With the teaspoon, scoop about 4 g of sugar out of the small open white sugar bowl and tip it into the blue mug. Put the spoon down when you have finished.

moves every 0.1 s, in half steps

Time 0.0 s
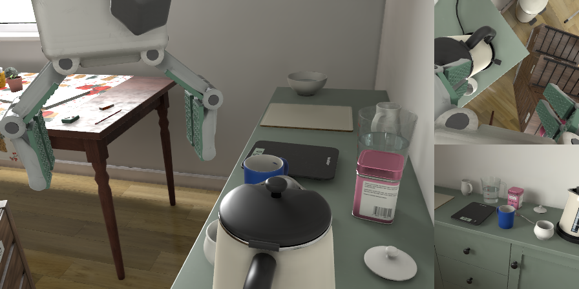C525 R484535318501600500404501471112

R498498498
R502498509498500500500
R508498528494500499500
R515498554489500496500
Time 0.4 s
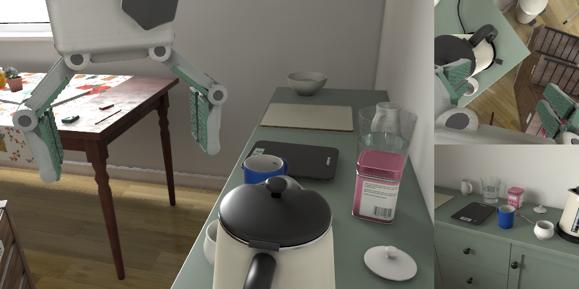C525 R485536322501600497404500471112

R523496576485500495500
R529496594481500494500
R534498601481500494500
R534500603479498494500
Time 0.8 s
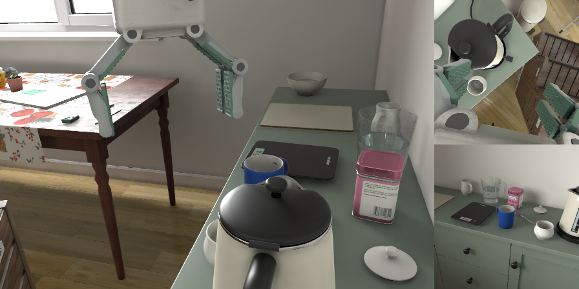C525 R492535342505599484404500471112

R532504603479498492500
R530520598479500492500
R528540590477500491500
R525566577477500491500
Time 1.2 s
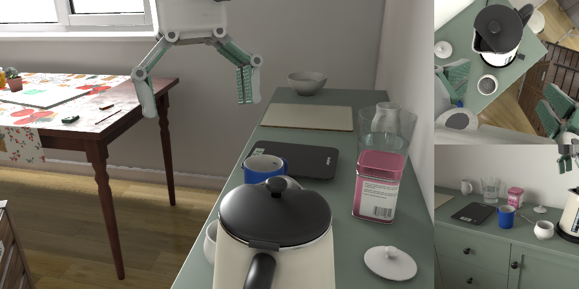C525 R497540360509595470404500471112

R518584561477498491500
R513598544479498494500
R511602533479500494500
R508606528479500494500
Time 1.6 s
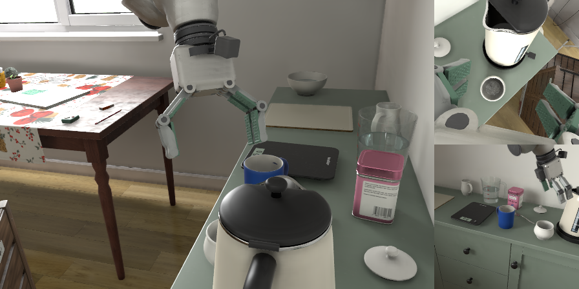C525 R501562372514587453404500471112

R507606526479498492500
R507604526481498492500
R507596524483500494500
R507578518487500495500
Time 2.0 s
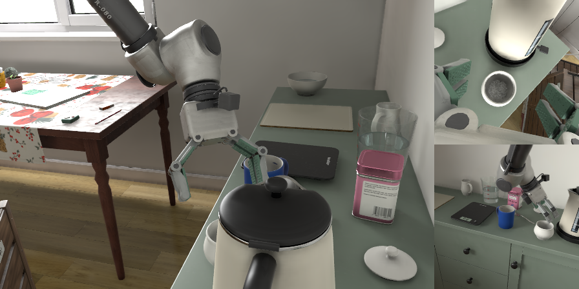C525 R503583378518579441404500471112

R504554511491500496500
R501528504
hold
hold
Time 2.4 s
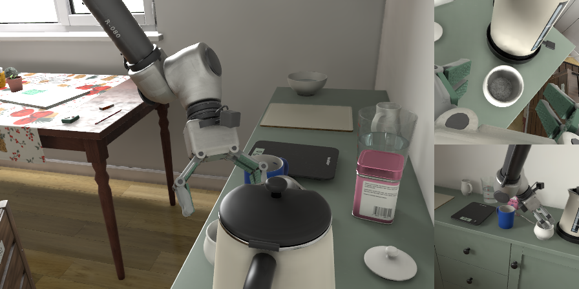C525 R503588379519577439404500471112

hold
R498498498
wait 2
R497494495
hold
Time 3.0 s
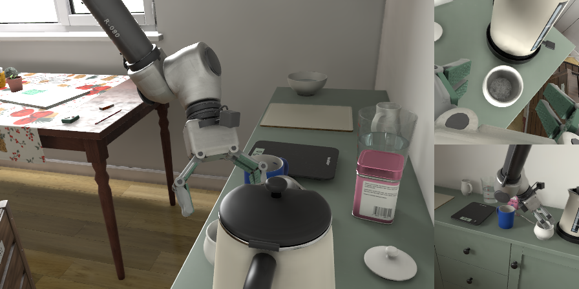C525 R503588379519577439404500471112

hold
hold
R501516496498500500500
R501538494
R502560490
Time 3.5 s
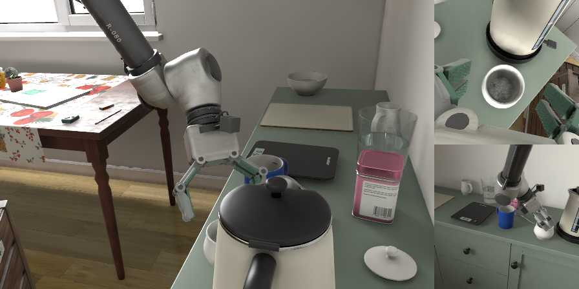C525 R503592379519576438404500471112

R502566488
R503556486
R503538486
R500518490
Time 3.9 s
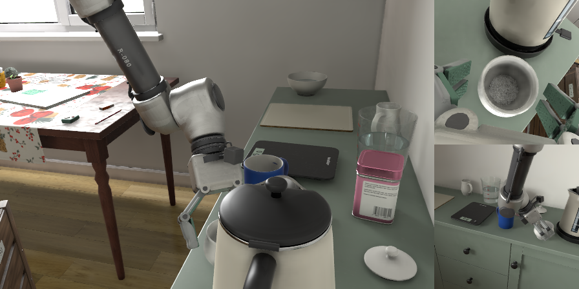C525 R504604376519576438404500471112

hold
hold
R500496498500498500472
hold
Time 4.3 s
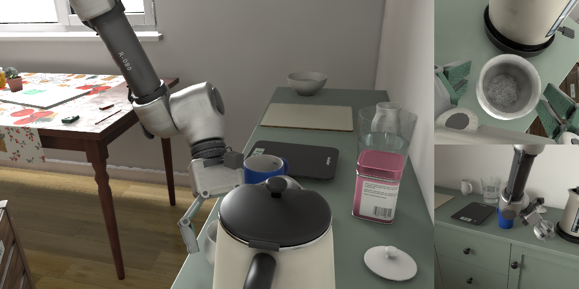C525 R504605376519576438405500470112

hold
hold
hold
hold
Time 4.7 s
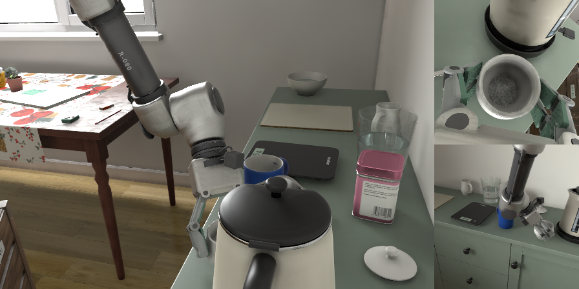C525 R504605376519576438405500470087

hold
hold
hold
R500482502506504501500
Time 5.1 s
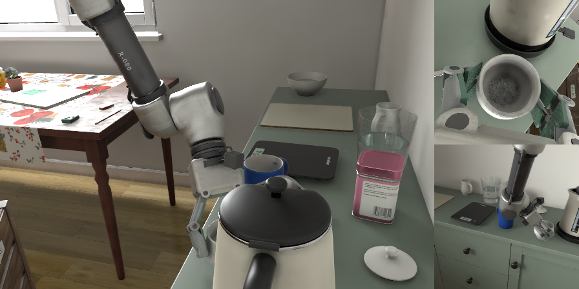C525 R504605376519576438405500470087

R502460509510508502500
R508432520514512503500
R512412531515514505500
R518400543520516504500
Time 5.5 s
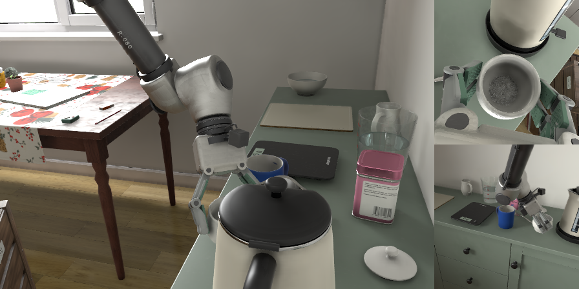C525 R506593380513582444403500477087

R521400554522518505500
R528414569524522503500
R537432585528524504500
R543458597530526502500
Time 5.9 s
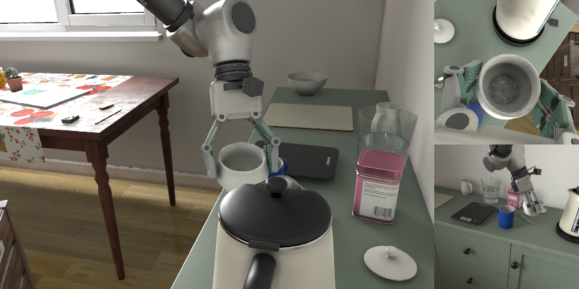C525 R511576394504590458400500491087

R546476604533526501500
R545490608531526500500
R544492609531526498500
R546494610531526496500
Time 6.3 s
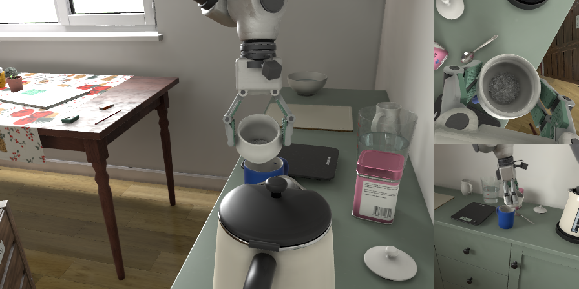C525 R520574416498597477400500510087

R546494610534526495500
R546494610532526492500
R544496609533526491500
R543506607531526488500
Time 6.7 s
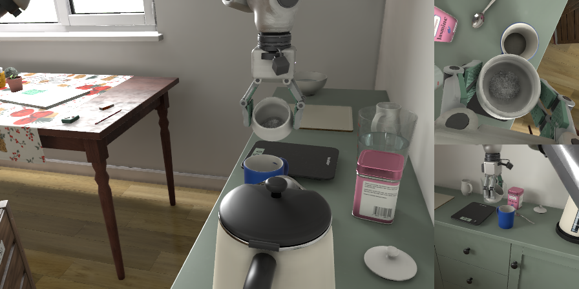C525 R530573439500600499404500527087

R542520601531526488500
R538540590529524488500
R533558576527522489500
R524572560523520488500
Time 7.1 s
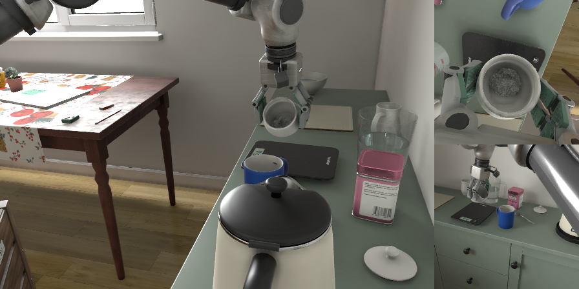C525 R538581458508598518410500543087

R519576547519516490500
R513564533514512491500
R511552525512510492500
R505532513
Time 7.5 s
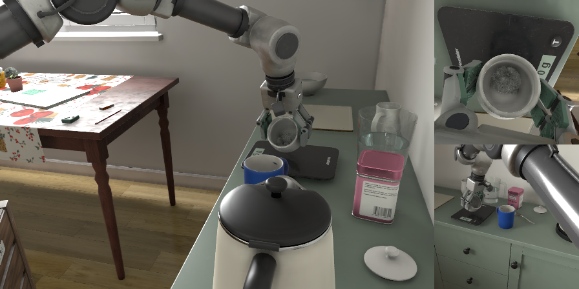C525 R541595466516595527414500551087

R501518504
R498504498502502498500
hold
R498498498500500500500
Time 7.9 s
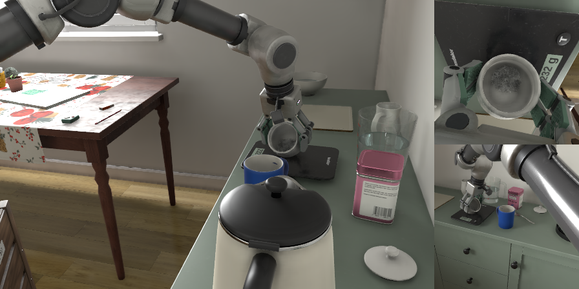C525 R541598467518594528415500553087

R498498498
hold
hold
R498498498500500500510
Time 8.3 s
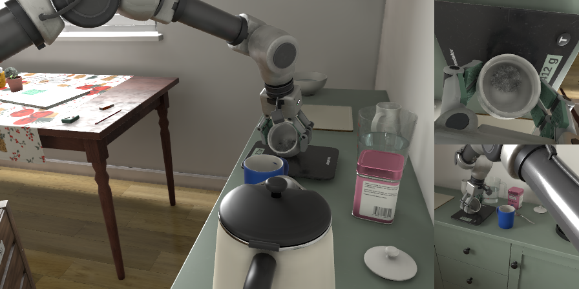C525 R541598467517594528415500552087

R498498498500500500504
hold
hold
hold
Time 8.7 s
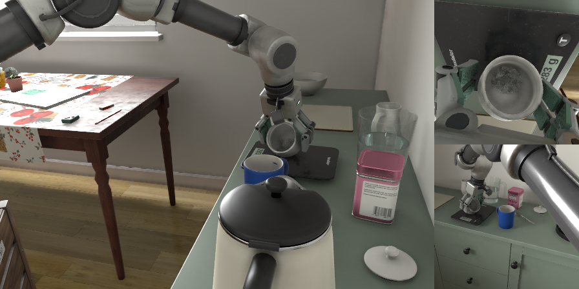C525 R541598467517594528415500552091

hold
hold
hold
R498496498500500500514
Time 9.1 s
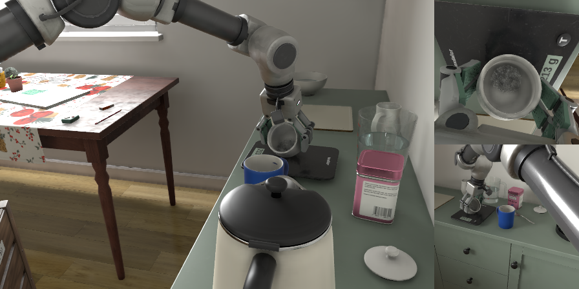C525 R541598467517594528415500552091

hold
hold
hold
hold
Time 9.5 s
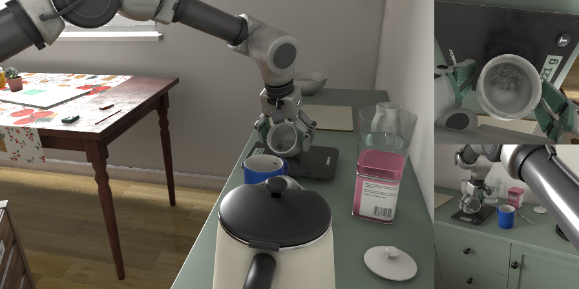C525 R541598467517595528415500552106

hold
hold
R498482498
R498460498500500500505
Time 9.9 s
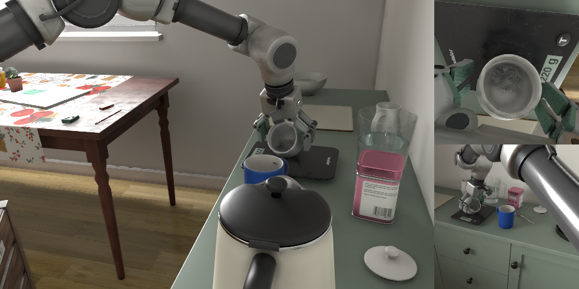C525 R541598467517595528415500552105

R498434498
R498418498500500500507
R498422498
R498440498
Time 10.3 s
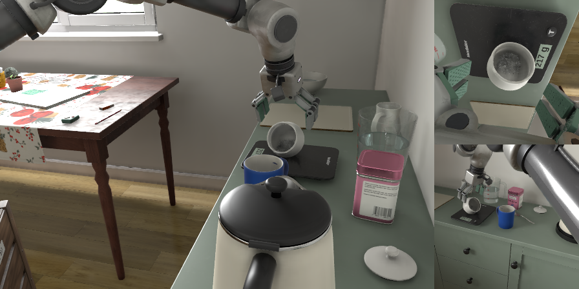C525 R541583467518594528415500553112

R498466498
hold
hold
hold
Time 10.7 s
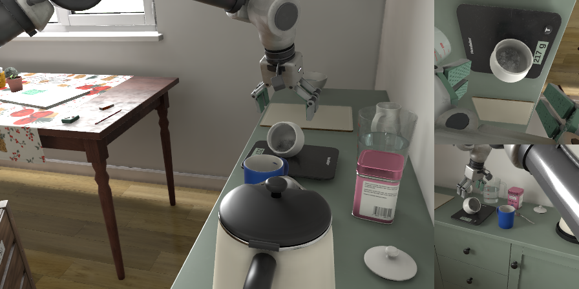C525 R541580467517595528415500552112

hold
hold
R498494498
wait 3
R497496477500502502496
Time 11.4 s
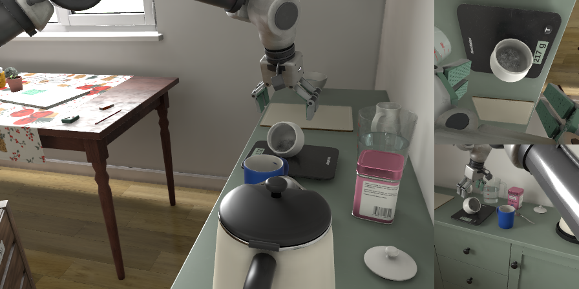C525 R541579467517595528415500552112

R496496452498502502488
R492494421495504503500
R488496399492506507480
R487496385491506506500
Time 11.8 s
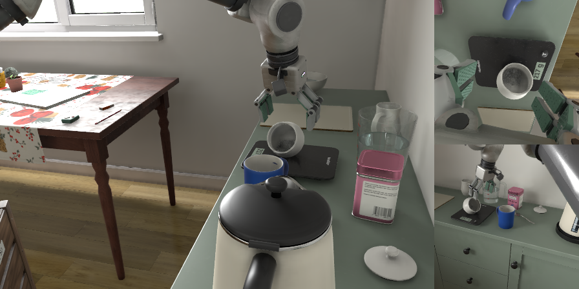C525 R540579450515596523417500555091

R488498381491506506482
R489496379490506508500
R489496379490506508492
R489496379488506508500
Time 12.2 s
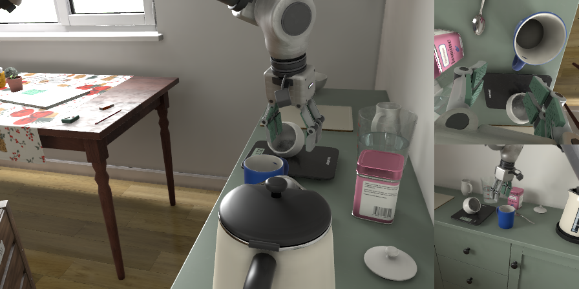C525 R538579426512598517419500558075

R487498379488506508492
R489500379490508508500
R489506379490508508490
R489522385488508510500
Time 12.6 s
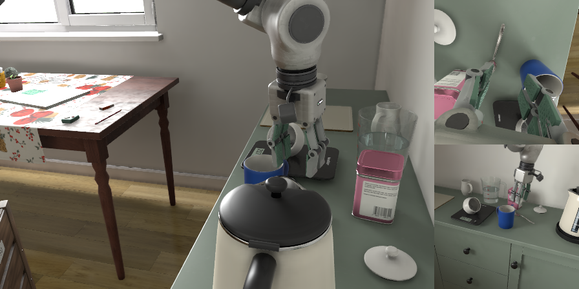C525 R536581402507599510422499563055

R490540400488508510491
R493566425488506510500
R494578452490506508500
R495570476491504506497
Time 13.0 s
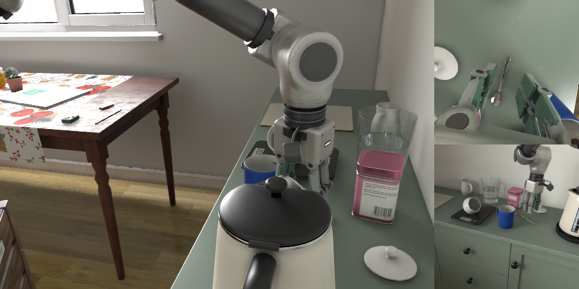C525 R535594389501600502425499566043

R496548489495504503500
R498522498498502502500
R498506498
hold
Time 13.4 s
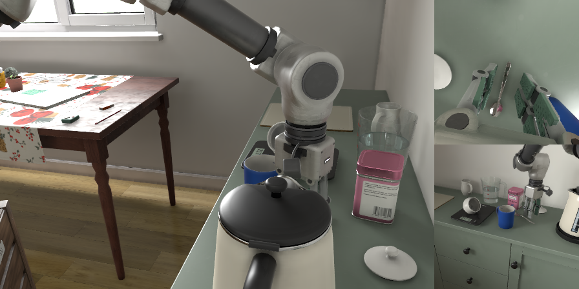C525 R535599388500600500426499567042

hold
R500510498500498500491
R500524498500496500483
R501536496
R499536496500498498500
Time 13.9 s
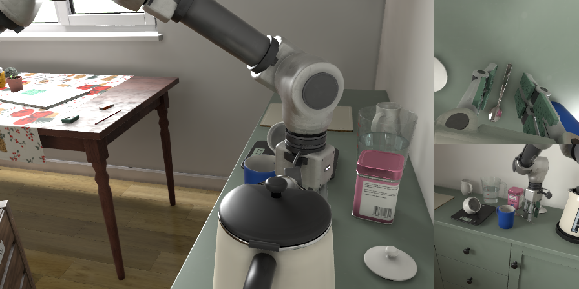C525 R535604388499600500425499566042

R498528498500498498500
R498518498
R500508498
hold
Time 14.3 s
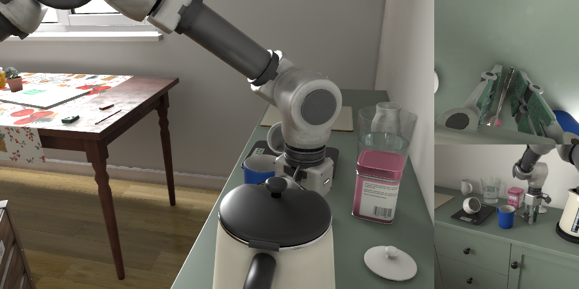C525 R535609388500600500424500565025

hold
R498496500500500500482
hold
R498496498
hold
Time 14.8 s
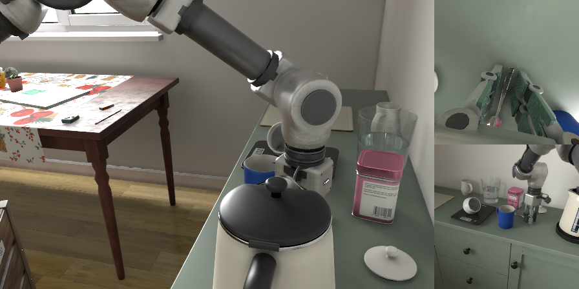C525 R535609388500600500424500565024

hold
hold
hold
R498486498
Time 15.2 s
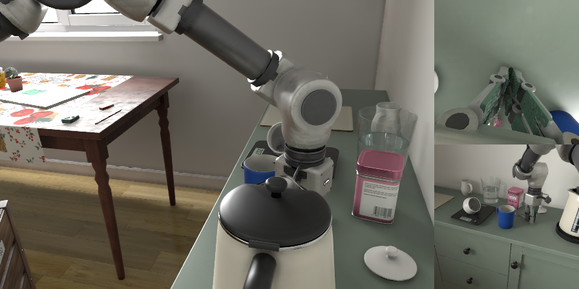C525 R535609388500600500424500565007

R498472498
R498458498
R498456500
R498460500
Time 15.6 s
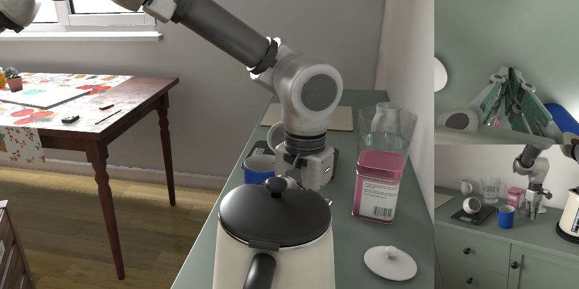C525 R535602388500600500424500565007

R498470498
hold
hold
hold
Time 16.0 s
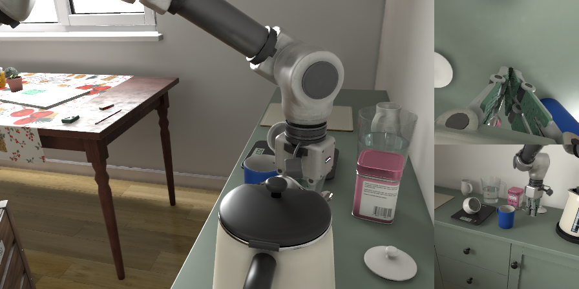C525 R535599388500600500424500565007

hold
R496480507493498496500
R492462517485498493500
R490440530476496487500
R486432538471494484500
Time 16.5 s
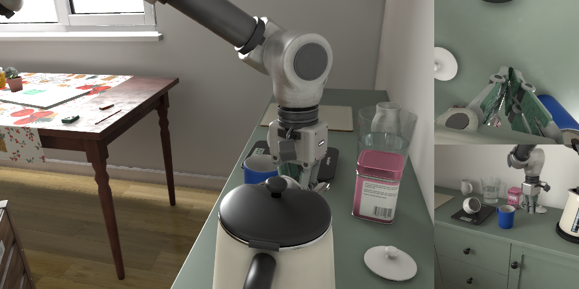C525 R534593391504599491423509564007

R484428546467492483500
R484432548465492482500
R483440554465492482500
R480450557465490480500
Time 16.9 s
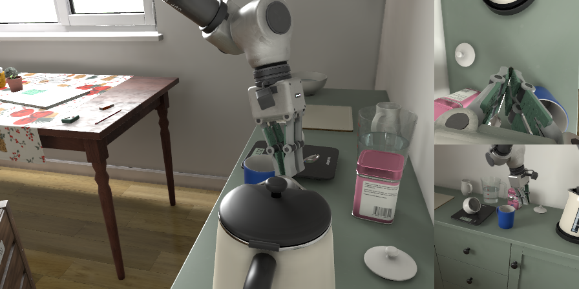C525 R531580401518593468423533554007

R479462561467490481500
R478470565467488481500
R475480568467488483500
R475488568467486483500
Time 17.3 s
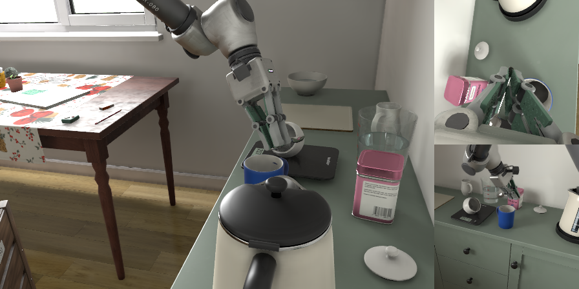C525 R526573415532580449425554538007

R478498567469486481500
R478504565469484481500
R481514563469484481500
R483524562469484481500
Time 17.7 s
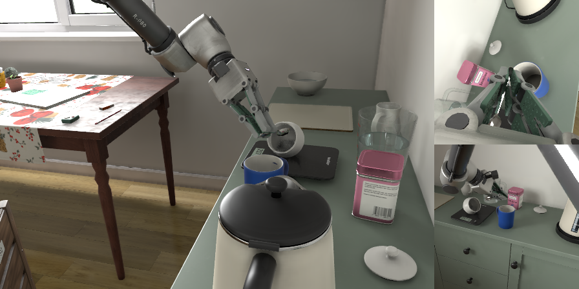C525 R522575429548562437430570516007

R494532560473484482500
R504534558477484481500
R511530543487488483500
R512520529492492488500
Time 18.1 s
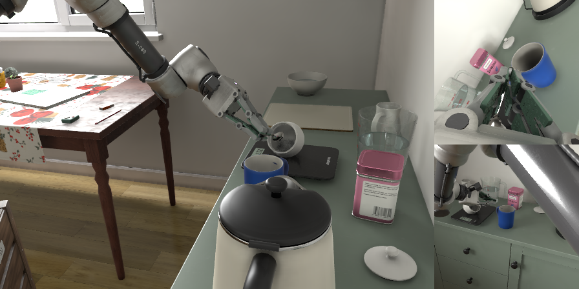C525 R522582441561544434439579497007

R508506512
R504500503
hold
hold
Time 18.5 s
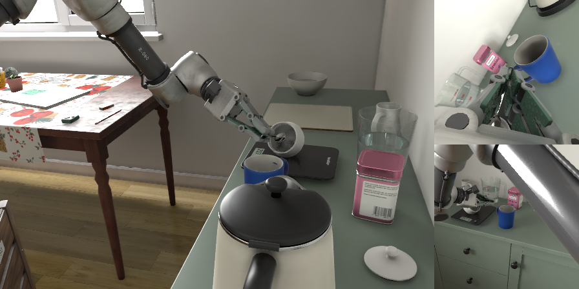C525 R523583443563542435441581495007

R498496498
hold
R504502501500496498500
R516512503499490494500
R529524508496484491500
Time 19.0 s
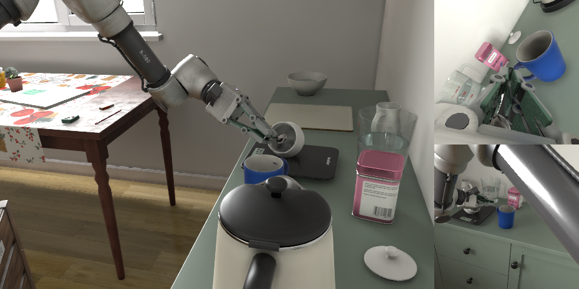C525 R526585444567540437443582492007

R538530512494480491500
R536530512496480491500
R527528506500486492500
R514524503504494493500
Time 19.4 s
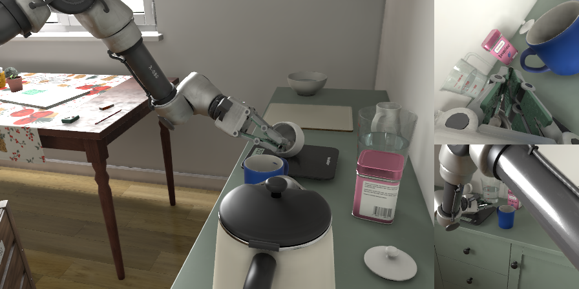C525 R532592446575534444450585484007

R495522503507502495500
R480514508509508496500
R471508510507510495500
R470502514506512499500
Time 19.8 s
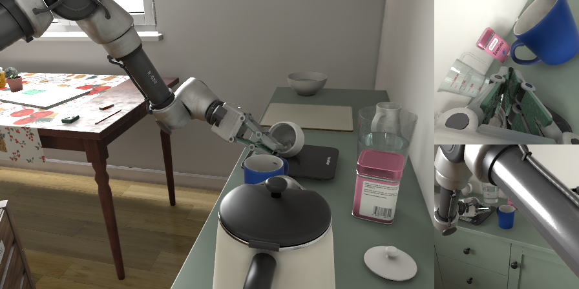C525 R529596448573535442452587491007

R474498517505514503500
R478494516508516510500
R481492512512516519500
R485488511517516526500
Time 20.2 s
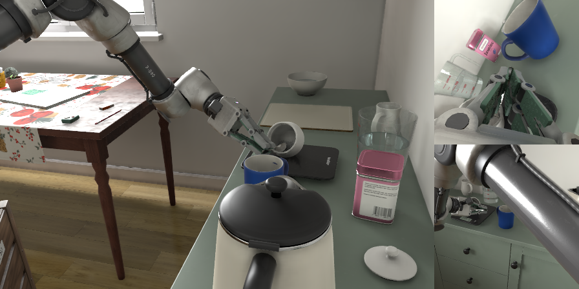C525 R524595451563545437443582502007

R490488508520516531500
R492490509520514531500
R492488507520514531500
R492490507522514529500
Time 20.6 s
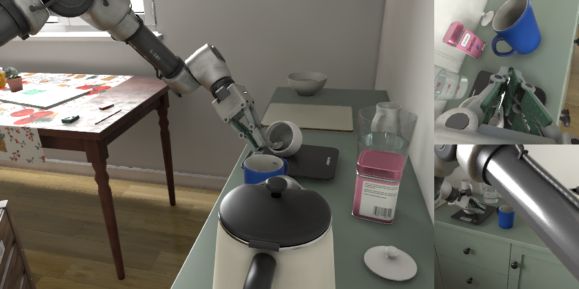C525 R523594453545566440428566520007

R495490503525512528500
R498492502525510528500
R500492502527510528500
R500496500527510526500
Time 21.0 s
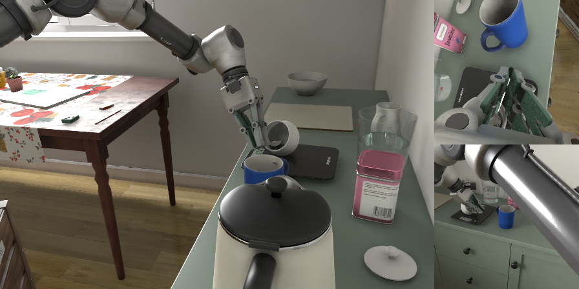C525 R523593454526583451419546535007

R498498500530510523500
R498500498532510521500
R498500498532508521500
R501504496533506519500
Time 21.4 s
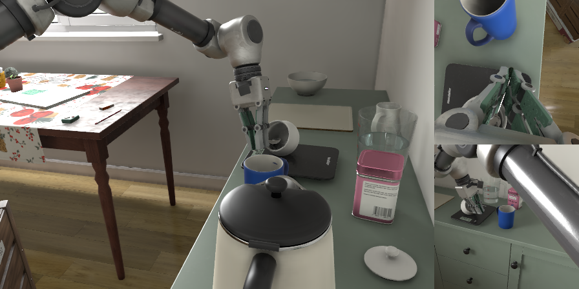C525 R523594455510595469416524548007

R501506494534504515500
R501506488534504511500
R496506481536506505500
R492506472533510501500
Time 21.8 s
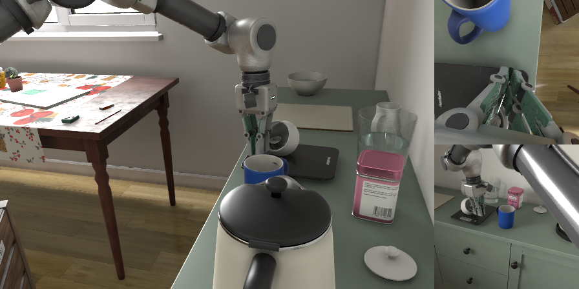C525 R523596452503600493416506555007

R485502466529514498500
R475494462523514497500
R466484456513516497500
R465480460507514497500
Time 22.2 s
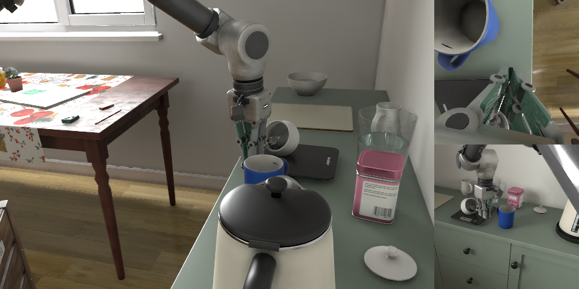C525 R518595445505600506423500564007

R470484467502512498500
R480488477502508498500
R490492488500504500500
hold
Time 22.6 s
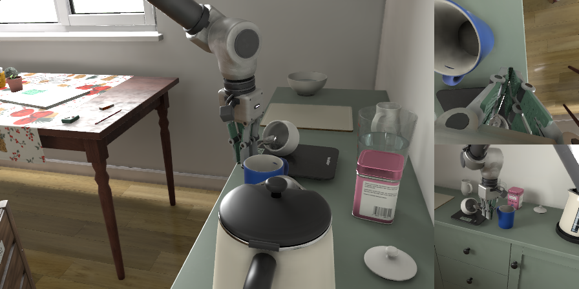C525 R515594441506600506426500567007

hold
hold
hold
hold
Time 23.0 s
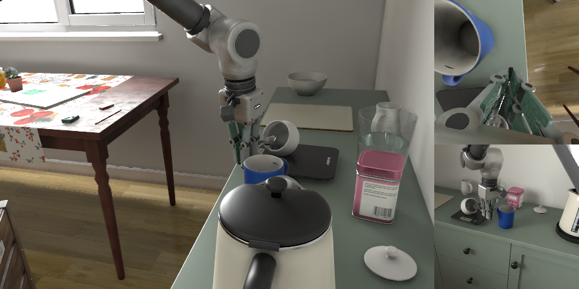C525 R515594441506600506426500567007

R498482498
R498466498
R498446498
R497436493
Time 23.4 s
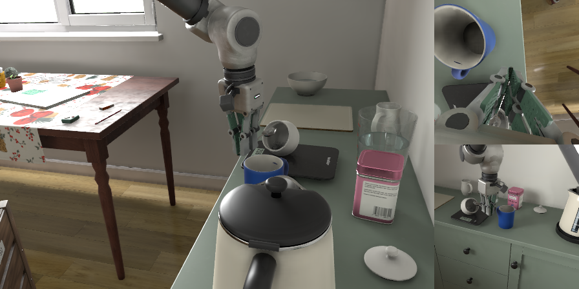C525 R515587441506600506426500567007

R496438481500496500500
R497452465500492502500
R495470444500488502500
R493482425502484502500
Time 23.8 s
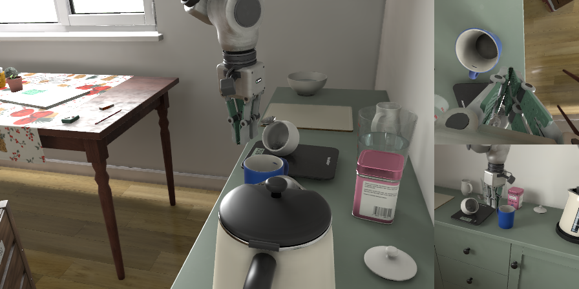C525 R514579433505600506422500562007

R490490410501482504500
R493492405499480504500
R494494403499480504500
R491496404499478504500
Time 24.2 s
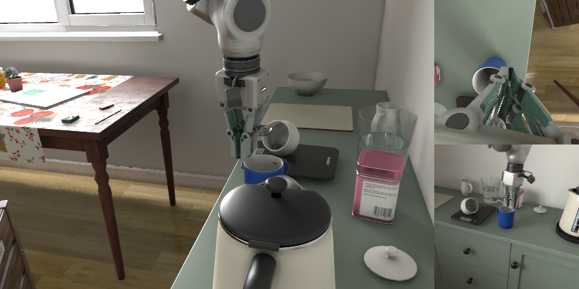C525 R513578414501600507414497550007

R493496407497480504500
R494498411498480502500
R495504425498484502500
R495512444500488502500
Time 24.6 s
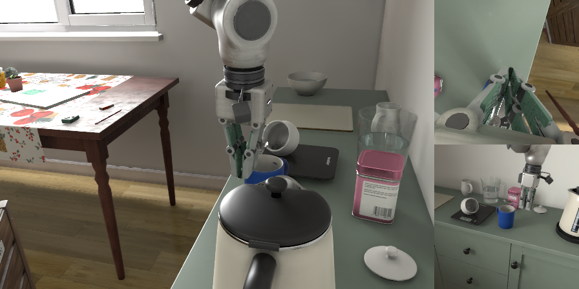C525 R512579398499600506408497539007

R498520469500492502500
R499520484
R499512496
hold
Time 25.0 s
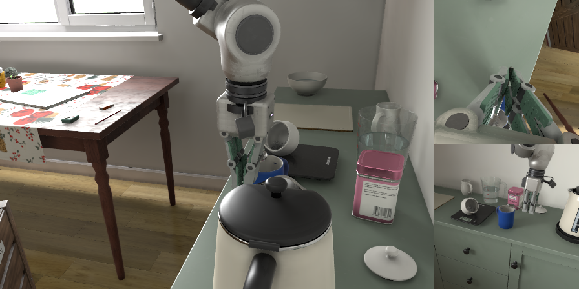C525 R512582395498600506407496536007

hold
R498496498
R498496498498500500500
R498490498490500500500
R500484502481500502500
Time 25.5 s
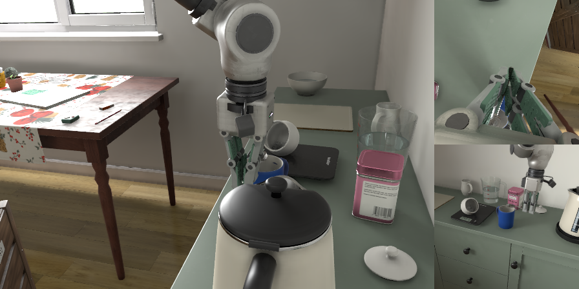C525 R512582395498600503407497537007

R499480504473500504500
R501478504466500507500
R503476507462500506500
R504474509462498506500
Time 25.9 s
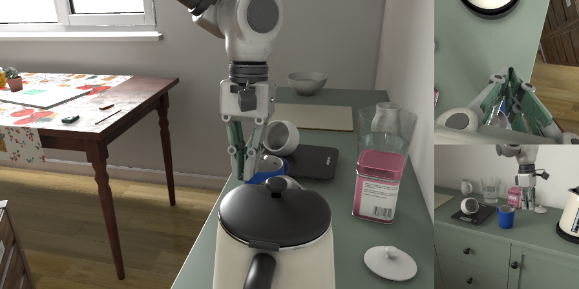C525 R512578396494598481407501537007

R506476511462496506500
R505476513462496506500
R505478515462496506500
R505478515462496506500
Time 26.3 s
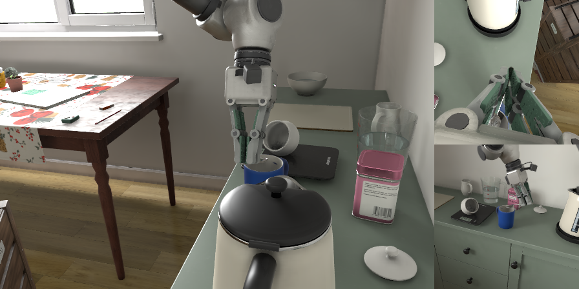C525 R513574399491589456406507533007

R507478516462494504500
R507480516462494504500
R506482520462492506500
R508484520462492506500
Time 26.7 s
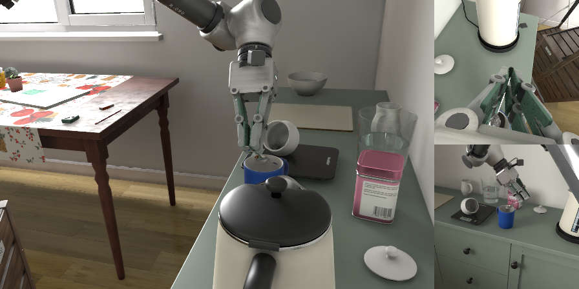C525 R515570403490574433404511527007

R508484520462490506500
R508484522464490507500
R507488524464490507500
R509490524466490507500
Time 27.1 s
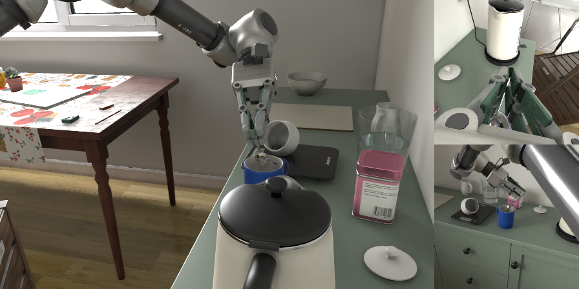C525 R517567408493554416402513517007

R507494518472492506500
R504496511478494506500
R501496504
hold
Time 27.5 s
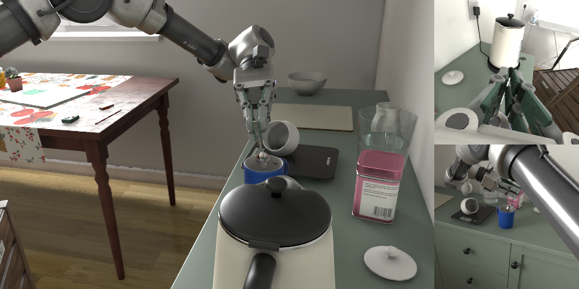C525 R518567412495540408401512511007

hold
hold
hold
hold
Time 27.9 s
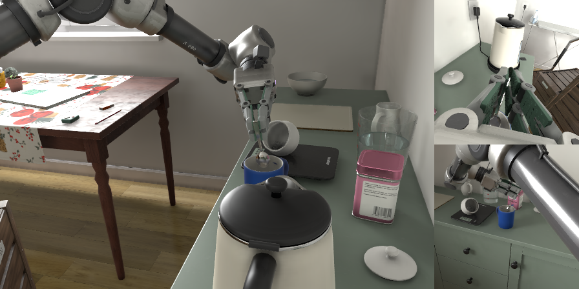C525 R518567412495540408401512511007

R499498496
hold
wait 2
R496484489507500497500
R492470482513498495500
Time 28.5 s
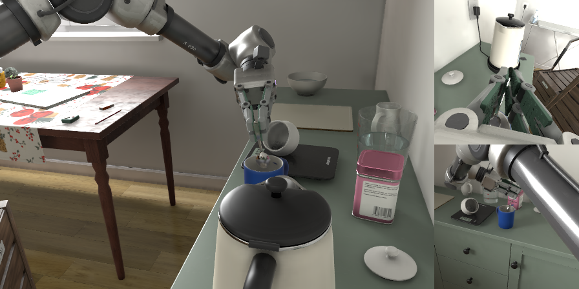C525 R518566411495541409401512511007

R490460488517496489500
R489464504518494483500
R492474527519490477500
R493484545518488471500
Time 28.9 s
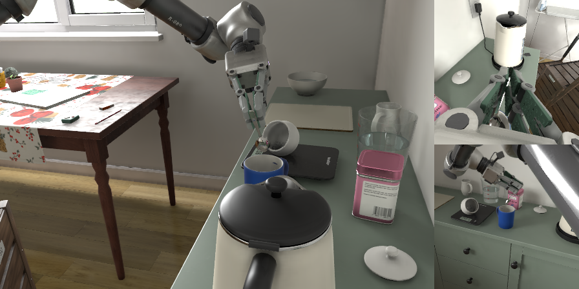C525 R517560412504552415403522509007

R492496558515488466500
R491506561514490464500
R493514562512492464500
R493520562510492463500
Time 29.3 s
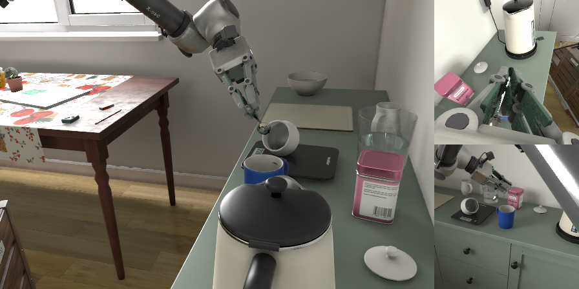C525 R515561425523556421410544505007

R492530560508492463500
R490540557506494460500
R491554551504496460500
R494562550504498462500
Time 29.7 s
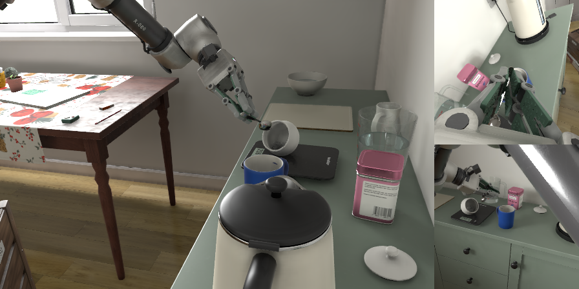C525 R514570437541550424426567504007

R502564547499496465500
R512558548496494469500
R517542538495494476500
R517522524495494485500
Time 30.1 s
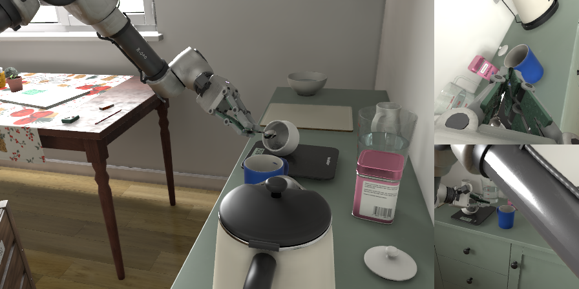C525 R515582447553538424442581501007

R511506508
hold
hold
hold
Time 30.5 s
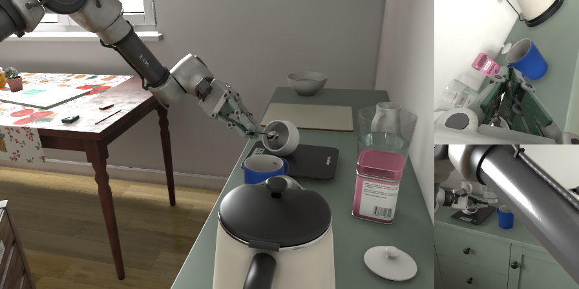C525 R517583448555536425444583498007

hold
R512508501497494495500
R525520505494486491500
R538532506490480488500
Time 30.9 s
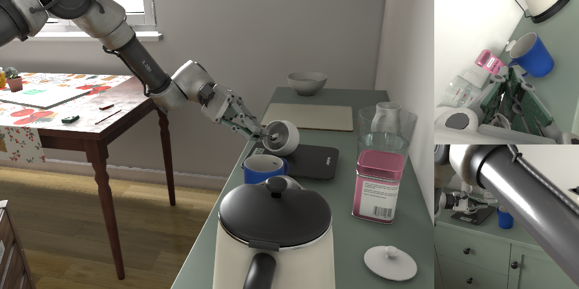C525 R520586449561531427448585493007

R540532506491478486500
R534532503495484487500
R520528502500490490500
R499522504504500493500
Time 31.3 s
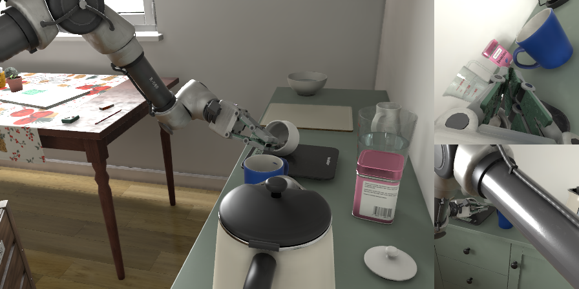C525 R526593450570524433456589486007

R482516508507508495500
R474510515512516501500
R474504519517520508500
R477498520519522514500
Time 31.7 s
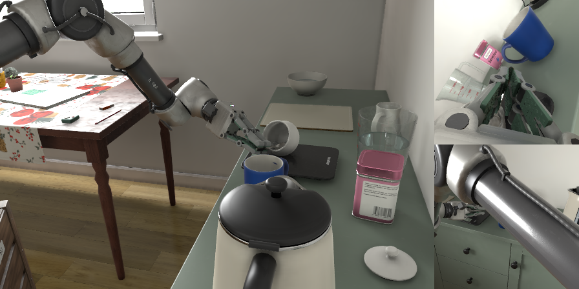C525 R522596453563529428454589496007

R485492515522522521500
R489490512525520526500
R492488511525516528500
R494488509527514526500
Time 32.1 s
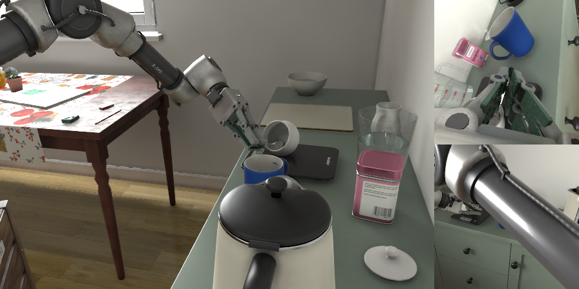C525 R520595457544553428439577519007

R497488505527514526500
R497490504529514527500
R500492502529514527500
R500490502530512525500
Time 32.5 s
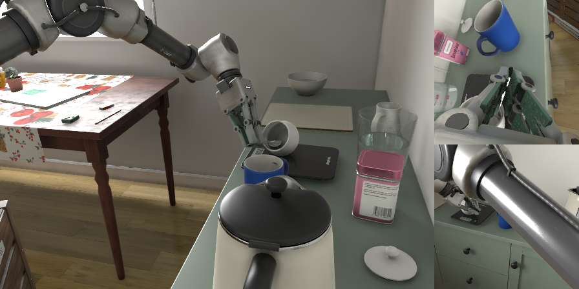C525 R520593458526573437429559540007

R500492500532512523500
R500494498532512521500
R500496500535512520500
R498496500535510518500
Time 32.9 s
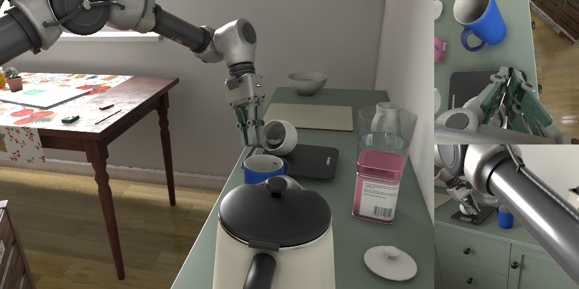C525 R520593459509589455426537557007

R498496498538508514500
R501502494538506512500
R502504492539506510500
R499508487538506504500
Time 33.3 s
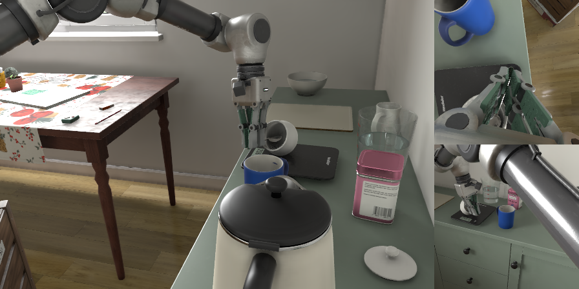C525 R520595458500598479427514567007

R492508480535508497500
R483508474534510493500
R476504470532512492500
R464492466522514492500
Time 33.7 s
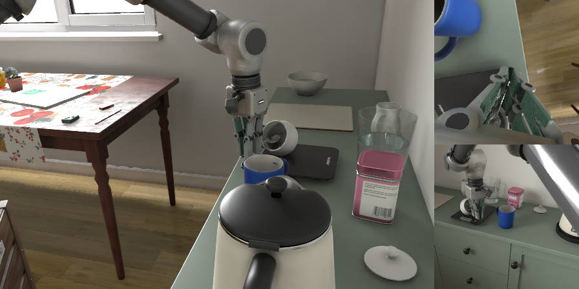C525 R517597453504600502432501574007

R456482466511516494500
R457480471503514496500
R466484477500512498500
R480490488
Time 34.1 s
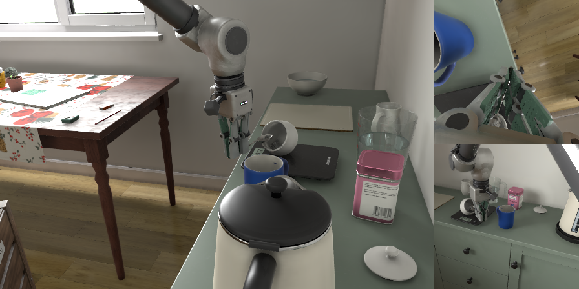C525 R509594448507600505440501580007

R493494494
hold
hold
hold
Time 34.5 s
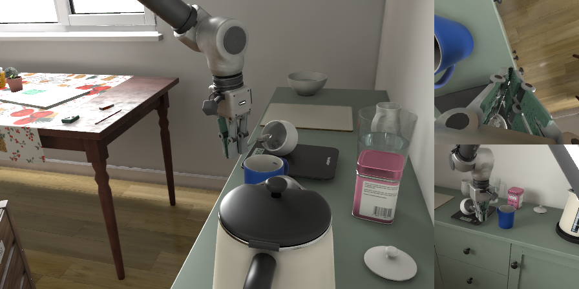C525 R509594448507600504440501580007

hold
R498494500
hold
hold
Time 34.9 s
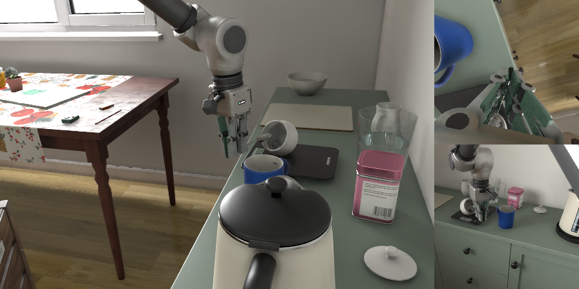C525 R509593448507600504440501580007

hold
R499484485502496500500
R500470469502492500500
R502452449502484502500
R504444433499478504500
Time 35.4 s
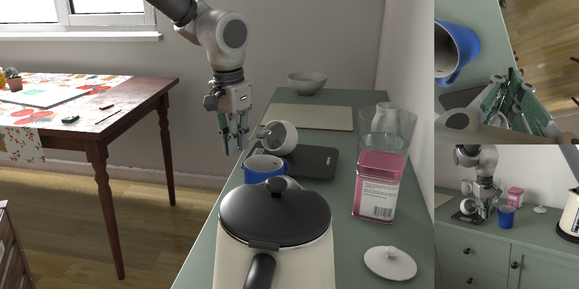C525 R509589443506600505435500576007

R503440417499474504500
R502446404501472504500
R502462394501470504500
R503478390499470504500
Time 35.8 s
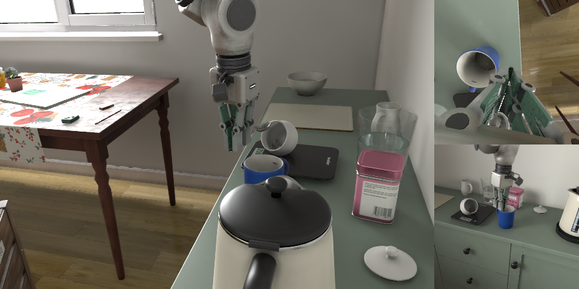C525 R510578425502600507421498562007

R503496390499472504500
R502506394499472504500
R504512405499474504500
R503514419498478502500
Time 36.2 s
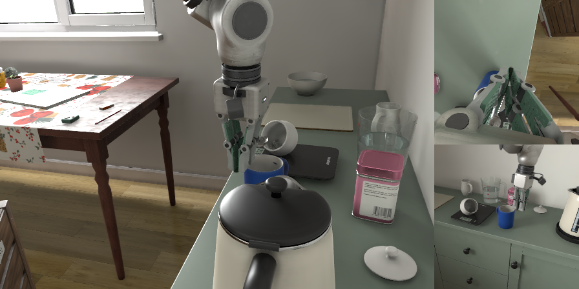C525 R511579404499600507411496545007

R502514441498484502500
R500510461498490502500
R500504482
hold
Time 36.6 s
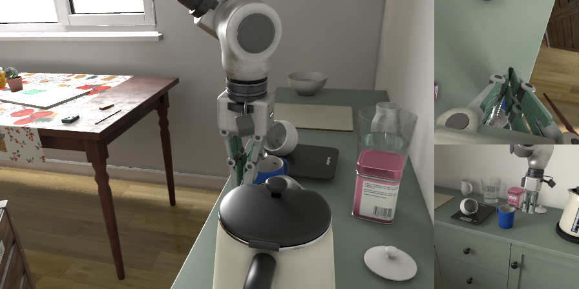C525 R512582395497600505407495537007

hold
R500490500492500500500
R500484500481500502500
R502478502471500504500
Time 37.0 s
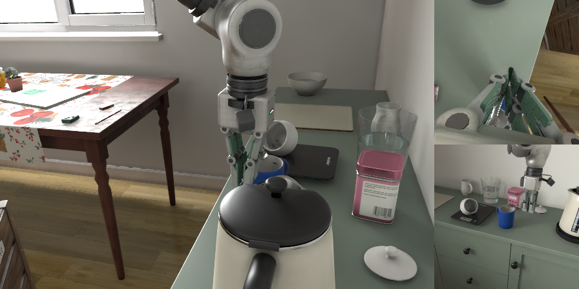C525 R512581395496600499407497538007

R501476504464498507500
R502476509462498506500
R504476511462498506500
R506476511462498506500
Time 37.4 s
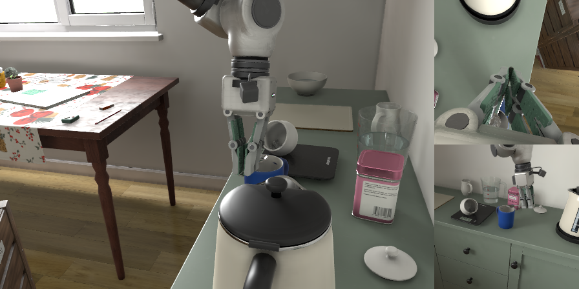C525 R513577397492596474407502537007

R505476513462498506500
R505478513462496506500
R505478515462494506500
R507480516462494504500
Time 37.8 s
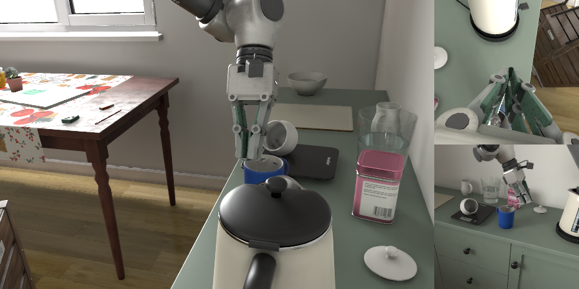C525 R514572400489585449406508533007

R507480518462494504500
R506482520462492504500
R508482520462492506500
R508484520462490506500
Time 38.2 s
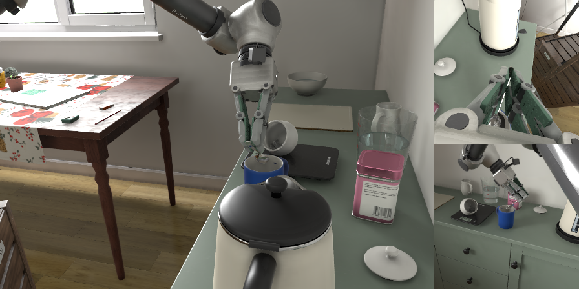C525 R516569405490569428404513525007

R508486522463490509500
R508488522463490509500
R510490522466490507500
R507494518472492506500
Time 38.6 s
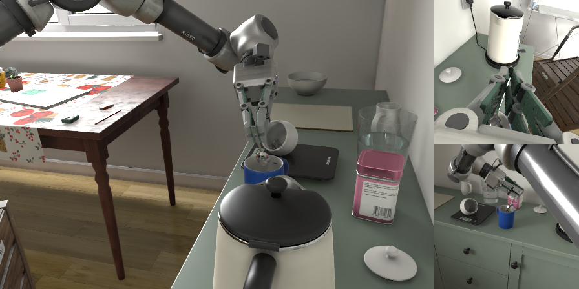C525 R518567410493548413402513515007

R503496513480494506500
R501496504489496504500
hold
hold
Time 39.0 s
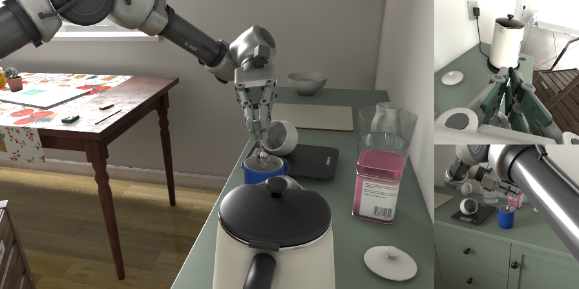C525 R518566412494539408401512511007

R498498498
hold
hold
hold
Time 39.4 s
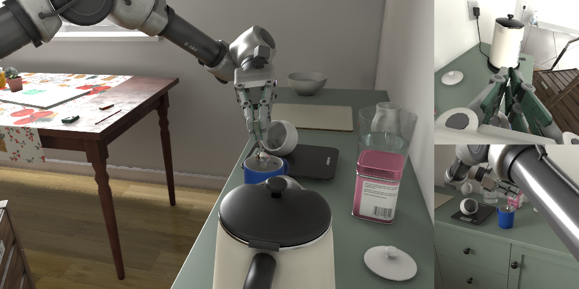C525 R518567412494539408401512511007

R499498496
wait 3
R494484489505498495500
R490470481512494490500
R486460487517492485500
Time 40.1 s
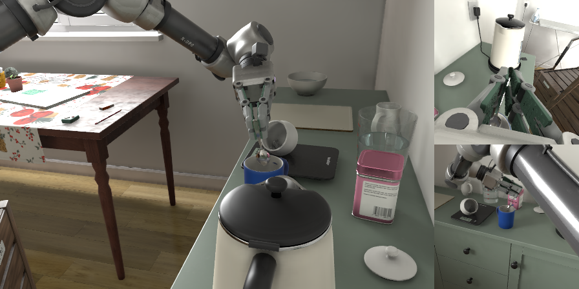C525 R518564410497543410402514510007

R487464503520490482500
R488474528520490474500
R488482547517490469500
R489496563515492466500
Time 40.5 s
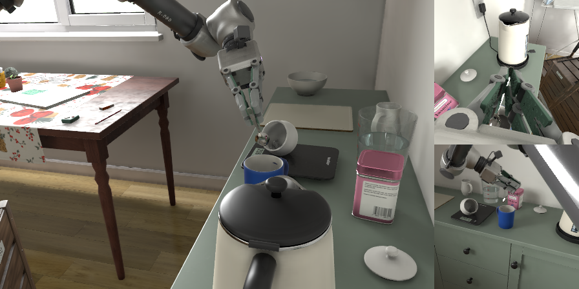C525 R516560413509552415404527506007

R490504565514492464500
R490514567510494461500
R488520567508496461500
R488532565506496462500
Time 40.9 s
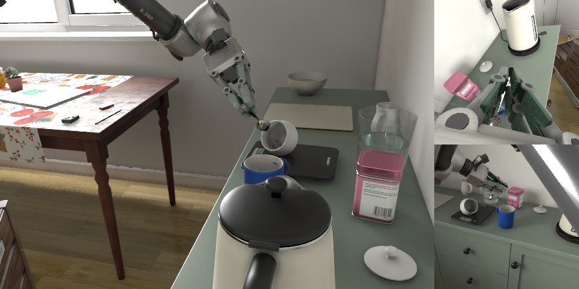C525 R513562429529554421416554505007

R487542561506496462500
R488554557502498462500
R489562553500500461500
R501566551497498465500
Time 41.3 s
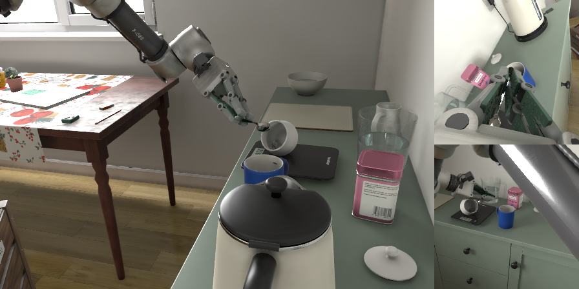C525 R511573442544545422433574505007

R512558548494496468500
R519542537493496476500
R517524524495496485500
R512508511497496493500
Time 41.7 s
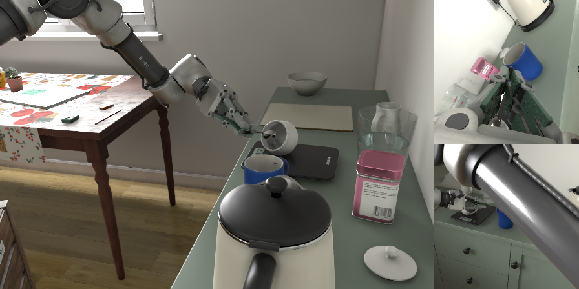C525 R514583450552533421447585500007

hold
hold
hold
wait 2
R499494496
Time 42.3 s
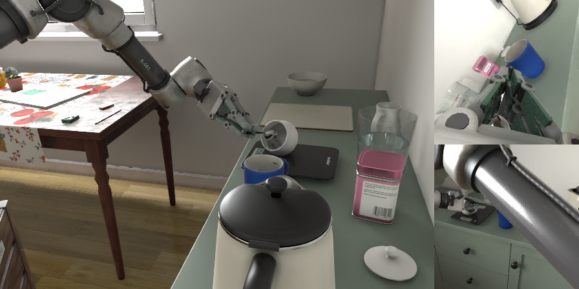C525 R515584451553532422448585499007

hold
hold
hold
R512506501498494500500
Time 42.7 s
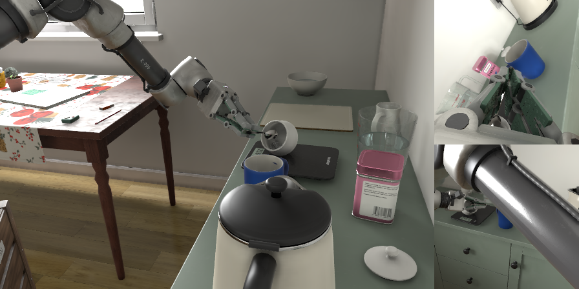C525 R515584450554532422448585499007

R526518501496488497500
R540528502495482495500
R542532503495478495500
R537530500497482493500
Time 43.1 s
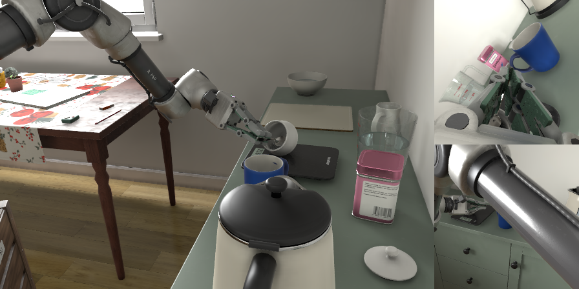C525 R523590451564528428451586490007

R526526495501488494500
R514520493505494495500
R501518494509500496500
R487516501511510496500
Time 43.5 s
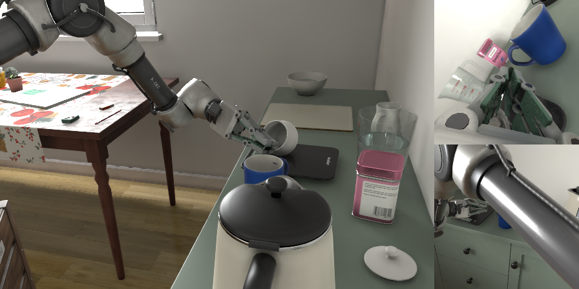C525 R526595451566528430454589493007

R477514512514516501500
R474506519519520508500
R475500519523524515500
R482496517526522520500
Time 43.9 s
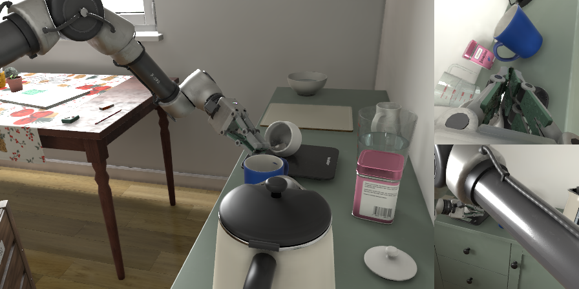C525 R521597455553542426449585512007

R487496512526518524500
R491492506528516524500
R493494505528516524500
R495492505528516524500
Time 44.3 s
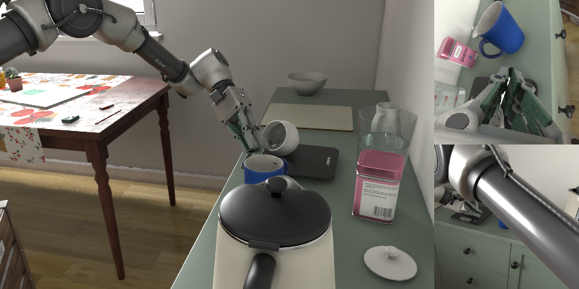C525 R519597457536563431438571533007

R492494507528516524500
R492492507528514522500
R493494505528514522500
R495494503528514522500
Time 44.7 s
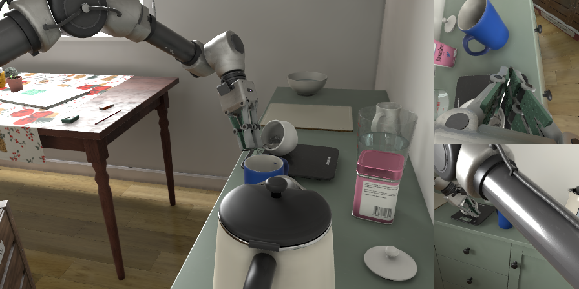C525 R518596458517580443432552552007

R495494503530512523500
R496496499533506519500
R499498494533500517500
R500500492536496514500
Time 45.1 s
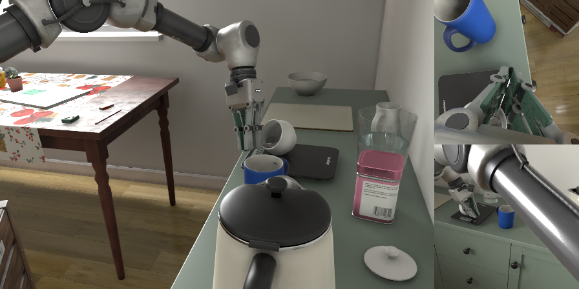C525 R518596459504592462428529563007

R502502492536494514500
R502502492536494512500
R500502492534496511500
R496498489532502505500
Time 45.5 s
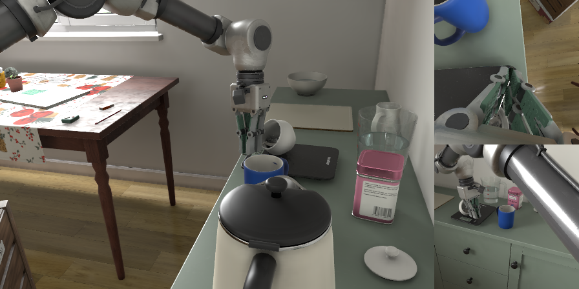C525 R518598458497599486424507565007

R490496488529508498500
R483494482528514494500
R476490479526518491500
R465484472518518492500
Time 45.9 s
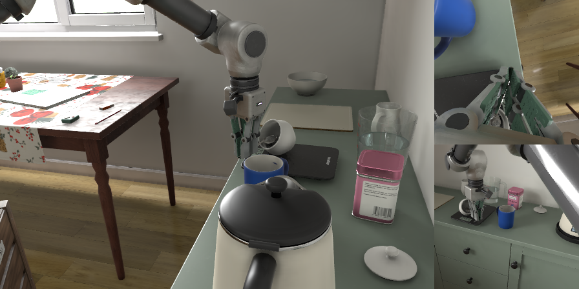C525 R515597454502600504432498573007

R457478471509516494500
R459480473505514497500
R468484479502512498500
R482488488
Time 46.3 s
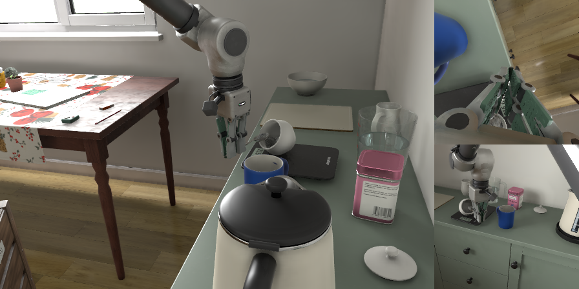C525 R508594450505600507439497579007

R493492494
hold
hold
hold
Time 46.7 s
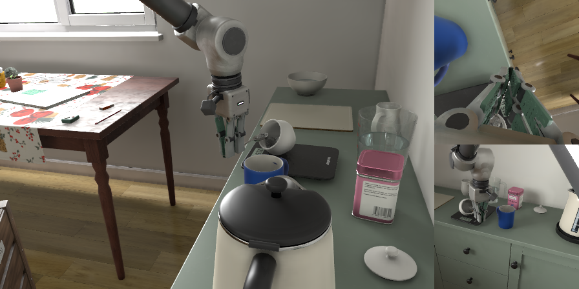C525 R507594449505600507439497579007

hold
hold
R498496500
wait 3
R499484484500496498500
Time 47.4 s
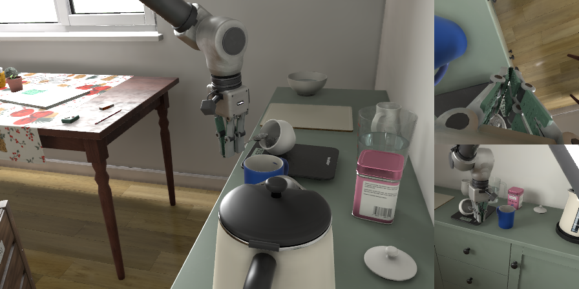C525 R507594450504600507439497579007

R500470469500490500500
R503450447500484500500
R504442431500478502500
R506440413500474502500
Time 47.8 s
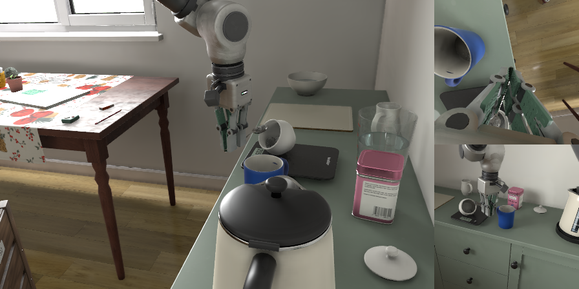C525 R508584438504600507429497570007

R506448401498472502500
R506462393498472502500
R505478389498472502500
R505494387498472502500
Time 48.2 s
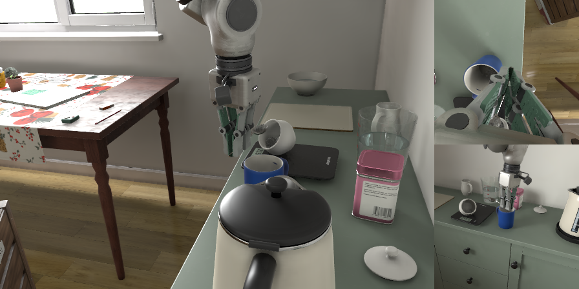C525 R510578417501600507416497555007

R507506391498472502500
R506512403498476502500
R505516417498480502500
R505514438498484502500
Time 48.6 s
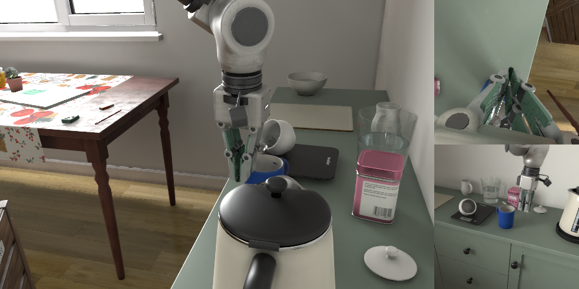C525 R511581398499600506409497540007

R503510458498490500500
R500504480498494500500
hold
hold
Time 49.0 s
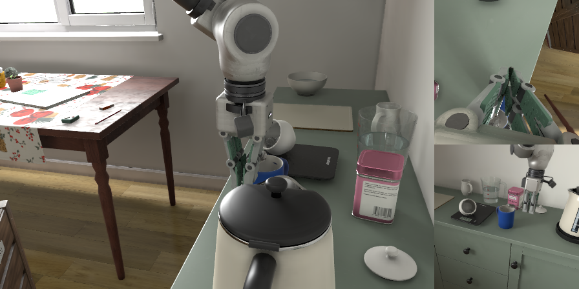C525 R512582395499600505407497537007

hold
R500490500489502502500
R500484500479502504500
R501478504471500504500
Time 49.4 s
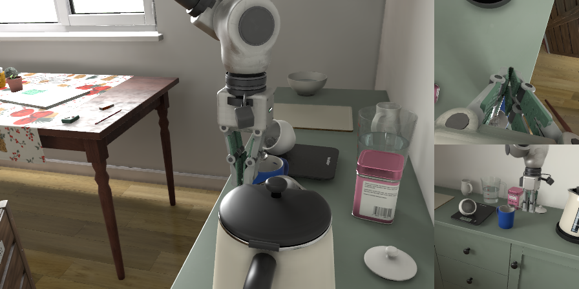C525 R512581395497600495407499538007

R503476507466498505500
R504474509464498507500
R504476509462498506500
R504476511462498506500
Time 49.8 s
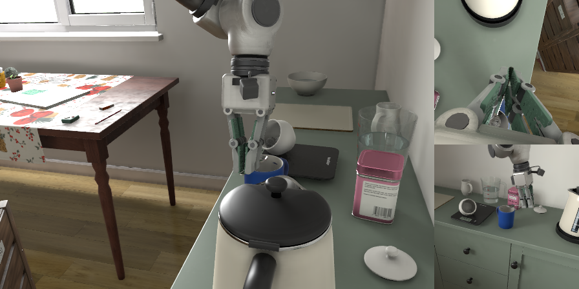C525 R513576397493595470407504536007

R505476513462498506500
R507478516462496506500
R507478516462494506500
R505478517462494504500
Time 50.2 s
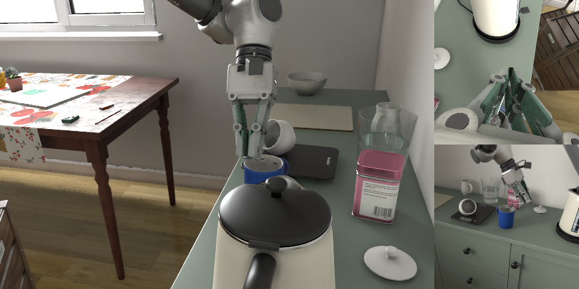C525 R514572401490583446405509531007

R505480515462494504500
R507482518462492504500
R508482520462492506500
R508484522462492506500
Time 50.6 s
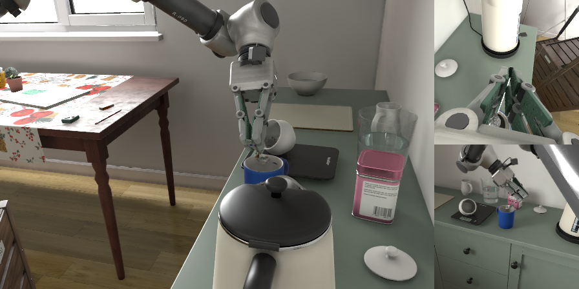C525 R516569405491566425404513523007

R508486522464490507500
R510488522463490509500
R509490524465490509500
R507494518472492506500
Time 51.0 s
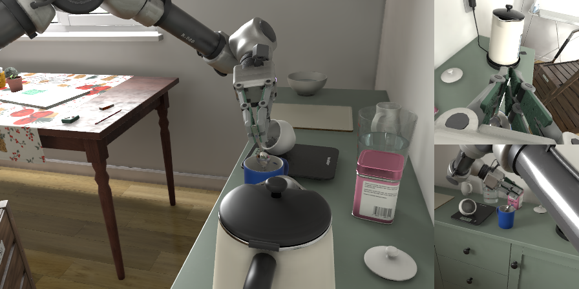C525 R518567411494545411402513513007

R504494511479494504500
R501494504489496504500
hold
hold
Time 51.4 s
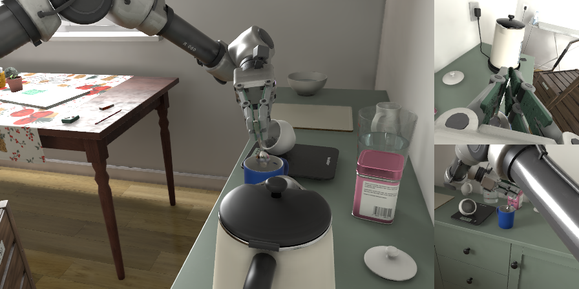C525 R518567412495539408401512510007

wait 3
R499498496
hold
R499498496
hold
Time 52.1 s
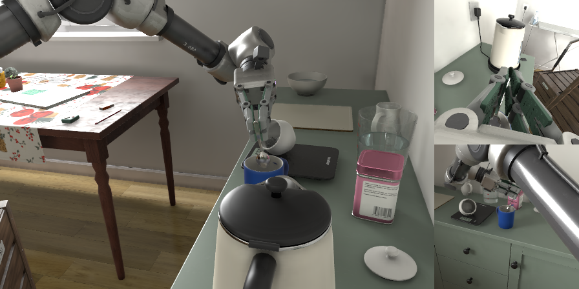C525 R518567412495539408401512510007

hold
R494482489505500497500
R492468482512500492500
R486460489519500488500
R484466507520500484500
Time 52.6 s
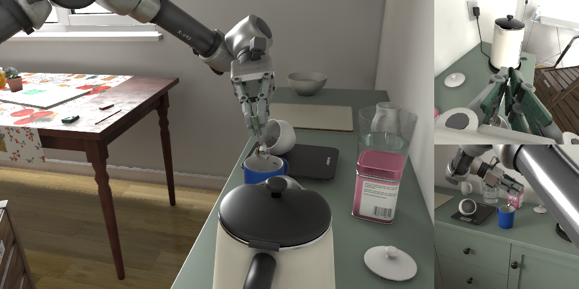C525 R517562410497546411402516511007

R480476535517500475500
R478484557515502468500
R476496575513502466500
R477504579510504463500
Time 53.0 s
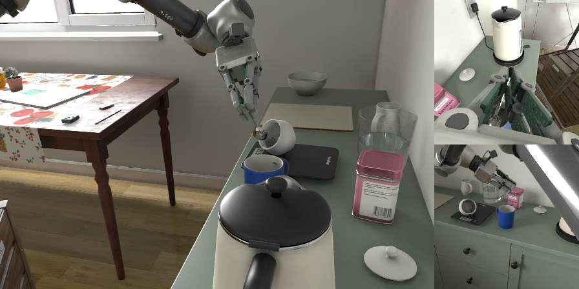C525 R513559420507555417407534514007

R475514581506506460500
R475522581504506460500
R477532579502506462500
R478542575500508463500
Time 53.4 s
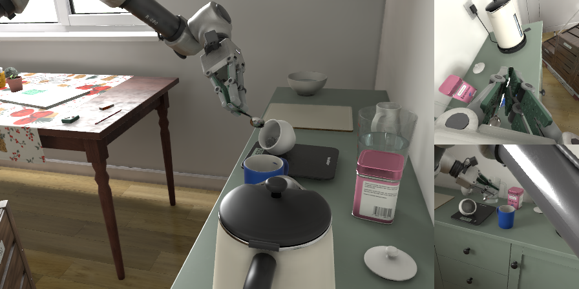C525 R509563435517554418418555519007

R479554569496510462500
R483562564493510464500
R496564560489508467500
R511560553486504470500
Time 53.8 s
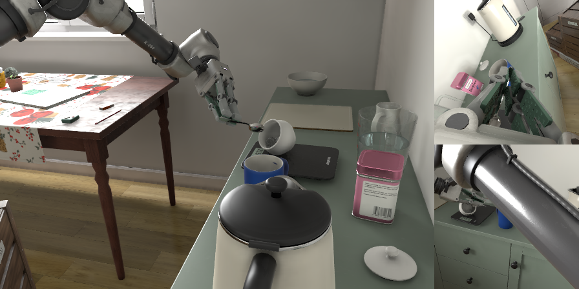C525 R505577452525544414439576521007

R521544537488498479500
R523524519490496488500
R515506505
hold
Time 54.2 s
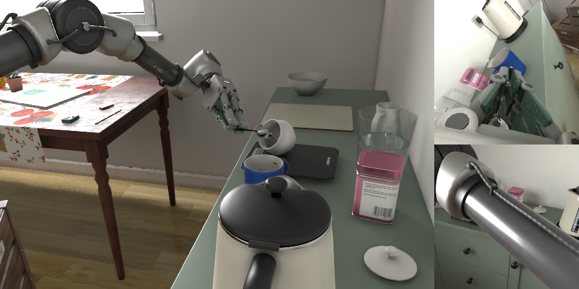C525 R509584457530534411447584514007

hold
R498496498
R500498498500498498500
R513506497498492498500
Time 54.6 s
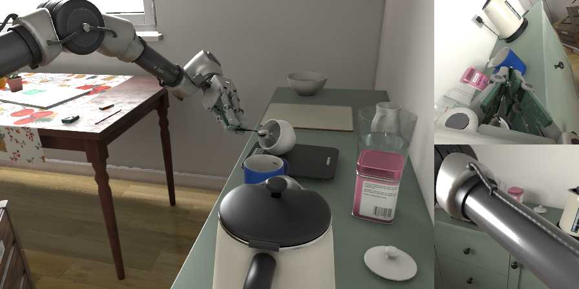C525 R510584457531534411447584514007

R526516495495486497500
R538526494491480494500
R542530493491478494500
R539528490493480492500
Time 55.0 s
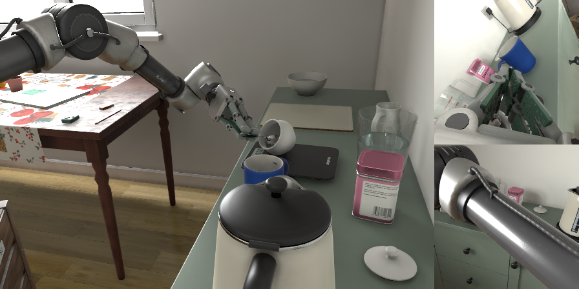C525 R517589457542529414449586504007

R529526488497486493500
R512522490504494493500
R499518494508502493500
R489512506511508496500
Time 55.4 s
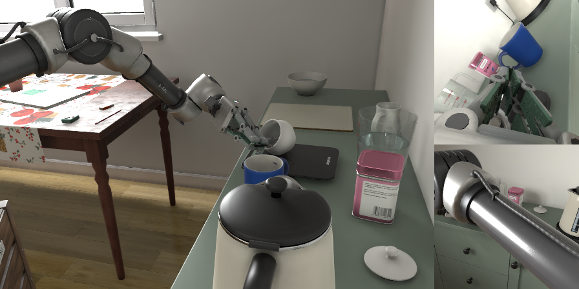C525 R520595455548527416453588502007

R482510517512514501500
R481504525519520506500
R483500525525524509500
R488496518530522512500
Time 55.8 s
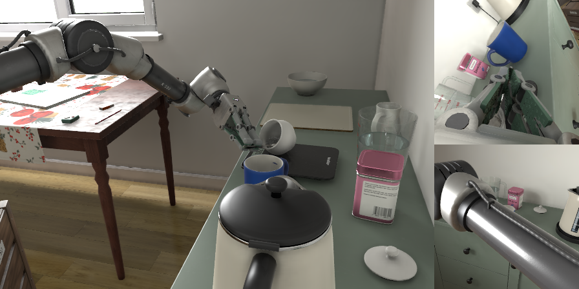C525 R517596460536539415452586519007

R492496511531518517500
R494492507531516517500
R494492507531516517500
R492494507533516517500
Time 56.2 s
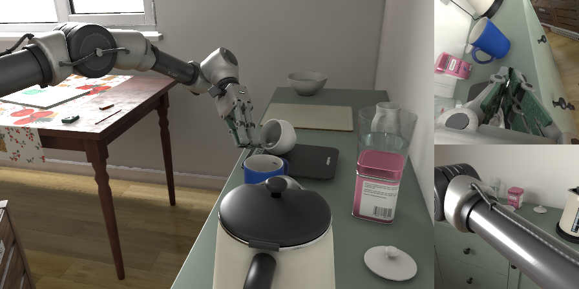C525 R516596463520560422446573542007

R494494507533516517500
R495492505533516517500
R495492505533516517500
R495492505534516515500
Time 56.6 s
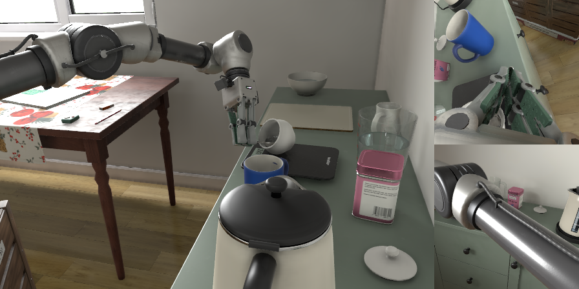C525 R515596464505576435444556561007

R497494504534514513500
R496498497535506509500
R497500493538498506500
R496502491538496504500
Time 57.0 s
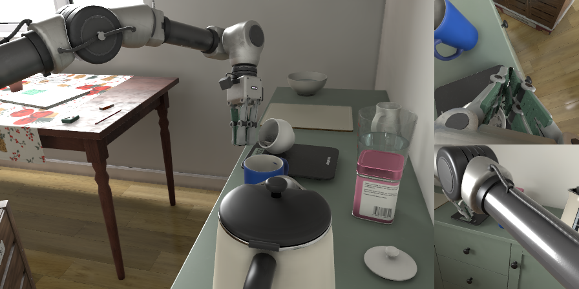C525 R515596465494591458444532577007

R498502491540494502500
R498502491538494502500
R498500491536494502500
R496500491533500499500
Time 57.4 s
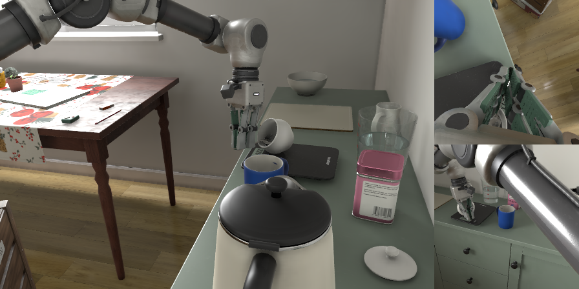C525 R514598464494598483441510580007

R490498488528508492500
R481494486525514487500
R472490486524518485500
R461484482517518487500
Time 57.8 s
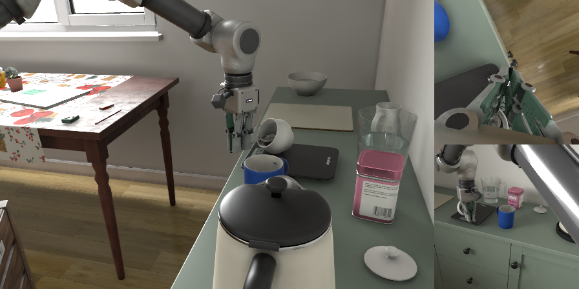C525 R511597462501600501448499585007

R451478480510518492500
R453478482505514495500
R464482484501510496500
R479490492500506500500
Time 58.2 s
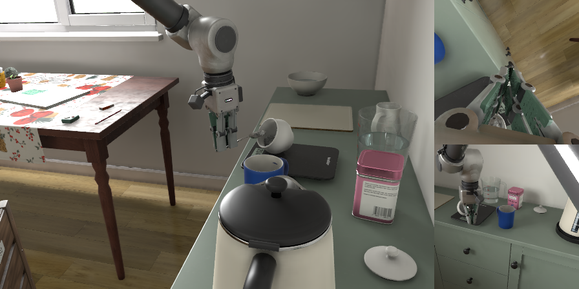C525 R503594458506600506457497590007

hold
R498496498
hold
hold
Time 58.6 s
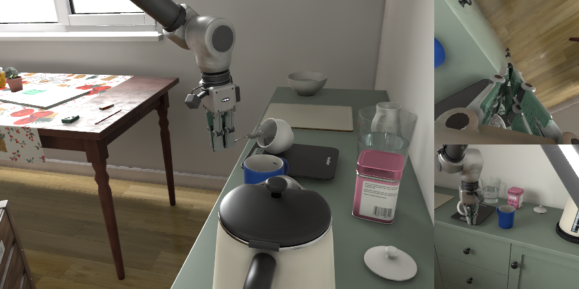C525 R502594458505600506458497591007

hold
hold
R500494500
hold
hold
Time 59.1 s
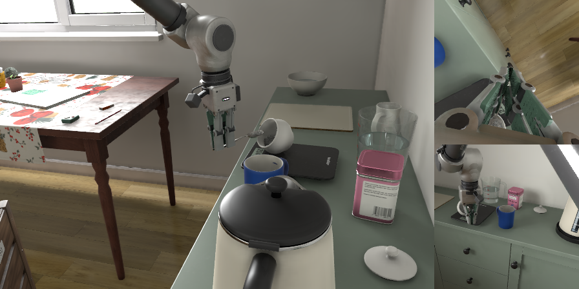C525 R502594458505600506458497591007

hold
R499484484500494500500
R501470465500488500500
R504454444500480500500
R505448426500472500500
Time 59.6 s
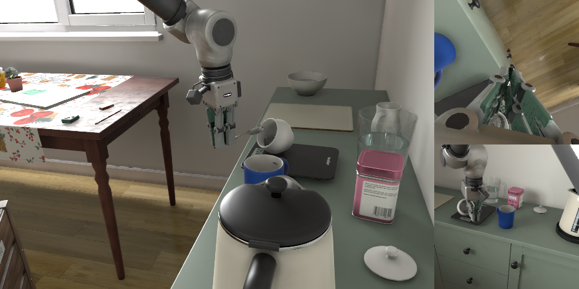C525 R503589453505600506451497587007

R509442408500466502500
R512446396498464502500
R513458388498462502500
R514472384498462502500
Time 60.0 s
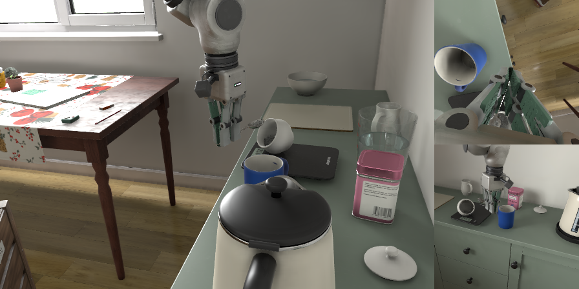C525 R505579433503600507431497572007

R514486382498464502500
R516496383498464502500
R518506387498464502500
R517514397498466502500
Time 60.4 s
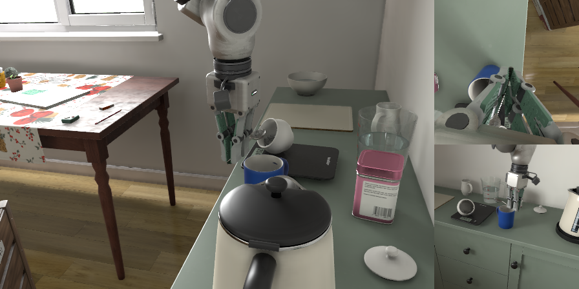C525 R509578409500600506415497552007

R513516417496474501500
R511510439491480502500
R508498463481486504500
R506488481471492504500
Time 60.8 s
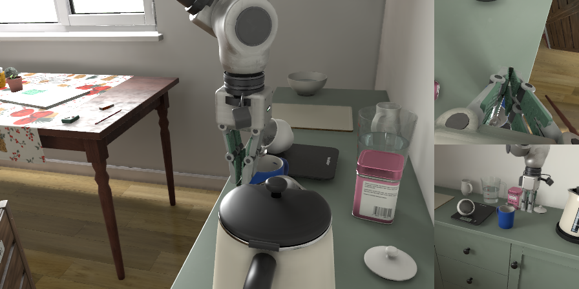C525 R512581396498600500408498538007

R504480499462496504500
R505474507460498506500
R505474513458498505500
R505474513458498505500
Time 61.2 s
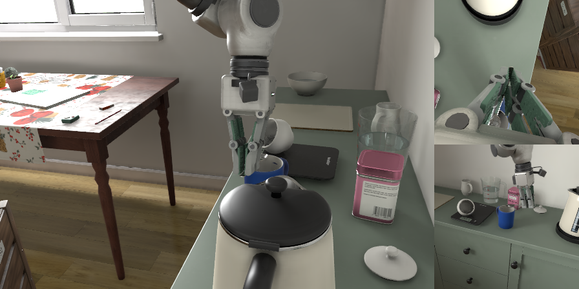C525 R513577397494596473407504535007

R505476517458498505500
R507476518458496505500
R507476518458496505500
R506476520460494506500
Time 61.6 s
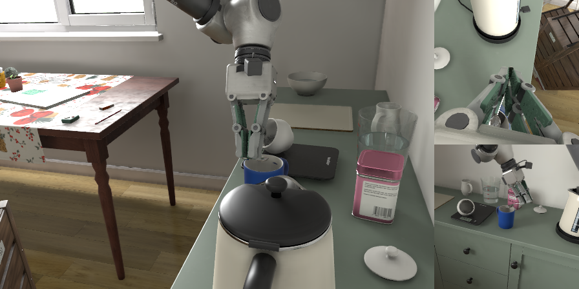C525 R514572400491584447405510531007

R508480520460492506500
R508482522460492506500
R507484524460492506500
R509484524460490506500
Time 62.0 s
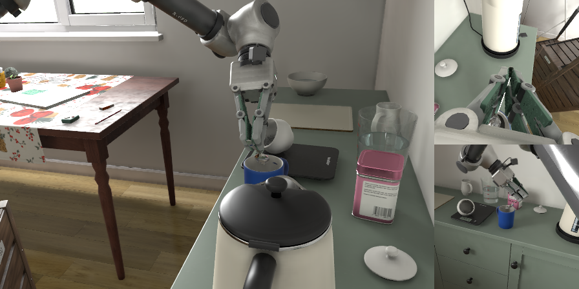C525 R516569405491566425403513523007

R509486526460488506500
R509488526461490508500
R508492522468492508500
R505496515476494505500
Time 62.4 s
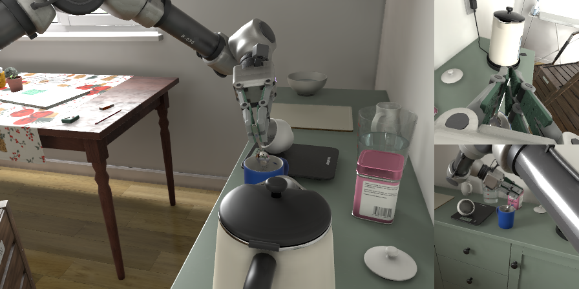C525 R518567410494544410402513513007

R502496509487496501500
hold
hold
hold
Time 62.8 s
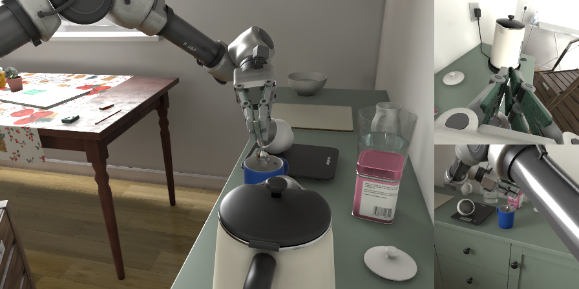C525 R518567412495539408401512510007

hold
hold
R497496495
hold
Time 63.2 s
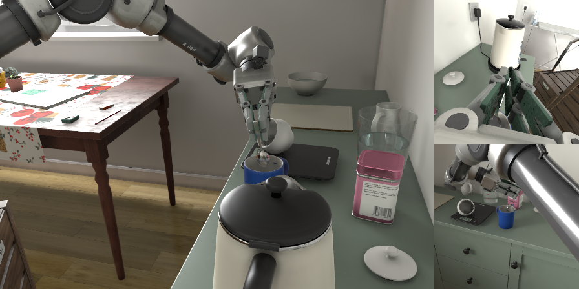C525 R518567412495539408401512510007

hold
R498498498
hold
R499496496
R494482489507498497500
R491470484513498495500
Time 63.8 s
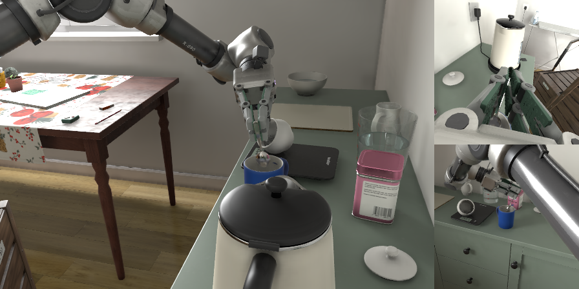C525 R518566411496540408401513510007

R488462491519500490500
R486468509517500485500
R480474537517500477500
R475484560517502469500
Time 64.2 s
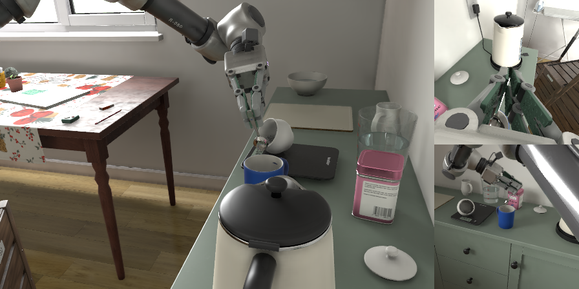C525 R515560413501551414403522511007

R473496578514502464500
R475506583510504463500
R474514584506506462500
R474520584504506460500
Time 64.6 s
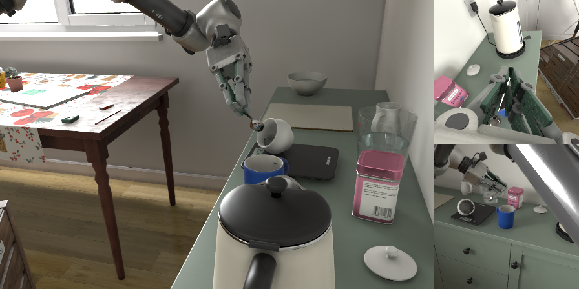C525 R511560428511555417411542516007

R473530582502506462500
R473540578500508461500
R476554575496510462500
R481564572493510464500
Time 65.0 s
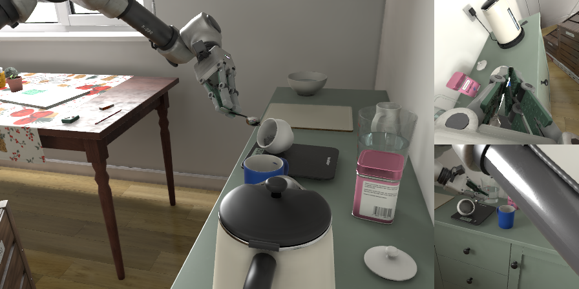C525 R505570447523550416429568521007

R495566564491508467500
R511560553488504471500
R521544537488500479500
R523526519490498488500
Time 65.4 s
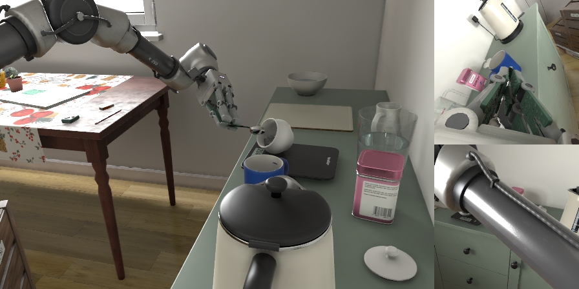C525 R506583459528538412445582517007

R515506505495498495500
hold
hold
hold
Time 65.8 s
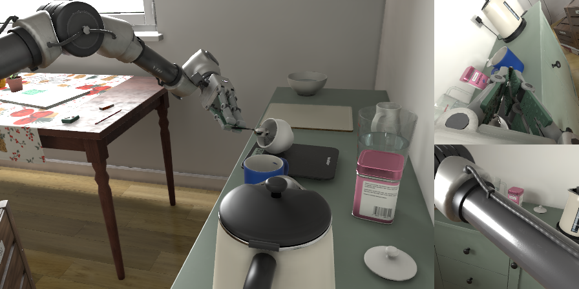C525 R508584460530535411447583515007

R498496498
R498496498500500498500
R507502497498498498500
R519512498495494497500
R531524496493492496500
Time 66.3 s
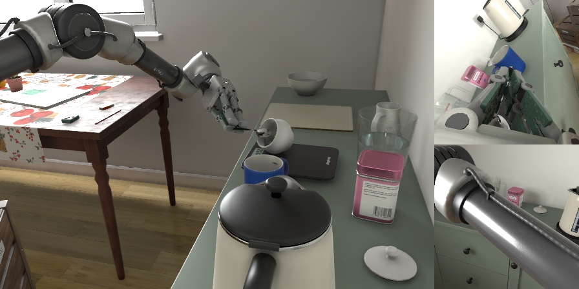C525 R510585460532533411448584513007

R539528498491488494500
R538530496491488492500
R530528492493490492500
R519524490499496494500
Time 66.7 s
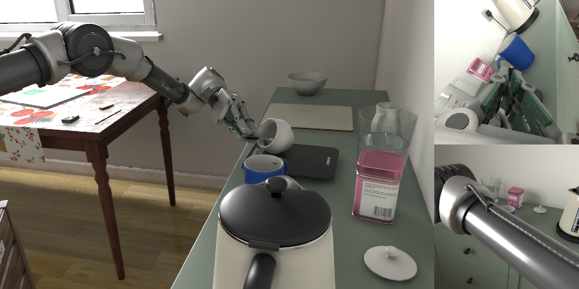C525 R517592459539526412451587504007

R506518491504500493500
R494516499508504493500
R486512509511510496500
R484508519516514501500
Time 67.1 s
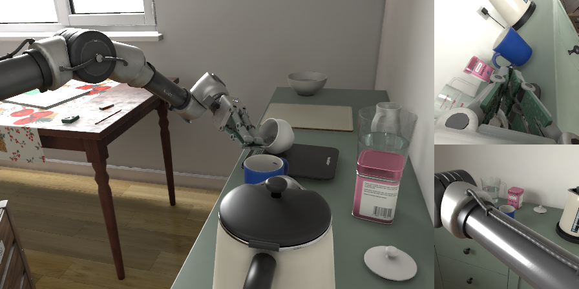C525 R517596460538529412455589509007

R486504519523514507500
R488498516529512510500
R492496509532512513500
R495494505532512515500
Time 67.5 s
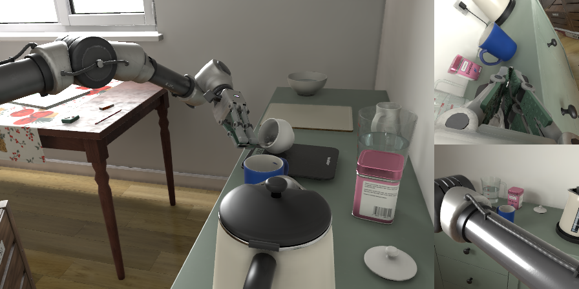C525 R515597463527547416451582529007

R497494504533512517500
R497494504533512517500
R497494504533512517500
R495492505533512517500
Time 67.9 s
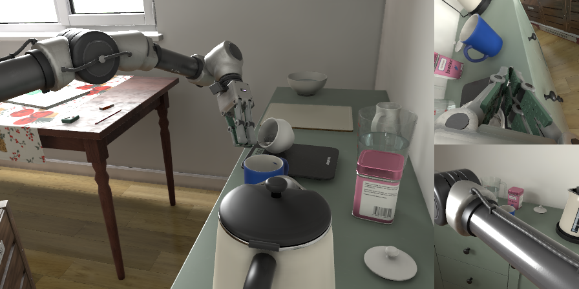C525 R515597465514567427445566551007

R497492504533514517500
R497492504533514517500
R495496503534512515500
R495494503536510512500
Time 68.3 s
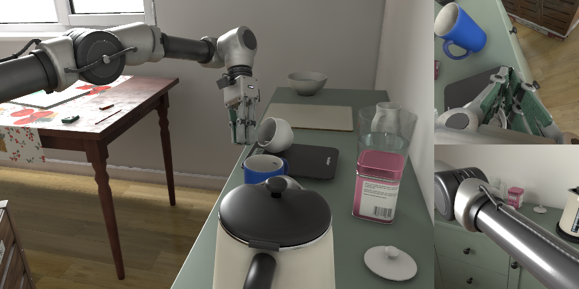C525 R514596467499583444444546569007

R494498501537510508500
R494500501538508504500
R494502499538506502500
R494502499541504500500
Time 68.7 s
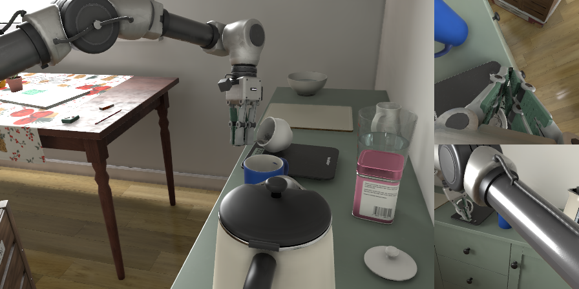C525 R514597468493594468447524581007

R496502499539502500500
R494498499535504497500
R491498494528508492500
R482494488525514487500
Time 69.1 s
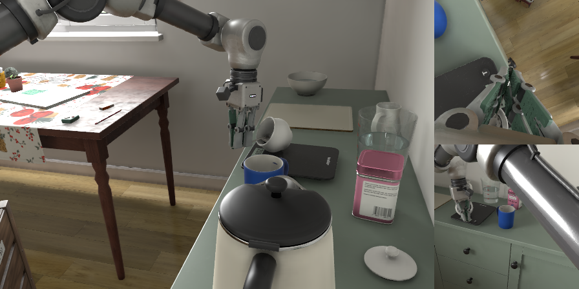C525 R513598467494599491450504586007

R474492486524518485500
R464486484520518484500
R454480484511518488500
R450478485504516493500
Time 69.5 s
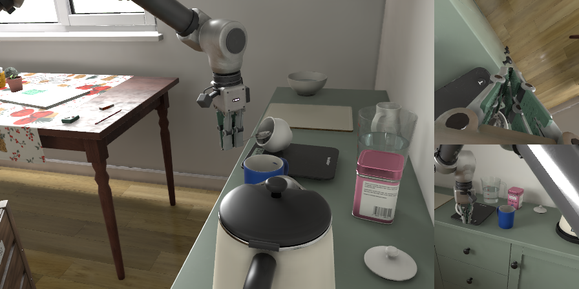C525 R506596465504600505461497592007

R458480487501512496500
R473486492500508498500
R487492495
hold
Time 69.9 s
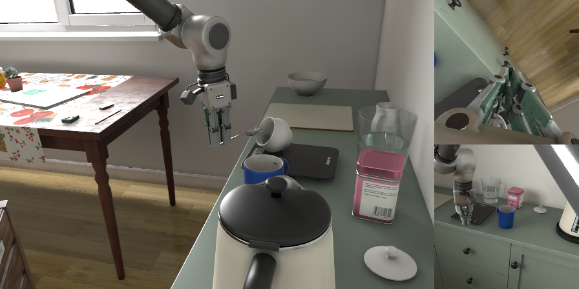C525 R500594463507600505467498594007

hold
hold
hold
hold
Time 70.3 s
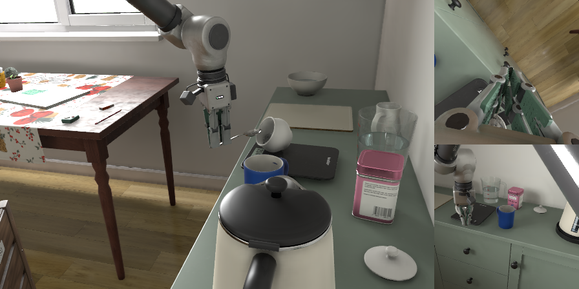C525 R500594463506600505467498594007

R506492501506500509500
R513490505512502521500
R521488508516504530500
R520486512520504533500
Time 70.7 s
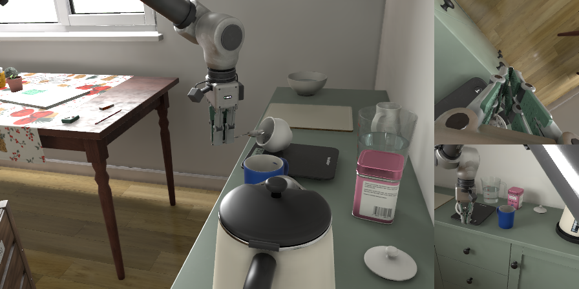C525 R503593465494599511469488594007

R522486513521506535500
R524488511521508535500
R522492511524510534500
R520494510528510530500
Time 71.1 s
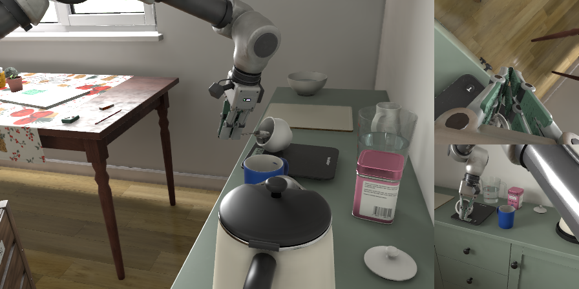C525 R507591468473593526479468593007

R518496510531510529500
R518498510531512529500
R518498510529514527500
R518500510530514525500
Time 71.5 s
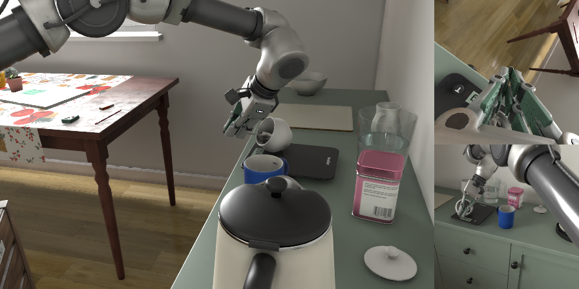C525 R511592470459579545494448585007

R514502511526512520500
R509508508519508514500
R499510504511502504500
R497516495507498497500
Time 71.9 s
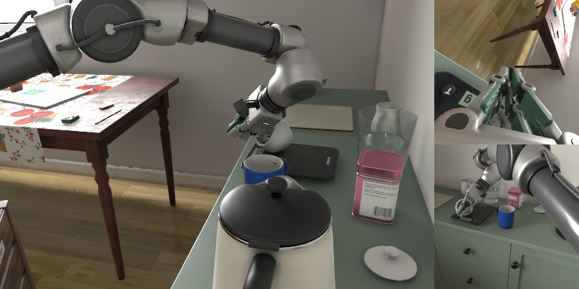C525 R513594472454568558504437578007

R498512481503490495500
R505508468503486496500
R509500465501486496500
R509498467500490498500
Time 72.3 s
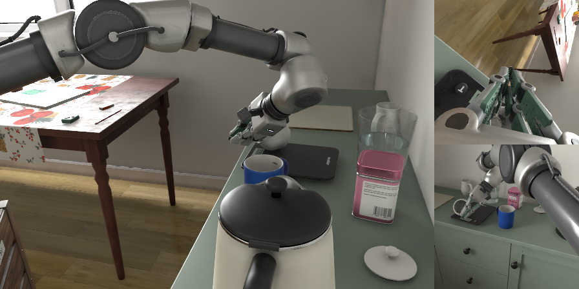C525 R514596467452568555496435576007

R507496475495494495500
R506496481489496492500
R500494490481496486500
R500494492471496482500
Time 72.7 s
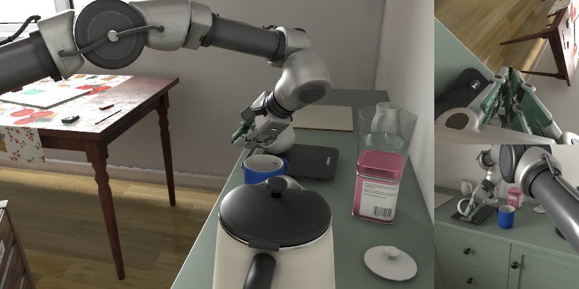C525 R516596464454574548490441580007

R499496496466496477500
R498498498467498475500
R498500500467502475500
R498498502467504475500
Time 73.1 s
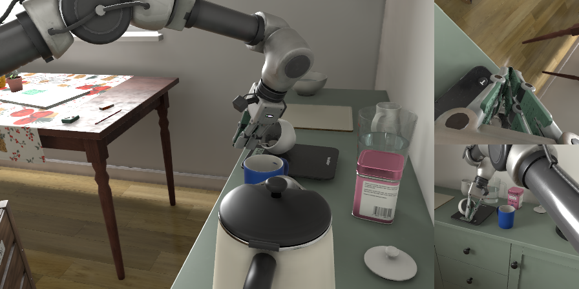C525 R516597463467590529482464591007

R497500504468506475500
R495498503470504475500
R492498498477496475500
R486496497483490472500
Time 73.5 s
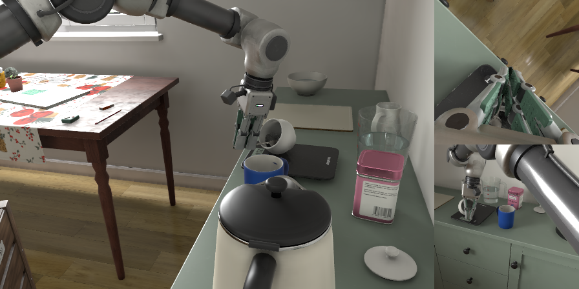C525 R515597464481597512480484597007

R477494491486486470500
R470490488488482471500
R461486482494482478500
R452480476499482487500
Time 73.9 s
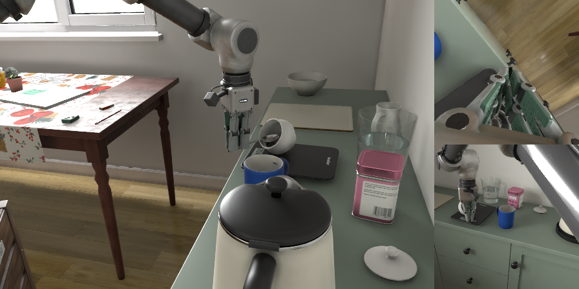C525 R510596462500600503466498594007

R456480474502486492500
R463482480501490496500
R480488490
R491492494500498500500
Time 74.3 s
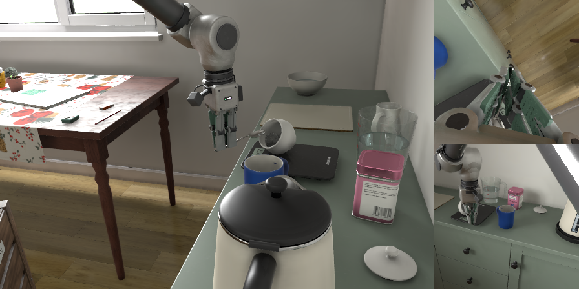C525 R503593458504600503460499591007

R498498498
hold
hold
hold
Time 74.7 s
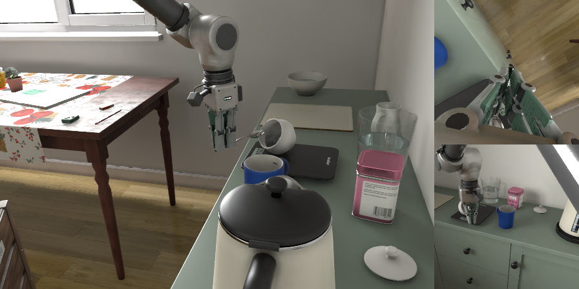C525 R503594458504600503459498591007

R498496498
hold
R501496496498498502500
R509494494487494503500
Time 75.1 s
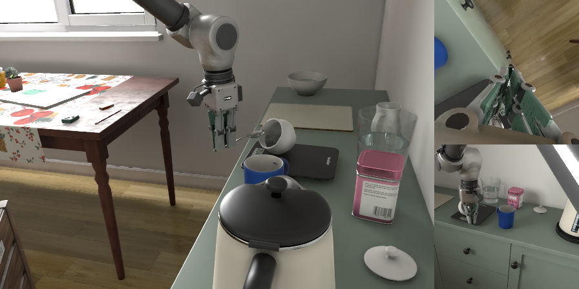C525 R503594458503600503459499591007

R520492490478488506500
R529490490470484506500
R532490486466482505500
R531492490465482503500
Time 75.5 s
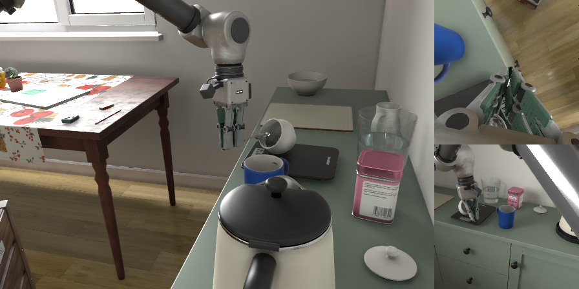C525 R508592456500599484450514585007

R530492492463484500500
R525492499462486498500
R520492502460488494500
R518492504461488492500
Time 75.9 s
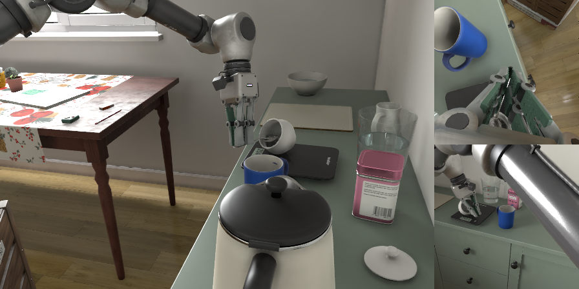C525 R514592456503591459442535573007

R517492506461488490500
R517492506461486490500
R515492505461486490500
R514494503464486488500
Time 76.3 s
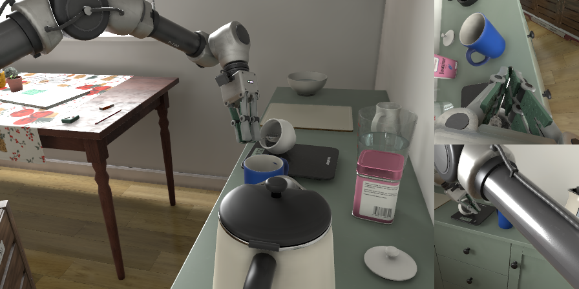C525 R517590457513576437439556555007

R512498501464484486500
R509498498464482484500
R507500495464482484500
R507500497465482482500
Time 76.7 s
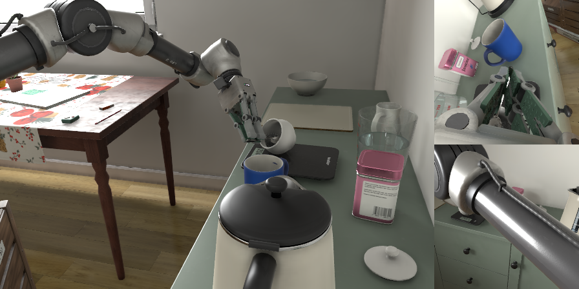C525 R520591457528557423440573532007

R507502495467482483500
R508502493466482485500
R508502493472484486500
R504510491484490487500
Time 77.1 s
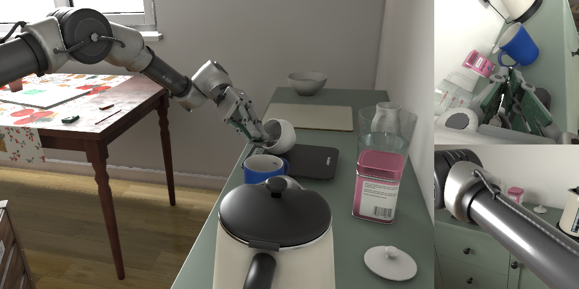C525 R521592457543534416446584507007

R501514488496496489500
R493516494502502492500
R486514507505508495500
R479510520509514496500
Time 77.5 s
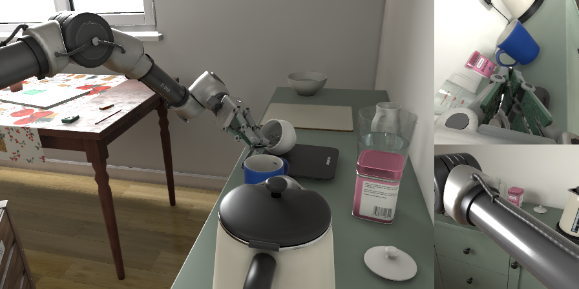C525 R521595456545531416452587506007

R481504525512518501500
R483500521517520508500
R489498514524518513500
R492494509529516516500
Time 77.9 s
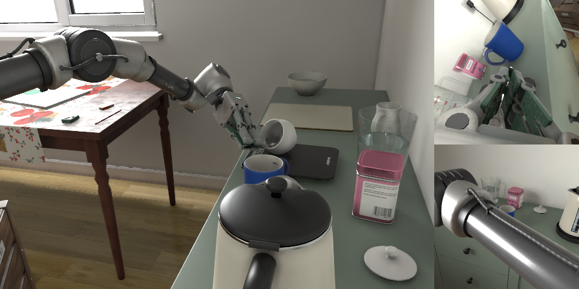C525 R517597461532542415450584523007

R492492507533516519500
R493492505533516519500
R495494505533516519500
R495494505533514519500
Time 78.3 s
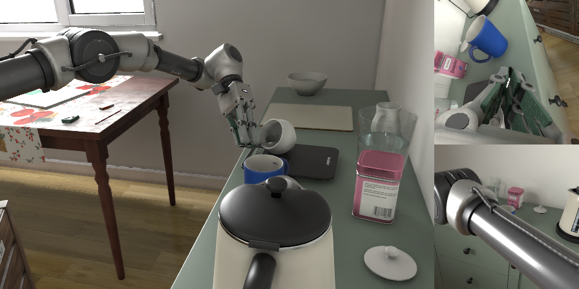C525 R516596463516564425444569546007

R497494504535512520500
R495492503535512520500
R495492503535512518500
R496496499536510514500
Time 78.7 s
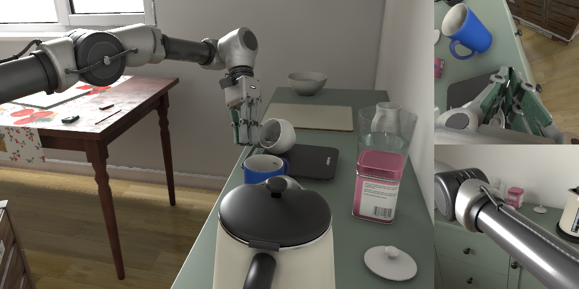C525 R516596465500581442441547565007

R495498497539506510500
R493502494539504508500
R495502495542500507500
R499502494542496505500
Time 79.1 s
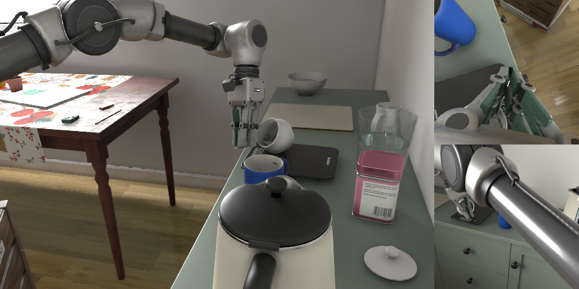C525 R515597465493594465440524577007

R500500492538496502500
R496500491533502499500
R488496489528508494500
R481492486527514487500
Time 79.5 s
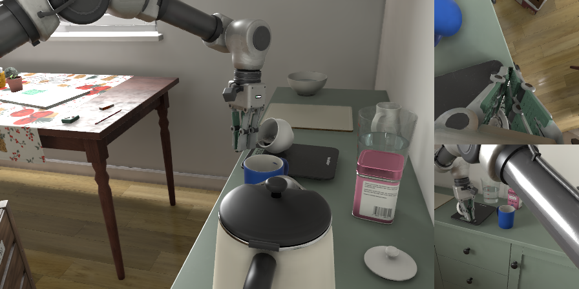C525 R515598463493599488441505580007

R471488482526518485500
R460482477517518489500
R452478478509516494500
R455480480503514495500
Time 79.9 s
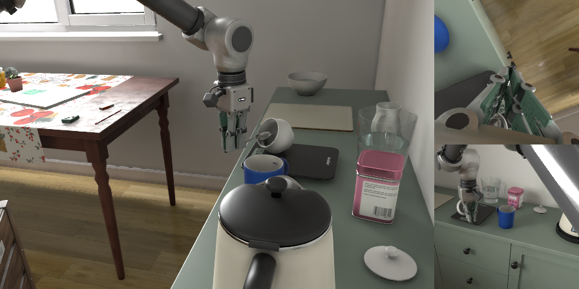C525 R507595460501600502451499587007

R466484485501510496500
R481490492500506498500
hold
hold
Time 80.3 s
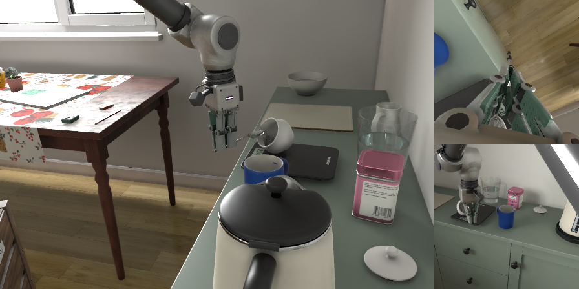C525 R503594458503600502456499590007

hold
hold
hold
hold
R500494500
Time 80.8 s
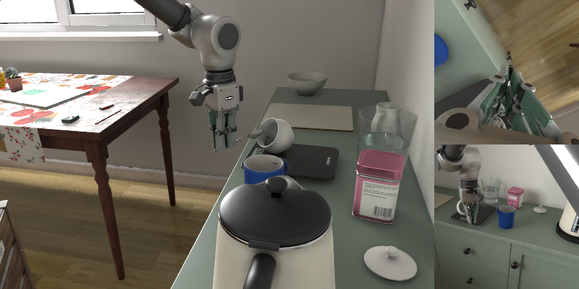C525 R503594458503600502456499590007

hold
R498496498
hold
R499492494500498500500
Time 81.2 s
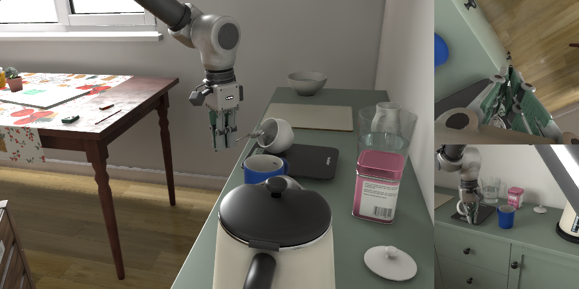C525 R503594458502600502456499590007

R500482482500494500500
R502468464500488500500
R504454440500478502500
R508444422500472502500
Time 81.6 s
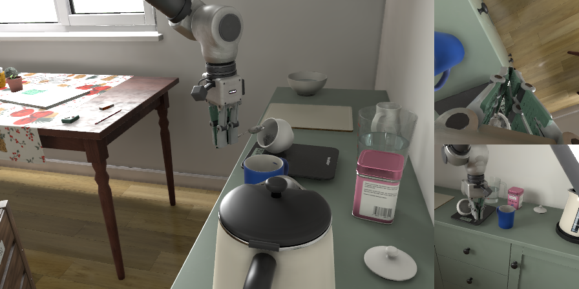C525 R504587449502600502446499584007

R510442404500468502500
R510448394499466504500
R512462386497464504500
R514478384498464502500
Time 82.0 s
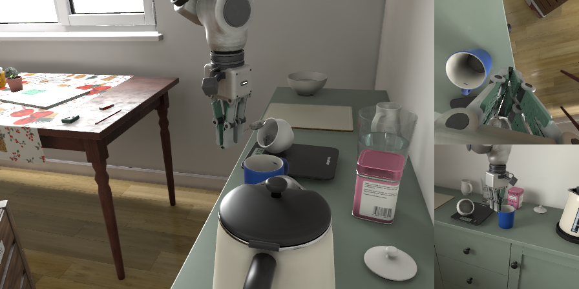C525 R507578428500600502427498568007

R514490382498466502500
R514498384498466502500
R515508391496466501500
R514514403496470501500
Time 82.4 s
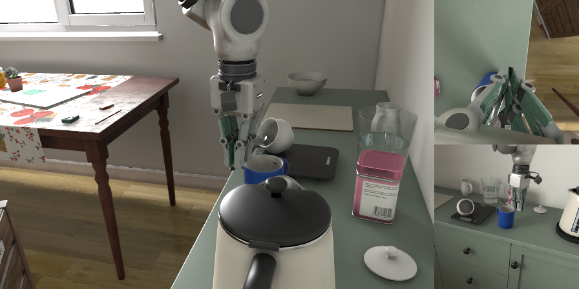C525 R510579406499600500413499549007

R512514423494476501500
R510508445489484502500
R507496469479490504500
R505484487468494506500
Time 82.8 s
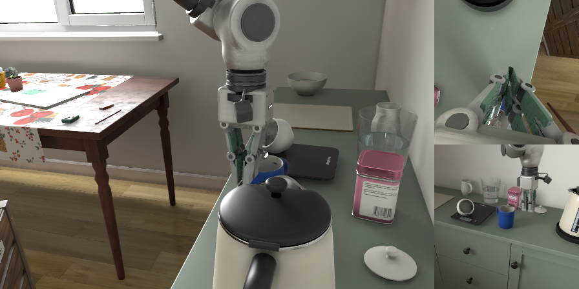C525 R512580396496599490408501539007

R504476501462496506500
R504476509460498506500
R505476513458498507500
R505476515458498507500
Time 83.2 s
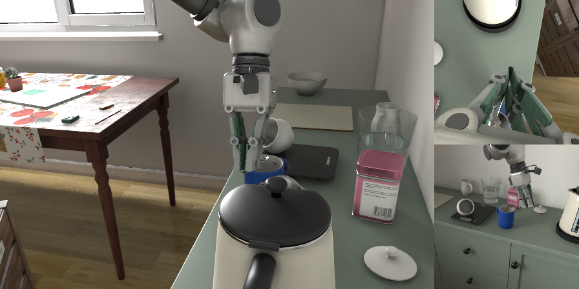C525 R513576398492592462407507536007

R505476515458496505500
R505476517458496505500
R506476520460494506500
R508478520460494506500
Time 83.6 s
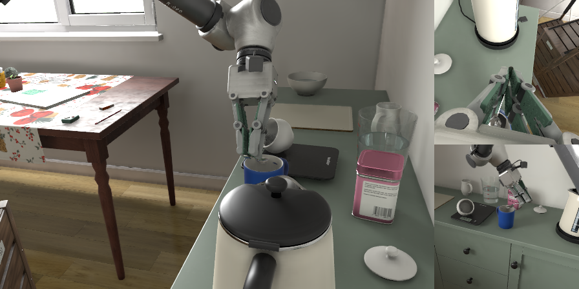C525 R515572401490578438405512530007

R508480520460492504500
R508482522458490504500
R507482524458490505500
R507484526460490508500
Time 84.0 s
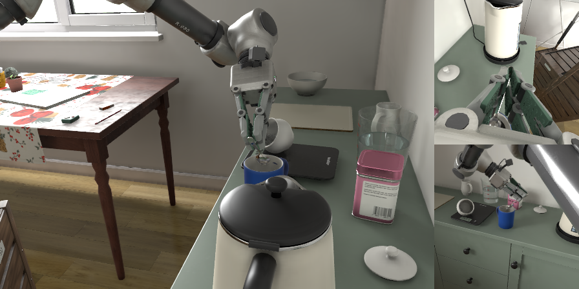C525 R516568406492557418403516520007

R509488526461490508500
R509490524464490507500
R508492520470492506500
R505494515479492504500
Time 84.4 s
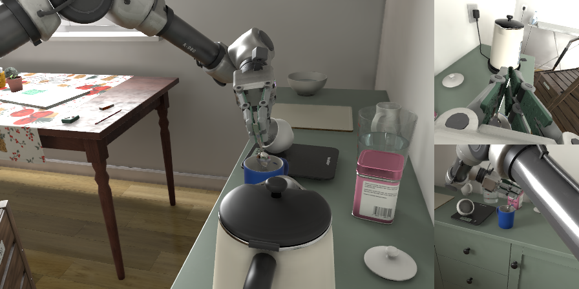C525 R518567411496537407402514510007

R501496506489496502500
hold
hold
hold
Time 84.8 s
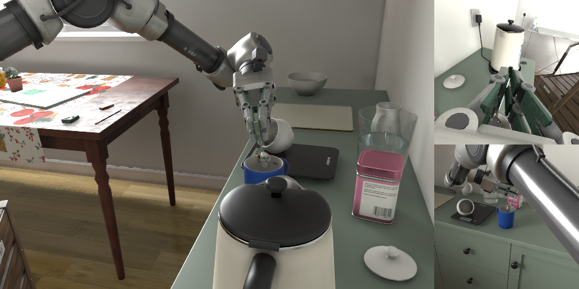C525 R518567412497534406401514509007

hold
hold
R499498496
hold
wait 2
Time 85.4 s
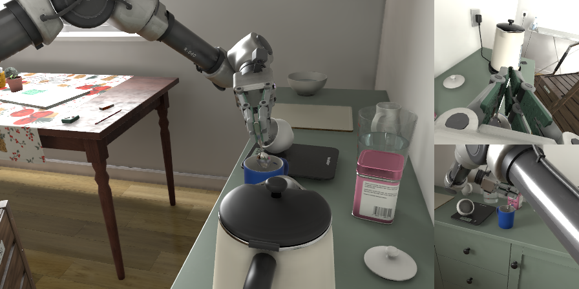C525 R518567412496534406401514509007

R494482489505500497500
R489470483512500492500
R486460491517500487500
R483464511520500484500
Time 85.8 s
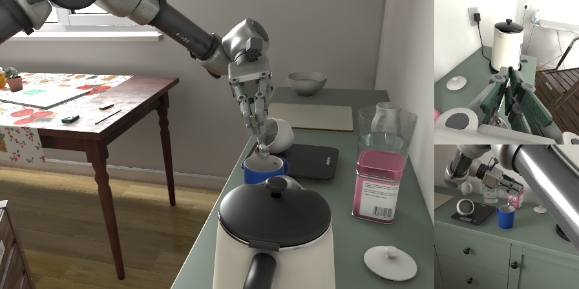C525 R516562410499541409402519510007

R482474539517500477500
R479484561516500471500
R475496579513502466500
R473502582510504461500
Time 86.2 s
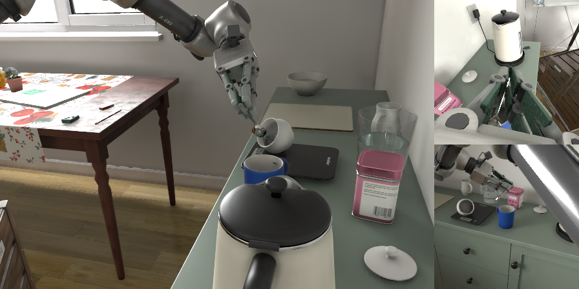C525 R512560424508550414409538514007

R474514584506504460500
R474522584504506460500
R476532583502506462500
R475540579500508461500
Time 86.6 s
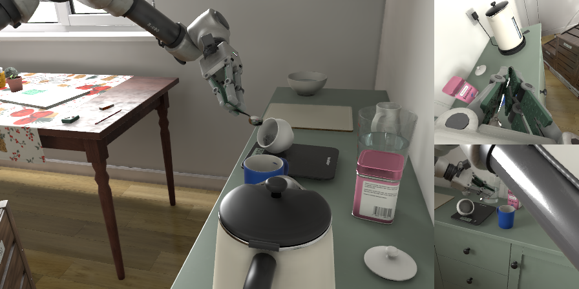C525 R507566441519548414424562518007

R477554573496510462500
R481564570493510464500
R497568563491506467500
R511560553488502471500
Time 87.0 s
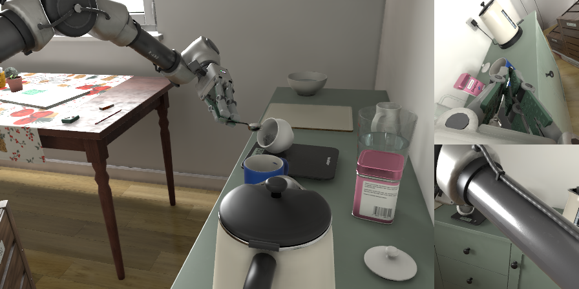C525 R505579456524538411443580518007

R521544535488498479500
R523526519490496488500
R515506505
R504500499498498498500
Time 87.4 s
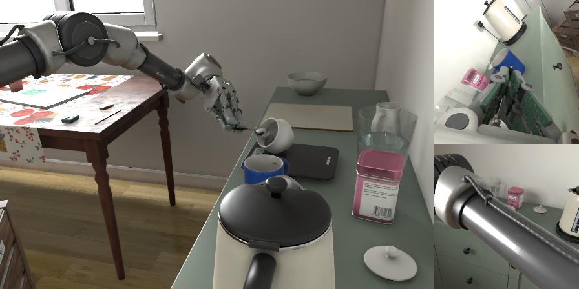C525 R509584460528531409449585513007

hold
hold
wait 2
R500494498
hold
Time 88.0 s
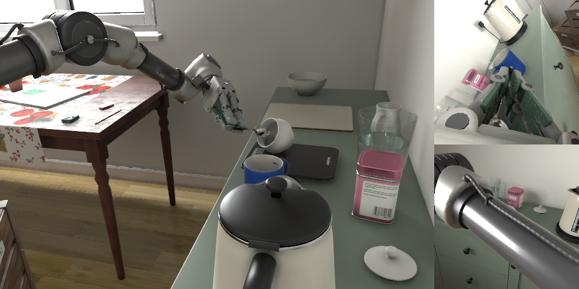C525 R509584460529530409449585512007

hold
hold
R513506497496494497500
R529518498493490496500
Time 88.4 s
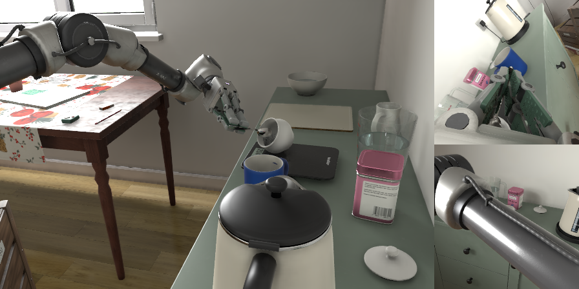C525 R511585460531529409450586510007

R541530498491486494500
R544530497491486492500
R534528493493488492500
R520526490497492493500
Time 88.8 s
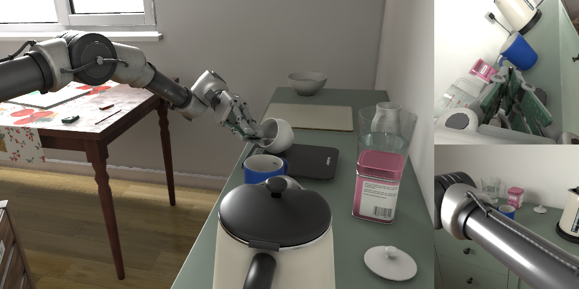C525 R519592460540522411453588501007

R506520491504498493500
R495518497509504494500
R488512508513508499500
R485506515518510504500
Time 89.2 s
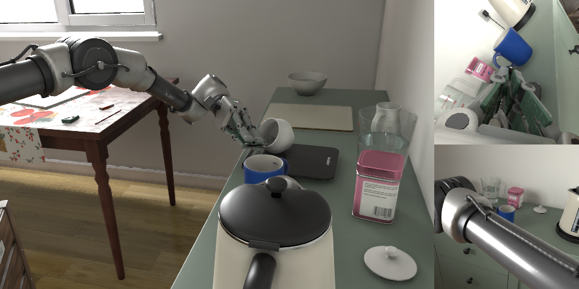C525 R518596460537527411456589508007

R487502516523510509500
R489498512528510512500
R492496509533512517500
R495494505535512520500
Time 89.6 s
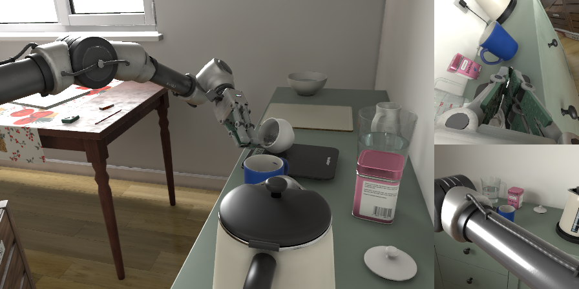C525 R516597463527548416449580530007

R497494504535512520500
R498494502534510522500
R497492504534510522500
R497492505534510522500
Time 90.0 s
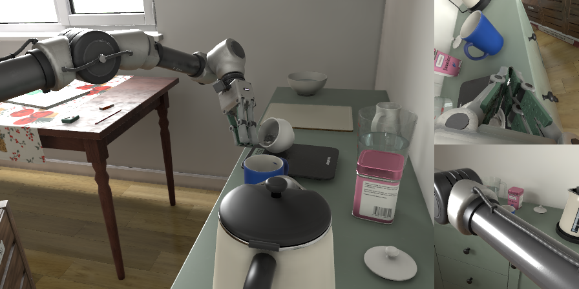C525 R516596465512569429441563551007

R497492505533510519500
R495494503533510517500
R491496506532514513500
R490498510533520507500
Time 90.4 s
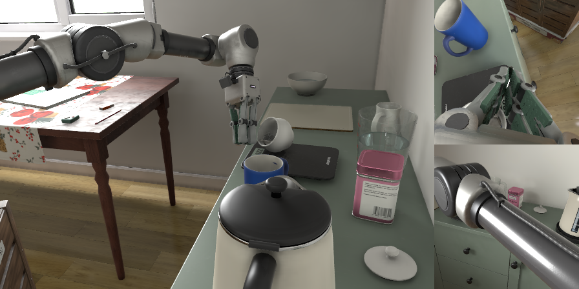C525 R515596467498584446440542568007

R489502514534524503500
R489500512534524503500
R490502510535524501500
R491502512535522499500
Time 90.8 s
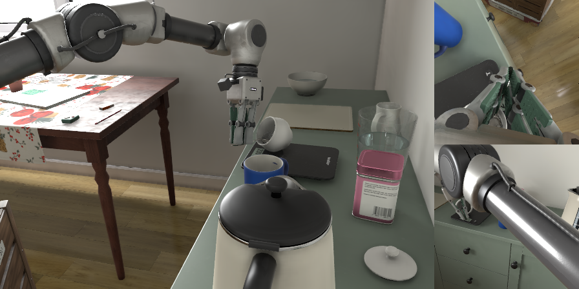C525 R513597470490594468453523585007

R492500511535520499500
R494500509535518499500
R495498497529508496500
R495496483524498491500
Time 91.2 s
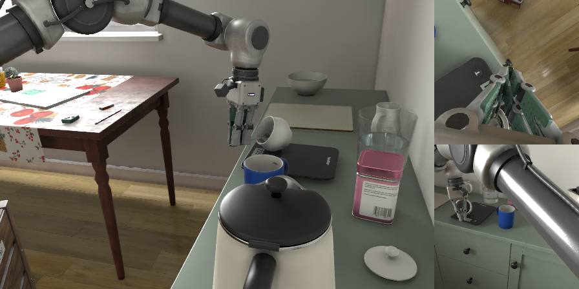C525 R512598471490599491461505592007

R488490471519492486500
R481486463517492485500
R464480466511500488500
R450478473506510491500
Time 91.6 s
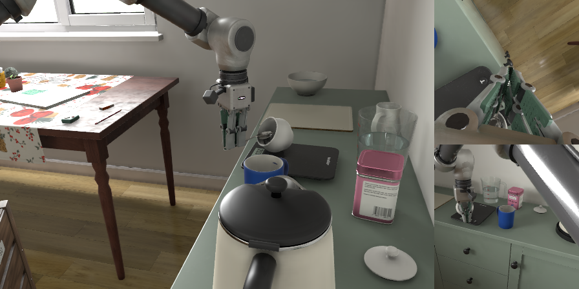C525 R507596465499600501459499591007

R450478483503512495500
R462482486501510496500
R479490492
R491494496500502500500
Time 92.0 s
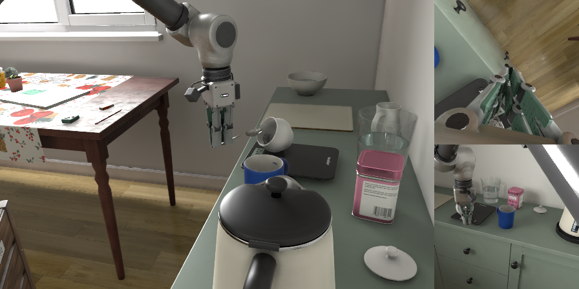C525 R501594463502600501465499593007

hold
hold
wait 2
R498496500
hold
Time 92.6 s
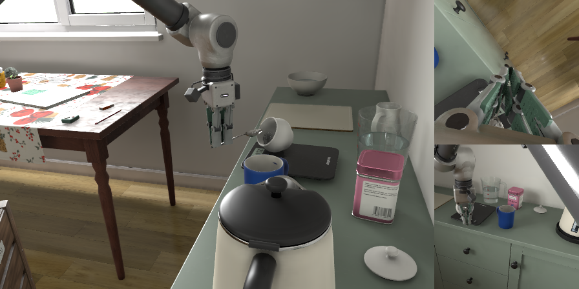C525 R501594463501600501465499594007

hold
hold
R499484484500494500500
R501472467500488500500
R503456446498480500500
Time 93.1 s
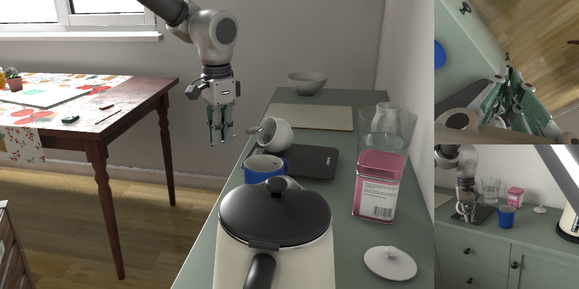C525 R501590459501600501460499591007

R505450429498474502500
R508446412498470502500
R511448400498466500500
R512456392496464499500
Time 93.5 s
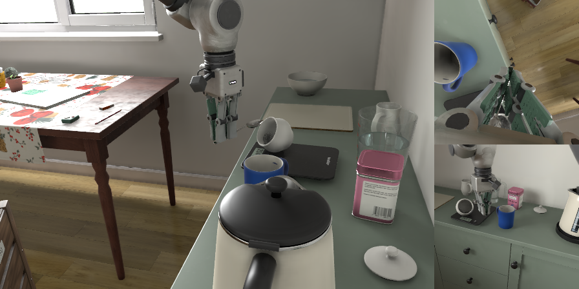C525 R503580441501600500440500580007

R515466391496464499500
R515482389496464501500
R516492385496464499500
R518500385496464499500
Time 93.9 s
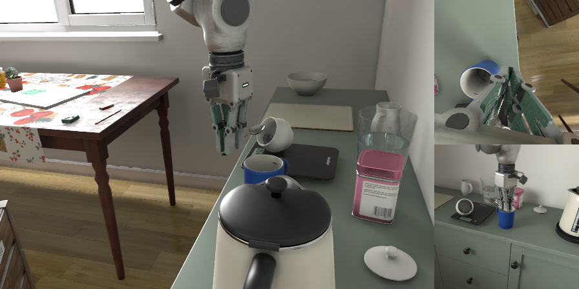C525 R507578418502600498422502562007

R519504390496466499500
R517512401496470499500
R515514417494472499500
R513510439490478500500
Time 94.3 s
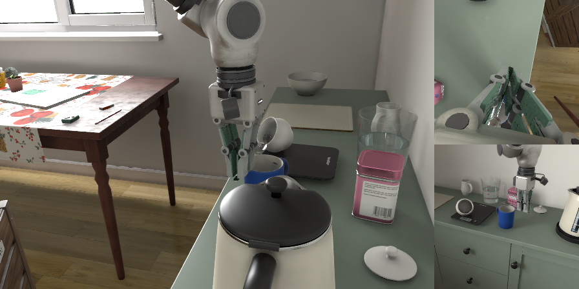C525 R511580400503600496410504544007

R509502459485486501500
R506490479475492503500
R504482493466496505500
R505476505462498506500
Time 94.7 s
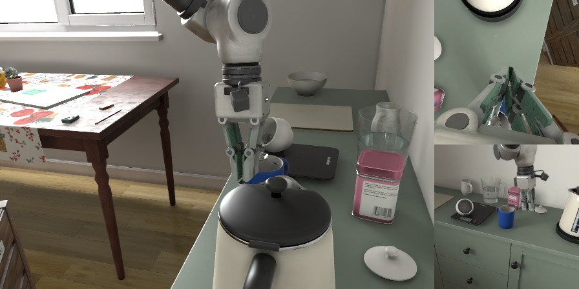C525 R512579396500597478408509538007

R504476511460498506500
R505476513460498506500
R505478513460498506500
R507476516460496506500
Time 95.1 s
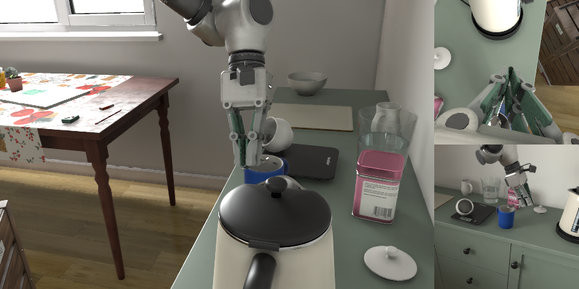C525 R513575399496588452407514533007

R505476517460494504500
R505478517460494504500
R507480518462494504500
R508482520462492506500
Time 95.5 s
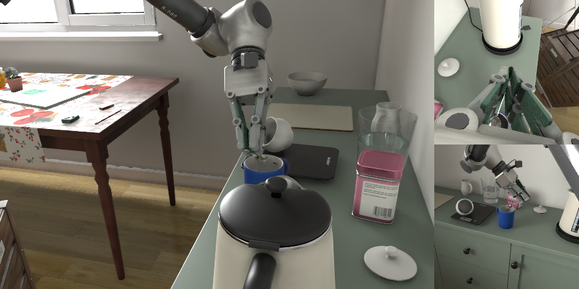C525 R515571403497571430405519524007

R508482520462492506500
R508484522460492506500
R507486524462490506500
R507488526462490506500
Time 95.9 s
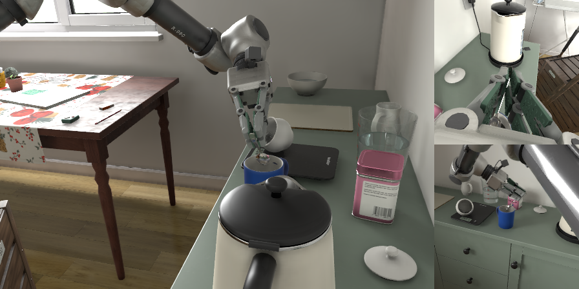C525 R517568408499550413403520512007

R507490524464490507500
R508494520470492506500
R505496513478494506500
R501496506487496503500
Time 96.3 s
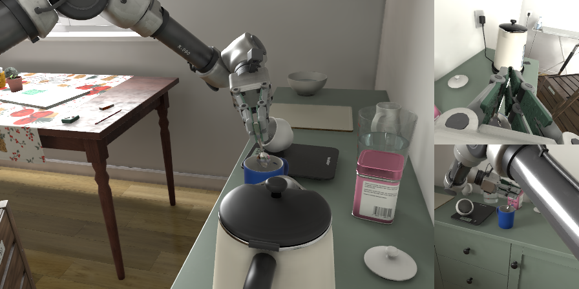C525 R518567412502533406402517504007

hold
hold
hold
hold
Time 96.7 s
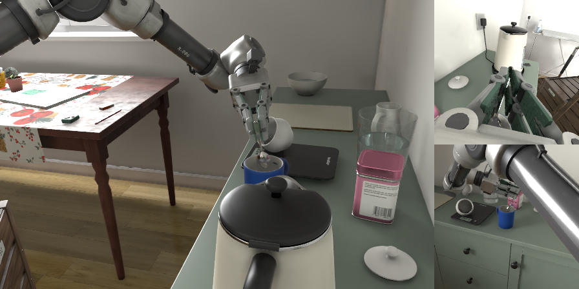C525 R518567412502532405402517503007

hold
hold
R499498496
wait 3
R494490489511502496500
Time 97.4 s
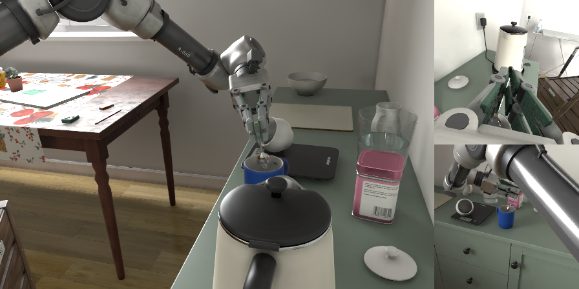C525 R518567412502532405402517503007

R490486478522506494500
R488480469532510492500
R489480467536510493500
R496480462539512492500
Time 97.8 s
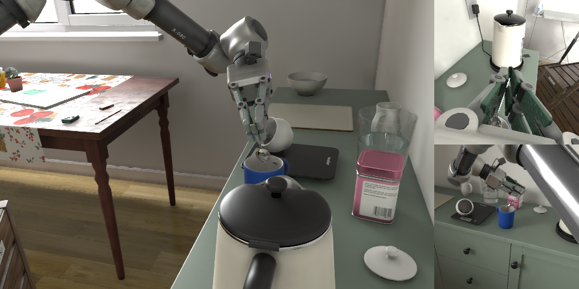C525 R516565407499549413403520512007

R507484458539514492500
R528490455536516493500
R545496452534518493500
R551506453532518492500
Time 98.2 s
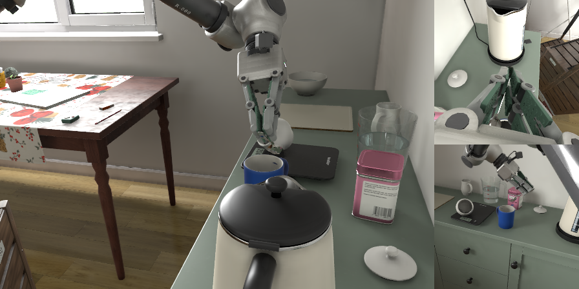C525 R522563398494570429406520528007

R546514458530518492500
R535532469533516491500
R526550475535518489500
R518564481535518489500
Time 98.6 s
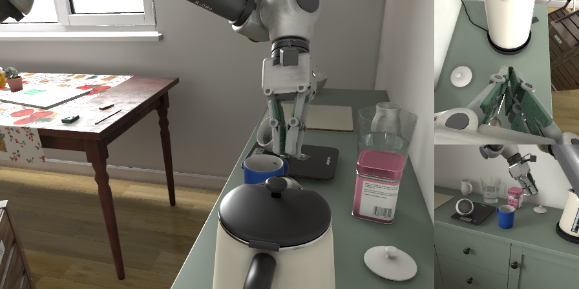C525 R530570392490585448412517544007

R515570485535518489500
R512576490535516487500
R510580490535516487500
R508582491535514487500
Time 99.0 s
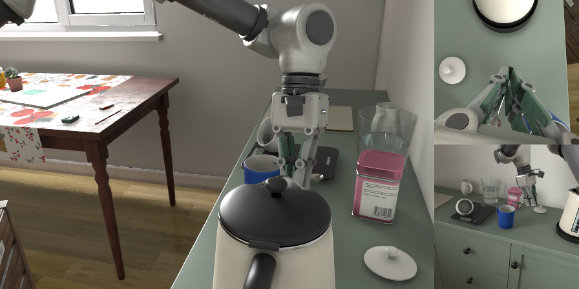C525 R533586390492595471419511558007

R508584491536514485500
R508580491533512487500
R508574493527510489500
R503556496516506493500
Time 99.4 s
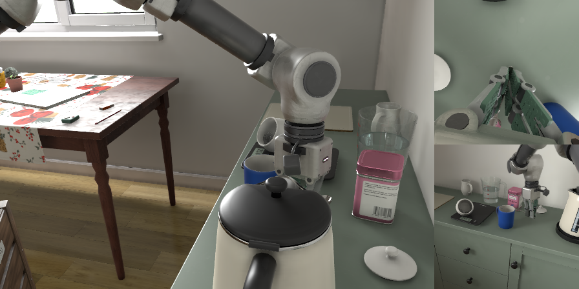C525 R535603389499600493425504567007

R498536498507502495500
R498516498
R498504498
hold
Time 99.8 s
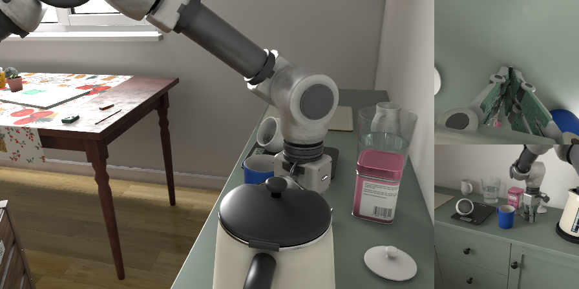C525 R535608388501600496426503567007

hold
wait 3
R498496502
hold
hold
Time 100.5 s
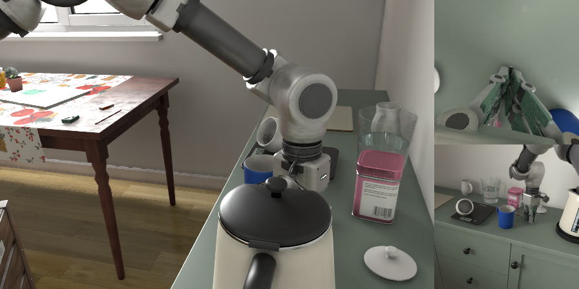C525 R535608389501600496426504567007

hold
R500498498502500500518
hold
hold
R498496498
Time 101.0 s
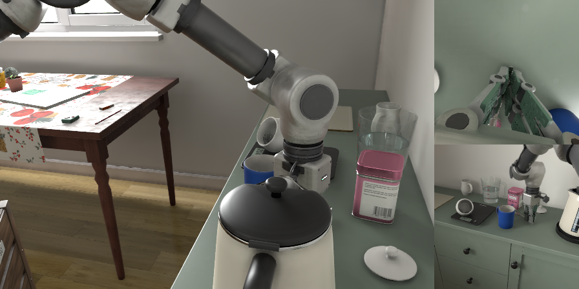C525 R535608389500600496426503567007

hold
hold
R498494498500500500503
R498482498
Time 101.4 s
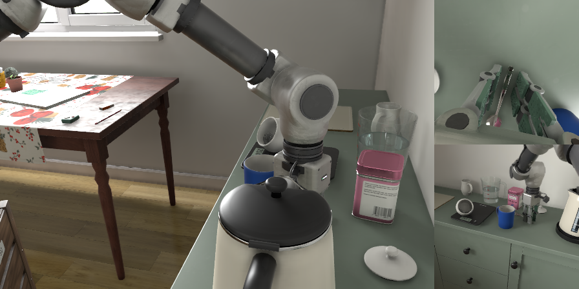C525 R535608389500600496426503567029

R498468498500500500509
R498452498
R498446498500502500503
R498450498
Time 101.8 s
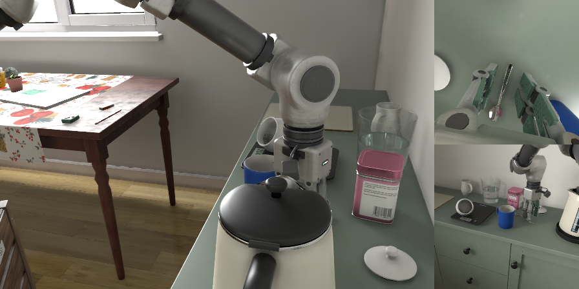C525 R535600389501600496426503568042

R498466498
R498480498
hold
hold
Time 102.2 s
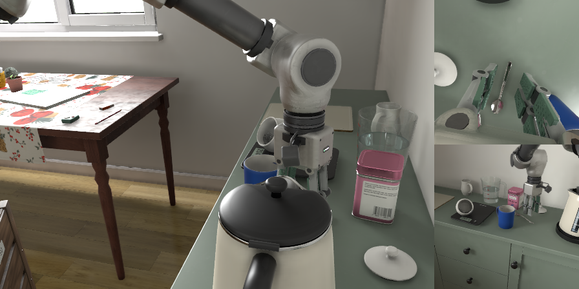C525 R535596389500600496427503568042

hold
R498498498
hold
R499498496
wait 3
R498480500502502498504
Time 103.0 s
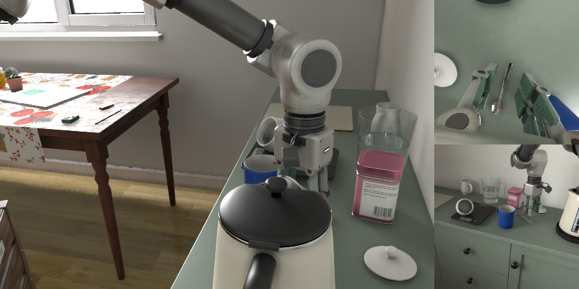C525 R535596388500600496427503568042

R499460504505504495512
R499438516510508492500
R497432534513512488521
R495438562515516485500
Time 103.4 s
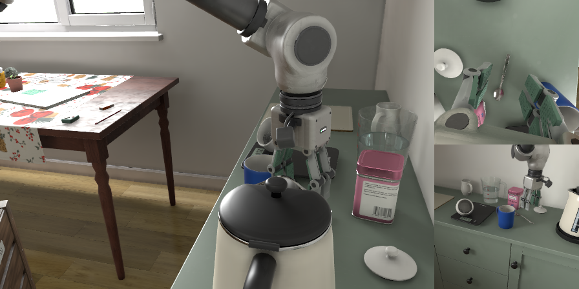C525 R535586392506600502431503572065

R494456589515516485507
R495474603515516485500
R494488607513514486507
R494494607513514486500
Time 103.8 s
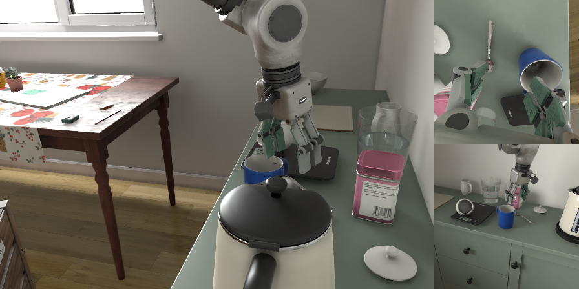C525 R534580412517598510439502580081

R493496609513512486507
R494496607512512484500
R494496607512512484507
R494496607512514484500
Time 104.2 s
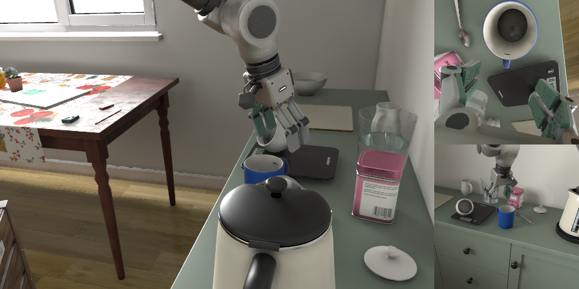C525 R533580435528595516447501585097

R493498609512514484507
R493498609512512484500
R494496607510512484505
R496496599510512484500
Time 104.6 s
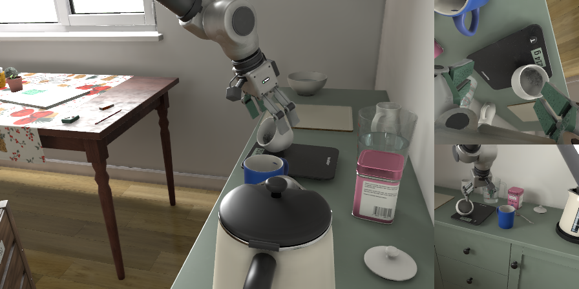C525 R532580457539590519456500590110

R496498589509510486500
R496498567506506489503
R497496544504504491500
R498496518
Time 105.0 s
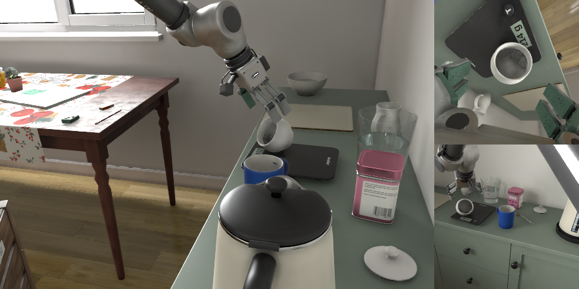C525 R531580472547586520461500592112

hold
hold
R498496498
R500498498
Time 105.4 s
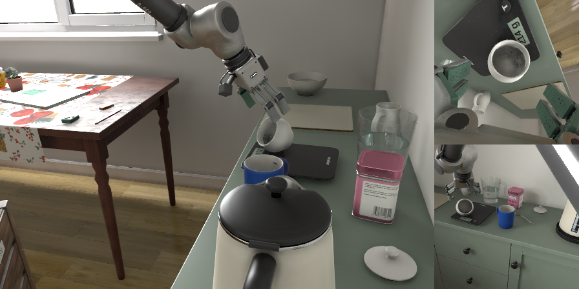C525 R531580473548585520461500592112

R504516499
R511538498
R516562501
R520570502
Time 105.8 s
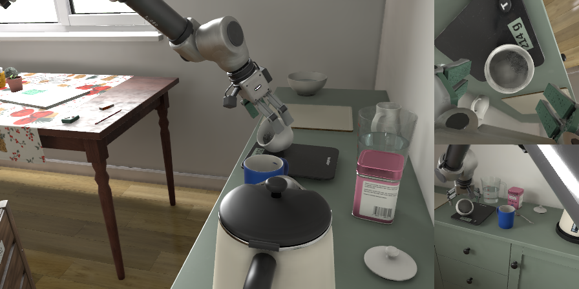C525 R534590474548586520461500592112

R516562503500502500500
R512542502
R506518501
R500504498
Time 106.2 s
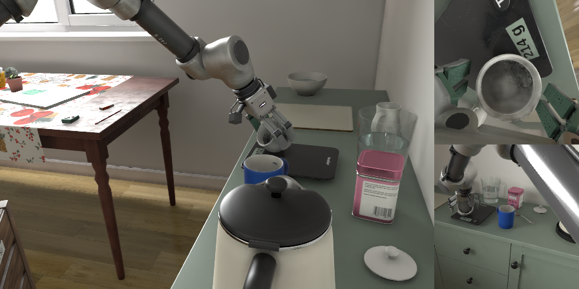C525 R536598474548586519462500592112

hold
R498496498502500500472
hold
hold
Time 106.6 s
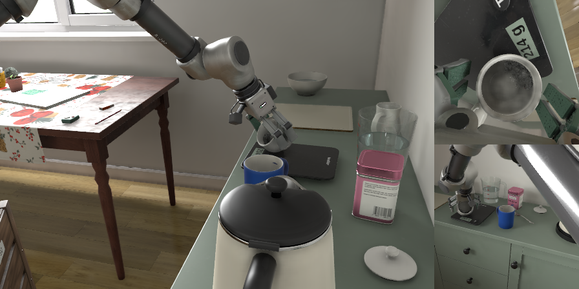C525 R536598474548586520462499592112

hold
hold
hold
hold
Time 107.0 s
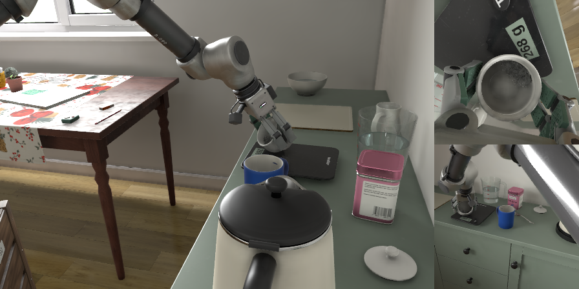C525 R536598474548586520462500592087

hold
hold
hold
R497488495498498502500
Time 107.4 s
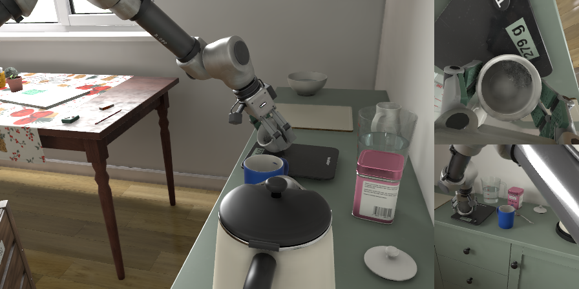C525 R536598474548586520462500592087

R492482490494494507500
R487478483492488517500
R482480478489482524500
R479480475486478530500
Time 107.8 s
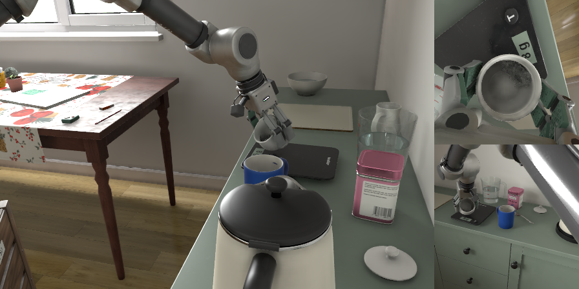C525 R533595471535592518453501588087

R477482475483478531500
R477484473483478531500
R477490473482478529500
R479492473480478528500
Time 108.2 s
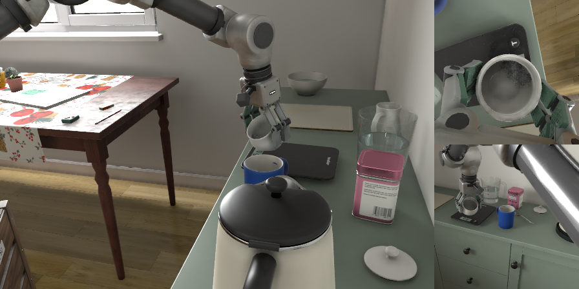C525 R529593466513599509439500580087

R479492473478478526500
R479494471478480526500
R478496471476480526500
R478496471474478525500
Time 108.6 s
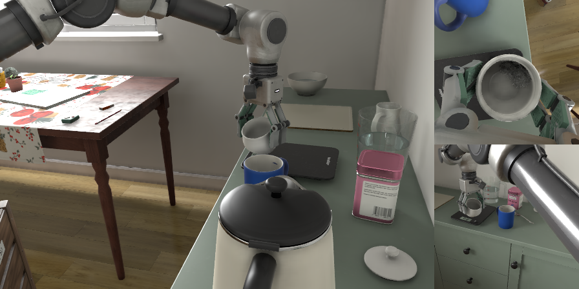C525 R525593461495600494428500570087

R477496473475478523500
R479494473475478523500
R479494473473480521500
R482496478478484516500
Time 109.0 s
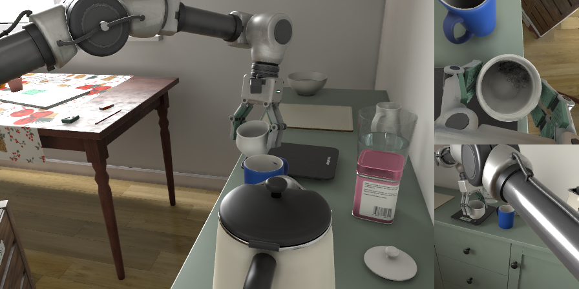C525 R521593456482595475418500558087

R489496483486488509500
R501496494500494498500
R513496507517502489500
R522494513528506481500
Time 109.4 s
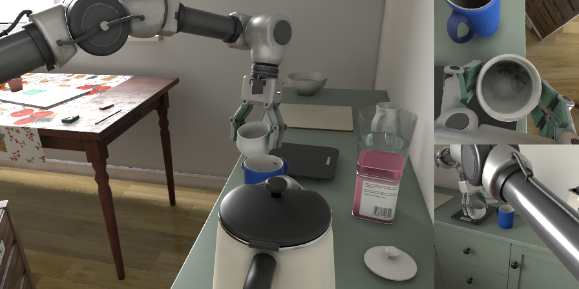C525 R522594457485597478417500556087

R528494514531508478500
R527494516532508476500
R529494516534508476500
R529494516534508474500
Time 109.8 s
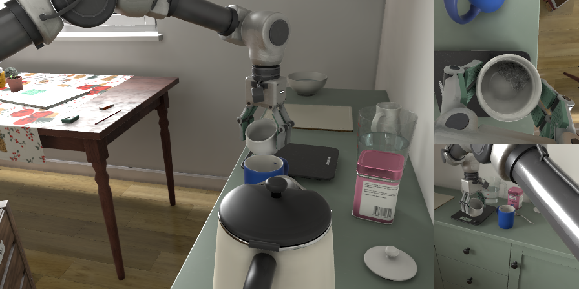C525 R528594460500600501420500560087

R529494516532508474500
R527494516532508474500
R527494516532508474500
R527498516532506472500
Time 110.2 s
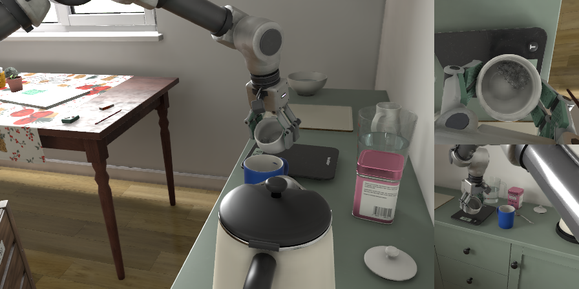C525 R534594464518596522424500564087

R527502518532506472500
R525508516528506475500
R522512511523506480500
R513512505515504487500
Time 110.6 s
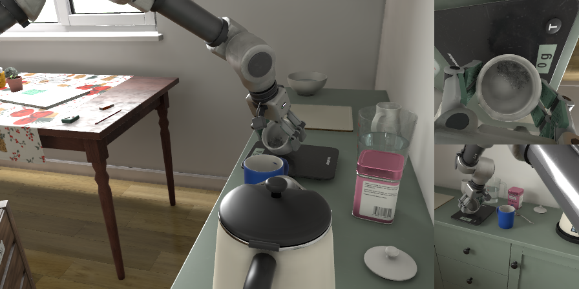C525 R539597468534587537426500567087

R504510499
hold
hold
hold
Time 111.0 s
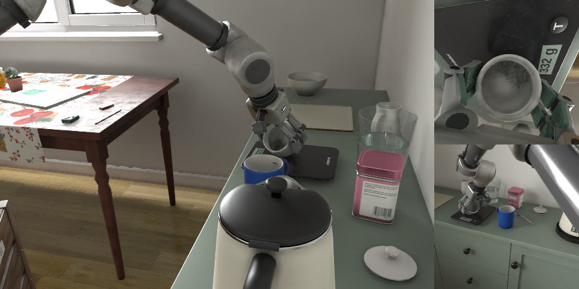C525 R539598468535585538426500568087

R498500498500500500504
hold
hold
hold
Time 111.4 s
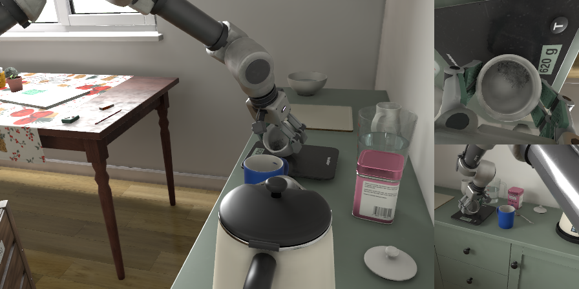C525 R539598468535586538426500568089

hold
R500496498
hold
hold
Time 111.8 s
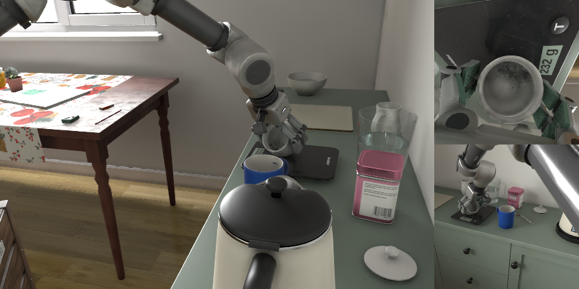C525 R539598468535586538426500568091

R498496498500500500514
hold
hold
hold
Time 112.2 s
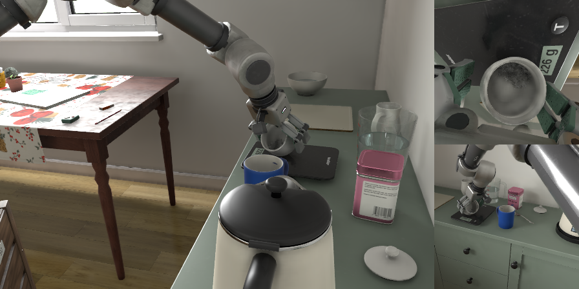C525 R539598468535586538426500568105

hold
R498480498
R498460498500500500506
R498434498
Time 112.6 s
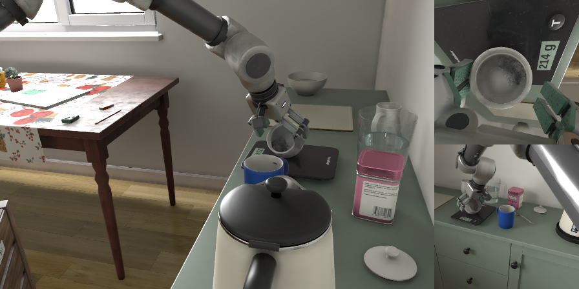C525 R539594468535586538426500568105

R498418498500500500507
R498422498
R500440498
R500466498
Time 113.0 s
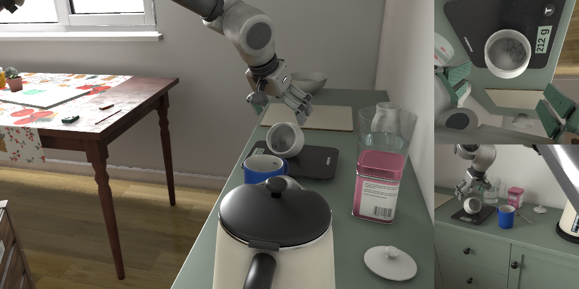C525 R539580468535586538426500568112

hold
R498494498
hold
hold
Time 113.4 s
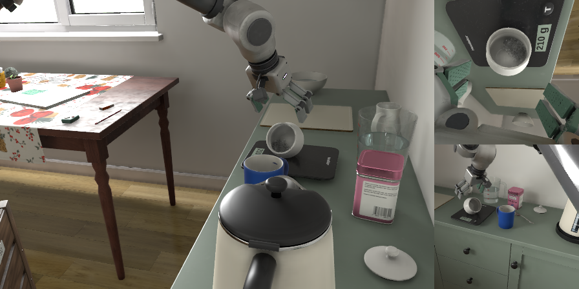C525 R539580468535586538426500568112

hold
hold
hold
hold
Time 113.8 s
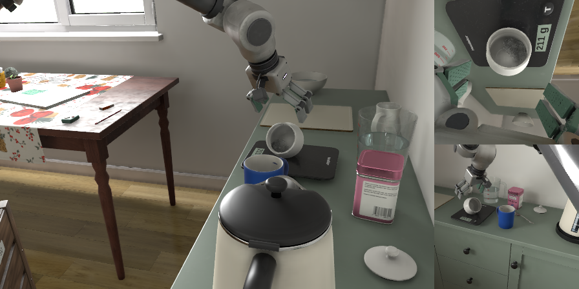C525 R539580468535586538426500568112

hold
hold
hold
R498496481500500502497
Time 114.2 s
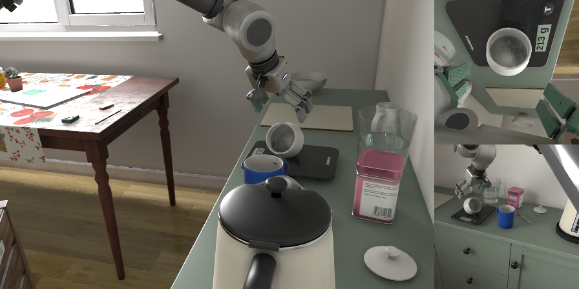C525 R539580468535586538426500568112

R496496460497500504490
R494496431492502507500
R492496412490500508485
R493496396490500510500
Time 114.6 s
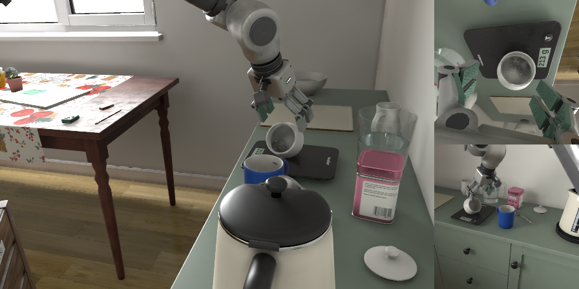C525 R538580453531589533426500568095

R492498392487500512493
R492498392487500514500
R492496390487500514493
R493496388487500512500
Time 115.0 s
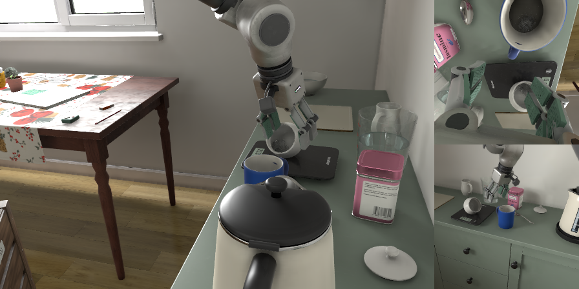C525 R537580432523594526426500568079

R492496390485500511493
R492498390485500511500
R492498390485500513493
R492502390487502514500
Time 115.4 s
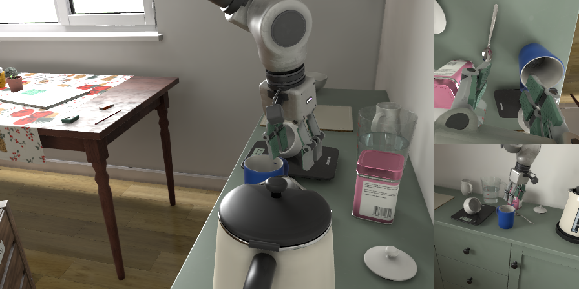C525 R536580410515597517426500568063

R492510394485502513491
R492530402485500513500
R493548417485500515493
R496566440485500513500
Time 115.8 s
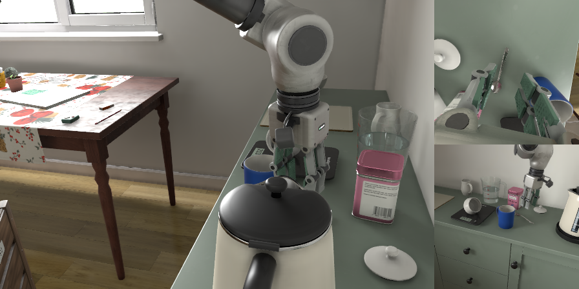C525 R535588391506600507427499568045

R497572465485500511500
R497560483490500508500
R499538494493500505500
R498516498
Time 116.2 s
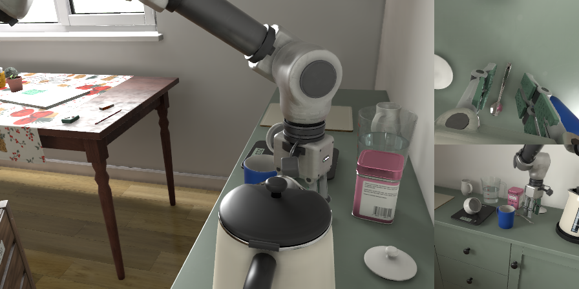C525 R535599388500600500427500568045

R498504500498500500497
R498498498500500500500
hold
hold
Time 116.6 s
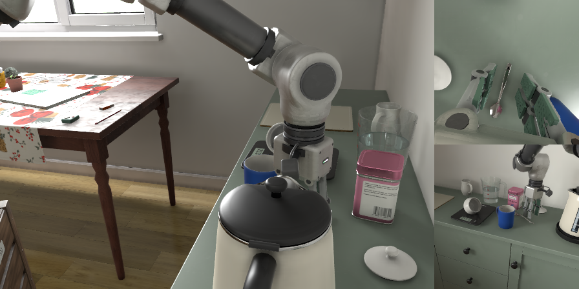C525 R535600388500600500427500568042

hold
hold
hold
R500510498500500500491
R500524500500498500483
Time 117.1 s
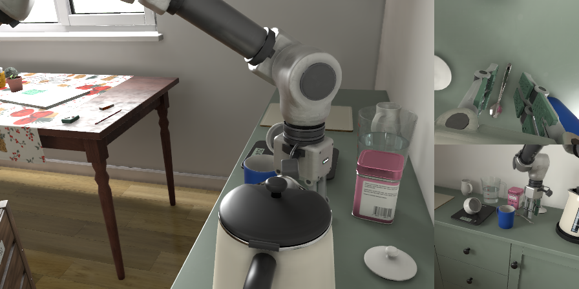C525 R535600388500600500427500568032

R500536500
R500536500500498500500
R500528498
R500516498
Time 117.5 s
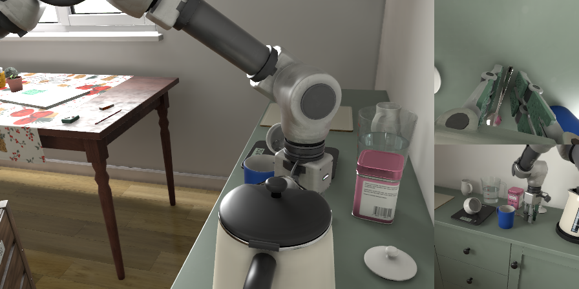C525 R535608388500600500426500567025

R498506498
hold
hold
R498496498500500500482
hold
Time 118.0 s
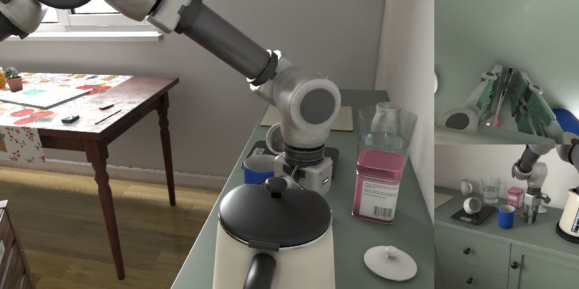C525 R535609388500600500426500567025

hold
hold
hold
hold
hold
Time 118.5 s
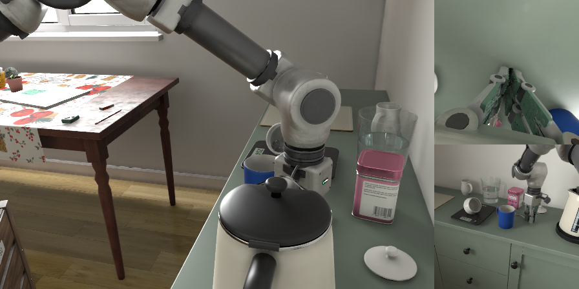C525 R535609388500600500426500567007

R498486498
R498472498
R498458498
R500456500
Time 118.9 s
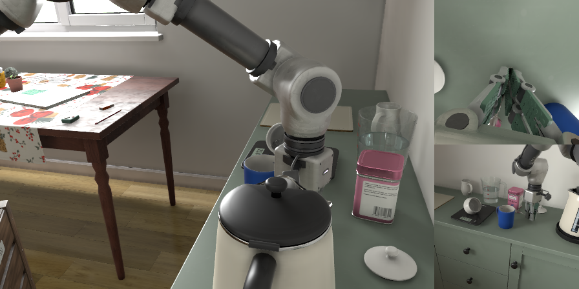C525 R535603388500600500426500567007

R500460500
R498472498
R498484498
hold
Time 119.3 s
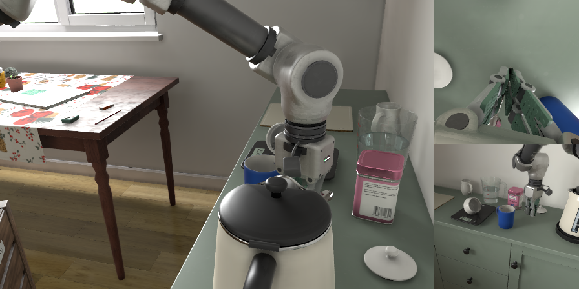C525 R535599388500600500426500567007

hold
hold
R495482505495498497500
R493466513486496491500
R489446524476494487500
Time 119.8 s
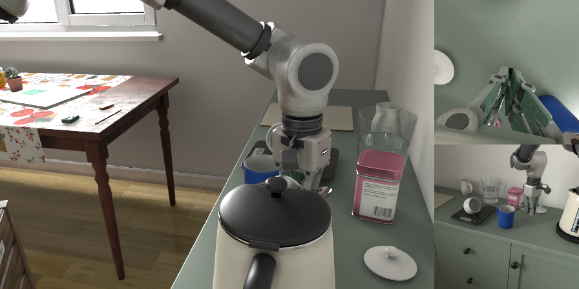C525 R535596390502600495425505566007

R487438532471494484500
R486436540467492483500
R485440542465492480500
R485446544465490480500
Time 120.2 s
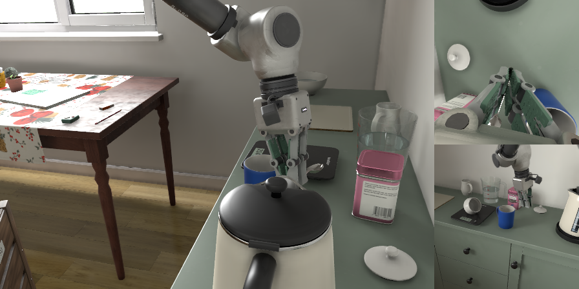C525 R532584397515595474424528559007

R482452545467490481500
R481460549469488481500
R481466551469488481500
R480476555467486481500
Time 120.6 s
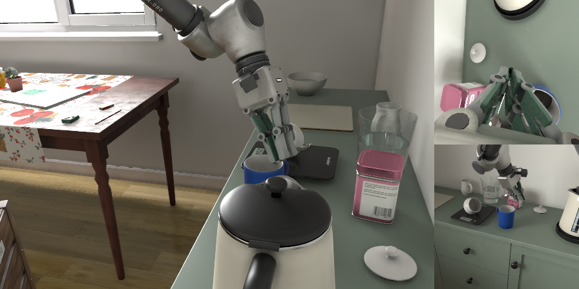C525 R528576408530584455425550544007

R478484557467486481500
R477490559470486479500
R480494557472484480500
R480502555471484482500
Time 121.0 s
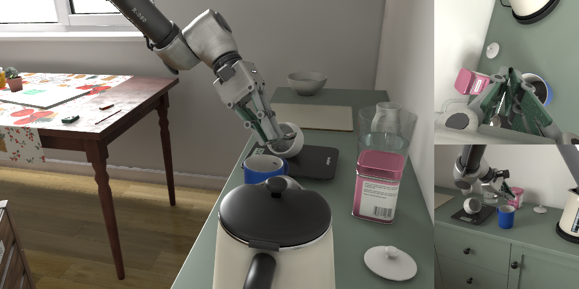C525 R524574420546567442430568523007

R481508553471484482500
R483516552472482480500
R487524550472480480500
R498530551476482479500
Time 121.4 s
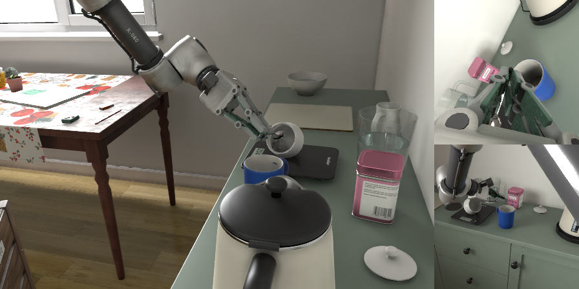C525 R521577431561547437439579499007

R506532550480484479500
R512526539487488483500
R513518527494492489500
R510506512497496493500
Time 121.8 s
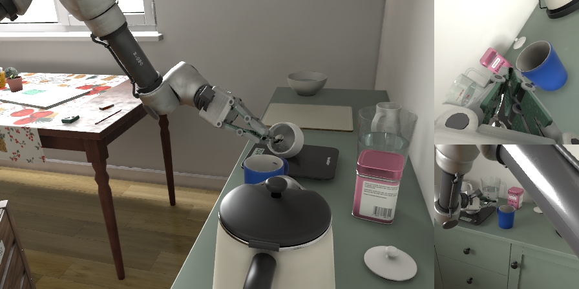C525 R523583440571533438449585486007

hold
hold
hold
hold
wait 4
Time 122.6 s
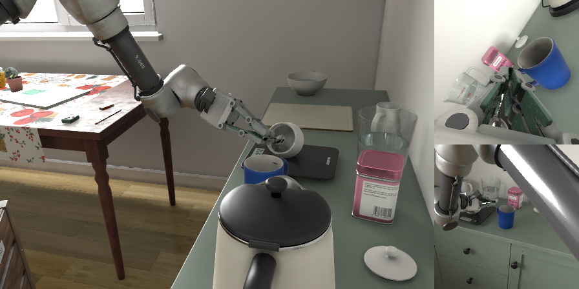C525 R523584441572531438450585485007

R511506504499496496500
R522516513496490491500
R531528519493486486500
R532530521493484484500
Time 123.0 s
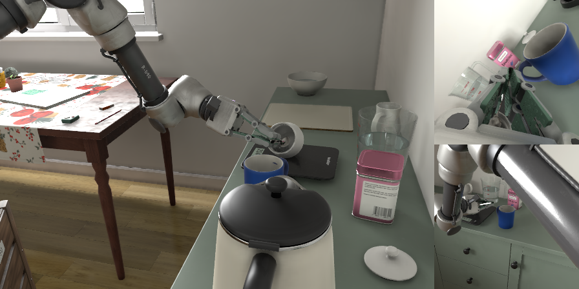C525 R528588444578524442457588479007

R530530514495486487500
R523524505498490489500
R511520496504496493500
R501518496509502496500
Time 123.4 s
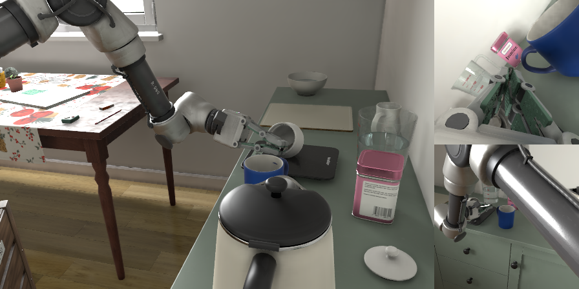C525 R532594445582519446464591477007

R485514501512510501500
R476510509513516505500
R470504514514520513500
R472500515516524520500
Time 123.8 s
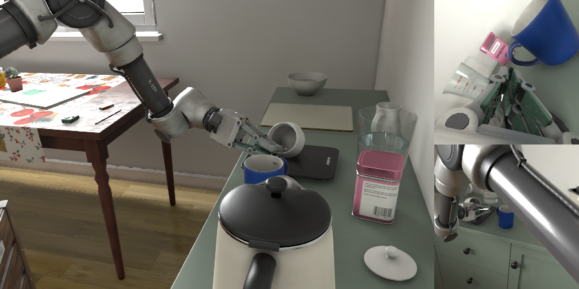C525 R528597447574528439457590490007

R479496514521522525500
R486496509523518527500
R489494506522516529500
R489492506522516529500
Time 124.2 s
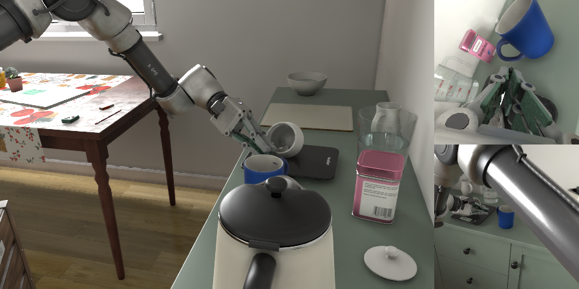C525 R525597450558551437441580510007

R491492506522516529500
R491492506522516529500
R493494505522516529500
R493492505525516528500
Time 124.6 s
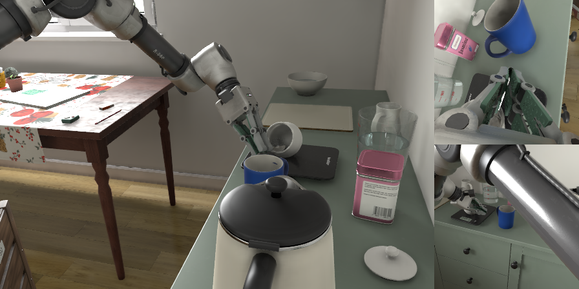C525 R523596451539571441428563528007

R493492503523516527500
R493494503523514527500
R496500499528506524500
R499500494533500519500
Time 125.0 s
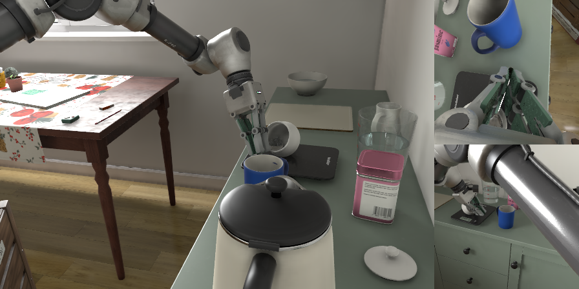C525 R523596452521586453421543543007

R500500490533496517500
R500502492535494520500
R502504492535494520500
R502502492533496517500
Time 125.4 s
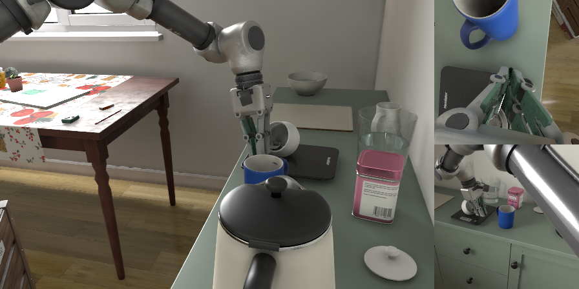C525 R523597451510596476415521548007

R498500491529502510500
R495496487528508504500
R486494481529514500500
R481490474527518496500
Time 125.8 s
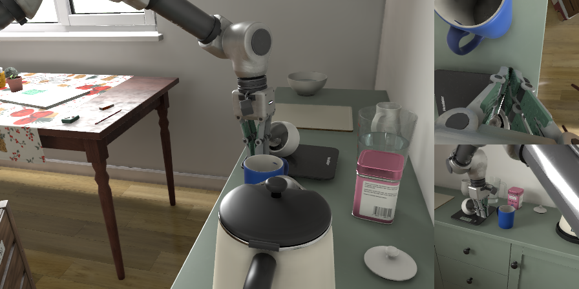C525 R522597449507599493417510554007

R470486467521518496500
R463480462513518497500
R464478466505514497500
R471482473502510498500
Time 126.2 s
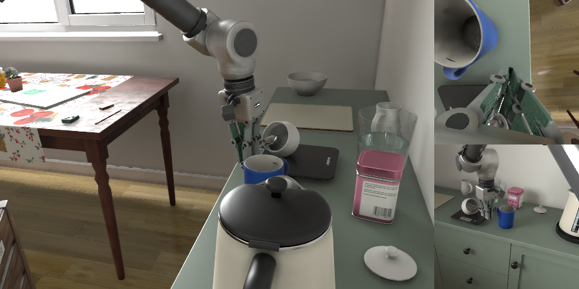C525 R515594442510599502425506565007

R483490484
R493496492500502500500
hold
hold
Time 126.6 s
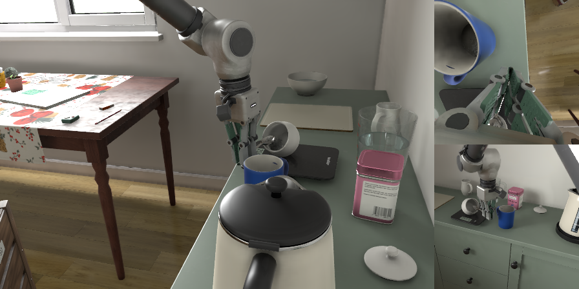C525 R514594441510599502426506567007

hold
hold
hold
R498478498
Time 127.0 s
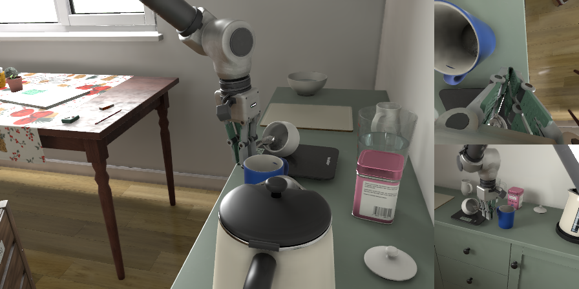C525 R514594441510599502426506566007

R499458496
R499438494
R499432487
R498438471500496500500
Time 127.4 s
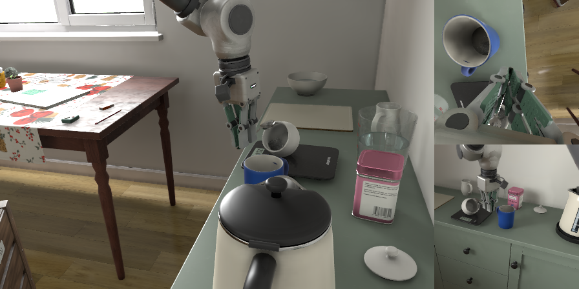C525 R514582440510599502425506566007

R495456448500490502500
R494476423498484502500
R493488407498482502500
R492494394498480502500
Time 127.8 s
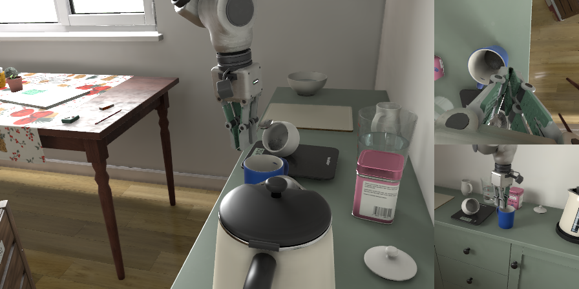C525 R513578424509600502418506558007

R492494392498480502500
R492494394496478501500
R493494396496480501500
R494502411496482501500
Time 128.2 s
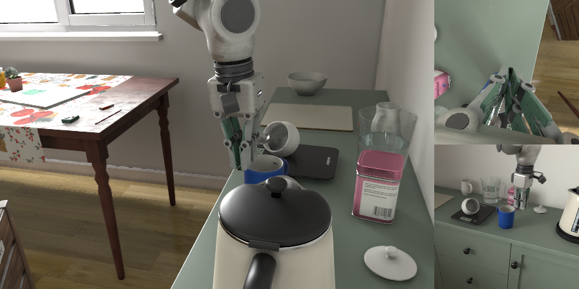C525 R512578402508600501411507545007

R494510429498486502500
R497520456
R499522477498496500500
R497514493
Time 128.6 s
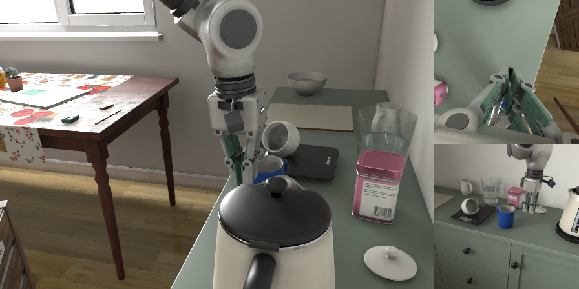C525 R512582395508600501408507539007

hold
hold
R500496498
hold
R500492498491500502500
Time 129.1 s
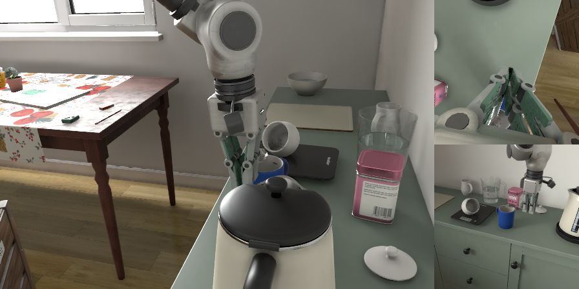C525 R512582395508600500408507539007

R500486500481500504500
R501480504471500504500
R501476504466500505500
R502476509462498506500
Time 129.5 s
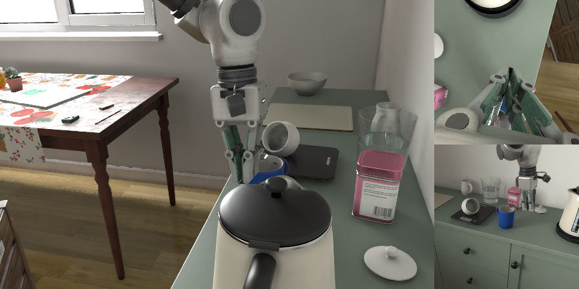C525 R512579396505598483408511538007

R504476509462498506500
R506476511462498506500
R506476511462498506500
R505478515462496506500
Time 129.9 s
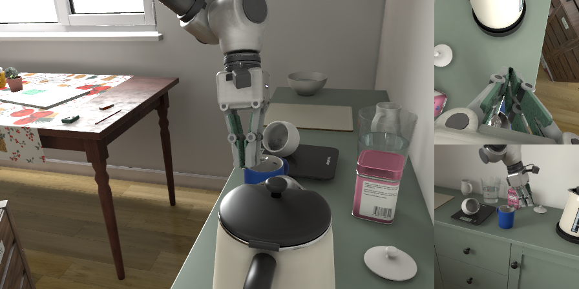C525 R513575398500590457407516533007

R507478516462494506500
R507478516462494504500
R507480518462492504500
R506480520462492504500
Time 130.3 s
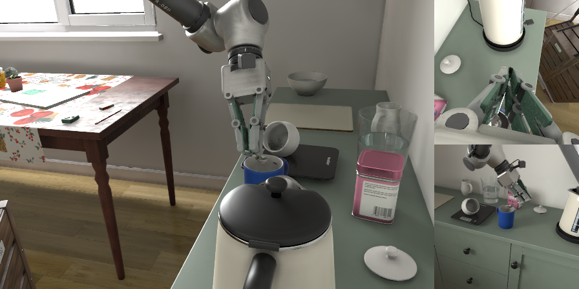C525 R514571402500576435405520524007

R508482520462492506500
R508484520462492506500
R508486522464490507500
R508488522464490507500
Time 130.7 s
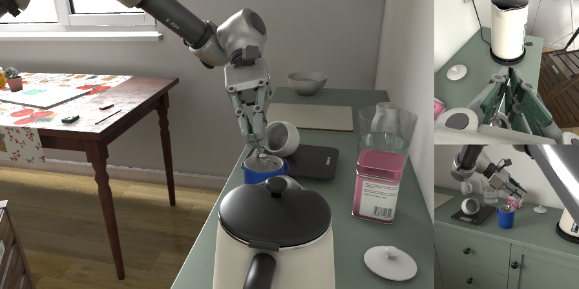C525 R516568407502556417403521512007

R508490522466490507500
R508494518472492508500
R506494511480494506500
R503496505489496504500
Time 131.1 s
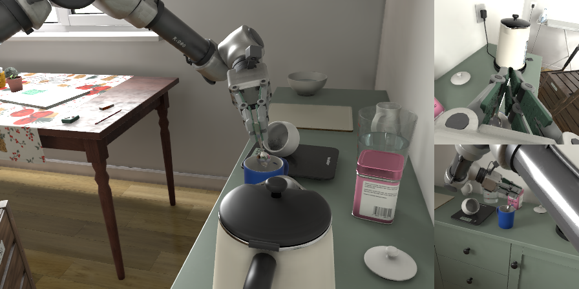C525 R518567411504539408402518503007

hold
hold
hold
hold
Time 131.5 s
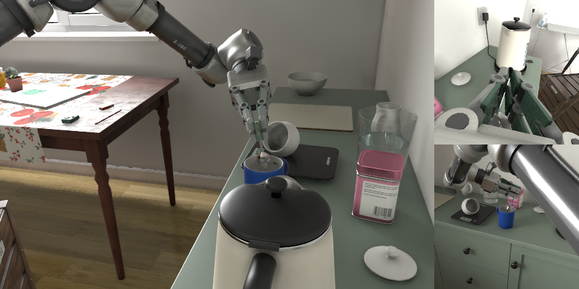C525 R518567412505537407402517502007

hold
hold
R494484489507500497500
R490470481513498495500
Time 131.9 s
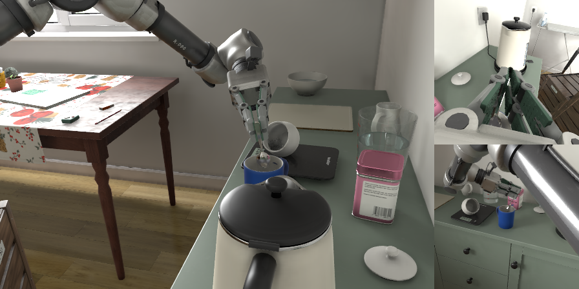C525 R518566411505539408402518502007

R486460487519496488500
R487466503520494484500
R490474527519490477500
R493484545518488471500
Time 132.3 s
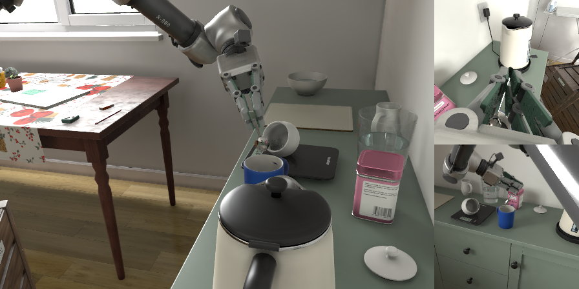C525 R516560412514549414404528500007

R492496558515488466500
R492506560514488464500
R492516560512490464500
R492520560510492463500
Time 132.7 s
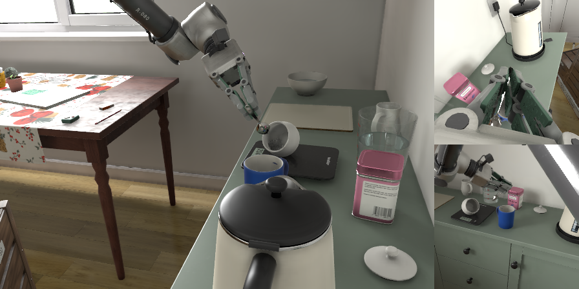C525 R515561424533551421414551497007

R492532558508494463500
R490542555506494460500
R489556551504494460500
R493566545504496462500
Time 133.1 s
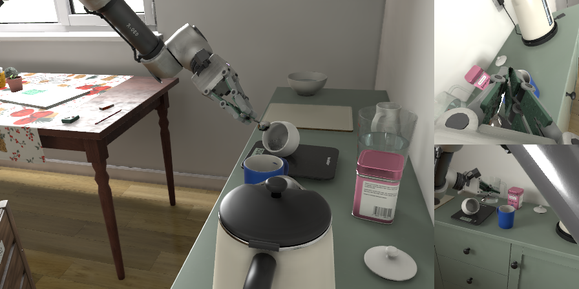C525 R513570436549543424432573496007

R503566546499496465500
R515560544496494469500
R519542537495494476500
R518524520495496485500
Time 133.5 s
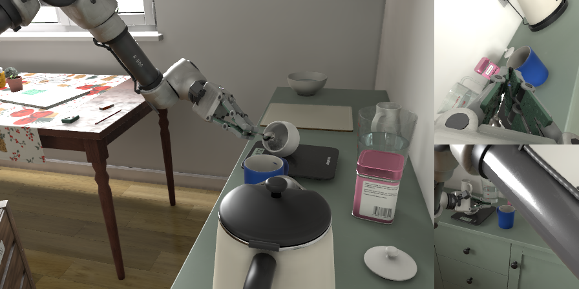C525 R515583446560529425449586493007

R512506509497496493500
R504500501
hold
R498496498
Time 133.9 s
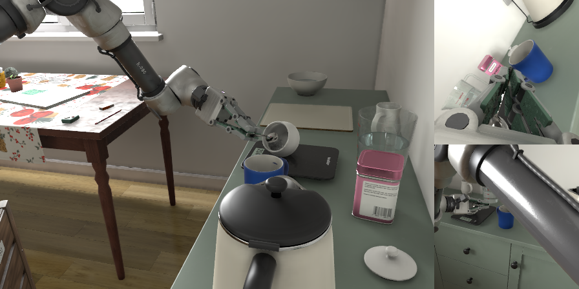C525 R516584447562526426452587491007

R502498498
R512506502498496498500
R523516507495492495500
R535526509493488492500
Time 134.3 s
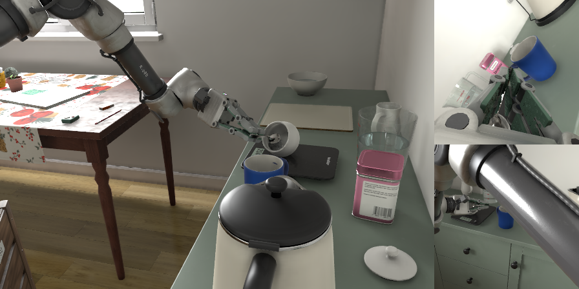C525 R519586448564524427453588488007

R539528510494486491500
R536528505496486491500
R526524501500490492500
R513520495504496493500
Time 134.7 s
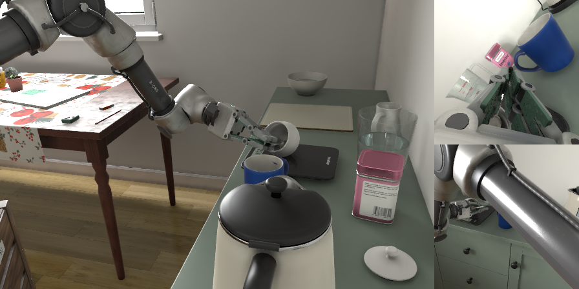C525 R526593450571518432460590482007

R501518494507502495500
R489514502509508498500
R479510512512514502500
R474506519515520507500
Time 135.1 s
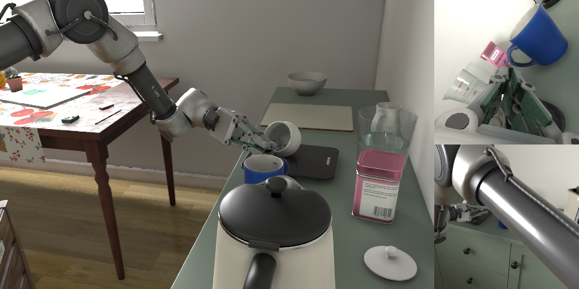C525 R525596450569520430461591488007

R475502519519522514500
R480498516525522519500
R488494510526518522500
R490494508526516524500
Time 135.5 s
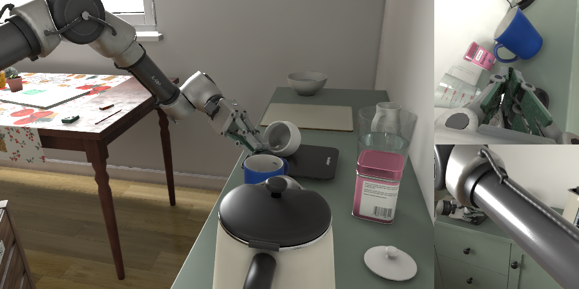C525 R521597454553540425450586510007

R492494507526516524500
R494494507523514519500
R495494503518510514500
R496494501511504508500
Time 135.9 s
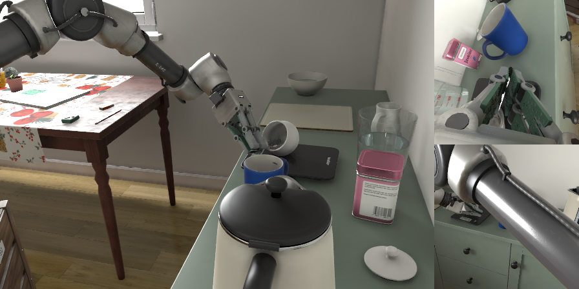C525 R520597456540557428440575528007

hold
hold
hold
R498496498500502500500
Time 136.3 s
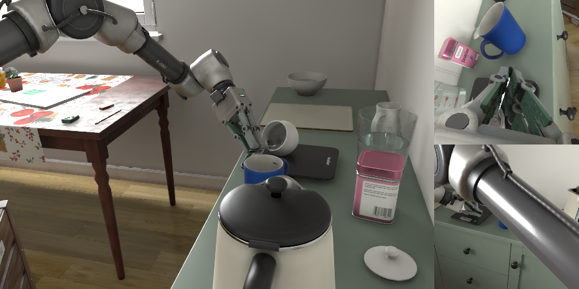C525 R520596456538559429439574529007

hold
hold
hold
hold
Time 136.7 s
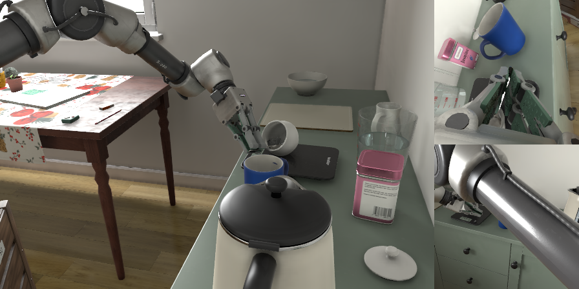C525 R520596456538559429439574530007

hold
hold
R498494502509504508500
R497494504515508515500
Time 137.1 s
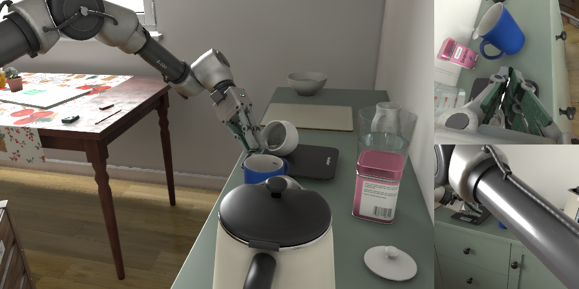C525 R520596456536561430438572531007

R497492505522514521500
R494492509524518521500
R494492511525520519500
R491492512525522519500
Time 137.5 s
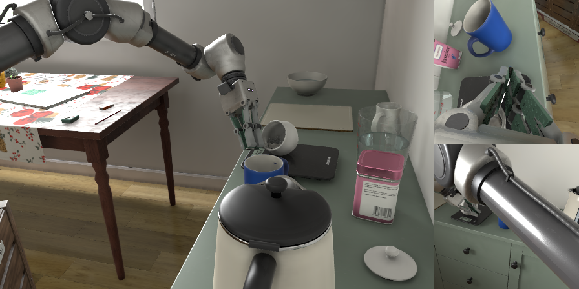C525 R519595458519576438434557549007

R489494512525522517500
R492494511525520516500
R496498501527510516500
R502498492532500515500
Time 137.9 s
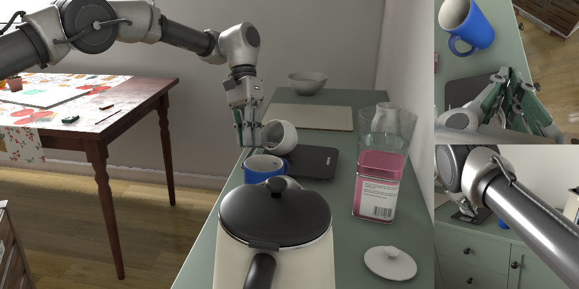C525 R518595461503586449435541564007

R502498488534494513500
R504500489536494514500
R504504491536494512500
R504504491537494510500
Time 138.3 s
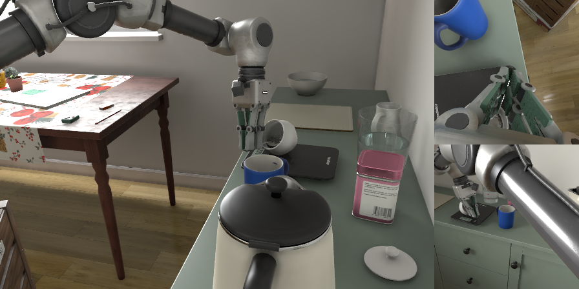C525 R519597459495596473429515569007

R502502492538494506500
R499502494535498501500
R495500495526504495500
R487496493515510487500
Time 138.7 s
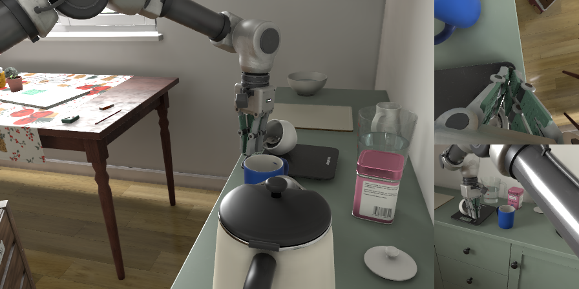C525 R519598458494600496428498570007

R478492487508516481500
R469486483505522478500
R460482475502520482500
R455480470501516488500
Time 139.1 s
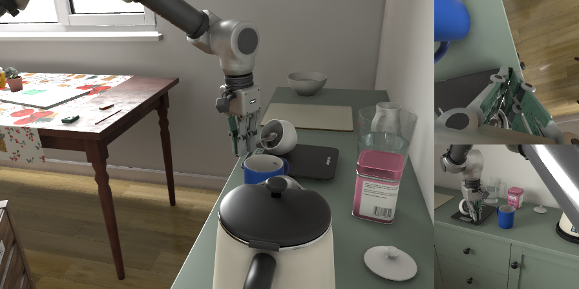C525 R513596455507600500438504578007

R459482471500512492500
R468484479499508496500
R482490488
R493494494500502500500
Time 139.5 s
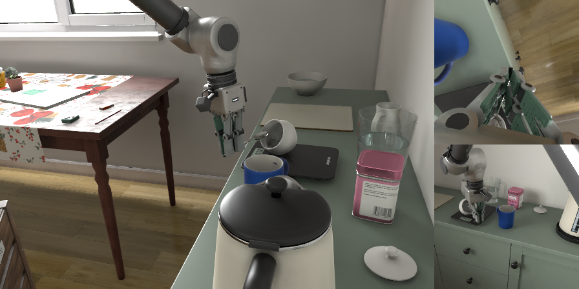C525 R507594451510599499443507582007

hold
hold
hold
hold
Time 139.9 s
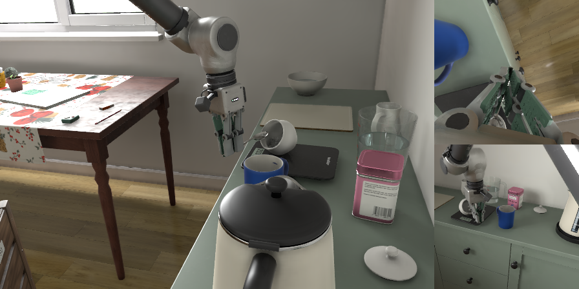C525 R507594451510599499444507582007

R499484484500496500500
R500470469500490500500
R503452447500484502500
R504446433498478502500
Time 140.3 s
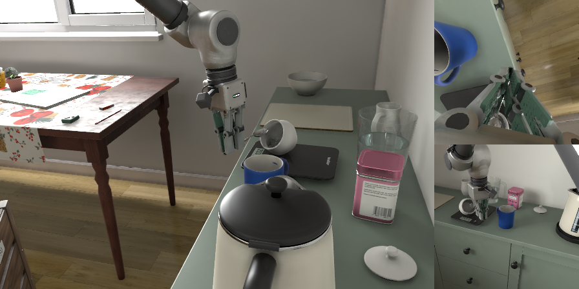C525 R507589446510599499439507579007

R506442413497474504500
R504446403497472504500
R506460393497472504500
R505476391498472502500
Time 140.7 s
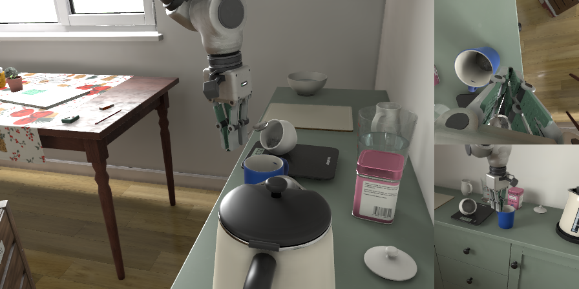C525 R509579427508600500425507565007

R505490391496472501500
R506498393496472501500
R506508401495474503500
R506514413495478503500
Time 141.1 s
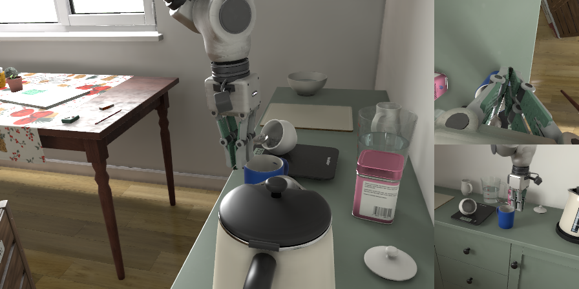C525 R511579406507600499413507549007

R503512435491484502500
R503504456487488503500
R503492476477492503500
R504482493466496505500
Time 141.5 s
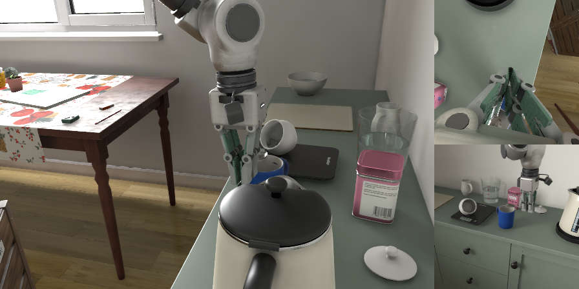C525 R511581396505599491409508540007

R503476505460498506500
R504474509460498506500
R506476511460498506500
R505476513460498506500
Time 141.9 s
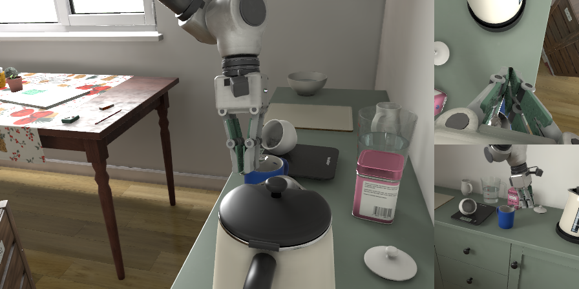C525 R512576397501593464407515535007

R505478517460498506500
R507476518460496506500
R507478518460494506500
R507478518460492504500
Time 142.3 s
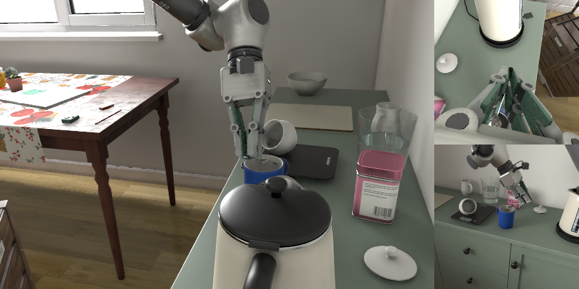C525 R514572401499580440406519528007

R506480520462492504500
R508480520462492504500
R510484522460492506500
R509486524460490506500
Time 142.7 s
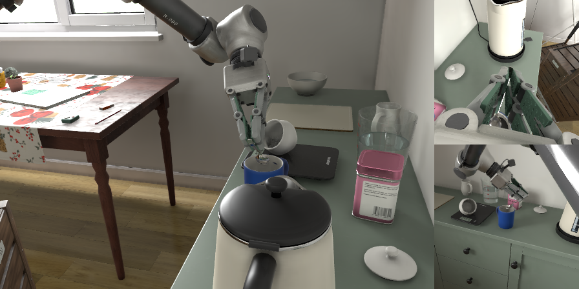C525 R516569405500561420404522516007

R509488526461490508500
R507488524464490507500
R506492520470492506500
R505494515478492506500
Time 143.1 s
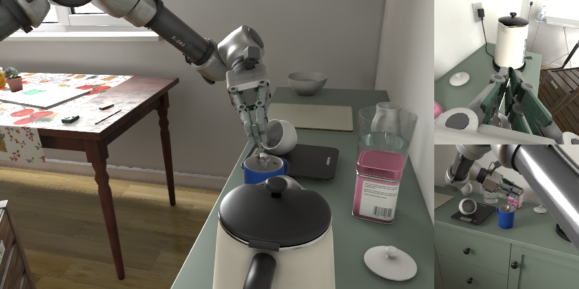C525 R517567410504539408402520505007

R503496507489496504500
R500496502496498501500
hold
hold
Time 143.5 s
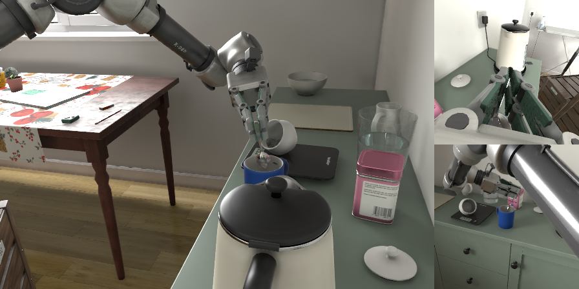C525 R518567412505535406402518502007

hold
hold
R494494489509502496500
R490488480520506494500
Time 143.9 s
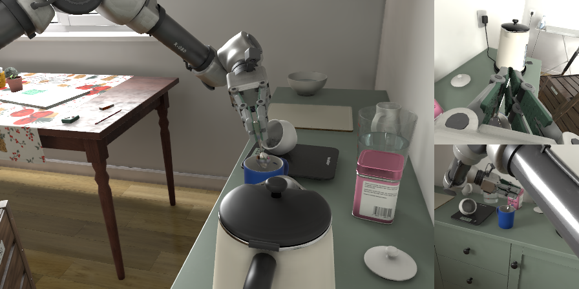C525 R518567411505536407402519502007

R488482471530508492500
R488482469535508491500
R491482463537510491500
R500484463537510491500
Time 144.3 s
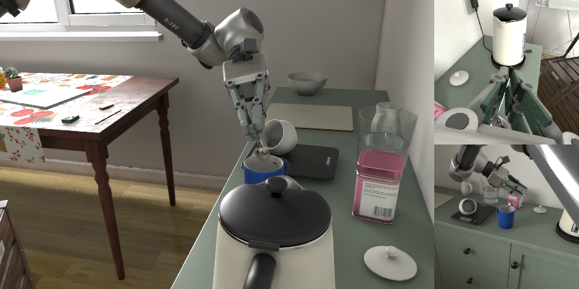C525 R516564405502556417404523513007

R519488459534512493500
R536494456532514494500
R546500455530516494500
R548504457528516494500
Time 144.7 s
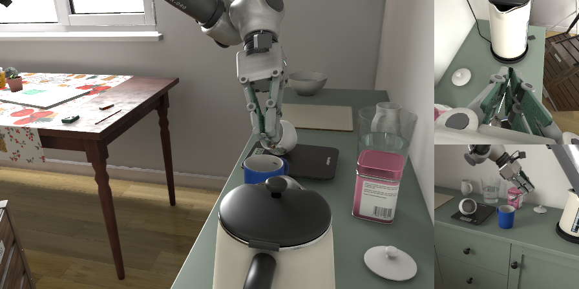C525 R522563397498573432407523528007

R540518464530516492500
R533536470533516491500
R523554478533518491500
R518564483533516491500
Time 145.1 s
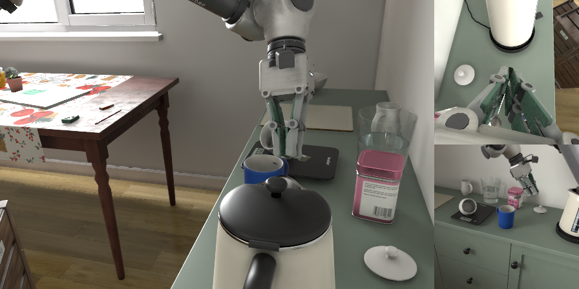C525 R530570391495586450412520543007

R513572486535516491500
R510574490535514489500
R510578492535514489500
R510578492535514487500
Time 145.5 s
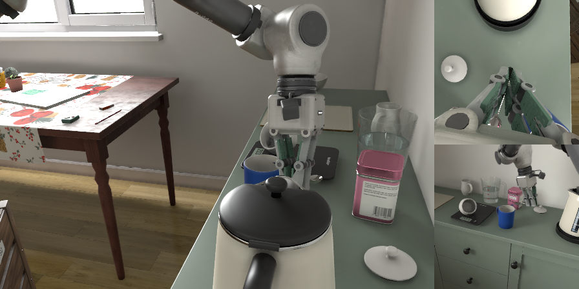C525 R533586390497596472419514557007

R508576491533514487500
R506570491531512488500
R506552493524508491500
R503534495516504493500
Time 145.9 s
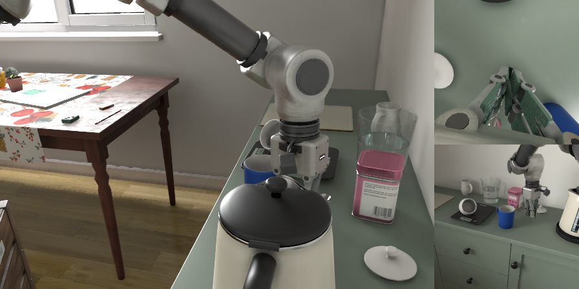C525 R535601388503600493425507566007

R500514498509502496500
hold
R498496498
hold
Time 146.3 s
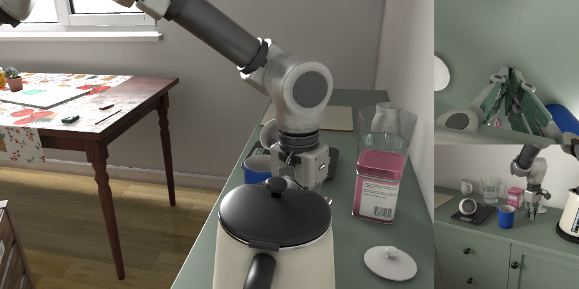C525 R535603388504600496426506567007

hold
hold
R498498500
R498498502
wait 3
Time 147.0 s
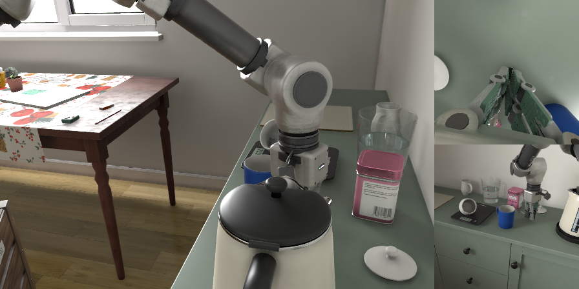C525 R535604389504600496426506567007

R498508498
R498518498
R498522498
R498518498
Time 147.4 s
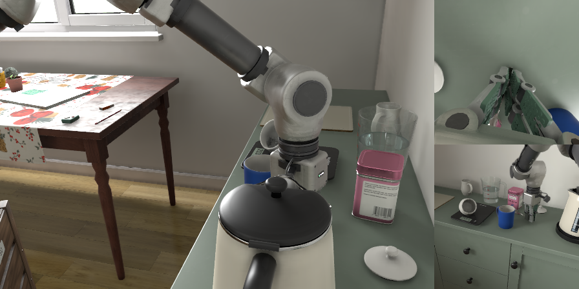C525 R535607388504600496426506567007

hold
hold
R498496498
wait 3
R500496498
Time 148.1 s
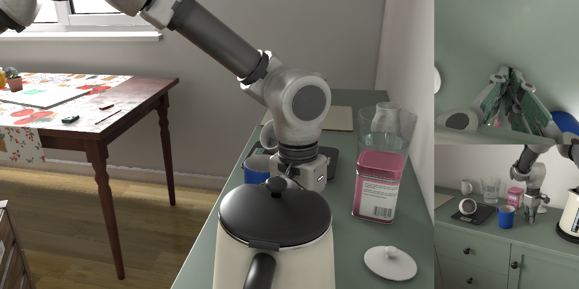C525 R535608388504600496426506567007

hold
hold
R498496498
hold
hold
R498496498500500500518
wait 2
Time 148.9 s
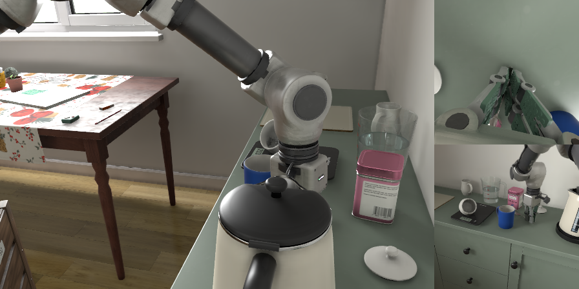C525 R535608388504600496426506567007

hold
hold
hold
R498490498500500500505
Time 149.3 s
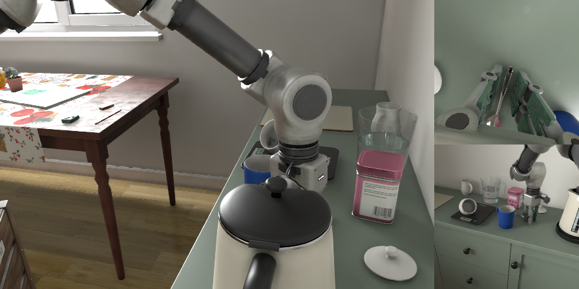C525 R535608388504600496426506567025

R498476498
R500460498500500500509
R500446500
R498446500
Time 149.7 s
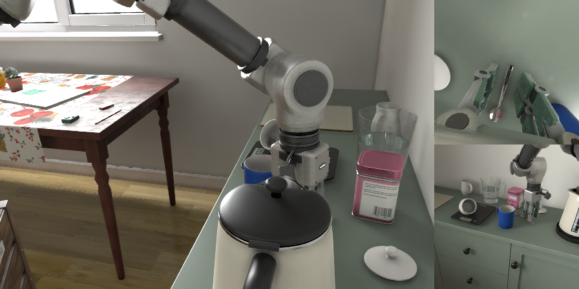C525 R535602388504600496426506567039

R498456498500500500503
R498474498
hold
hold
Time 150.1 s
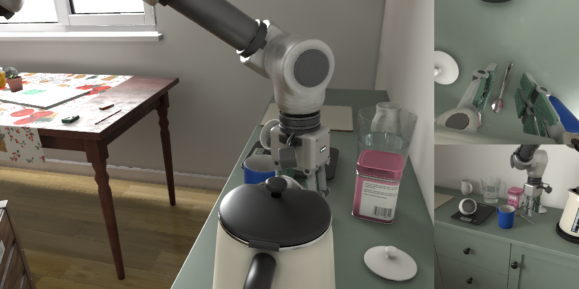C525 R535596388504600496426506567042

hold
R498476498502500498504
R499454504505502497514
R499432522507506495500
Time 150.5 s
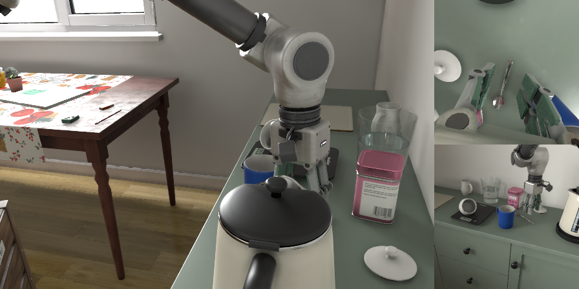C525 R535592389505600497426506567057

R499430545509510494510
R500440576512512492500
R500460598512510492508
R501480613512510492500
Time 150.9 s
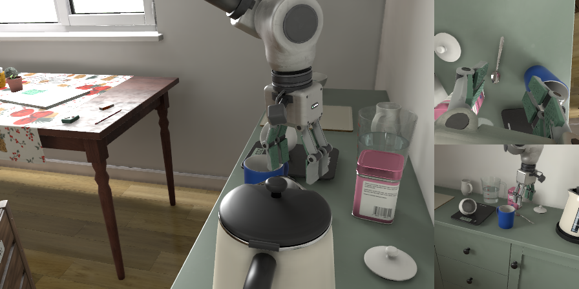C525 R535581400510599503431504572070

R500490615512510492508
R500496615510508492500
R498498616510508492508
R498498616510508492500
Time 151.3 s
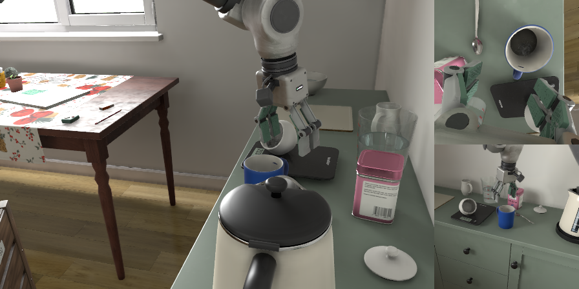C525 R535580427516598510436503577094

R500496615510508492508
R500496615510508492500
R500498615510508492507
R500498608510508492500
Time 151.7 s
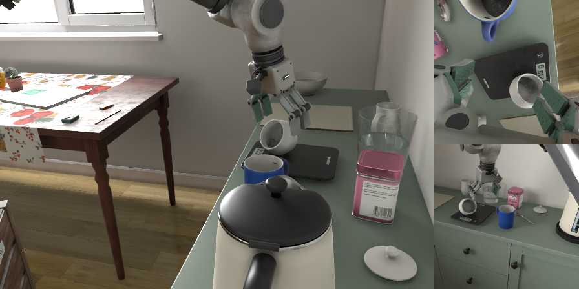C525 R535580448521597514441501580104

R502496598510508492500
R500496576508506493503
R500496551505504495500
R499496522
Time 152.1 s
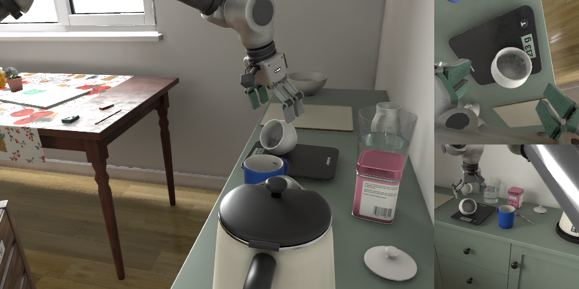C525 R535580468526595517445500584112

hold
hold
hold
hold
hold
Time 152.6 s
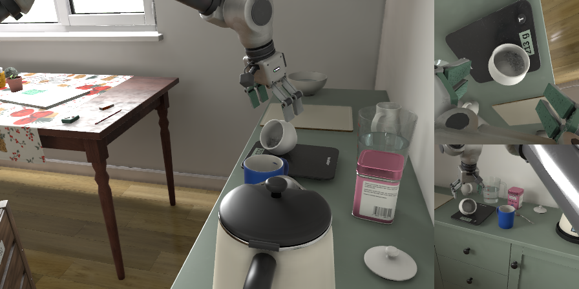C525 R535580469527595518445500584112

R499496496
hold
R499496496
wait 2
R502516500
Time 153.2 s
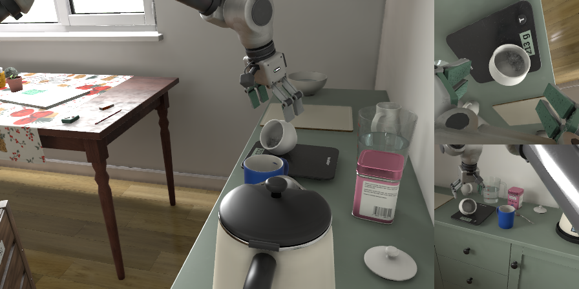C525 R535580469527595518445500584112

R504540503
R507566504500498498500
R509572504
R507564504
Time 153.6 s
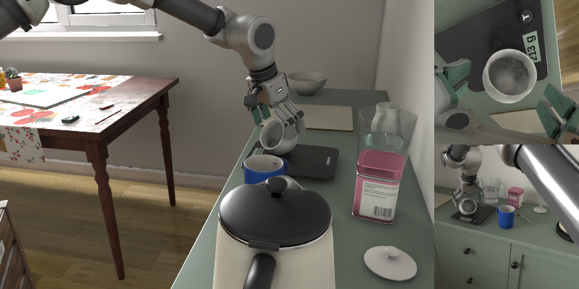C525 R537593470527594518444500583112

R505544503
R502520500
hold
hold
R498496498500500500472
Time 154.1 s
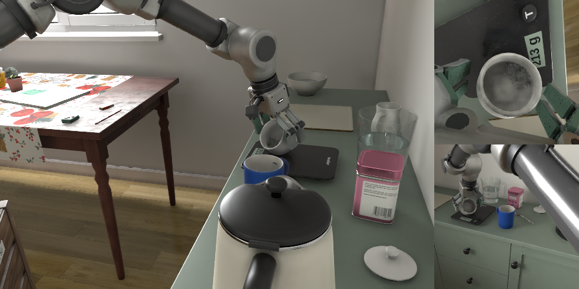C525 R538598471528594518444500583112

hold
hold
hold
hold
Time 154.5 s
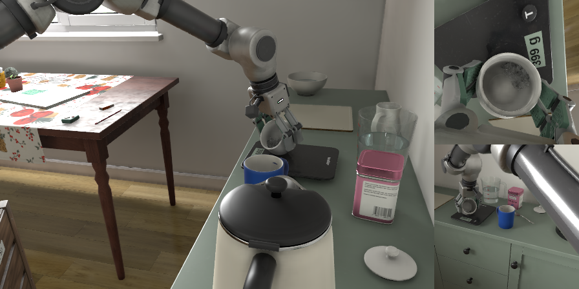C525 R538598471528594518444500583087

hold
hold
hold
hold
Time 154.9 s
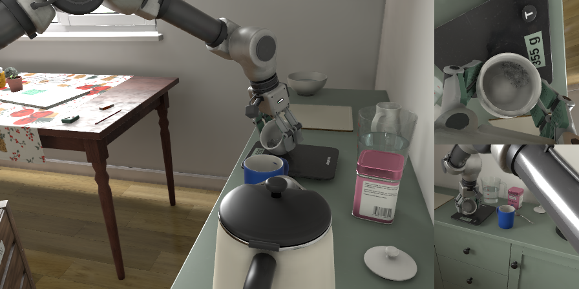C525 R538598471527594518444500583087

hold
R498498500
hold
hold
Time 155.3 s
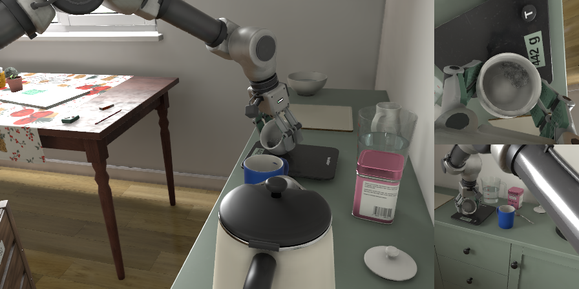C525 R538598471528594518444500583087

R495482493500498502500
R493462484497494505500
R490434469494486509500
R485416456491480512500
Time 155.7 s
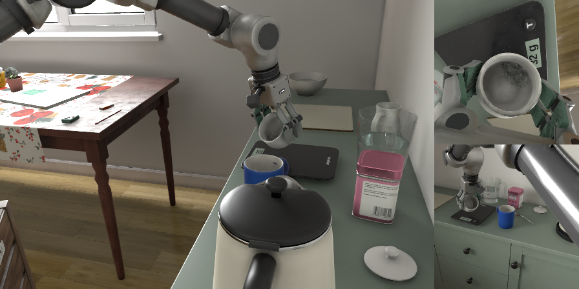C525 R537590467522596517439500579087

R479408444488474516500
R475414433484472517500
R473432425482470519500
R470450418480470518500
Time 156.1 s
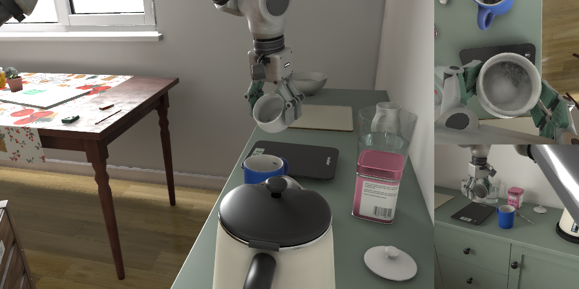C525 R532575454508599509424500565087

R469472412480470516500
R466484407480468516500
R465492405479468514500
R465496405477470514500
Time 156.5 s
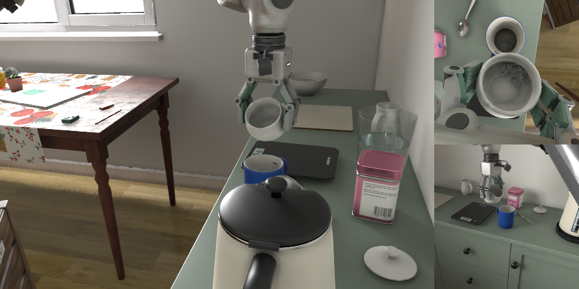C525 R525573436498600496412500547087

R465496405475470511500
R465498403475470511500
R465496405476468509500
R465498405476468507500
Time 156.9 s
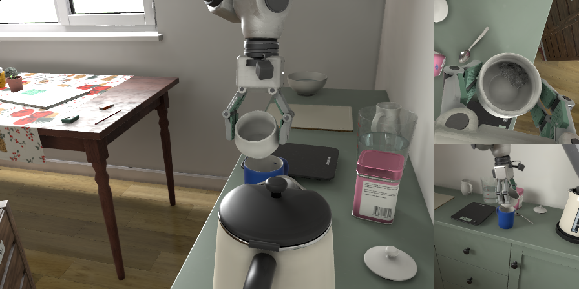C525 R519574417494597478404500527087

R465498405476468505500
R465498405474470505500
R464504407473470502500
R466514409473468502500
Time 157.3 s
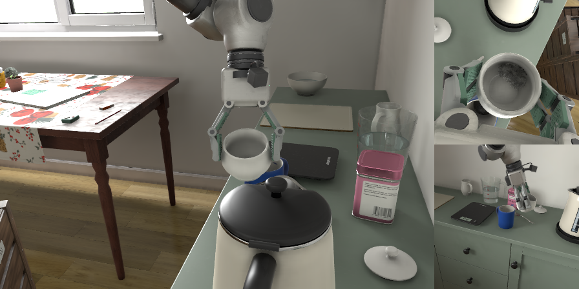C525 R512576398498592461400500506087

R469532416475468501500
R471550424476470499500
R476566438478474497500
R480576449480476498500
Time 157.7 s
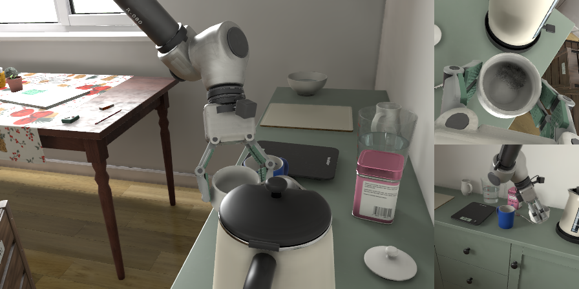C525 R507587383507584447401500486087

R482580457482478496500
R485576464486480497500
R487560473490484498500
R490542481492488498500
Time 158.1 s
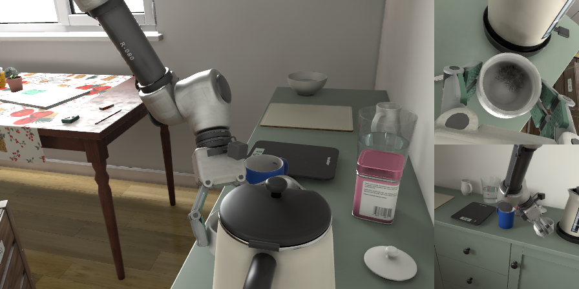C525 R505602377516578440403499474087

R494526491495490497500
R497514495496494497500
R498504498
hold
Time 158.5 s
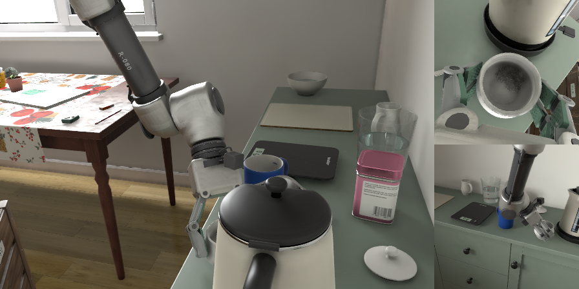C525 R504605376519577439404500471087

hold
hold
hold
R498498498500498500510
R498498498500498500504
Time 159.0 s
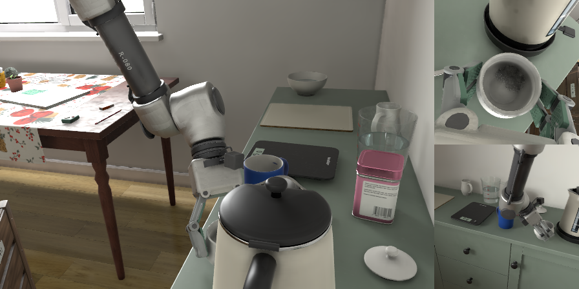C525 R504605376519577439405500470087

hold
hold
R498498498502500498507
hold
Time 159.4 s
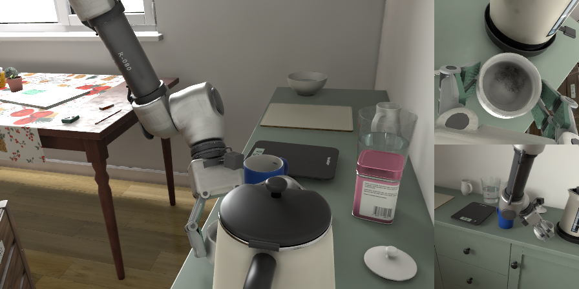C525 R504605376519577439405500470091

R498496498500500500500
hold
hold
hold
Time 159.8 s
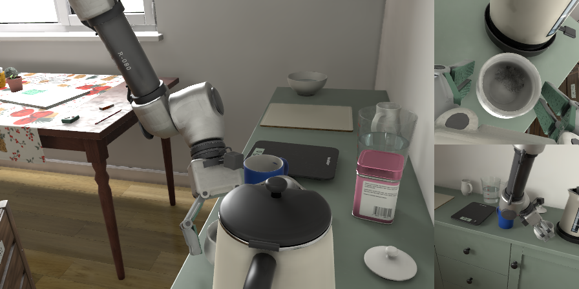C525 R504605376519577439405500470105

R500490498
R501474496
R498454498500500500503
R498436498
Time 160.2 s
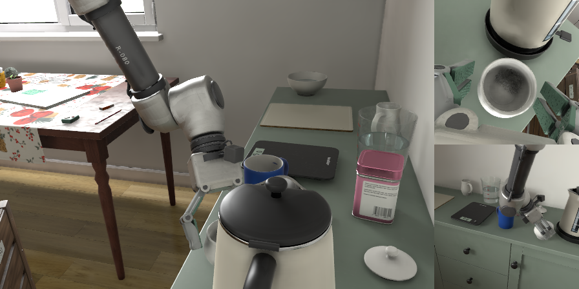C525 R504600376519577439405500470105

R498426498500502500505
R499420496
R498420498500500500507
R500422498
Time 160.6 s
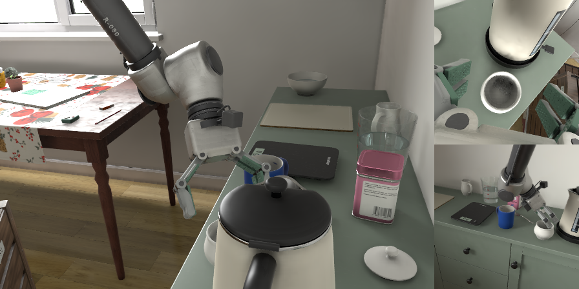C525 R504585376519577439405500470112

R500434498
R498452498
R498472498
hold
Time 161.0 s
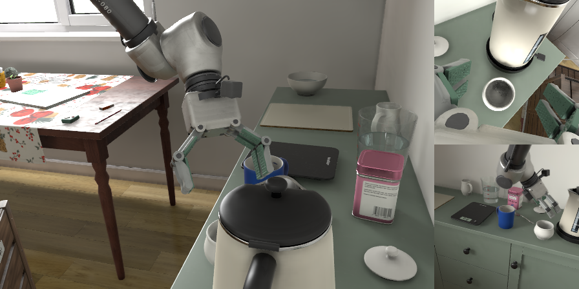C525 R504575376519577439405500470112

hold
hold
hold
hold
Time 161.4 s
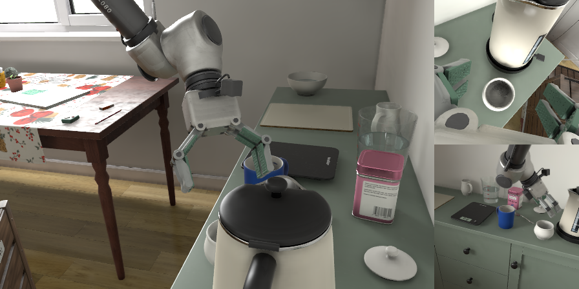C525 R504575376519577439405500470112

hold
hold
R498496498
hold
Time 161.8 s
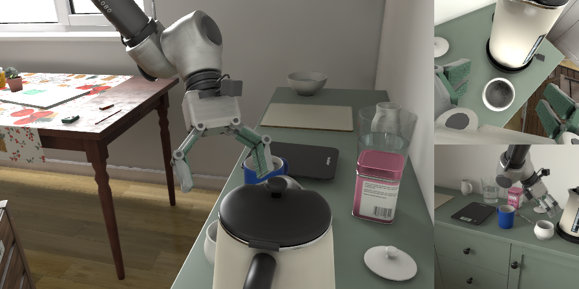C525 R504575376519577439405500470112

done
